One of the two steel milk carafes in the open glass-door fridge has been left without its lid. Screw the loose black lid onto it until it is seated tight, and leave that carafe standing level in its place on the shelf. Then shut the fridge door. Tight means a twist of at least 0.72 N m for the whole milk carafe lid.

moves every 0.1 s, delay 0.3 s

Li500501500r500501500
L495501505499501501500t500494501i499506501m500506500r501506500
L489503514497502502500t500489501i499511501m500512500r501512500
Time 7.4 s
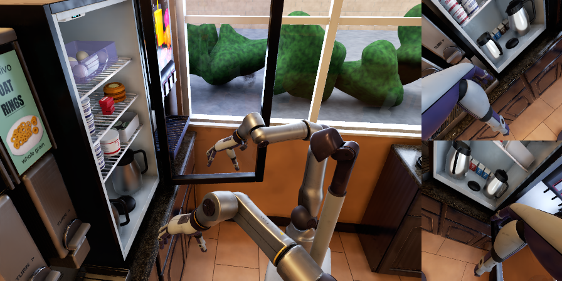C532 R509687493500600500405500532106t516488636i528615637m506616638r482616634 L476687394500600500594500467106t517512636i528385637m506384638r482384634

L481505525496503504500t500488501i499513500m500512500r501512500
L474507534494504506500t500488500i499511500m500512500r501512500
L470509539493505507500t500489500i499510500m500512500r501512500
L469510541493506507500t500489500i499511500m500512500r501512500
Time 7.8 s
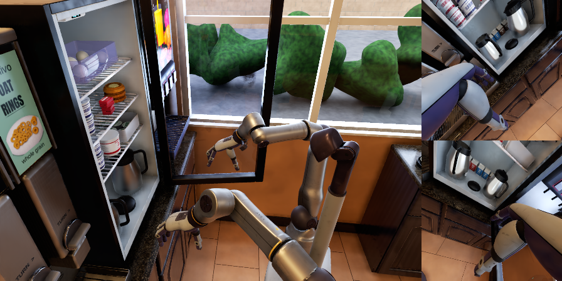C532 R509687493500600500405500532106t516488636i528615637m505616638r482616634 L473688398498600497594501465093t517504637i528394638m505393638r483393634

L469510541493506508500t500489500i499511500m500512500r501512500
L469510541493507510500t500490500i499511500m500512500r501512500
L470510541493508511500t500491500i499512500m500512500r501512500
L469511542493509511500t500491500i499512500m500512500r501511500
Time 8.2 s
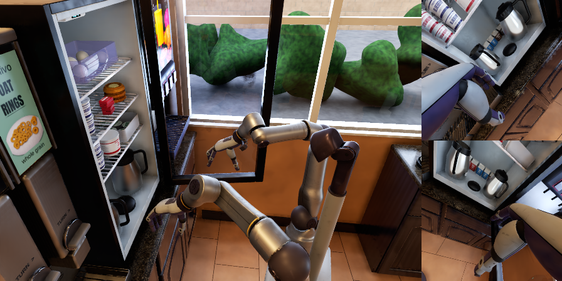C532 R509687493500600500405500532106t516488636i528615637m506616638r482616634 L457693418485598486590507456061t517488637i526410638m506410638r485410634

L470511542493510511500t500490500i499506500m500505500r500505500
L470511542493510511500t500500499r500503500
L471511542493510512500t501491498i499508498m500504499
L470512542493511513500t500498500i500502500m500502500
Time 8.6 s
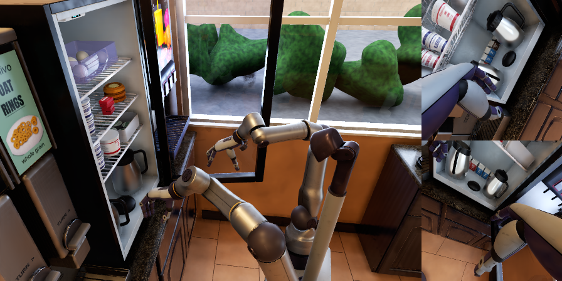C532 R509687493500600500405500532106t516488636i528615637m506616638r482616634 L445697433470593479583514445038t517478637i525423638m505424638r486423634

L472512540492512513500t500494499i500504499m500502499r500501500
L473512538492512512500t501485497i499507498m500505499
L475511537492512512500t500499500i500499500m500501500
L477510534493512513500t499504502i500495501m500498501
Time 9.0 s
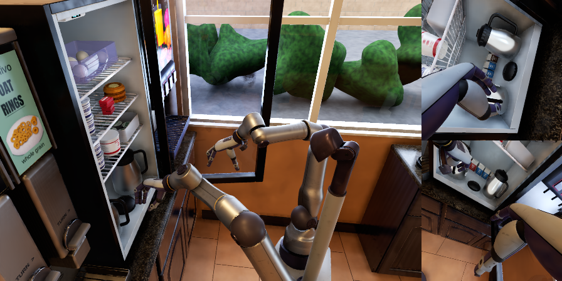C532 R509687493500600500405500533106t516488636i528615637m506616638r482616634 L432702452451584475570520431028t517472636i524428638m505426638r486425634

L480509532493513513500t499508502
L484508529492512512500
L485507529492512512500
L484509528492512512500
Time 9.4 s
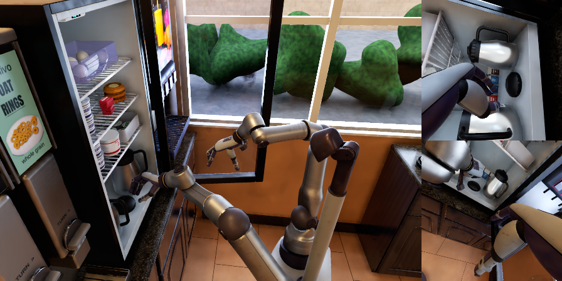C532 R509687493500600500405500532106t516488636i528615637m506616638r482616634 L420707470431568477550522416027t517470637i524426638m505426638r486425634

L477513522493511510500
L467518515494509508500
L458519503496505505500
L456518493499501501500
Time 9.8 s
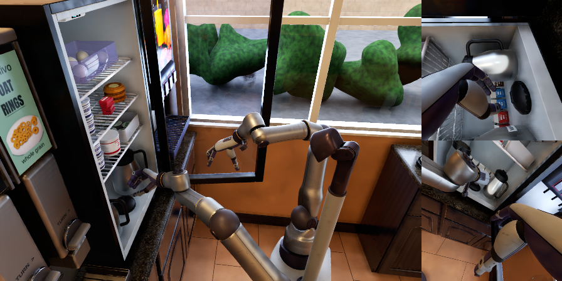C532 R509687493500600500405500532106t516488636i528615637m505616638r482616634 L412711482417552482531517407029t516471637i525426638m506426638r486425634

L462514488
L472509489502499500500
L484504492502499500500
hold
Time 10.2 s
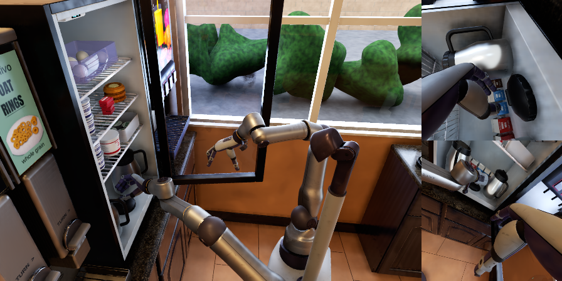C532 R509687493500600500405500532106t516488636i528615637m506616638r482616634 L394719481415549483527515405029t516471637i525426638m506426638r486425634

L499499499
hold
hold
L501501501
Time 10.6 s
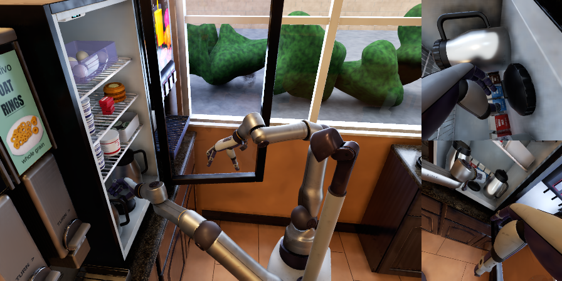C532 R509687493500600500405500532106t516488636i528615637m505616638r482616634 L390720479415550484528517405029t516471637i525426638m505426638r486425634

L502502501
L504504501
L504504500
L503504500
L502505501
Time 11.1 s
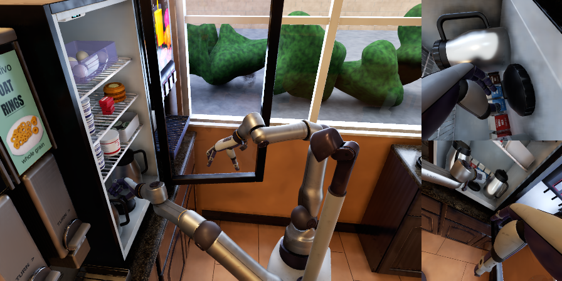C532 R509687493500600500405500532106t516488636i528615637m505616638r482616634 L391720479415550484528517405029t516471637i525426638m506426638r486425634

L500506501
L500506500
L500506500
L500505500
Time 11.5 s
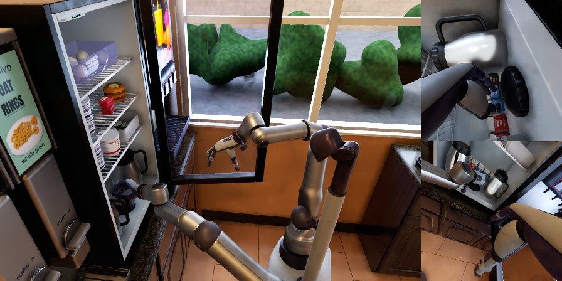C532 R509687493500600500405500532106t516488636i528615637m505616638r482616634 L392722479415550484528517405029t516471637i525426638m505426638r486425634

L500507500
L500506499
L500507499
L499499500
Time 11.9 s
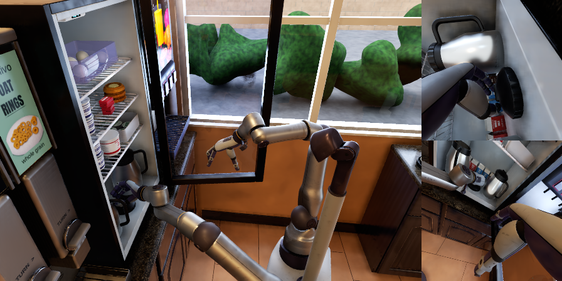C532 R509687493500600500405500532106t516488636i528615637m506616638r482616634 L392725480415550484528517405029t516471637i525426638m506426638r486425634

Li500501500
Lt502502501
hold
Lt502501500
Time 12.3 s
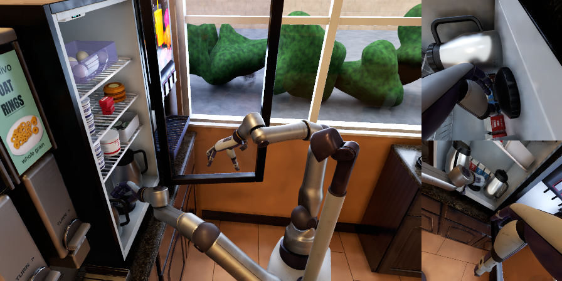C532 R509687493500600500405500532106t516488636i528615637m505616638r482616634 L392725479415550484528517405029t515470636i525425638m506426638r486425634

hold
L501501499
L504501497
L508500495
L512501493
L514501492
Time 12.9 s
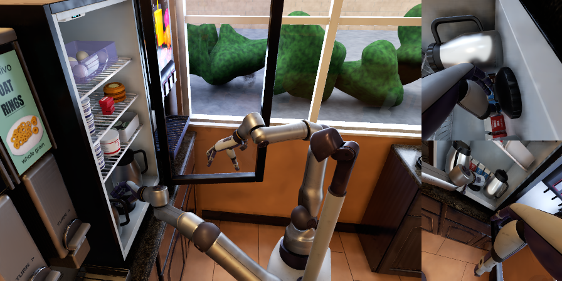C532 R509687493500600500405500532106t516488636i528615637m505616638r482616634 L392725479415550483528516405029t516471637i525426638m505426638r486425634

L515500491i500501500
L513501492t502501501
L509501495
L505497497
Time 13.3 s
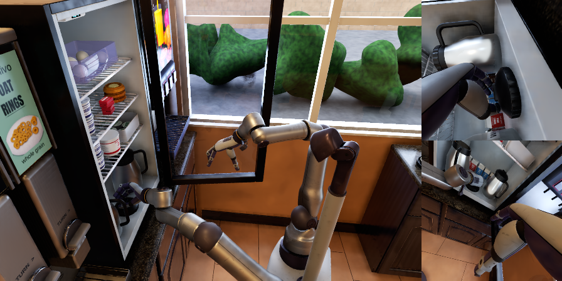C532 R509687493500600500405500532106t516488636i528615637m506616638r482616634 L398725476415549484528517405029t516471637i525426638m506426638r486425634

L502491499
L506488500500502500500
L516490501498505500500t499500500
L523494502497506499500t499499499
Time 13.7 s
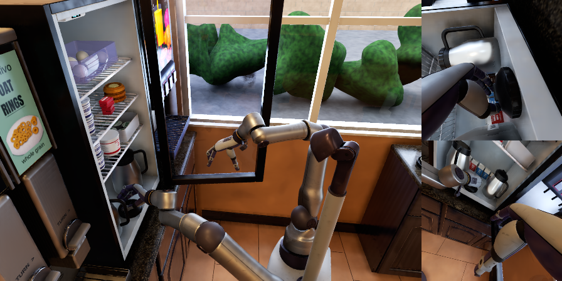C532 R509687493500600500405500532106t516488636i528615637m506616638r482616634 L401725474415550484528517405029t517471637i524426638m505426638r486425634

L527495503497507499500
L525495502497507499500
L521496502498506499500t499500500
L514498502498504499500
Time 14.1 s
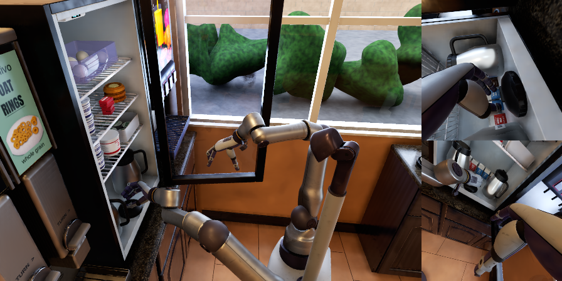C532 R509687493500600500405500532106t516488636i528615637m505616638r482616634 L409720475414550488521514403029t517471637i524426638m505426638r486425634

L506499500
hold
hold
hold
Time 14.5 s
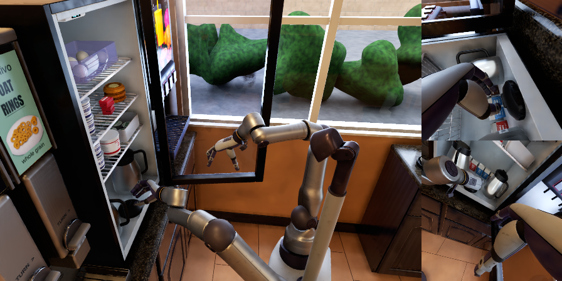C532 R509687493500600500405500532106t516488636i528615637m506616638r482616634 L417719476414550493513510401029t517471637i524426638m506426638r486425634

Lt500502501i500495500m500499500
Lt500518502i502477499m500487500r500495500
Lt500542497i505452491m500462496r498480500
Lt500558484i506442480m500444485r495450491
Lt498547480m500447478r495444483
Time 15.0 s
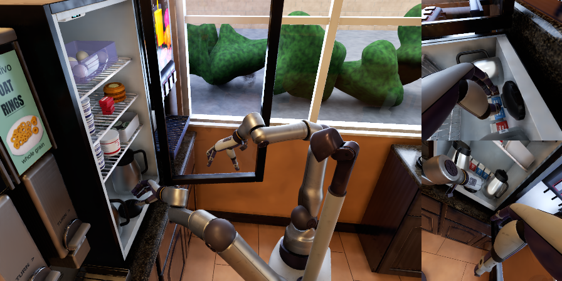C532 R509687493500600500405500532106t516488636i528615637m506616638r482616634 L417719475414550493514510401030t516472637i525425638m506425638r486425634

Lt497528482i502481488r496455479
Lt501511490i501491492m500486489
Lt502505495m500495496r499490492
hold
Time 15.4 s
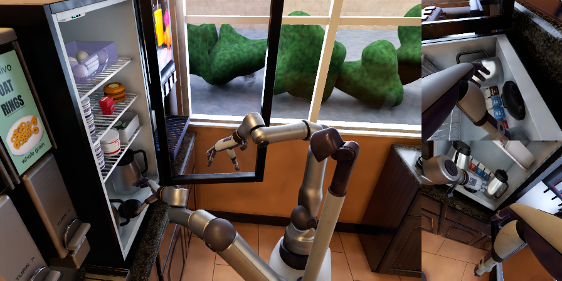C532 R509687493500600500405500532106t516488636i528615637m505616638r482616634 L417719475414550493514510401106t515534623i531362620m505363621r481370623

hold
L495503500t500497502i499504505m500505505r501506506
L490507500t500492507i499510510m500511510r501512511
L488510500t500490509i499511511m500512511r501512511
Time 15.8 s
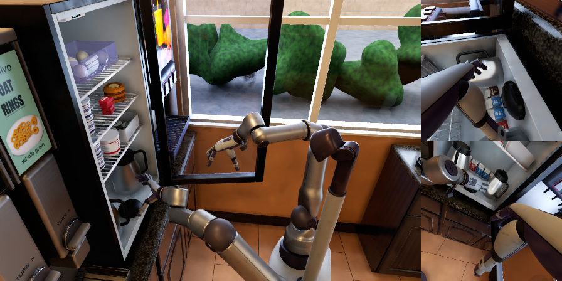C532 R509687493500600500405500532106t516488636i528615637m506616638r482616634 L417719475414550493514510401106t517541616i532356614m506354615r479355611

L489509500501501500500t500488509i499512510m500512510r501512510
L489510500t500490507i499511508m500511508r501506504
L488510499t500492505i499506504m500505504r501506504
L490512500t500497503i500501500m500500499
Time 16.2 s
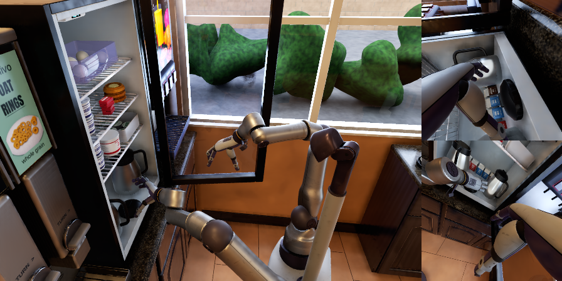C532 R509687493500600500405500532106t516488636i528615637m506616638r482616634 L413721475414550493514510401106t517534622i531365623m505364624r480365621

L493514500t500500499i500504501m500502500
L495515500t500506496i500501502m500502502r500501501
L496513500t500501499i500501502
L498508500t500495503i500499500m500499500
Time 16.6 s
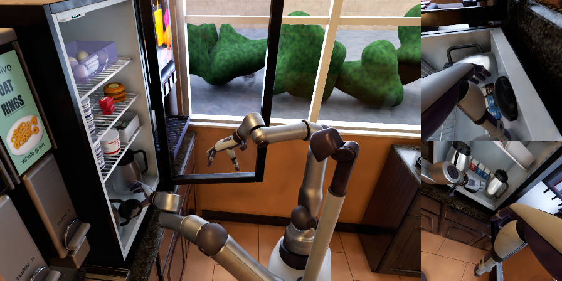C532 R509687493500600500405500532106t516488636i528615637m505616638r482616634 L408727475414550494513511401106t517523630i530374630m506372630r481374628

Lt500484506i500507502m500504501
Lt500499500i500501500m500501500
Lt500500499i500502501
Lt491505498i499506503m500501500
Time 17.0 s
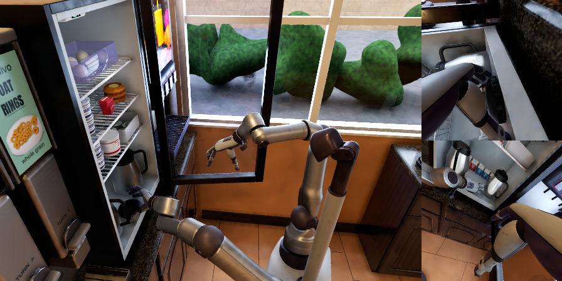C532 R509687493500600500405500532106t516488636i528615637m505616638r482616634 L407732475414550494513511401106t517522630i529376632m505374632r481374628

Lt491492503i499514504
Lt495481507i499515504
Lt499490504i499515503
Lt502484504i499515502
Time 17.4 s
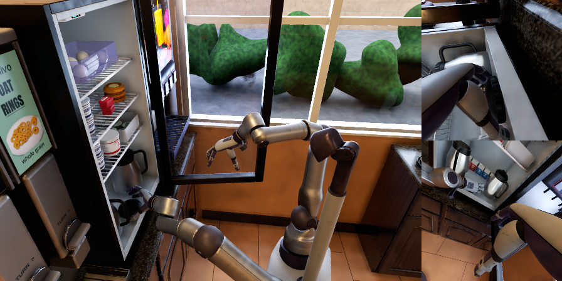C532 R509687493500600500405500532106t516488636i528615637m506616638r482616634 L407732475414550494513511401106t511520631i529382635m506376632r481374628

Lt504476505i499515502
Lt505472505i499515501
L500501500
Lt506477504i498517501
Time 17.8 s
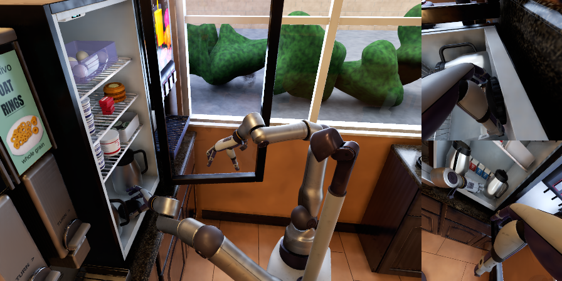C532 R509687493500600500405500532106t516488636i528615637m505616638r482616634 L407731475414550494513511401106t508510635i528394637m505377632r481374628

Lt507480504i498519502
Lt507481503
hold
hold
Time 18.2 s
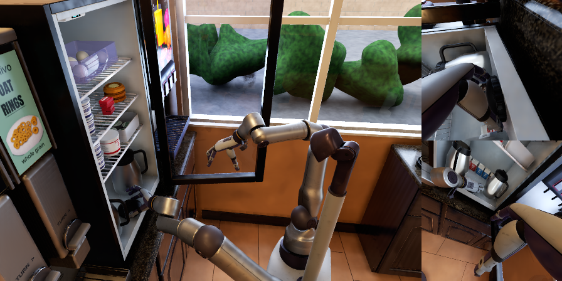C532 R509687493500600500405500532106t516488636i528615637m505616638r482616634 L407731475414550494513511401103t507504637i528391637m505377632r481375628

L501496501
L502489500
L502485500
L502486500
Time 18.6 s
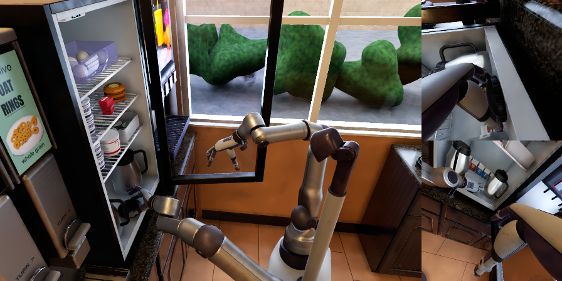C532 R509687493500600500405500532106t516488636i528615637m505616638r482616634 L407731475414550494513510401103t507504637i528391637m505377632r481375628

L502492500
hold
Lt501497500
Lt502491500i500503500
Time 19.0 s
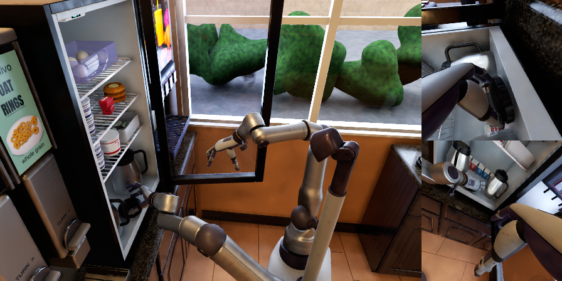C532 R509687493500600500405500532106t516488636i528615637m505616638r482616634 L408725475414550494513511401081t513489639i526407639m506377632r481375628

Lt503486500i500504500
Lt504484500i499507500
Lt503493500i500504500
Lt500505500i500499500
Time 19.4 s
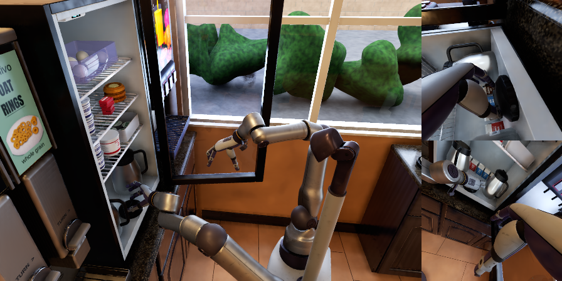C532 R509687493500600500405500532106t516488636i528615637m506616638r482616634 L408725475414550494513511401072t514482640i526411639m505377632r481375628

Lt499509500i500497500m500499500r500499499
Lt499509501i500496500m500498499r500498499
Lt499507501i500495500m500497498r500497498
Lt500504500i501495500m500497497r500497498
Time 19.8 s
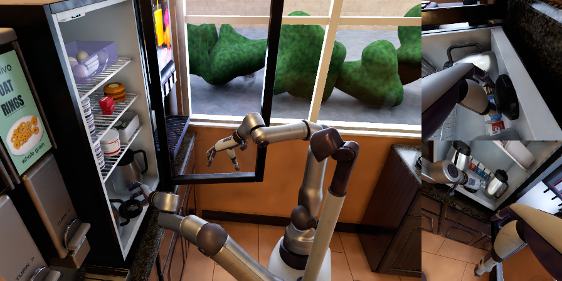C532 R509687493500600500405500532106t516488636i528615637m505616638r482616634 L408725475414550494513511401066t514477640i526412639m506377632r481374628

Lt501512499i501488500m500493495r499494495
Lt502525494i502475498m500489492r499493494
Lt502530492i503470494m500488492r499490491
Lt501524492i502478492m500492494r499494495
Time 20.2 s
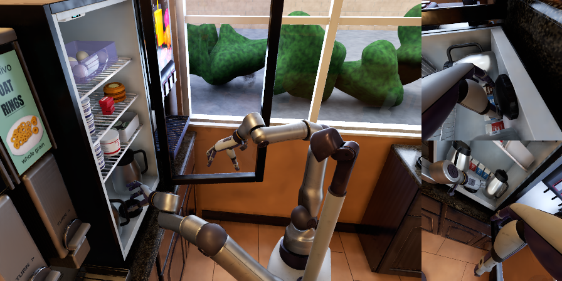C532 R509687493500600500405500532106t516488636i528615637m506616638r482616634 L408725475414550494513511401079t514486640i526408639m506373630r481371626

L500499500m500498498r500498499
Lt500495503i500497499m500501501r500501501
Lt499495502i499506503
Lt499498501i499505503
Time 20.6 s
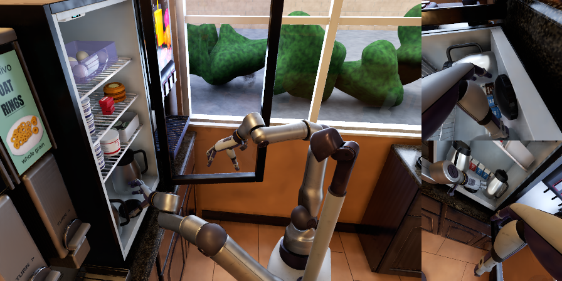C532 R509687493500600500405500532106t516488636i528615637m505616638r482616634 L408725475414550494513511401106t516518633i529376633m506361621r480361618

Lt499505498i500499499
Li500496499
hold
hold
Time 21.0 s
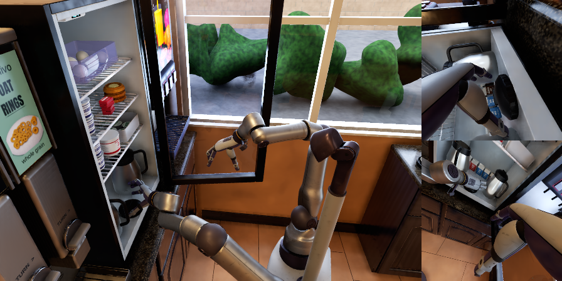C532 R509687493500600500405500532106t516488636i528615637m506616638r482616634 L408725475414550494513511401106t515516634i529379635m506362622r480362619

hold
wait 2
L500506500
L500513501
L500515501
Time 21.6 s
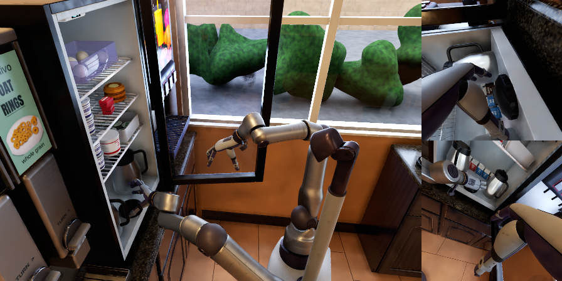C532 R509687493500600500405500532106t516488636i528615637m506616638r482616634 L408725475414550494513511401106t514519633i529375633m505362622r480362619

L500513501
L500508501
hold
hold
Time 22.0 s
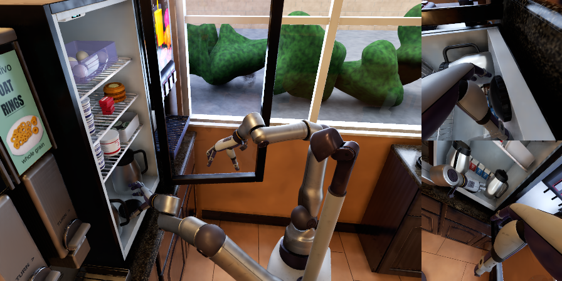C532 R509687493500600500405500532106t516488636i528615637m505616638r482616634 L408730475414550494513511401106t514519633i529375633m506362622r480362619

L500501500
L500502500
hold
Lt499500500
Lt495496501
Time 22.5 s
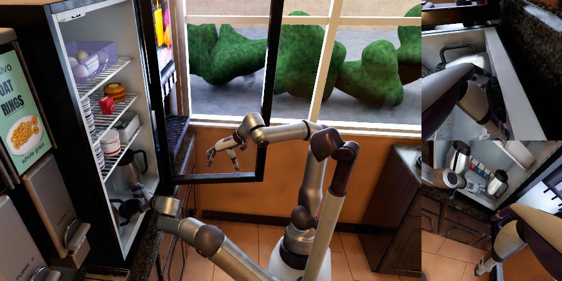C532 R509687493500600500405500532106t516488636i528615637m505616638r482616634 L408731476414550494513511401106t514519633i529375633m505362622r480362619

Lt493492502
Lt498499501
Lt503503500
Lt505504499
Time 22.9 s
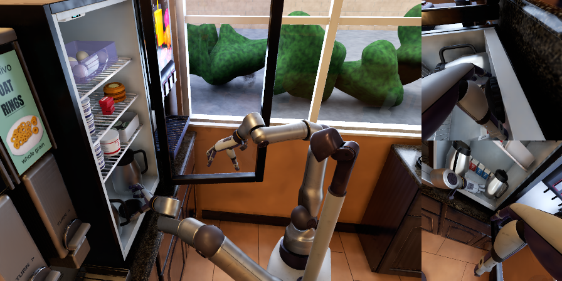C532 R509687493500600500405500532106t516488636i528615637m505616638r482616634 L408732476414550494513511401106t511517633i529375633m505362622r480362619

L500499500
L500498500
Lt501501500
hold
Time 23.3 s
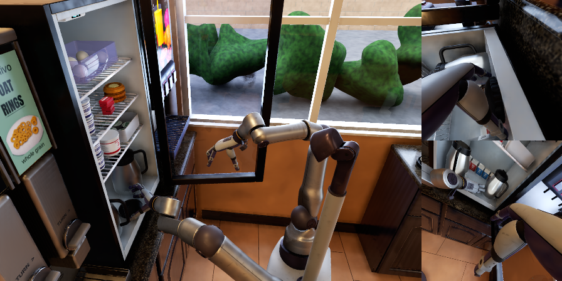C532 R509687493500600500405500532106t516488636i528615637m506616638r482616634 L408732476414550494513511401106t513518633i529375633m505362622r480362619

hold
hold
L500500500499500500500
L500500500498500500500
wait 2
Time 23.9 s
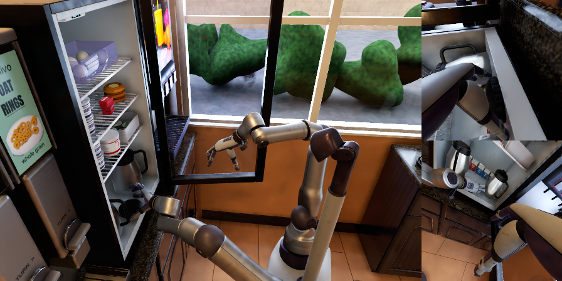C532 R509687493500600500405500532106t516488636i528615637m505616638r482616634 L408731476414550494513511401106t514519633i529375633m506362622r480362619

Lt500493503i499510504
Lt502486504i499507503
Lt504477505i498515505
Lt504473504i498515504
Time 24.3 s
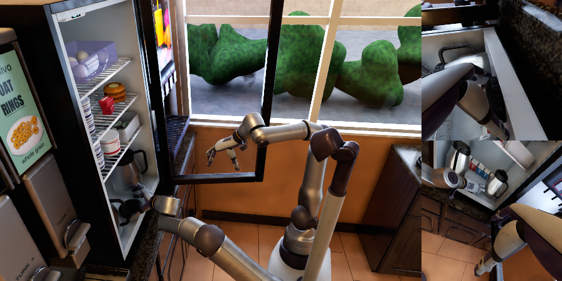C532 R509687493500600500405500532106t516488636i528615637m505616638r482616634 L408731475414550493513509401106t514519633i529376633m506362622r480362619

Lt500478503i498515504
Lt501482503
Lt501484503
Lt502485503
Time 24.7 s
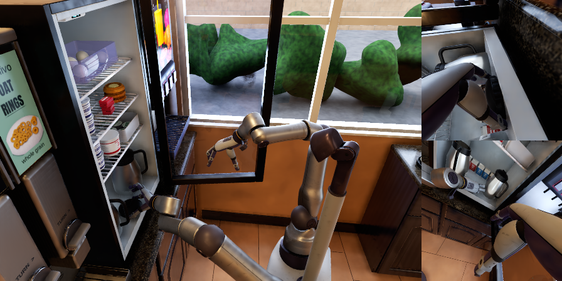C532 R509687493500600500405500532106t516488636i528615637m505616638r482616634 L408731475414550493513509401106t517504637i528385637m506362622r480362619

hold
Lt504484503
L500500500
hold
L500500500
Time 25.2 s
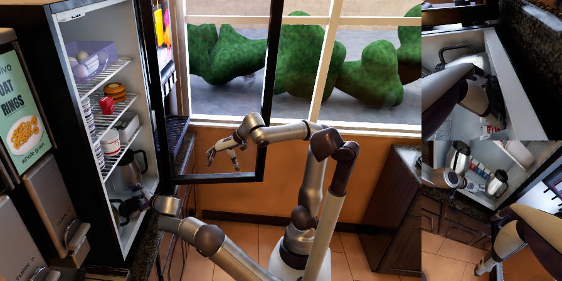C532 R509687493500600500405500532106t516488636i528615637m506616638r482616634 L408731475414550493513509401106t514503638i529384637m506362622r480362619

L501494500
L501488500
L501486500
L501488500
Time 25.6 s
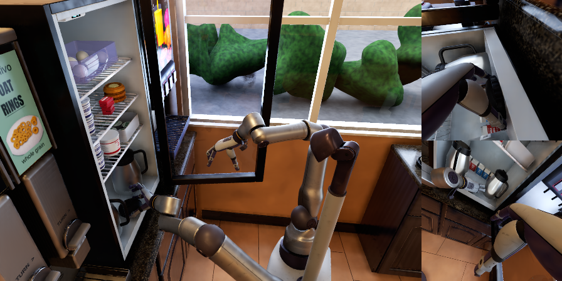C532 R509687493500600500405500532106t516488636i528615637m505616638r482616634 L408731475414550493513509401106t515504638i529384637m505362622r480362619

L501492499
hold
L500500500
hold
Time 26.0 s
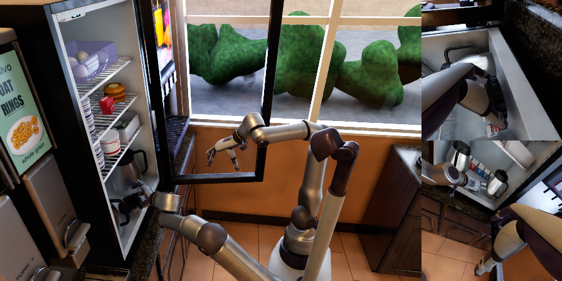C532 R509687493500600500405500532106t516488636i528615637m505616638r482616634 L409726475414550493513509401106t517504638i529384637m506362622r480362619

hold
hold
Lm500504505r500504505
Lr501505505
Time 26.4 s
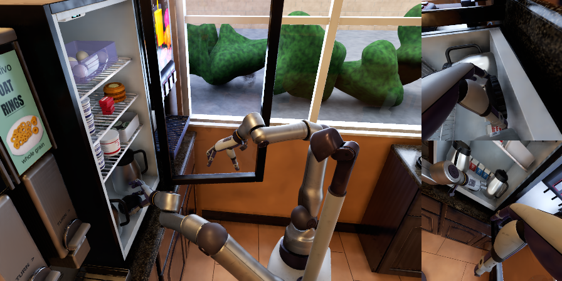C532 R509687493500600500405500532106t516488636i528615637m505616638r482616634 L409725475414550493513509401106t517504638i529384637m505362622r480362619

Lm500504505r501506505
Lm500504505r501509505
Lm500505505r501509505
Lm500505505r501509505
Lm500505505r501509504
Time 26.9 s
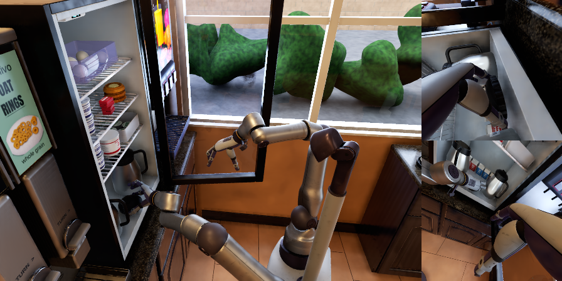C532 R509687493500600500405500532106t516488636i528615637m506616638r482616634 L409725475414550493513509401106t517504638i529384637m506367629r481370625

hold
hold
hold
R490503494495498503500t500502501i500497501m500497500r500497500 L500491500
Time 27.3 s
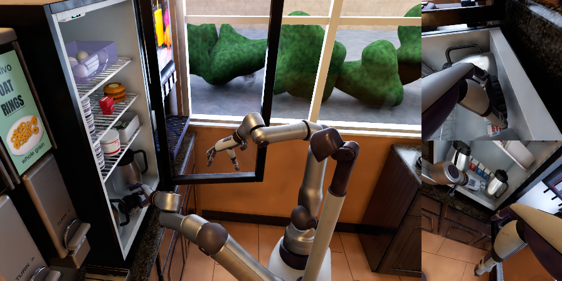C532 R509687493500600500405500532106t516488636i528615637m505616638r482616634 L409725475414550493513509401106t517503638i529384637m505373635r482381631

R480506487489497507500t500508501i499492501m500492500r501492500 L502481500
R475507485486497509500t500511501i499489501m500488500r501488500 L508473500
R474507485486497510500t500513500i499490500m500488500r501488500 L516469501
R473507484485498510500t500511500i499491499m500488500r501489500 L522464500500499500500
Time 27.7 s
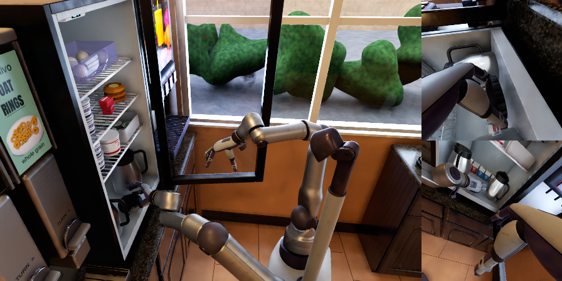C532 R506688491496600494405498531106t516489636i528613638m506614638r483614634 L409723475414550493513509401106t517503638i529384637m505374636r482382631

R473506484484500510500t500511500i499491499m500488500r501489500 L525460499500498500500
R474506485483501510500t500513500i499490500m500488500r501489500 L522456496500496500500
R475507486483501509500t500512500i499488500m500488500r501488500 L516454492500493500500
R474508486484502509500t500499500i500499500m500499500r500495500 L509453489500491500500
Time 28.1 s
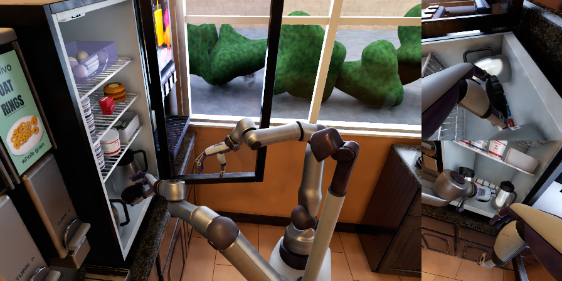C532 R492691482481593470405490529074t517506637i527597638m505596638r484597634 L418706475414550493514509401106t517503638i529384637m506374636r482382631

R475507486484504508500t500507499i500494499m500497499r500495500 L504455486499489500500
R476508487483505507500t500500499i500497500m500497500 L502455483499488500500
R477508488483506507500t500504500i500495500m500495500r500497500 L502458480500488500500
R478507489484507507500t500504500i500497500m500499500 L503472473500487500500
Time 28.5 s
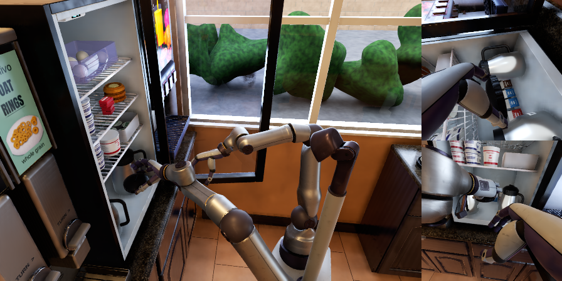C532 R482693476470582451407486533059t517514637i526590638m505588638r485587634 L422688471415550484524510403106t517503638i529384637m505374636r482382631

R478507489484508506500t501518498i499490499m500496499 L505485467500487501500
R478507489484508506500t500501500i500499500m500499500 L504495471500489501500
R479507489485509506500i500501500 L501499480500493500500
R480508490486510506500 L500501491
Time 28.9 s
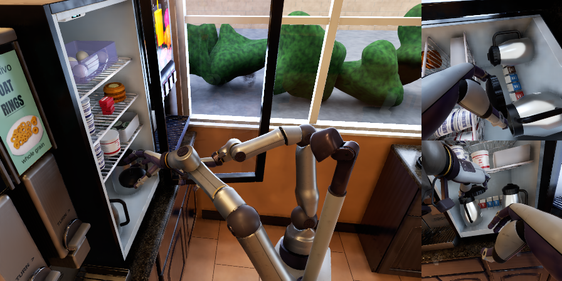C532 R471696470457564436412487546047t517520636i525584638m506584638r485584634 L424673460420550469541509409106t517503638i529384637m506374636r482382631

R480508491486511505500 L500500497500498500500
R480508491486511505500 L500500500
R480509490487512505500
R481509489489513505500
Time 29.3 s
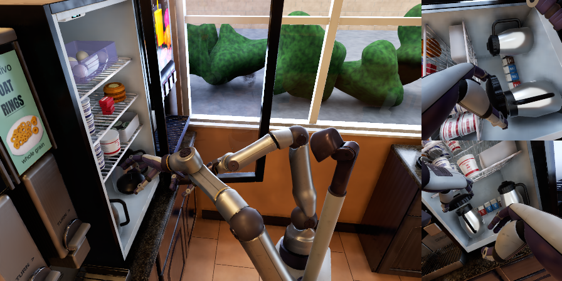C532 R461698465443544431421491560046t517520637i525583638m506583638r485584634 L424672452422550462549509413106t517503638i529384637m506374636r482382631

R482508489490514506500
R484508490490514507500
R487509491491515507500
R490509492493515507500
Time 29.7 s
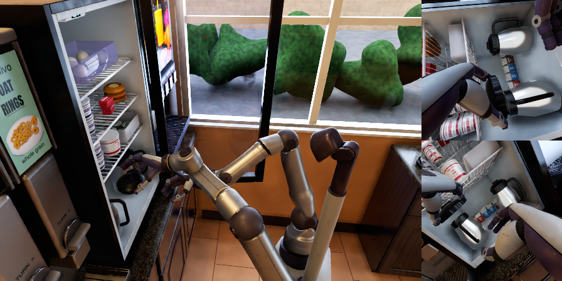C532 R451702460425524438436498577047t517520637i525583638m505583638r485584634 L424672452423550461550509414106t517503638i529384637m505374636r482382631

R492508492495515508500
R489508490497515509500
R483507487498514509500
R473505485499509506500
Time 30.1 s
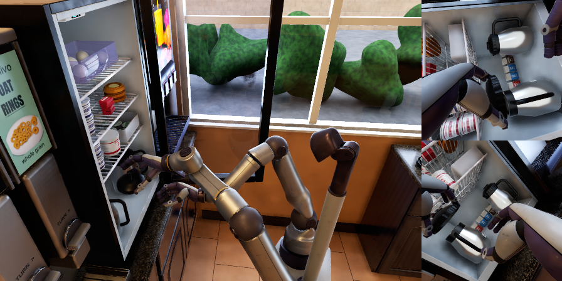C532 R445705458411508455455502589047t517520637i525583638m506583638r485584634 L424672452423550461550509414106t517503638i529384637m505374636r482382631

R465502485499504502500
R468500489
R477499492500499500500
R488498497
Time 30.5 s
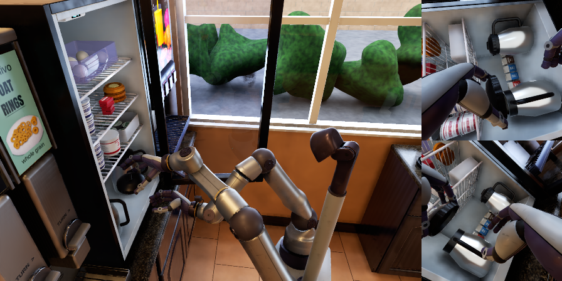C532 R434707452405500468468500595047t517520637i525583638m506583638r485584634 L424672452423550461550509414106t517503638i529384637m505374636r482382631

hold
hold
hold
R493500496
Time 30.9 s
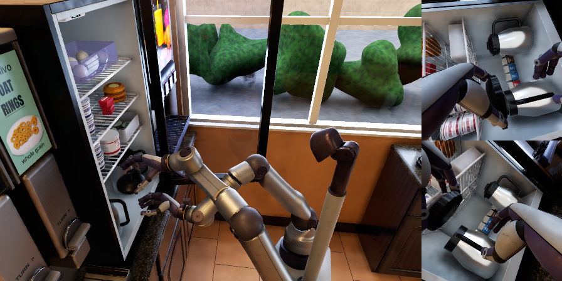C532 R428706450405500467467500595047t517520637i525583638m506583638r485584634 L424672452423550461550509414106t517503638i529384637m505374636r482382631

R484500492500501500500
R479500489500502499500
R478499488500502499500
R480499490500502500500
R482500493
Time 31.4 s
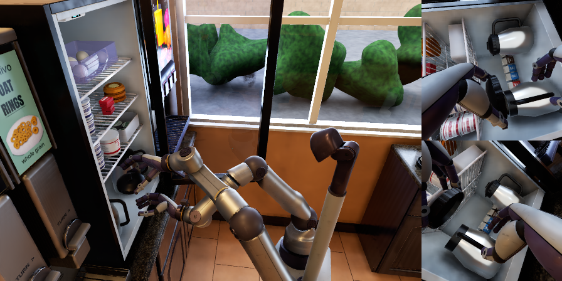C532 R423706448405500468468500595047t517520637i525583638m506583638r485584634 L424672452423550461550509414106t517503638i529384637m506374636r482382631

R484500495
R487500496
hold
R498500500
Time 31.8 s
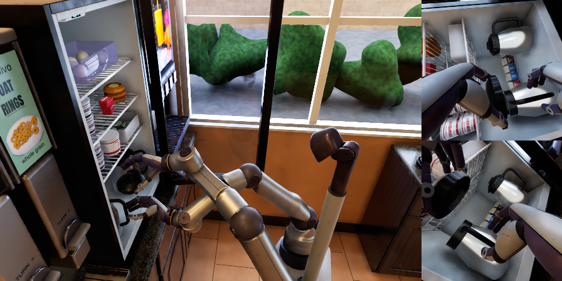C532 R415706444404500471471500596047t517520637i525583638m506583638r485584634 L424672452423550461550509414106t517503638i529384637m505374636r482382631

R500500500
hold
Rt500502500i500498500m500497500r500497500
Rt500505500i500496500m500495500r500494500
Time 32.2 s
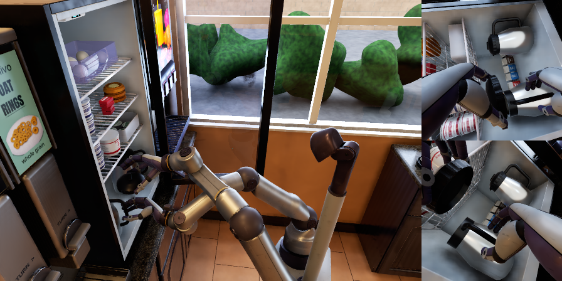C532 R412706444404500470470500596047t517520637i525583638m506583638r485584634 L424672452423550461550509414106t517503638i529384637m506374636r482382631

Rm500495500
Rt500504500i500496500m500495500r501494500
Rt500503500i500496500m500495500r501494500
Rt500503500i500496500m500495500r501494500
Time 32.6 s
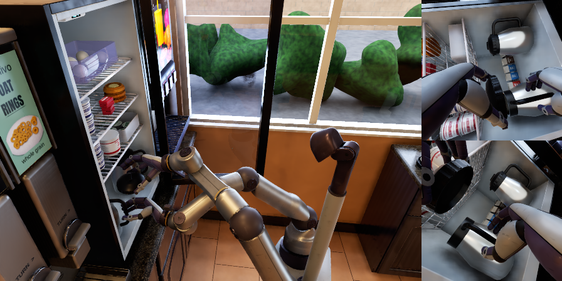C532 R412706443404500470470500596039t517524637i525580638m506579638r486579634 L424672452423550461550509414106t517503638i529384637m506374636r482382631

Rt500503500i500496500m500495500r501494500
Rt500504500i500497500m500495500r501494500
Rt500504500i500496500m500495500r501494500
Rt500504500m500495500r501494500
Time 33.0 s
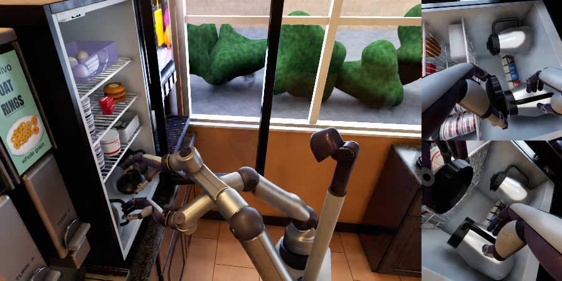C532 R412706443404500470470500596031t517527637i525575638m506573638r486572634 L424672452423550461550509414106t517503638i529384637m506374636r482382631

Rt500504500i500496500m500495500r501494500
Rt500504500i500496500m500495500r501494500
Rt500504500i500496500m500495500r501494500
Rt499504500i500496500m500495500r500495500
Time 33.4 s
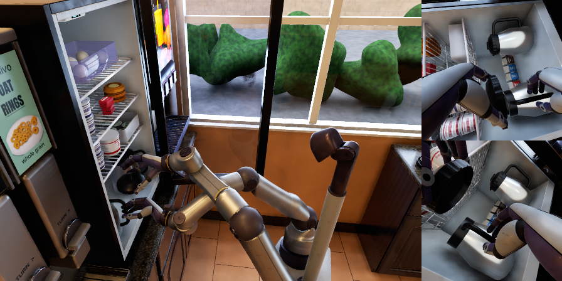C532 R412706443404500470470500596021t517531637i524571638m506567638r487565634 L424672452423550461550509414106t517503638i529384637m506374636r482382631

Rt499505500i500496500m500495500r500499499
Rt499500500i500496500m500495500
Rt500499500i500496500
Ri500496501m500499500
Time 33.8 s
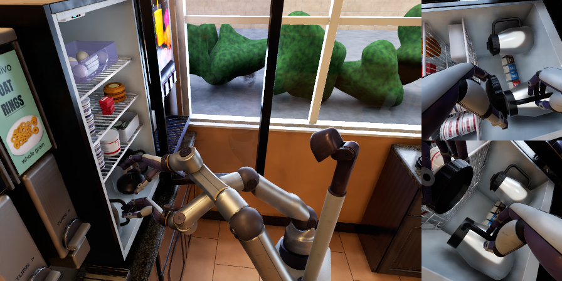C532 R412706443404500470470500596012t517535637i524566638m505560638r488559635 L424672452423550461550509414106t517503638i529384637m506374636r482382631

Ri500496501
Ri500495500
Rt501509498i500496498m500497499
Rt502522493i499490495m500493497r500497499
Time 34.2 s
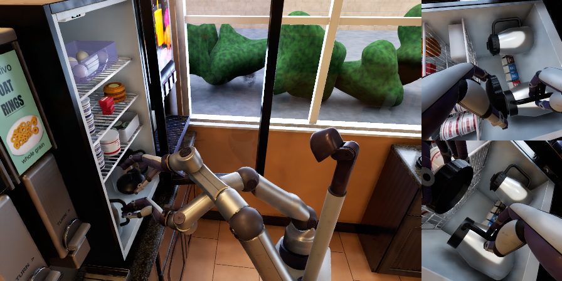C532 R412706443404500470470500596008t516534637i523560639m506558638r487560634 L424672452423550461550509414106t517503638i529384637m505374636r482382631

Rt503533487i499484492m500490495r500496498
Rt504533485i499483491m500489494r500494498
Rt504532486i499482491m500489494
Rt503529487r500494497
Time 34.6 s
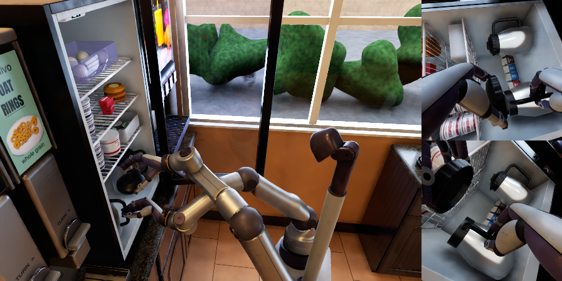C532 R412706443404500470470500596002t517538636i523557637m506556638r487560634 L424672452423550461550509414106t517503638i529384637m506374636r482382631

Rt503524489i499483491r500496498
Ri499482492
hold
R501500501
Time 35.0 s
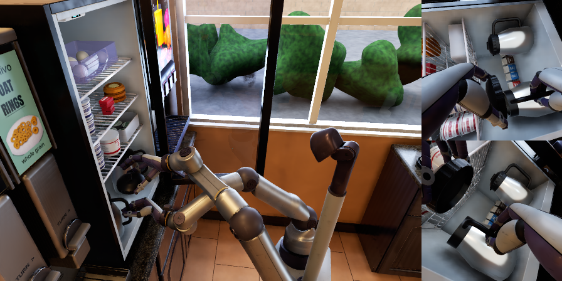C532 R412706443404500470470500596000t517545634i523555636m505552636r488556632 L424672452423550461550509414106t517503638i529384637m505374636r482382631

R500500504500497500500t503525489
R500500508500494500500
R499500511500493500500
R499500512500492500500t503526488m500493496
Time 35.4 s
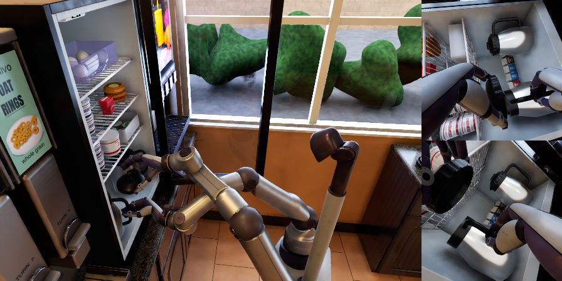C532 R412706443405500470470500595000t517545634i523555637m505551636r488556632 L424672452423550461550509414106t517503638i529384637m506374636r482382631

R499500512500491500500
R499500512500491500500i499482491
R499500512500492500500
R499500512500492500500
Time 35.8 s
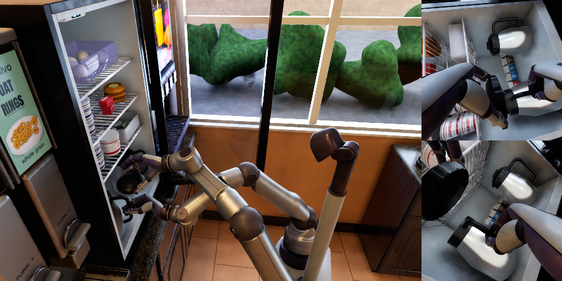C532 R411706448410500457457500590000t517545635i523555637m505551635r488555632 L424672452423550461549509414106t517503638i529384637m505374636r482382631

R500500512500491500500
R501500513500491500500
R502500514500492500500
R503500515500492499500
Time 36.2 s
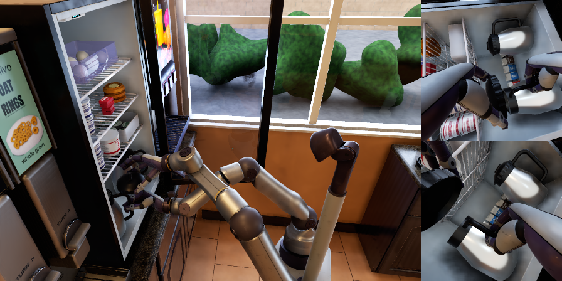C532 R411706451415500447447500585000t517545635i523555637m506550635r488554632 L424672452423550461549509414106t517503638i529384637m505374636r482382631

R505500516500491499500
R508500517500492500500 L499501500
R513500517500494500500m500493496 L492505502500498500500
R517500516500496500500 L483511503500495500500
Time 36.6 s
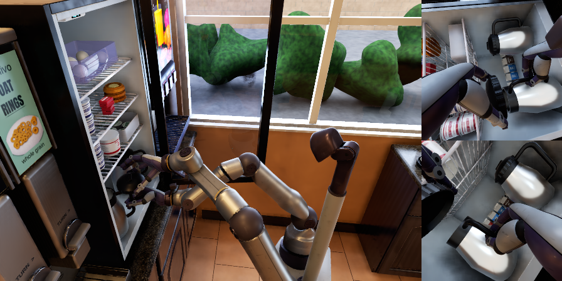C532 R413706457424500435435500576000t517545635i523555637m506551635r488554632 L424672452423550461549509414106t517503638i529384637m505374636r482382631

R521500514500500500500i498481491 L477514504499493500500
R523500510500502500500m500492496 L475513504499493500500
R520500508500503500500 L478510504500496500500
R516500505500503500500 L481506503
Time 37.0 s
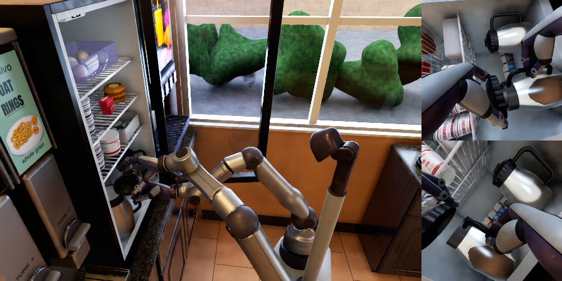C532 R418706462428500431431500572000t517545635i523555637m506550636r488554632 L419676453425550457554509416106t517503638i529384637m505374636r482382631

R510500502500502500500i498480490m500492495 L489502502
L497500501
L500499500
Rm500492495r500499500
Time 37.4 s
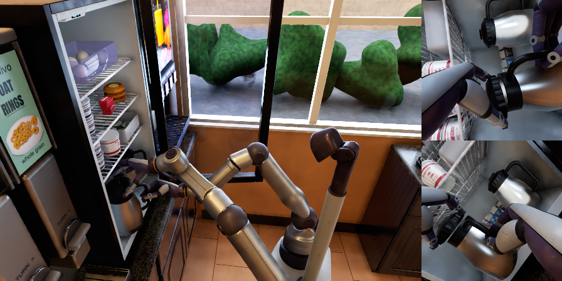C532 R426706465425500434434500575000t517545635i523555637m506550636r488554632 L410680454428551453558509419106t517503638i529384637m506374636r482382631

Rt502526489
Rm500491495
Rm500491494r500498499
L500502503499500500500
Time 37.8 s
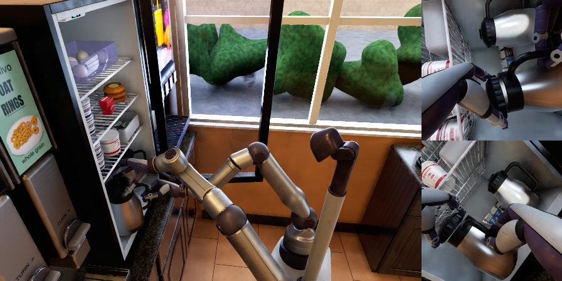C532 R426706465424500435435500576000t517545635i523555637m505550636r488554632 L410679454427550453558509419106t517503638i529384637m506374636r482382631

Rm500490494 L500505506497500500500
L500506506
L500505502
Rr500499500 L500507501
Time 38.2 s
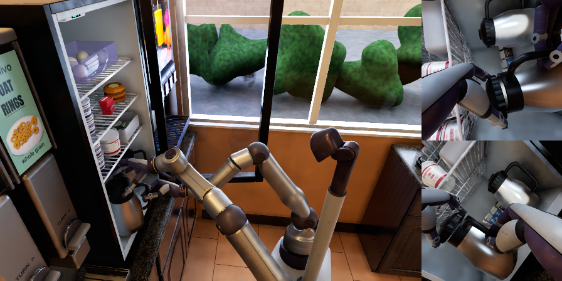C532 R426706465424500434434500576000t517545635i523555637m505549636r488554632 L410680455427550453558508419106t517503638i529384637m505374636r482382631

Rm500490493 L500506500
L501503500
Rr500498499 L503501500
L505500501
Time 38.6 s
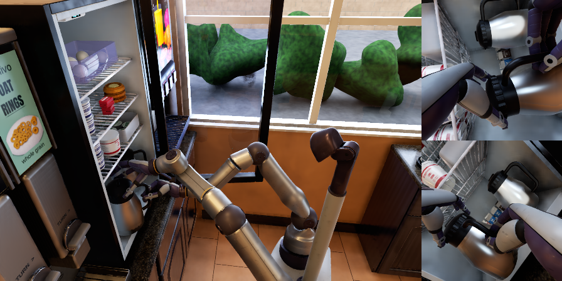C532 R426706465424500434434500576000t517545635i523555637m505549636r488554632 L410683456427549452558507419106t517503638i529384637m505374636r482382631

Rm500490493 L504499501
Rr500499500 L503499501
hold
Rm500490493
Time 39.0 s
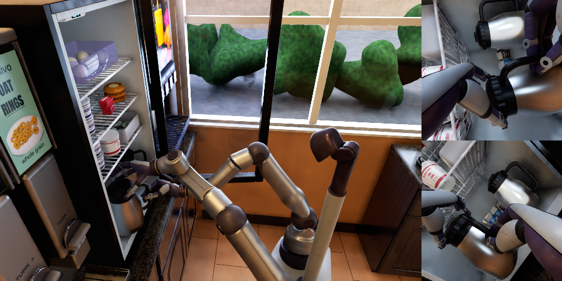C532 R426706465425500434434500575000t517545635i523554637m505549635r488554632 L411683456427549452558507419106t517503638i529383637m505374636r482382631

Rr500499500
L500500500
L498500500
Rr500498499 L495500499
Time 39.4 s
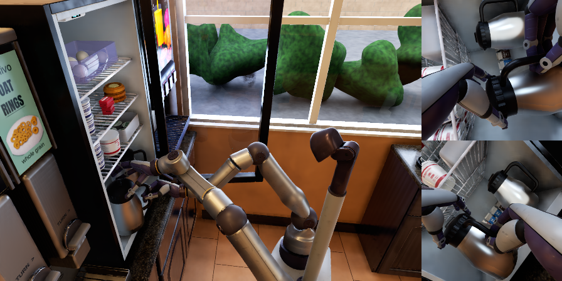C532 R426706465424500434434500576000t517545635i523554637m506549635r488553632 L412683456427549452558507419106t517503638i529383637m506374636r482382631

Rm500489493 L496501499
L498502499
Rr500499500 L500502500
hold
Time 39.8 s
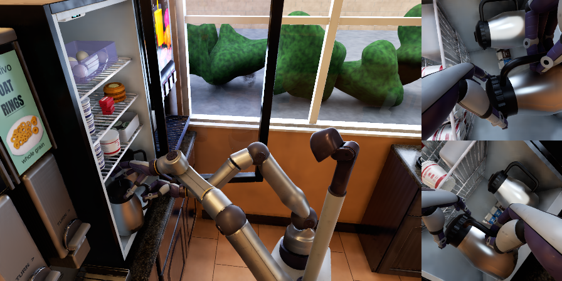C532 R426706465424500435435500576000t517545635i523554637m506549635r488553632 L410684456427549452558507419106t517503638i529383637m505374636r482382631

hold
Rm500489492 Lt498512496i501492496m500504501r501506503
Rr500498499 Lt497522492i501493497
Lt497528488i501491496
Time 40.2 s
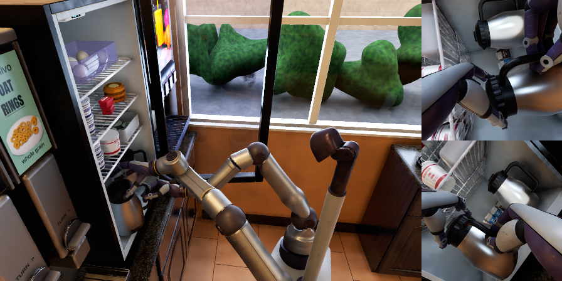C532 R426706465424500434434500576000t517545635i523554637m506549635r488553632 L410684456427549452558507419106t517503638i529383637m506374636r482382631

Lt499511496i501491496
Rr500499500 Lt501498501i501495498
hold
Rm500489492
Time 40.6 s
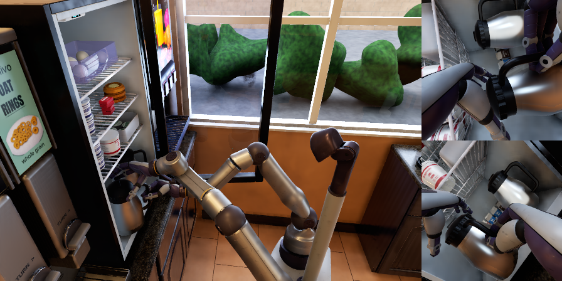C532 R426706465424500434434500576000t517545635i523554637m505548635r488552632 L410684456427549452558507419106t514527629i530373632m506378637r483388634

Rr500498499
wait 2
Lt502496501i499507503m500502498r499491497
L500500500500499500500
Rm500488492 Li499507502
hold
L500500500500499500500
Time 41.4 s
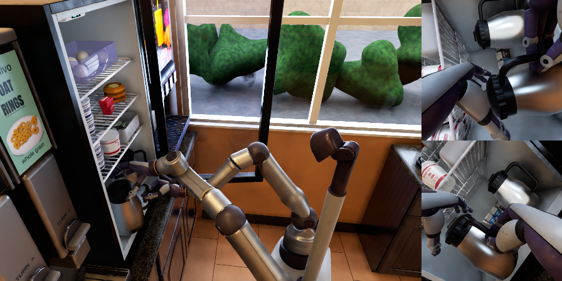C532 R426706465424500434434500576000t517545635i523554637m505548635r488552632 L410684456427549452558507419106t516519633i529375633m505379636r482383633

hold
L498502502502498501500
L496503502504497501500
hold
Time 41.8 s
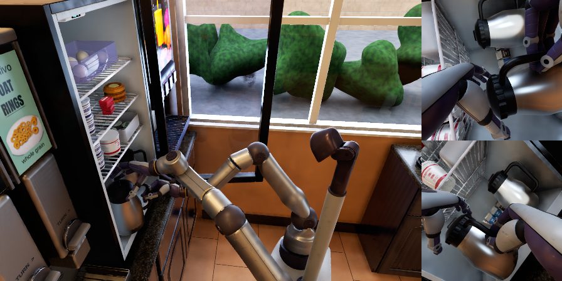C532 R426706465424500434434500576000t517545635i523554637m505548635r488552632 L410684456428549451559507420106t517517633i529380634m505380635r482380631

L499500500501499500500
hold
hold
Rm500488491 L500500501t500498501i500501501m500502501r500502501
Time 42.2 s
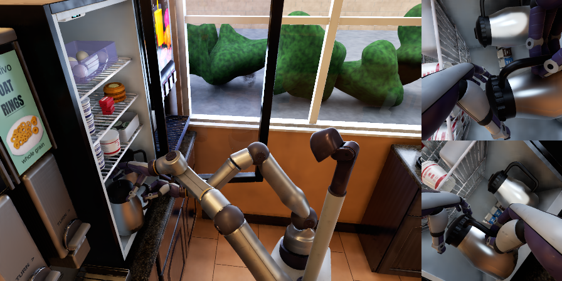C532 R426706465424500434434500576000t517545635i523554637m505548635r488552632 L409685456429550451562510422106t517517633i529380634m505380635r482380631

Rt502525489 Lt500493503i499507504m500507503r501508503
Lt500489504i499511504m500511503r501511502
L500500500500501500500t500490503i499512503m500510502r501510501
Lt500492501i500501500m500510500r501511500
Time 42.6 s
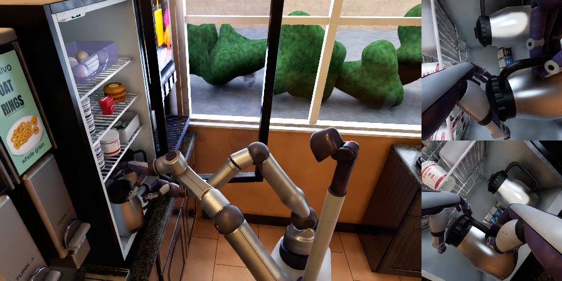C532 R426706465424500434434500576000t517545635i523554637m506548635r488552632 L409685457429550451562510422106t517516634i529381635m505381635r482381632

L500500500500501500500t500499500i500504501m500501500r500504500
Lt500486503i499512503m500503501
L500500500500502500500t500472503i498521503m500506500
Rm500488491 L500500500500504500500t500465502i498523503m500509500
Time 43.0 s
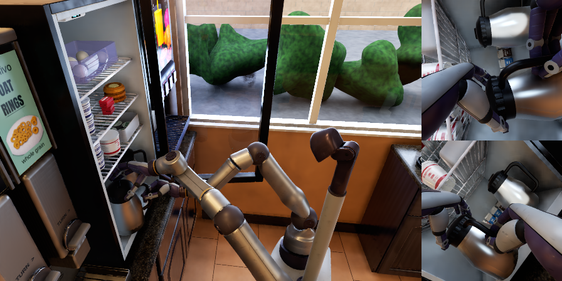C532 R426706465424500434434500576000t517545635i523554637m505548635r488552632 L409685457429550451561510422101t517508636i528387637m506394638r483395634

L500500499500506500500t501462503i498525502m500511499r500501500
Rr500499500 L500500499499510500500t501462502i498529501m500509499r501506500
Ri498482491 L500501498499515500500i498529501
L501501498500517500500i498528501m500507499
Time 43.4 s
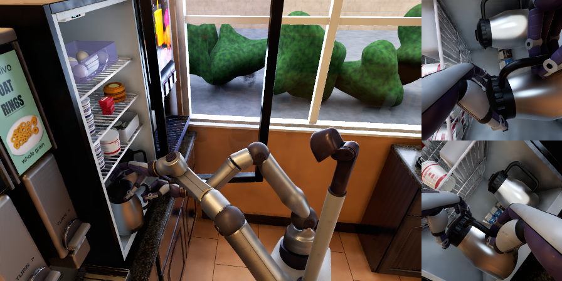C532 R426706465425500434434500575000t517545635i523554637m506548634r488552632 L409685457426550455557511419095t517506637i528389638m506399638r483394633

Rr500498499 L501501497500518499500
L500501498500518499500
L500501498500518499500
L500502498500517499500
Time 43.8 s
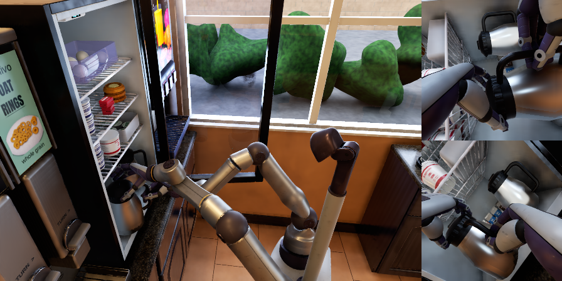C532 R426706465424500434434500576000t517545635i523554637m506548634r488552633 L409685457418549470539511409094t517506637i528391637m505400638r484400634

L500502497500516500500
L500502498499514500500
Rt501525489 L499501498499510500500
L498501497499508499500
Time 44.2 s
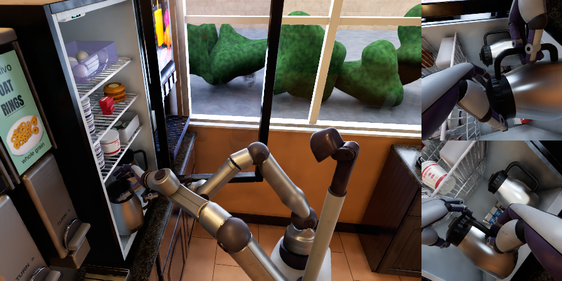C532 R426706465424500434434500576000t517545635i523554637m506548634r488552633 L409685456413550495512511401094t517506637i528391637m506400638r484400634

L499502498499508499500
L500503498499510499500t499464502i498529502m500508500
L500503499499511500500
Rm500488491 L500503500499513499500
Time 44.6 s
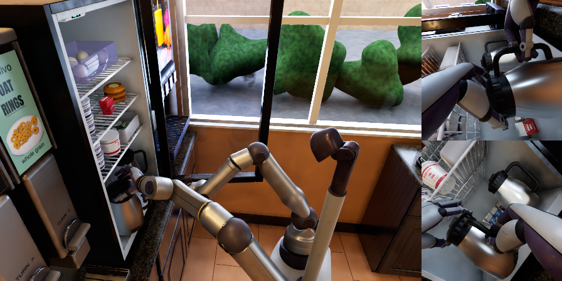C532 R426706465424500435435500576000t517545635i523554637m505548634r488552633 L408685456414550505500511401094t518505638i528390637m505400637r484400634

L500503500499515499500
L499502500499517499500
L499502500499518499500
L499502500499518500500
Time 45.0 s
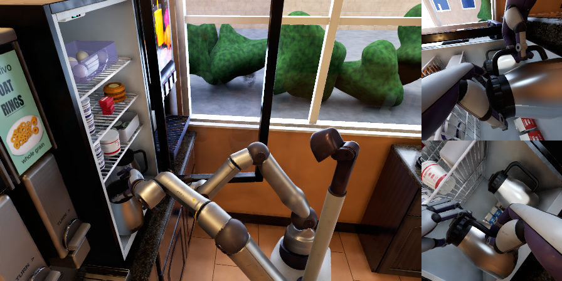C532 R426706465424500434434500576000t517545635i523554637m506548634r488552633 L409685456416550523480511403094t517505638i528390637m506399638r484400634

L500502500500515500500
L500502501500511500500
L500502502499507500500
hold
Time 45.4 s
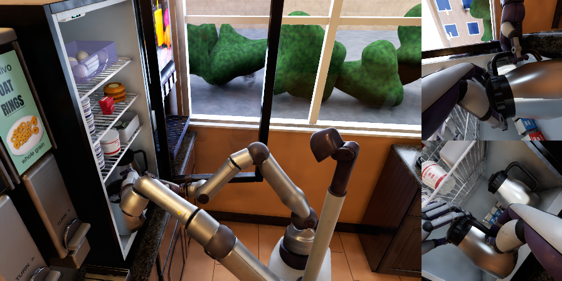C532 R426706465424500435435500576000t517545635i523554637m505548634r488552632 L408685456423550540460511409094t516505638i528390637m505399638r484400634

hold
hold
L501502501499500500500t501482503i499515502m500504500
Lt501500500i500501500m500501500
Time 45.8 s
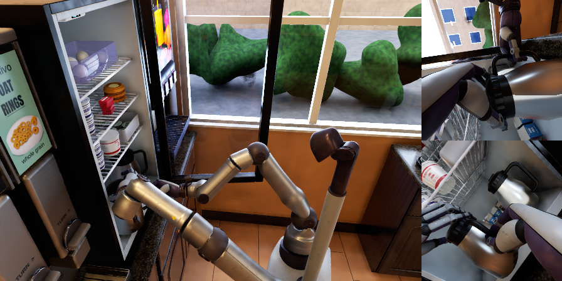C532 R426706465424500435435500576000t517545635i523554637m506547634r488552632 L408685456426550546453511412094t516505638i528390637m506399638r484400634

Rm500487491 L501501502499500500500t500501500i500499500m500499500r500499500
Li500498500m500498500r500498500
L501502501499499500500t499500500i500498500m500497500r500497500
Li500498500m500497500r500496500
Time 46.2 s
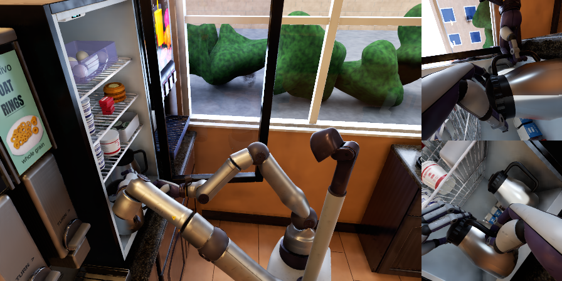C532 R426706465424500435435500576000t517545635i523554637m506547634r488552632 L408685456426550545454511412098t517509637i528389637m505399638r484400634

L501501501500497500500t501507497i501494499m500486500r499490500
L501500502500493500500t501515492i501492497m500482497r498482497
L501499502500488500500i501495498m500486497
L501500502499484500500t500504498i500499499r499491498
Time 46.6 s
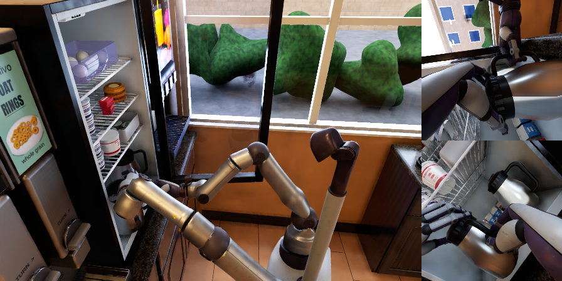C532 R426706465424500435435500576000t517545635i523554637m506547634r488551632 L408685456425550544455511411103t515510636i528385636m506395638r483396634

L501500501499482500500t503497502m500499499
L501499501500482501500t503495503
L501499501500485501500t500497502
L501498502500488501500t498498501
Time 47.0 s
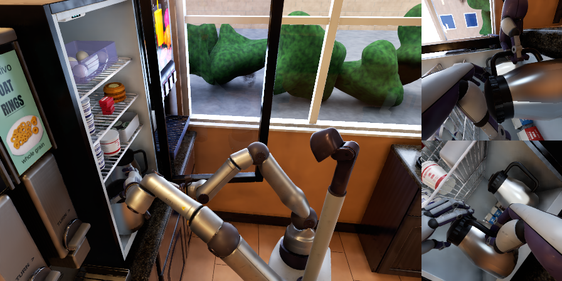C532 R426706465424500434434500576000t517545635i523554637m506547634r488551632 L408686456418551525477510403106t517521631i529380634m506379635r482379631

L499498500500490501500
L500499502500491501500
L500499502500491500500
L501499503501492500500
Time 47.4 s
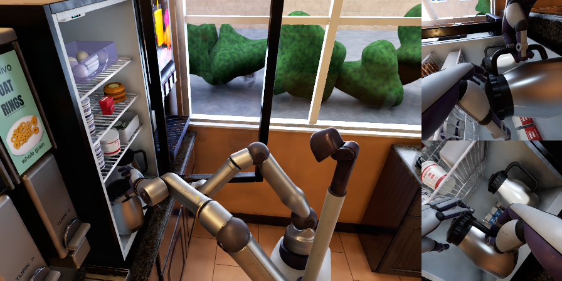C532 R426706465424500434434500576000t517545635i523554637m505547634r488551632 L409685456414550510494510401106t517518633i529380634m505379635r482379631

L500499502501492501500
L500500502500491501500
L500499503500487500500
L499498503500484500500
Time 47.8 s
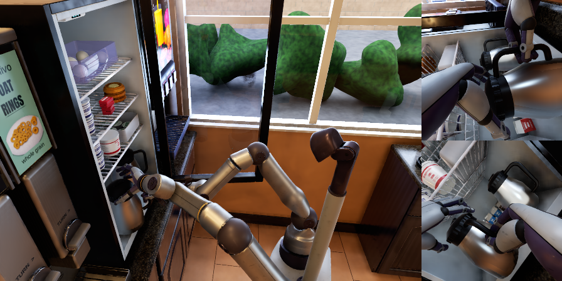C532 R426706465424500434434500576000t517545635i523554637m506547634r488551632 L409685456414551499507510401106t517517633i529380634m506379635r482379631

L499499503500482501500
Rm500487490 L499499503500482501500
L499499503500482501500
L499499503500482501500
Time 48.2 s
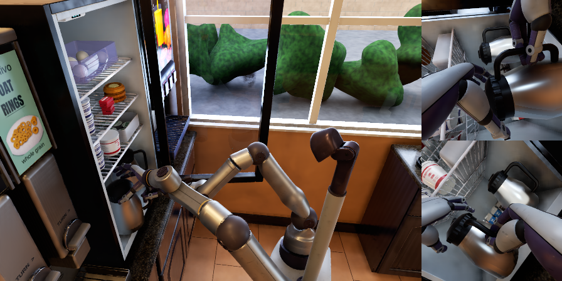C532 R426706465424500435435500576000t517545635i523554637m505547634r488551632 L409685457416551481527510404106t517518633i529380634m506379635r482379631

L499500503500482500500
L499500503500484500500
L500500502499490500500
hold
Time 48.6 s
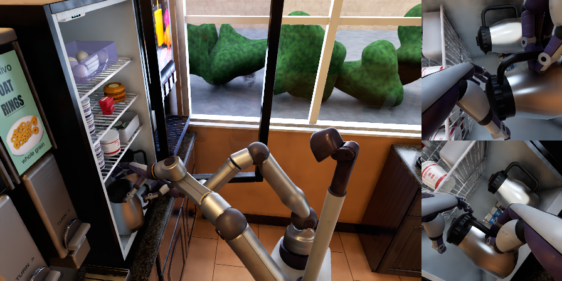C532 R426706465424500435435500576000t517545635i523554637m505547634r488551632 L409685457424550459552511415106t517518633i529380634m505379635r482379631

hold
hold
L500500501500501500500t500497502i500503502m500503502r500504502
L500500502t500491504i499508504m500509503r501509503
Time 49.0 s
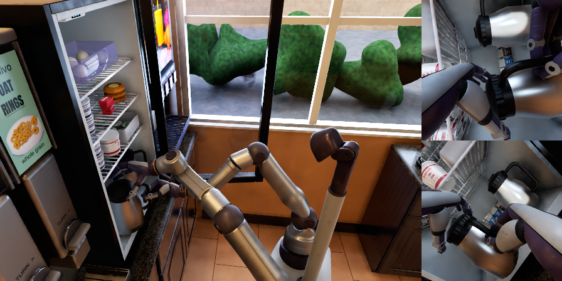C532 R426706465424500434434500576000t517545635i523554637m506547634r488551632 L409685457430550450562510423106t517518633i529380634m506379635r482379631

L500500501500501500500t500487503i499512503m500512502r501512502
L500501501t500487502i499512502m500511501r501510501
Rt501524490 Lt500493500i500498499m500511500r501511500
L500500500500501500500t500493502i500506502m500501501r500504500
Lt501479504i499514504m500502501
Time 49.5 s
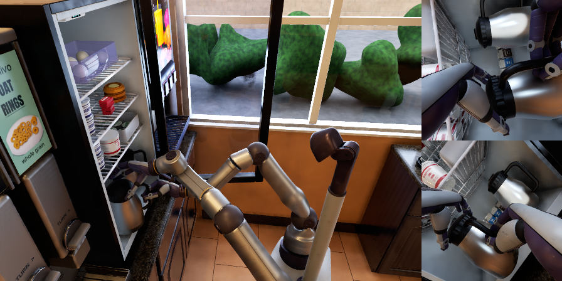C532 R426706465424500434434500576000t517545635i523554637m506547634r488551632 L409685458429550451561510422103t517507637i528387637m505389637r483389634

L500500500500501500500t501465502i498523504m500505500
L500500500500503500500t501461501i498524504m500508500
L499500499500506500500t502461500i498526503m500507500r500501500
L499500499500511500500t502462499i498527503
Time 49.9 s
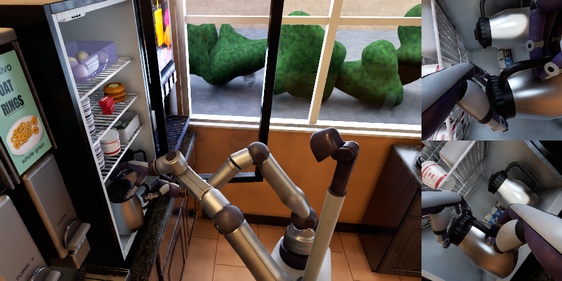C532 R426706465424500434434500576000t517544636i523554637m506547634r488551632 L409685458428550451561510421098t517505637i528387638m505395638r483395634

L500501498500516500500i498527503
Rt501525489 L501501497500518500500i498527503
L501501497500518500500
L500501498500517499500
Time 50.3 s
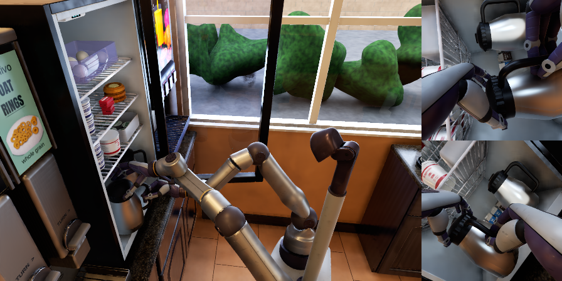C532 R426706465425500434434500575000t517544636i523554637m505547634r488551632 L409685458424550458553510416094t516504638i528387638m506398638r483396634

L500501498500517499500
L500501497500518499500
L500502497500517499500
L500501498500513500500
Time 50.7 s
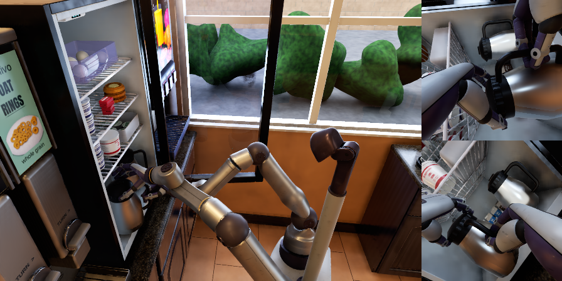C532 R426706465424500434434500576000t517544636i523554637m506547634r488551632 L409685457416550478530510405094t516504637i528387637m505398638r483396634

L500501498500510500500
L498501497499508500500
L499501498499508500500
L499502498499509499500
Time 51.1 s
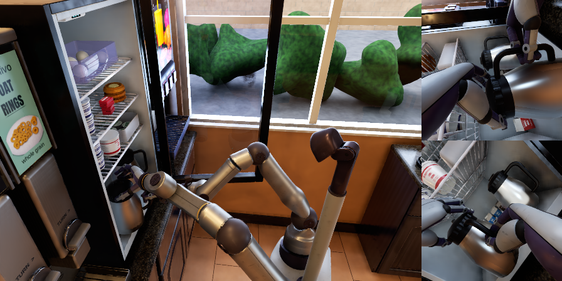C532 R426706465424500434434500576000t517544636i523554637m506547634r488551632 L409685457413550501505511401094t516503637i528387637m505398638r483396634

L500502499500511499500
L500502500500513499500
L500502500499515499500
L500502500499517499500t503464499i498529503
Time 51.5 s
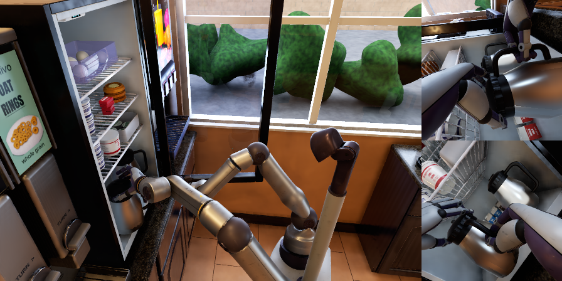C532 R426706465424500435435500576000t517544636i523554637m506547634r488551632 L409685457414550512492510401094t517503637i528386637m505398638r483396634

L500502500500518499500
L500501500500517500500
L500501500500514500500
L501501500500511499500
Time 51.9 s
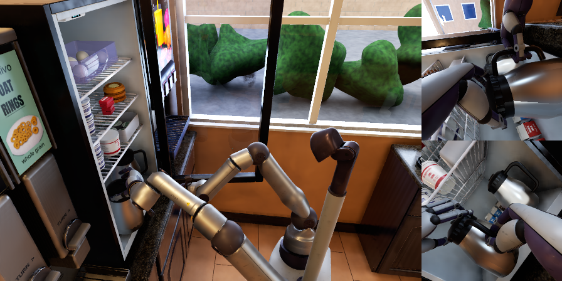C532 R426706465424500435435500576000t517544636i523554637m505547634r488551632 L408685457418550528474510404094t516503637i528387637m505398638r483396634

L501501501499507499500t504462500
Rm500488491
hold
hold
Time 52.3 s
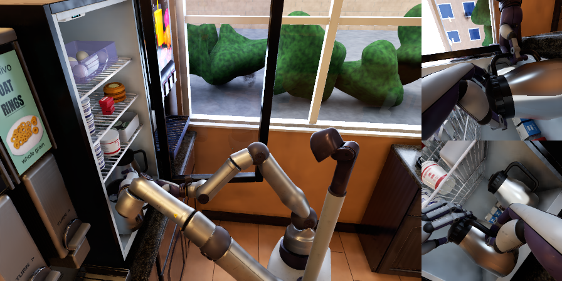C532 R426706465424500435435500576000t517544636i523554637m506547634r488551632 L408685457425549544455511411094t516504637i528388637m505399638r483396634

L500500500500500500500
hold
hold
hold
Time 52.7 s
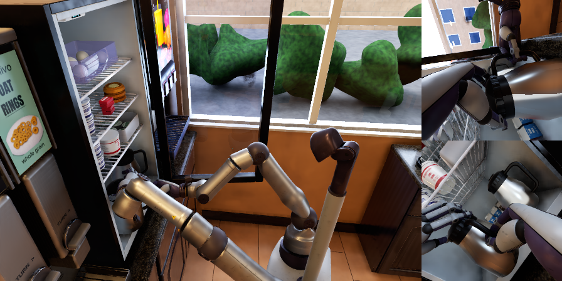C532 R426706465424500435435500576000t517544636i523554637m505547634r488551632 L408685457426550546453510412094t516504637i528388637m505399638r483396634

L501501501t502477502i499516503m500503500
L502501502t500496501i500503501m500501500
Lt500501500i500499500m500499500r500499500
L501501501500499499500i500498500m500498500r500498500
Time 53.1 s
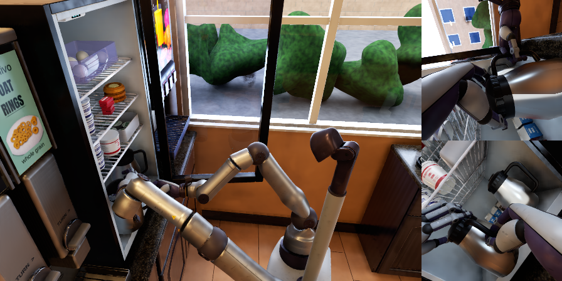C532 R426706465424500435435500576000t517544636i523554637m506547634r488551632 L408685457426550546453510412095t517504637i528388637m505399638r483396634

Lt501500501i500498500m500497500r500497500
L501501501499499500500t501501500i500497499m500496500r500497500
L501500501499496500500t501505499i501495498m500489500r499490500
L500500501500493500500t501512495i501492495m500483497r499486497
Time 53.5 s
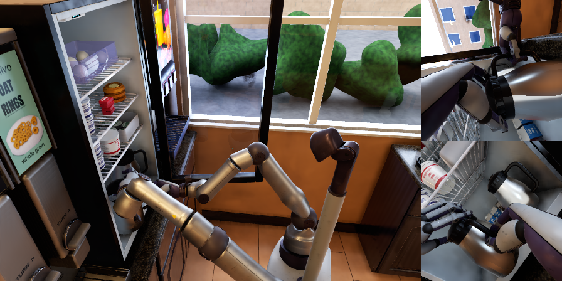C532 R426706465424500435435500576000t517544636i523554637m505547634r488551632 L408685457426550545454511412100t516508636i528386637m506397638r483394634

L501500501500488500500t501513494i501495497
L501500501500484500500t500505497i500499499
L501499501500482500500t500499500m500498499
L501500501500482501500t502497501i500502501
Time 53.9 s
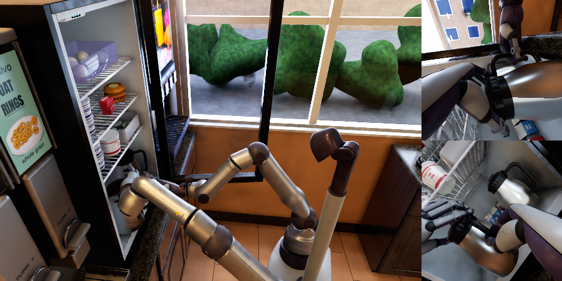C532 R426706465424500434434500576000t517544636i523554637m506547634r488551632 L408686457422551536464510407106t517519633i529378633m505381636r482381632

L501499502500485501500t500498501
L501498501500489501500
L500498500500490501500
L500498501500490501500
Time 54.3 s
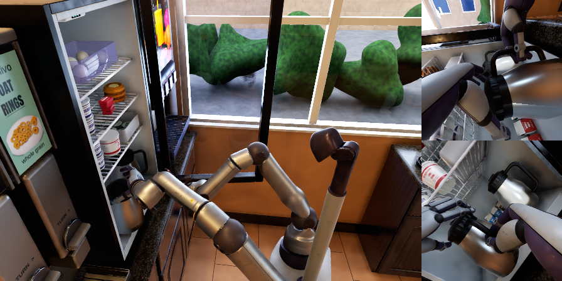C532 R426706465424500434434500576000t517544636i523554637m505547634r488551632 L408686457415551516488510401106t518518633i529380634m506379635r482379631

L500499503500491500500
L501500504500492500500
L500500503500492501500
L500500502501490501500
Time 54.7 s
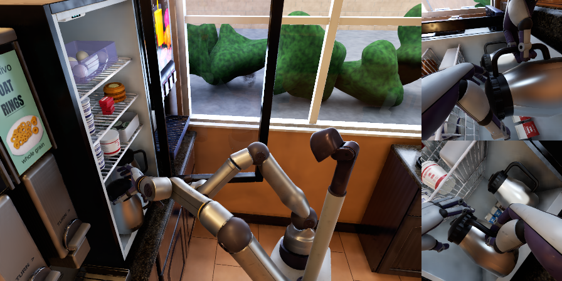C532 R426706465424500434434500576000t517544636i523554637m506547634r488551632 L409685457414550504501510400106t517517633i529380634m506379635r482379631

L499499502501486500500
L499499503500484500500
L499499504500483501500
L499498503500482501500
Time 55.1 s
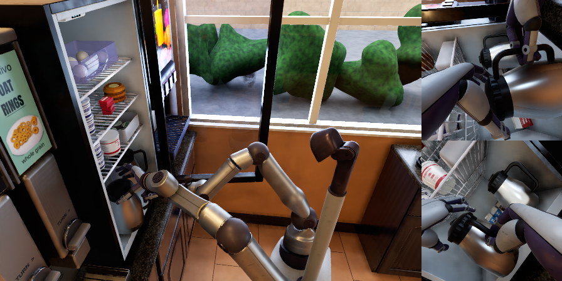C532 R426706465424500435435500576000t517545636i523554637m506547634r488551632 L409686457414550492516510402106t517517633i529380634m506379635r482379631

L499499503500482501500
L499499503500482501500
L499499503500482500500
L500500503499484500500
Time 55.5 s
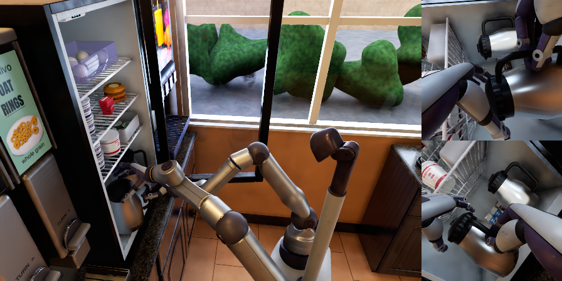C532 R426706465424500435435500576000t517544636i523554637m506547634r488551632 L409685458420550467544510411106t517517633i529380634m505379635r482379631

L500500502499491500500
hold
L500500500
Ri498483492
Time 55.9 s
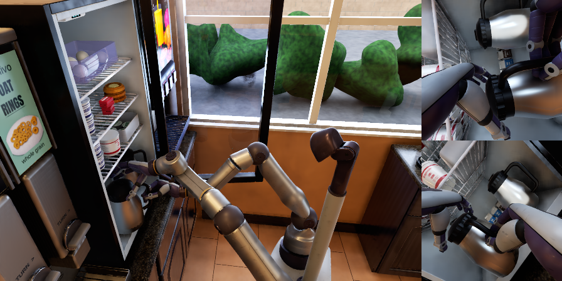C532 R426706465424500435435500576000t517544636i523554637m505547634r488551632 L409685458429550451561510422106t517517633i529380634m506379635r482379631

Lt500496502i500503502m500504502r500503502
L500500501t500491504i499508504m500510503r501508503
L500500502500501500500t500489503i499511503m500512502r501511503
L500500502t500489502i500503501m500511501r501510501
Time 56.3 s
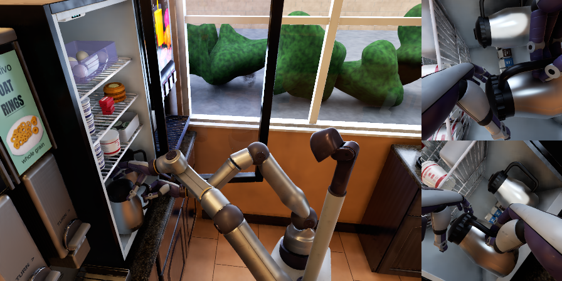C532 R426706465424500434434500576000t517545636i523554637m505547634r488551632 L409685458429550450562510422106t517517633i529380634m506379635r482379631

L500500501500501500500t499493500i500497499m500511500r501511500
L500500501t499498501i499507502m500501500r500504500
Ri498482491 L500500501500501500500t500483503i499517504m500502500
L500500501500501500500t501468503i498524504m500505500
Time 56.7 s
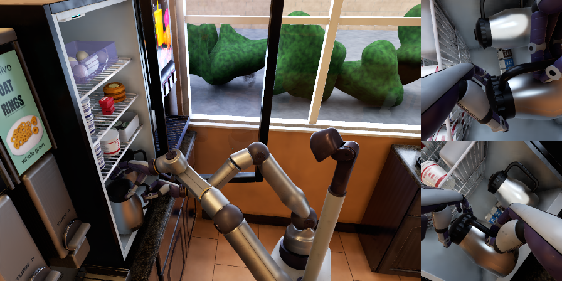C532 R426706465424500434434500576000t517545636i523554637m505547634r488551632 L409685459429550451562510422101t517507636i528386637m506393638r483391634

L500500499500502500500t501465502i499521503
L500501499500504500500t501460502i498526501m500510499r500502500
L499501499500507500500r501506500
L500501499499513500500i498526501
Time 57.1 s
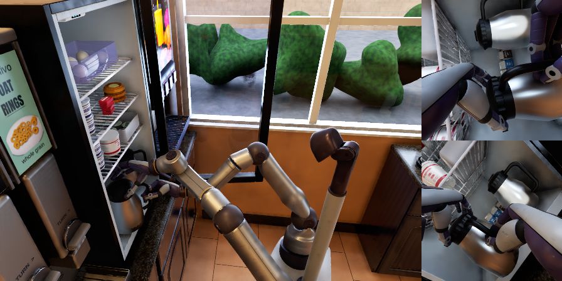C532 R426706465424500434434500576000t517545636i523554637m506547634r488551632 L409685459428550452560511421096t517506637i528389638m505399638r483394634

L500500498500517500500m500507500
L500501497500518499500
L500501497500518499500
Rm500488492 L500501498500515500500
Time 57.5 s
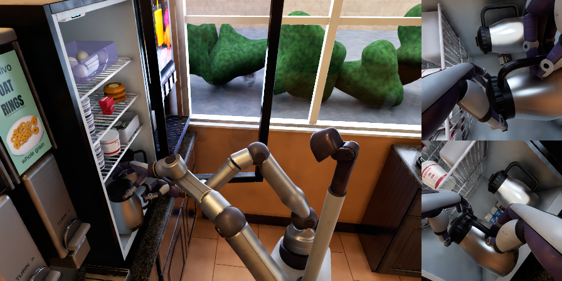C532 R426706465424500434434500576000t517545636i523554637m506547634r488551632 L409685459422549462549510413094t516506637i528390637m506400638r484400634

L500501499500512500500
L500501499500511500500
L500501498500510499500
L500501499500510499500
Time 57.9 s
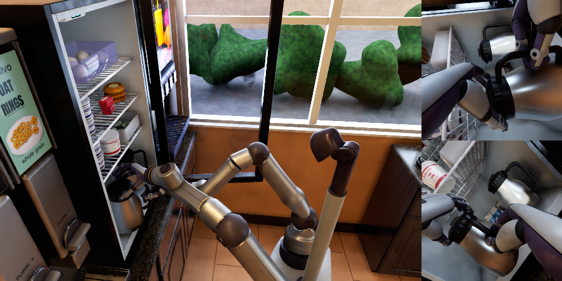C532 R426706465424500434434500576000t517544636i523554637m505547634r488551632 L409685458415550481528510404095t516506637i528390637m506400638r484400634

L500501499500510500500
L500501498500510500500
L500501498500510499500
L500502498500510500500
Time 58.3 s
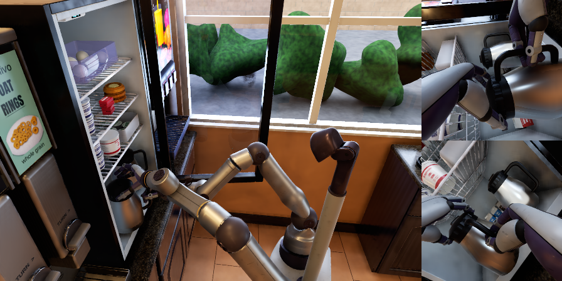C532 R426706465424500435435500576000t517544636i523554637m506547634r488551632 L409685458414550494513511401094t516505637i528390637m506399638r484400634

L500502498500510500500
L500502498499508500500
Rt500525489 L501503500499506500500
L502502500500505500500t500464501i498528502m500509499
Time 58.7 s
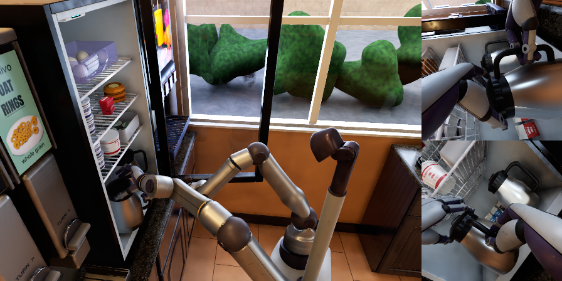C532 R426706465424500435435500576000t517544636i523554637m505546634r488551632 L408685458414550505500511401094t517504638i528389637m505399638r484400634

L502503499500505500500
L501503499500505499500
L501502500499505499500
L501503500499505500500
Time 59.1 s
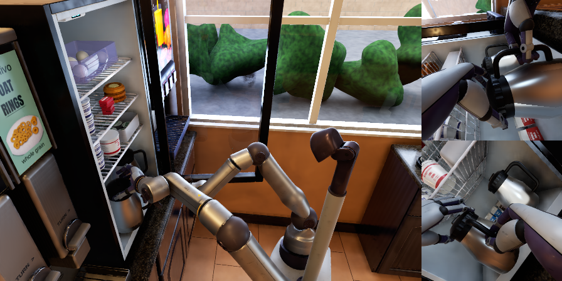C532 R426706465424500435435500576000t517544636i523553637m506546634r488551632 L408685458414549512493511401093t517504638i528389637m506399638r484400634

L501503499499506500500
L501503499499506499500
L501503499499505499500
L501503499499505500500t499465501i498528502m500507500
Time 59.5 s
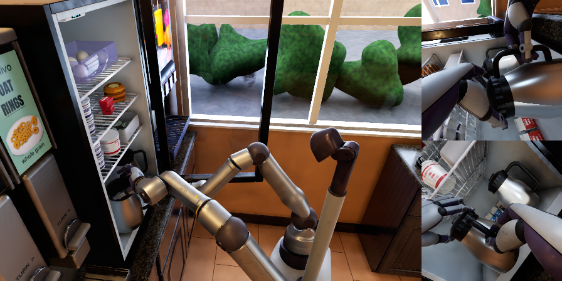C532 R426706465424500435435500576000t517544636i523553637m506546634r488551632 L408685458414549515489511401092t517503638i528389637m506400638r484400634

L501503499499506500500
L501503499498506499500
Rm500489492 L501503499498506499500
L501503499499506500500t498465501i498529502
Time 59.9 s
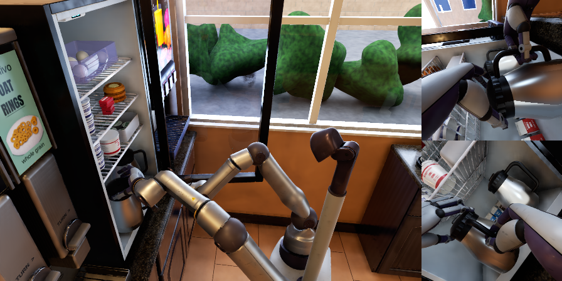C532 R426706465424500435435500576000t517544636i523553637m505546634r488551632 L408685458415549520484512402092t518503638i528388637m506401638r484400634

R500500500 L500500500500500500500
Li498529502m500506499
Li498529502
Lt499466501i499528502
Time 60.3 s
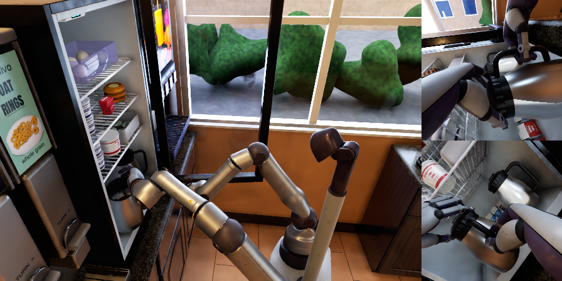C532 R426706464424500435435500576000t517544636i523553637m505546634r488551632 L408685458416549522481512403092t517503638i528388637m506401638r484400634

Li499528502m500506500
Lt499468501i499526502
Lt499485502i500513502m500503500
Lt500501500i500499500m500500499
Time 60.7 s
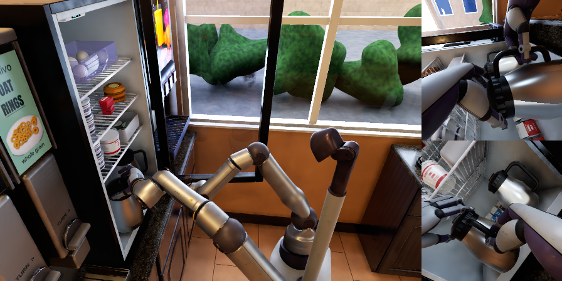C532 R426706465424500435435500576000t517544636i523553637m505546634r488551632 L409685458416550522482512402092t517503638i528389637m506401638r484400634

L500500500499500500500m500499500r500499500
L500500500t499501500i500499500m500498500r500498500
L500500500500499500500t499501500i500499500m500498500r500497500
Lt499502499i500498500m500497500r500496500
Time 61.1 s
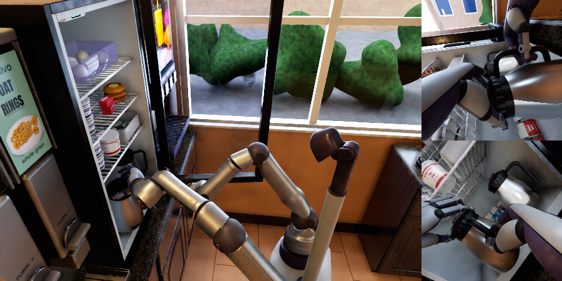C532 R426706465424500435435500576000t517544636i523553637m506546634r488551632 L409684458416550521482512402096t517506638i528387636m506399638r484400634

L506497499t500509496i501495499m500487500r499487500
L515492498t500515493i501492497m500481497r498483497
Rt498526489r500499499 L527488497499501500500t500511495i501495498r499485496
L537486496t501505498i500498499r499492497
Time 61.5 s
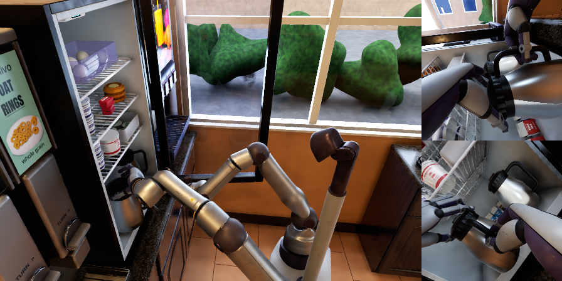C532 R426706464424500435435500576000t517544636i523553637m506546634r488551632 L409684458416550521483512402105t517510636i529383636m506394638r483393634

L543489494500500500500t500499501i500501500
Ri498482491 L546494493500499500500t499499501
L540497494t501500500
L531498495t500500499
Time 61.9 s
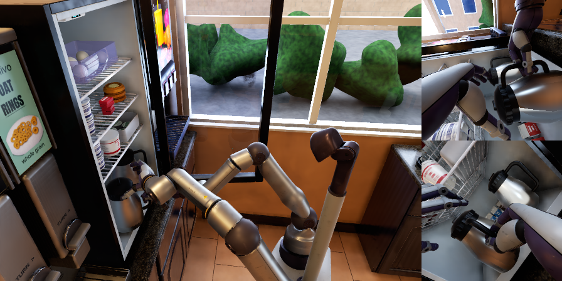C532 R426706464424500434434500576000t516544636i523553637m505546634r488550632 L422679456416550521482511402106t517520632i529378634m505379635r482379631

L523500494500499500500
L522499493t499500500
R499500501 L523499490
R496500503500497500500 L526499478
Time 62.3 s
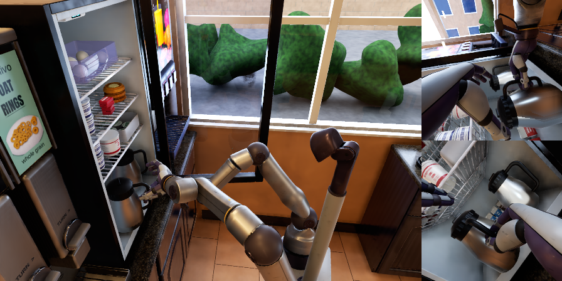C532 R426706464424500434434500576000t516544636i523553637m506546634r488551632 L439677453415549520484511402106t517518632i529379634m505379635r482378630

R494500504500494500500 L525500467
R494500503500494500500 L515500467
R495500503500495500500t498526488 L505501472
R495500504500496500500 L503502473500501499500
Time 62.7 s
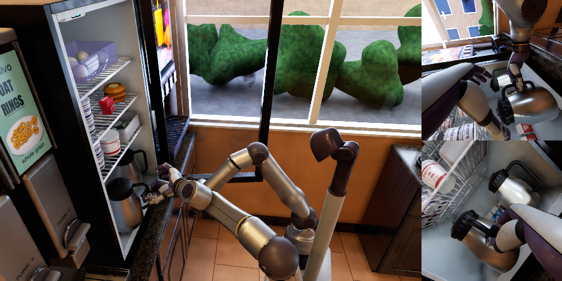C532 R425706465427500431431500573000t516544636i523553637m506546634r488550631 L450676443415549520484511402106t517518632i529379634m506379635r482378630

R495500504500496500500t497527487i498481490m500496498 L503501469
R494500504500494500500 L502500463499502498500
R493499506500493500500t505531485i499482491 L504499458499503498500
R492499506500492500500 L505498452500503499500
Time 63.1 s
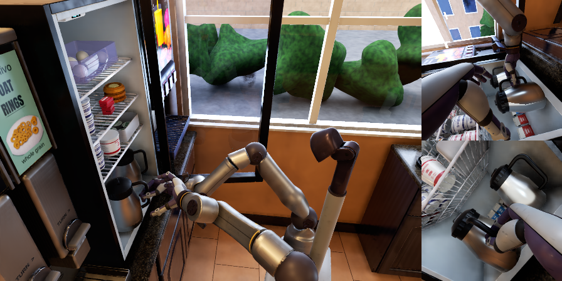C532 R424706466432500427427500568000t516545636i523553637m506546634r488550631 L451677432415548520484512402106t517518632i529379634m506378635r482378630

R492500505500492500500 L503498451500503499500
R491500506500492500500 L502499450499502499500
R490500505500492500500 L502499450499501499500
R490501504499492500500i498481491 L501499450499501499500
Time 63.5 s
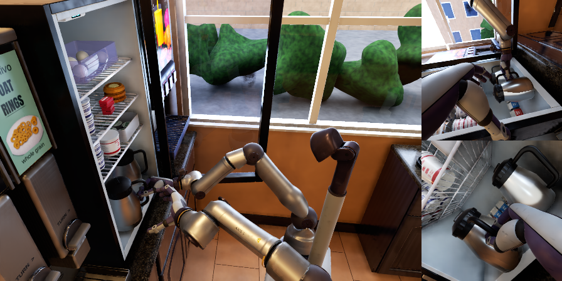C532 R421706468441501419419500559000t517546636i523554637m505547635r488550631 L452676410416549524480512403106t517518632i529379634m506378635r482378630

R489501502499492500500 L501499450499501499500
R487500501500492500500 L502499450499501499500
R486501498500493500500i498480490 L501500450499501499500
R485501493500496500500t504530485 L501500452500501499500
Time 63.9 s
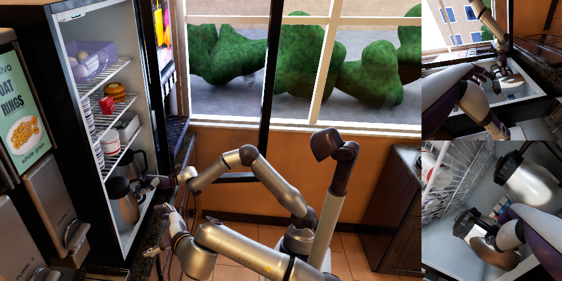C532 R417706470450500413413500550000t517546636i523554638m506547635r488550631 L453675391417549525478512403106t517518632i529379634m505378635r482378630

R484501487 L501500455500501499500
R487500483500503500500 L500501466499501499500
R490500482500506501500 L499501477
R493500483500508500500t504527487i499483492m500499498r500502501 L500501488
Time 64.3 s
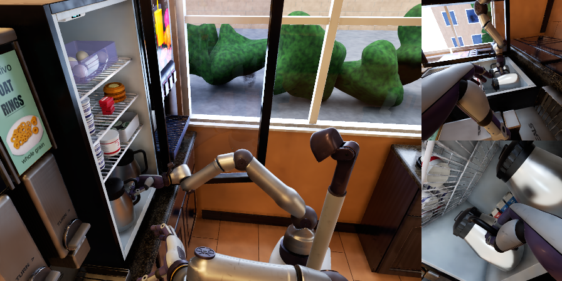C532 R411706468458501409409500542000t517546636i523554638m505547635r488550631 L454674368417549528475512404106t517518632i529379634m505378635r482378630

R496501485500508500500
R498501486500508500500t504529485i499481490m500498497r500502500
R499501488500509500500t504529485
R499501488501509499500
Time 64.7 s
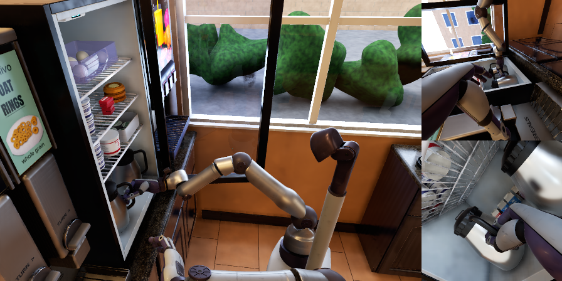C532 R408706462450500413413500550000t517547635i523555638m506549635r488551632 L454674362418550528474512404106t517518632i529379634m505378635r482378630

R499501488501508499500m500496498
R499501487500508500500t503524488i499482492m500494498r500501501
R499501487500508500500t502516492i499487495m500496500r500502501
R499501488500508499500t501508496i499492497m500499501r500502501
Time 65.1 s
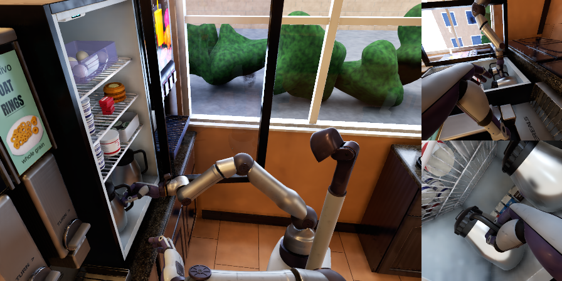C532 R407706457438500421421499562000t516548635i523555638m506550634r488552631 L454675362418550528475511404106t517518632i529379634m506378635r482378630

R500501489500508499500t500500499i500497499m500502502r500502501
R500501488501508500500t499498499i500501500m500504502r500502501
R499501488501508500500
R499501489500507499500
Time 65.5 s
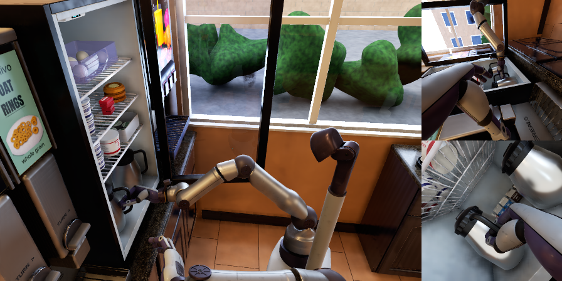C532 R406706453430500429429500570000t517545635i523555638m506549636r488554632 L454675362418550527475511404106t517518632i529379634m505378635r482378630

R499501491500506499500t499500500
hold
R500501497
hold
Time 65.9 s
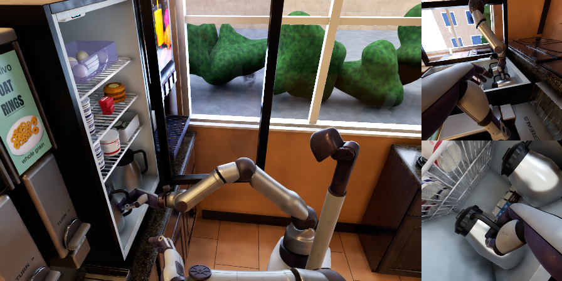C532 R406706450423500437437500577000t517543635i523555638m505551636r488554633 L454675362418550527475511404106t517518632i529379634m505378635r482378630

Ri500499500
hold
hold
R502501502
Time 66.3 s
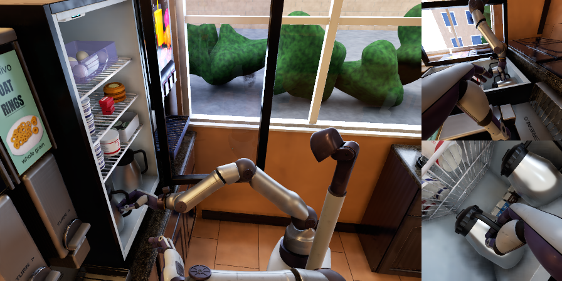C532 R406706449422500437437500578000t517543635i523556638m506551637r488555633 L454675362418550528475511404106t517518632i529379634m506378635r482378630

R503501506t499501500i500499500
R504500509
R505500508i500497499
R504500506t499501500m500499500
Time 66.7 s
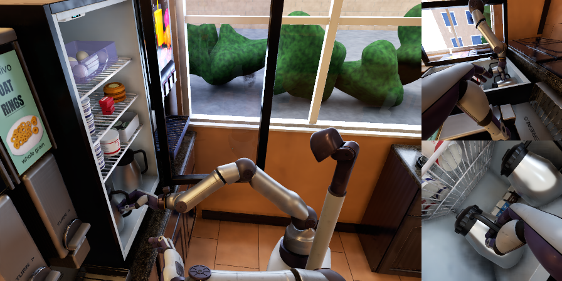C532 R406706450422501437437500578000t517543635i523556638m505552637r488555633 L454675362418550528475511404106t517518632i529379634m505378635r482378630

R502500504
hold
Ri500497499
Rt498502499
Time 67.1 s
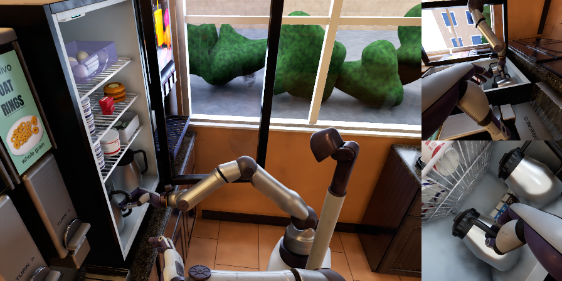C532 R408706453422500437437500578000t517543635i523556638m506552637r488556633 L454675362418550528475511404106t517518632i529379634m505378635r482378630

hold
Rt498501500m500501500r500501501
Rt498490503i501511503m500510503r499515504
Rt498466504i503536504m500544505r497534505
Rt500450501i505550501m500554502r495554500
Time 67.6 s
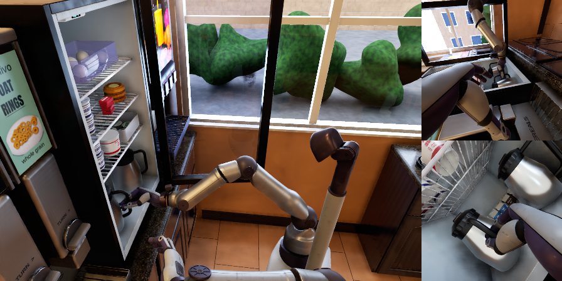C532 R408706453422500437437500578000t516543635i523556638m506552637r488556633 L454675362418550528475511404106t517518632i529379634m505378635r482378630

Rt501457497i504545496m500553497r496543497
R499500501m500532495r498524496
Rm500512497r499509497
R500500500t501497499m500502499
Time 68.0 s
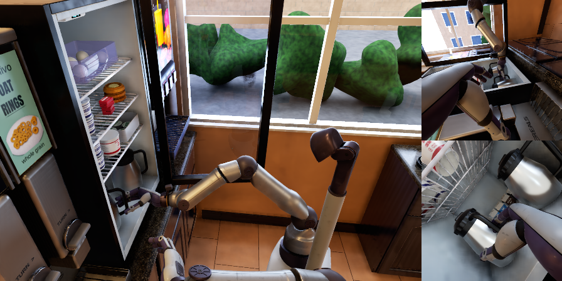C532 R408706453422501437437500578092t515497638i527605640m506605641r483607636 L454675362418550528475511404106t517518632i529379634m506378635r482378630

Rm500499500
R499500501t501500500
R495500506m500499500
R490500511
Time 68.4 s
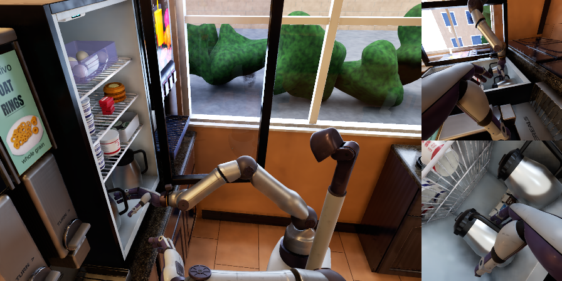C532 R408706453422500437437500578106t516488636i528615637m505617638r482616634 L454675362418550528475511404106t517518632i529379634m505378635r482378630

R485500513
R481499512
R480500509
R482500504
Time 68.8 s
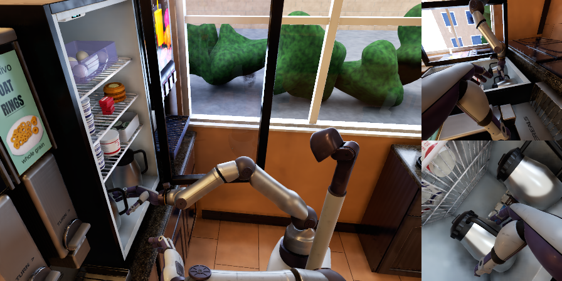C532 R404706457422501437437500578106t516488636i528615637m505616638r482616633 L454675362418550528475511404106t517518632i529379634m505378635r482378630

R488500497
R496500491
R501499489
R503500490
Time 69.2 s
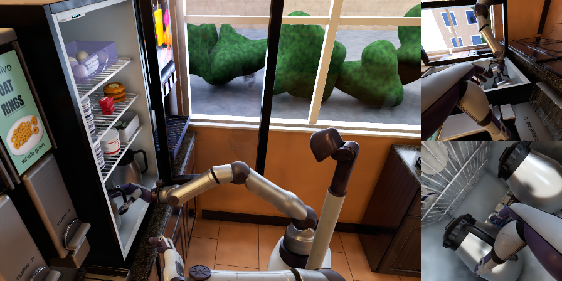C532 R396706460422501437437500578106t516488636i528615637m506616638r482616633 L454675362418550527475511404106t517518632i529379634m505378635r482378630

R503500489
R503500488r500499501
R503500488m500495501r500498501 L500500500
R503500490
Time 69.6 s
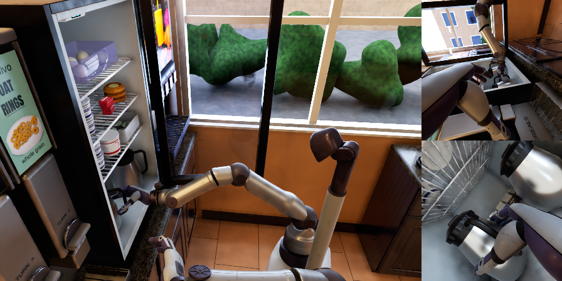C532 R397706455422500438438500578106t516488636i528615637m505619637r482618633 L454675362418550528475511404106t517518632i529379634m505378635r482378630

R501500492m500494501r500497501
R500500496m500493501
hold
Rm500494502
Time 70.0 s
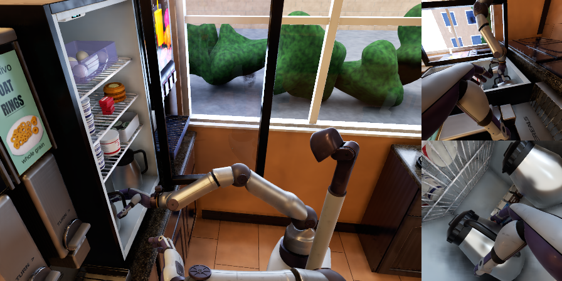C532 R398706452422501438438500578106t516488636i528615637m506619637r482617634 L454675362418550527475511404106t517518632i529379634m506378635r482378630

Rm500494502r500498500
Rm500493501
Rm500493501
R502500494
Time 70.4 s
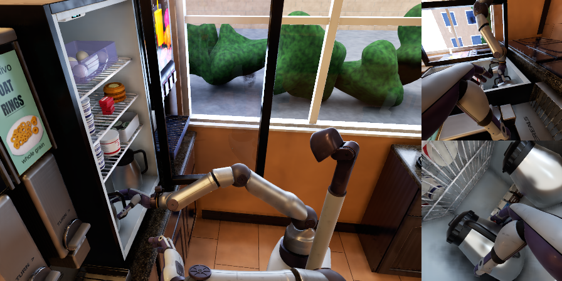C532 R398706451422501438438500578106t516488636i528615637m505617638r482616634 L454675362418550528475511404106t517518632i529379634m506378635r482378630

R504500492
R505500491
R507501494
R513501503r500500501
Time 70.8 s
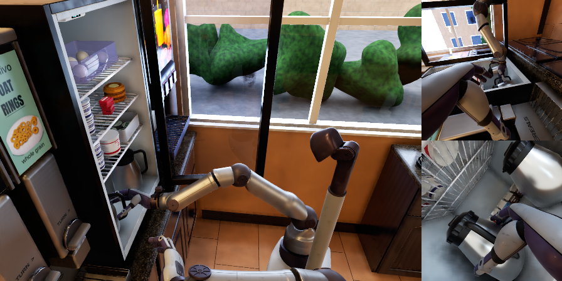C532 R399706450422500438438500578106t516488636i528615637m505616638r482615634 L454675362418550528475511404106t517518632i529379634m506378635r482378630

R520501513r500501500
R524499520m500499500
R527498523m500504499
R531497526499500501500m500505499
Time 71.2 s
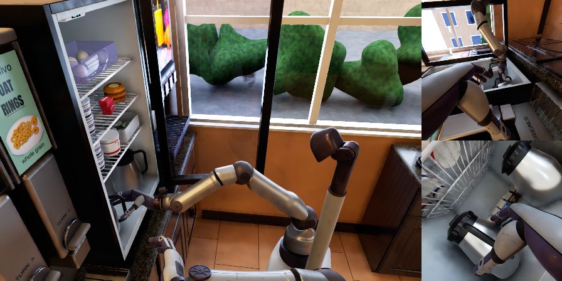C532 R403706451422501438438500578106t516488636i528615637m505611639r482615634 L454675362418550528475512404106t517518632i529379634m506378635r482378630

R534495527
R537494530503500498500
R540494531507500494500
R540496529510499491500
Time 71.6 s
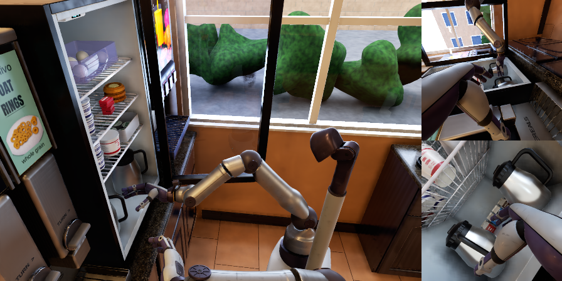C532 R418705463422499438438500578106t517488636i528615637m506615638r482616634 L454675362418550528475512404106t517518632i529379634m505378635r482378630

R538499526513499489500
R539500523514498488500
R542500520514497488500
R543501517513495489500
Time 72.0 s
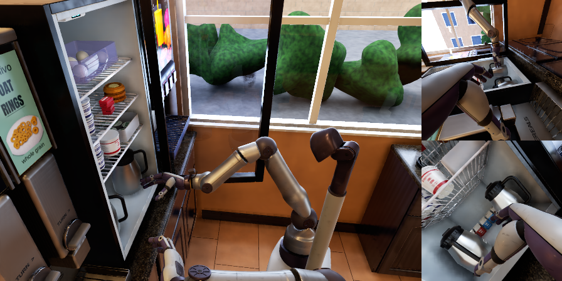C532 R435704476423518439437496578106t517488636i528615637m505616638r482616634 L454675362418550528475512404106t517518632i529379634m505378635r482378630

R546500515513494489500
R549500515512493490500
R549500514510493491500
R549501514509493493500
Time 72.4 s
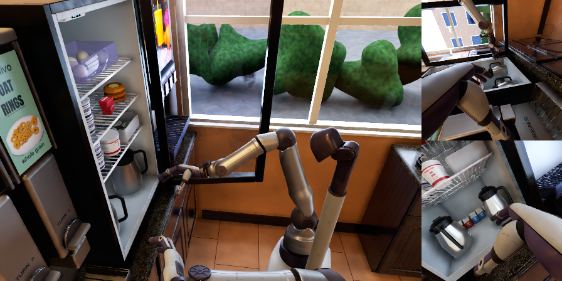C532 R453705483430540440433493574106t517488636i528615637m505616638r482616634 L454675362418550528475512404106t517518632i529379634m506378635r482378630

R549500513508494494500
R549501513507494494500
R548501512507494495500
R550501511507494496500
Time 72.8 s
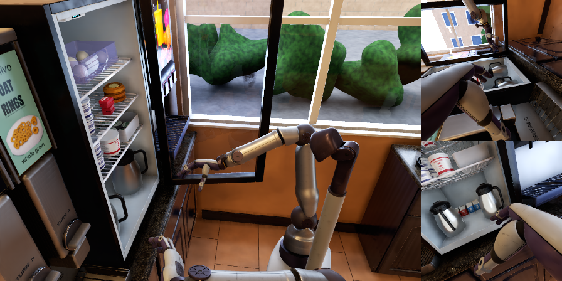C532 R478706490443558442424490565106t517488636i528615637m506616638r482616634 L454675362418550528475512404106t517518632i529379634m505378635r482378630

R550501510507494496500
R550501509507493496500
R550501507507493496500
R551502505507492496500
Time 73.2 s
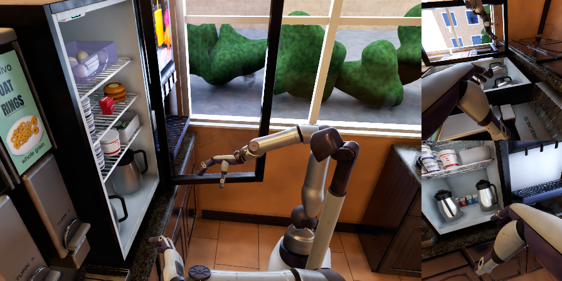C532 R501707494452567444419489557106t517488636i528615637m506616638r482616634 L454675362418550528475512404106t517518632i529379634m505378635r482378630

R549504504508492495500
R549504503508491493500
R549505503508490492500
R549507505508490491500
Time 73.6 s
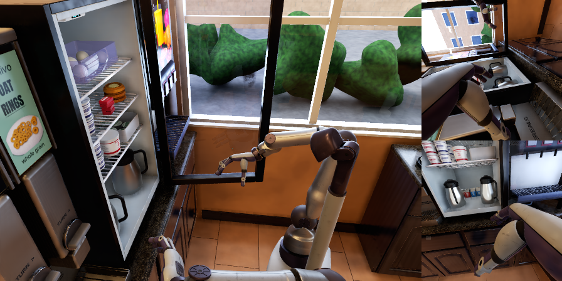C532 R524708497462576447412488546106t517488636i528615637m505616638r482616634 L454675362418550528475512404106t517518632i529379634m506378635r482378630

R548508507508489489500
R546507509507489487500
R546507511507489485500
R543506514506489485500
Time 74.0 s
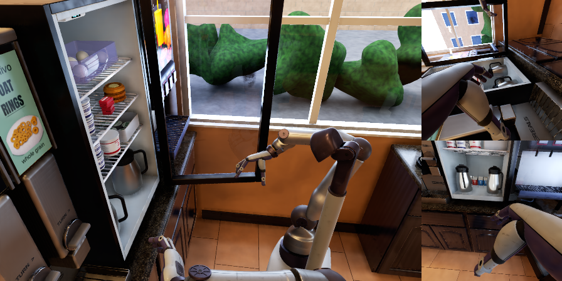C532 R546712498480586453405495532106t517488636i528615637m505616638r482616634 L454675362418550528475512404106t517518632i529379634m505378635r482378630

R542504515505489485500
R542503517504489485500
R542502519503488486500
R540499521503486487500
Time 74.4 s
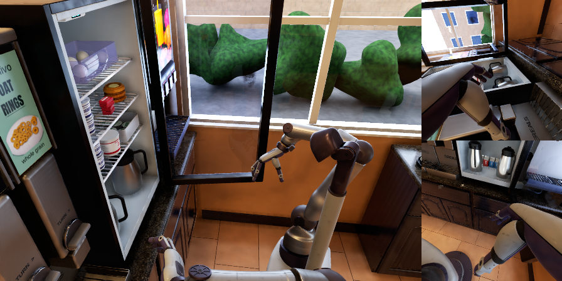C532 R567715504506591460402513516106t517488636i528615637m505616638r482616634 L454675362418550528475511404106t517518632i529379634m506378635r482378630

R538497524503485489500
R533497527502485492500
R527498529503484495500
R520499532504484499500
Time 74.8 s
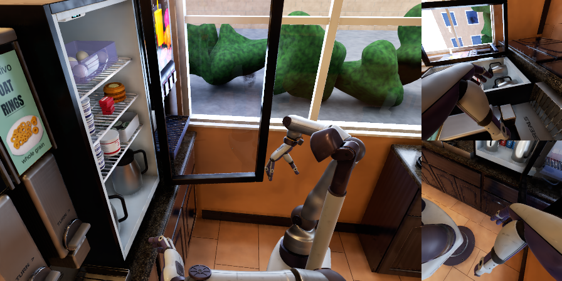C532 R587714512529590468405530498106t517488636i528615637m506616638r482616634 L454675362418550528475511404106t517518632i529379634m506378635r482378630

R513500533505484503500
R507502534506485505500
R504503534507485507500
R502503532508486508500
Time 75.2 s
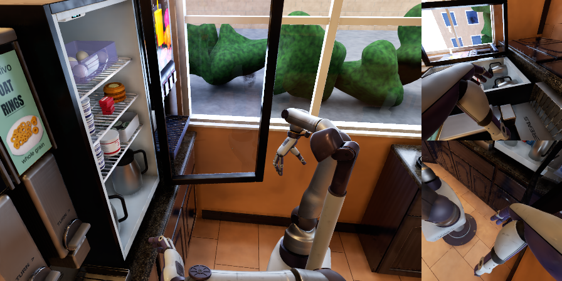C532 R597714526536591481408532477106t517488636i528615637m505616638r482616634 L454675362418550528475512404106t517518632i529379634m506378635r482378630

R501503531509486508500
R500504530509486508500
R500504529509487508500
R499503528510488508500
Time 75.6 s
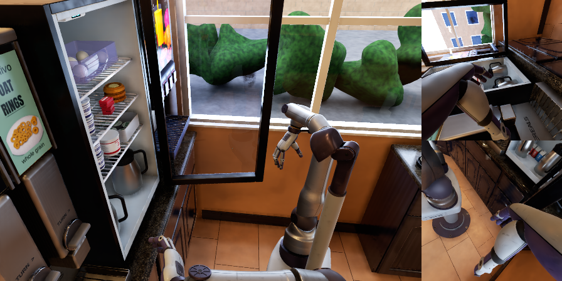C532 R598715541527596499412525460106t517488636i528615637m505616638r482616634 L454675362418550528475512404106t517518632i529379634m506378635r482378630

R498503527510488508500
R498504526509488508500
R496505524509488509500
R494505522508489510500
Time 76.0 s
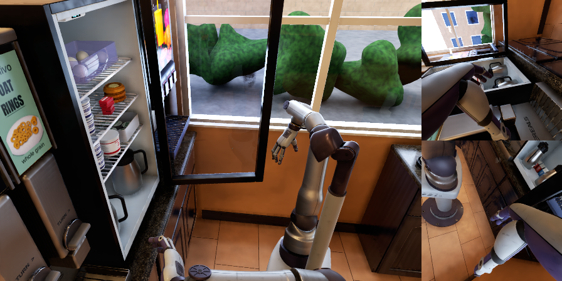C532 R597717554513598517418521447106t517488636i528615637m506616638r482616634 L454675362418550528475512404106t517518632i529379634m505378635r482378630

R492505520507490511500
R489506516505492513500
R486506512503493514500
R484505508501495514500
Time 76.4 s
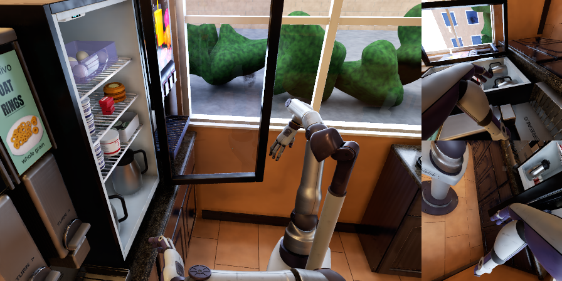C532 R594719565495596529425516435106t517488636i528615637m506616638r482616634 L454675362418550528475512404106t517518632i529379634m505378635r482378630

R483504504499497515500
R483503501497498514500
R484502500496499513500
R484501499496499513500
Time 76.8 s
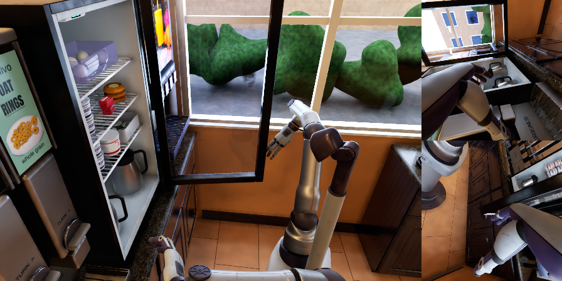C532 R586721569472591530429501430106t517488636i528615637m505616638r482616634 L454675362418550528475512404106t517518632i529379634m505378635r482378630

R485500499496500513500
R486498499496500512500
R488497499496500511500
R489497500496501511500
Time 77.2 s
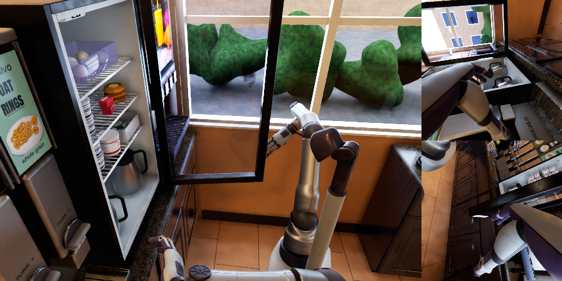C532 R578721568454585524431483429106t517488636i528615637m505616638r482616634 L454675362418550528475511404106t517518632i529379634m505378635r482378630

R490496500496501511500
R492497500497501509500
R494497500498500507500
R496498500499500504500
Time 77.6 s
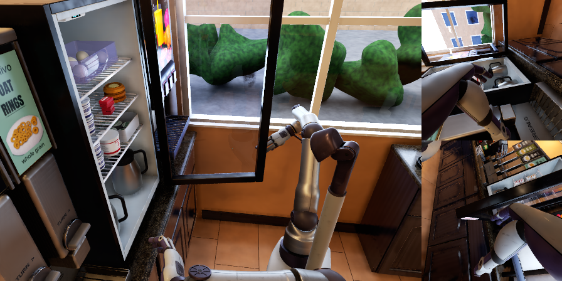C532 R573720568442579520434469431106t517488636i528615637m505616638r482616634 L454675362418550528475511404106t517518632i529379634m506378635r482378630

hold
hold
hold
R500501494495500499500
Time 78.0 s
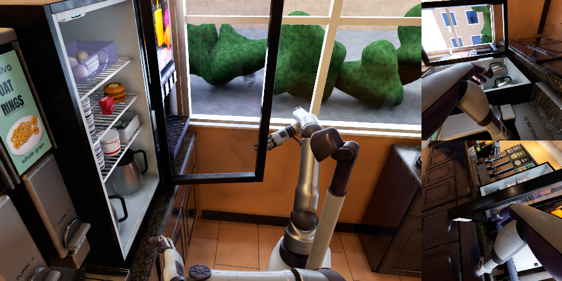C532 R570719568435574518437462433106t517488636i528615637m506616638r482616634 L454675362418550528475511404106t517518632i529379634m506378635r482378630

R500501488491501497500
R499500484489501496500
R499500481488500495500
R499500480486500494500
R498499477485500493500
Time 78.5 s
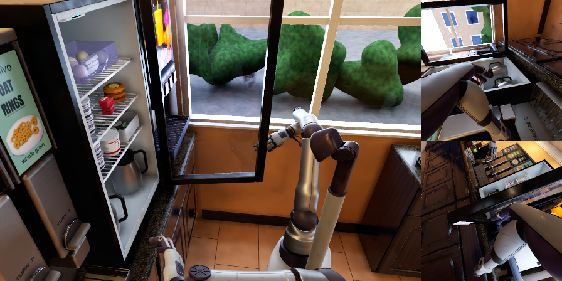C532 R570719564438577512435458437106t517488636i528615637m506616638r482616634 L454675362418550528475511404106t517518632i529379634m505378635r482378630

R497497473486499492500
R497495469486498491500
R496492466488497491500i500502499
R495489462490495490500i500503499
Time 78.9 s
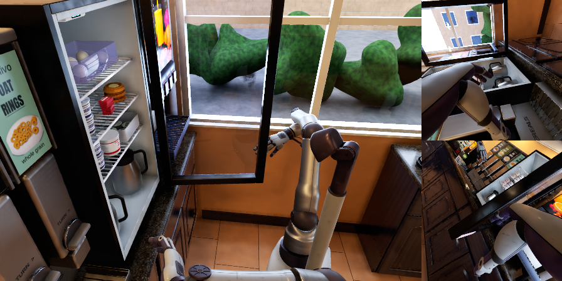C532 R570719555444583498431452445106t517488636i528613638m506616638r482616634 L454675362418550527475511404106t517518632i529379634m505378635r482378630

R494487461493494490500
R493485459494493490500
R492484459495492492500i500502499
R491484461496493494500
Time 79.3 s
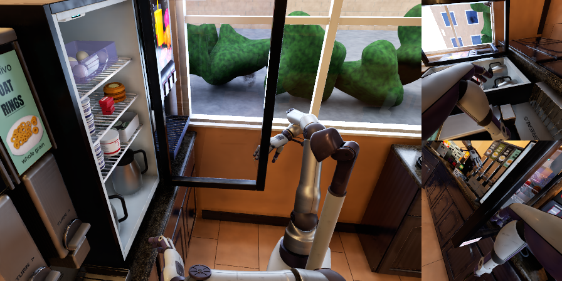C532 R569716540457588480427453451106t517488636i528614638m505616638r482616634 L454675362418550527475511404106t517518632i529379634m505378635r482378630

R490483461495494494500i500501500
R488483462493495494500i500499500
R486483462491496495500i500499500
R486484463490497495500
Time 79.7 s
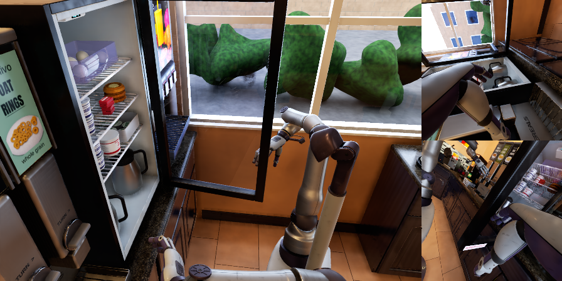C532 R565709521471591470426459446106t517488636i528615637m505616638r482616634 L454675362418550527475511404106t517518632i529379634m505378635r482378630

R485485463488499494500i500501500
R485487462487500492500
R485489462487501490500
R484490464487503489500
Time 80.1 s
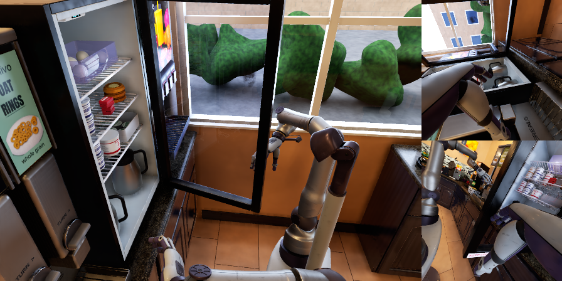C532 R559701502484588456425459447106t516488636i528613637m505616638r482616634 L454675362418550527475511404106t517518632i529379634m506378635r482378630

R485492466487504488500
R486494469487504488500
R485495471487505487500
R486496473488505487500
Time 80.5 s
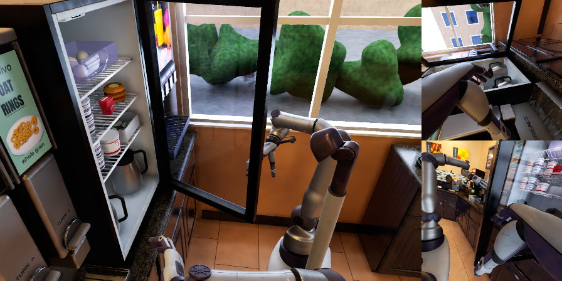C532 R553696484496579439418463457106t516488636i528614637m506616638r482616634 L454675362418550527475511404106t517518632i529379634m506378635r482378630

R485496474488505487500
R484497474488506487500
R482497473489506486500
R481497472489506486500
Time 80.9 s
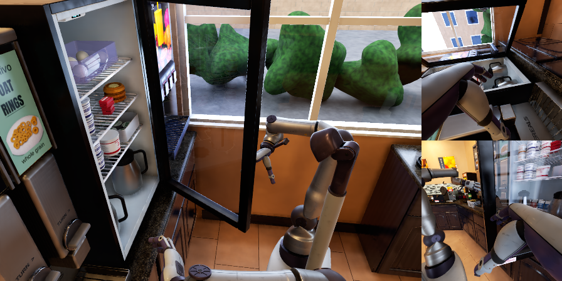C532 R547693471507566425409474468106t516488636i528614638m505616638r482616634 L454675362418550527475511404106t517518632i529379634m505378635r482378630

R477497471488507487500i500502499
R475498470489508488500
R473498469490509490500
R472498469491509492500i500500501
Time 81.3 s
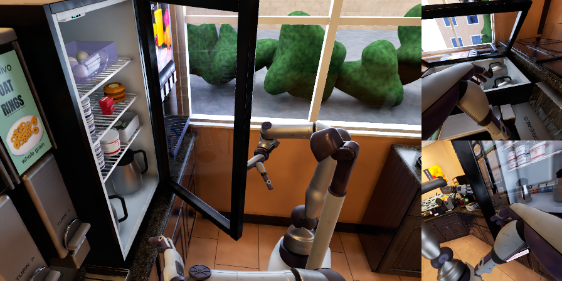C532 R539691458513550414403490480106t516488636i528614638m505616638r482616634 L454675362418550527475511404106t517518632i529379634m505378635r482378630

R470499470493509494500i500498501
R468500471495510496500i500501500
R466501472498511499500
R466502473500512502500
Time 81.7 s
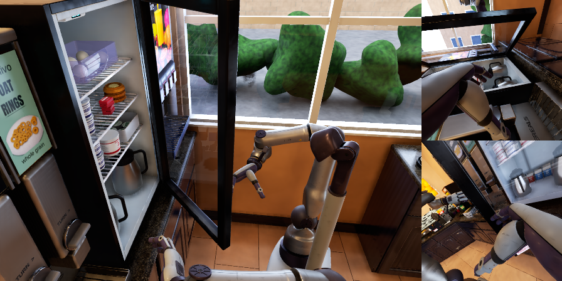C532 R526689444508535407400503492106t516488636i528614637m506616638r482616634 L454675362418550527475511404106t517518632i529379634m506378635r482378630

R467502475503512504500
R467503475506513506500
R469503477508514508500
R473503481510513509500
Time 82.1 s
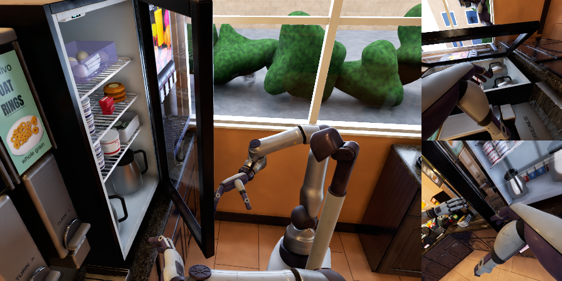C532 R511690431494532406400504508106t516488636i528615637m506616638r482616634 L454675362418550527475511404106t517518632i529379634m505378635r482378630

R478503486510511508500
R482502489510510507500
R484501491511509506500
R484501492512509506500
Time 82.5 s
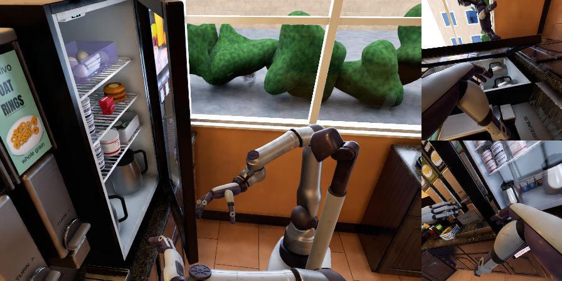C532 R498691422475541412403492524106t516488636i528615637m505616638r482616634 L454675362418550527475511404106t517518632i529379634m505378635r482378630

R482502492514510506500
R481502492515510507500
R480503493515509506500
R479503494516508505500
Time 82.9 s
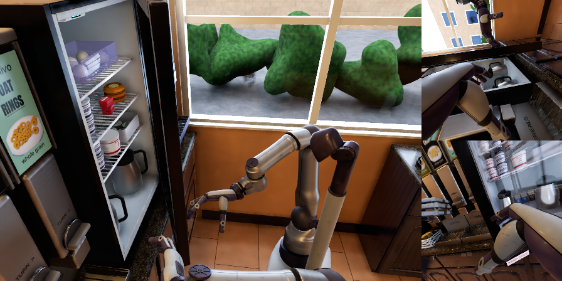C532 R489693418457553427410476536106t516488636i528614637m506616638r482616634 L454675362418550527475511404106t517518632i529379634m505378635r482378630

R477503494516508505500
R475503494516508505500
R473504493516507505500
R471504494517507505500
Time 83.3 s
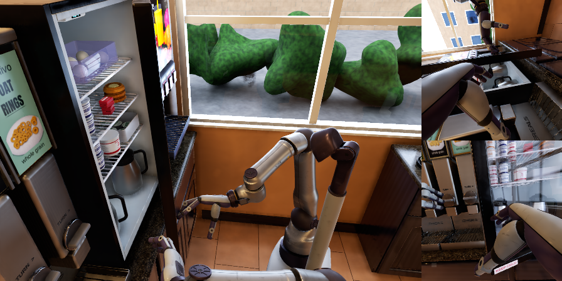C532 R479695416443564449418459540106t516488636i528615637m506616638r482616634 L454675362418550527475511404106t517518632i529379634m506378635r482378630

R471504494517507505500
R472504496515506504500
R474505497513505504500
R475504498512505504500
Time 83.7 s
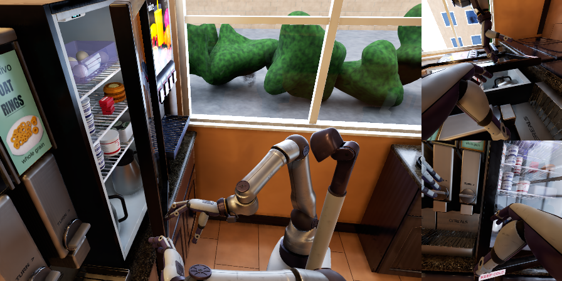C532 R468697415435570470425446537106t516488636i528615637m506616638r482616634 L454675362418550527475511404106t517518632i529379634m505378635r482378630

R477503498511505503500
R480503499510504503500
R481503500509503503500
R483503500508503502500
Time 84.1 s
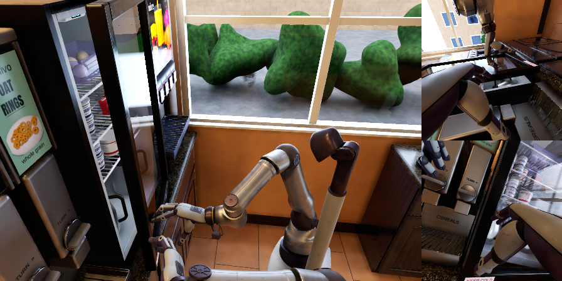C532 R455699414429570493432434530106t516488636i528615637m505616638r482616634 L454675362418550527475511404106t517518632i529379634m505378635r482378630

R484503500508503502500
R486503501507503502500
R488503501506503502500
R489502501505503502500
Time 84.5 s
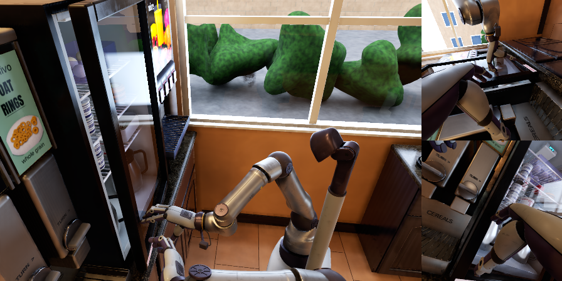C532 R447700415427568506435428524106t516488636i528615637m506616638r482616634 L454675362418550527475511404106t517518632i529379634m506378635r482378630

R490502500505502502500
R490503500505502501500
R491502501504502501500
R493502501504502501500
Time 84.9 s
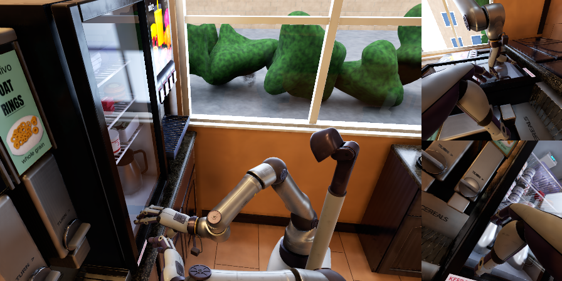C532 R442701415426565514438424520106t516488636i528615637m505616638r482616634 L454675362418550527475511404106t517518632i529379634m506378635r482378630

R494501501504502501500
R494502500503501501500
R495502500502501501500
hold
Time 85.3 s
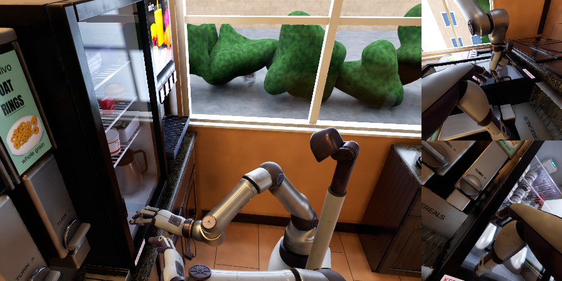C532 R438702416425563522440422517106t516488636i528615637m505616638r482616634 L454675362418550527475511404106t517518632i529379634m506378635r482378630

R499500500
hold
hold
R498500501
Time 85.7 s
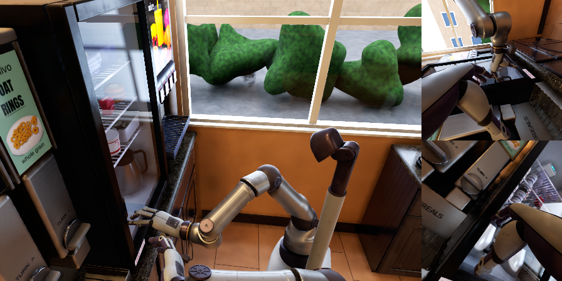C532 R436702416425561525441421515106t516488636i528614637m506616638r482616634 L454675362418550528475511404106t517518632i529379634m506378635r482378630

R496500501
R494501501
R500501500500500500500
Ri501505498
hold
Ri500501500
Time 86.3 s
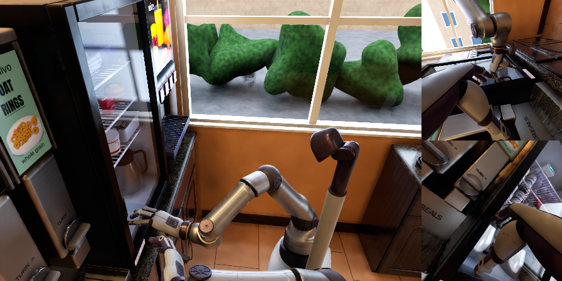C532 R436702416424560524442420515106t516488636i528613638m505616638r482616634 L454675362418550528475511404106t517518632i529379634m505378635r482378630

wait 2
R506501500
R516501499
R530500496500500499500
R540500495
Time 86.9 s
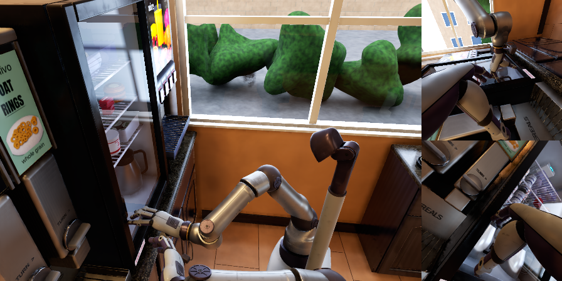C532 R436702416424560524442420515106t516488636i528615637m506616638r482616634 L454675362418550528475511404106t517518632i529379634m506378635r482378630

R546500495
R547501494
R541501495
R531500496i500499500
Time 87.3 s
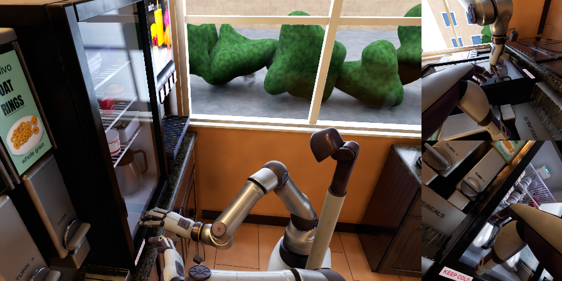C532 R451702415424561524441421515106t516488636i528615637m505616638r482616634 L454675362418550528475512404106t517518632i529379634m505378635r482378630

R517500498
hold
hold
hold
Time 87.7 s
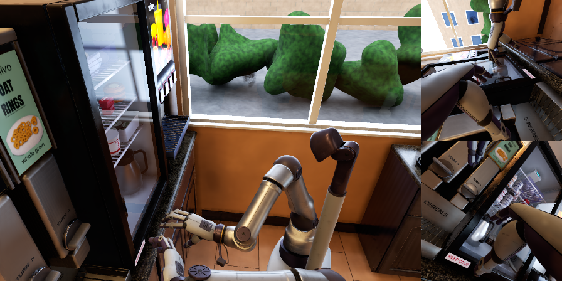C532 R467702412424561524441421515106t516488636i528615637m505616638r482616634 L454675362418550528475512404106t517518632i529379634m505378635r482378630

hold
hold
hold
hold
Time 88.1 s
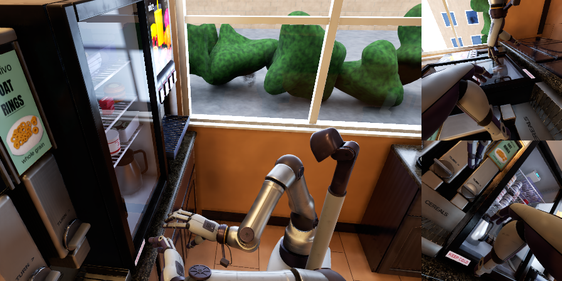C532 R467702412425561524441421515106t516488636i528614637m505616638r482616634 L454675362418550528475511404106t517518632i529379634m505378635r482378630

hold
hold
hold
hold
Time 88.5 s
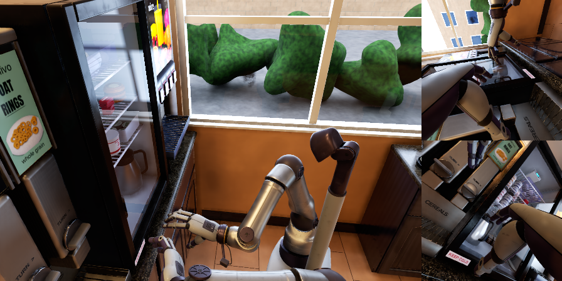C532 R467703412425561524441421515106t516488636i528614637m505616638r482616634 L454675362418550528475511404106t517518632i529379634m506378635r482378630

done
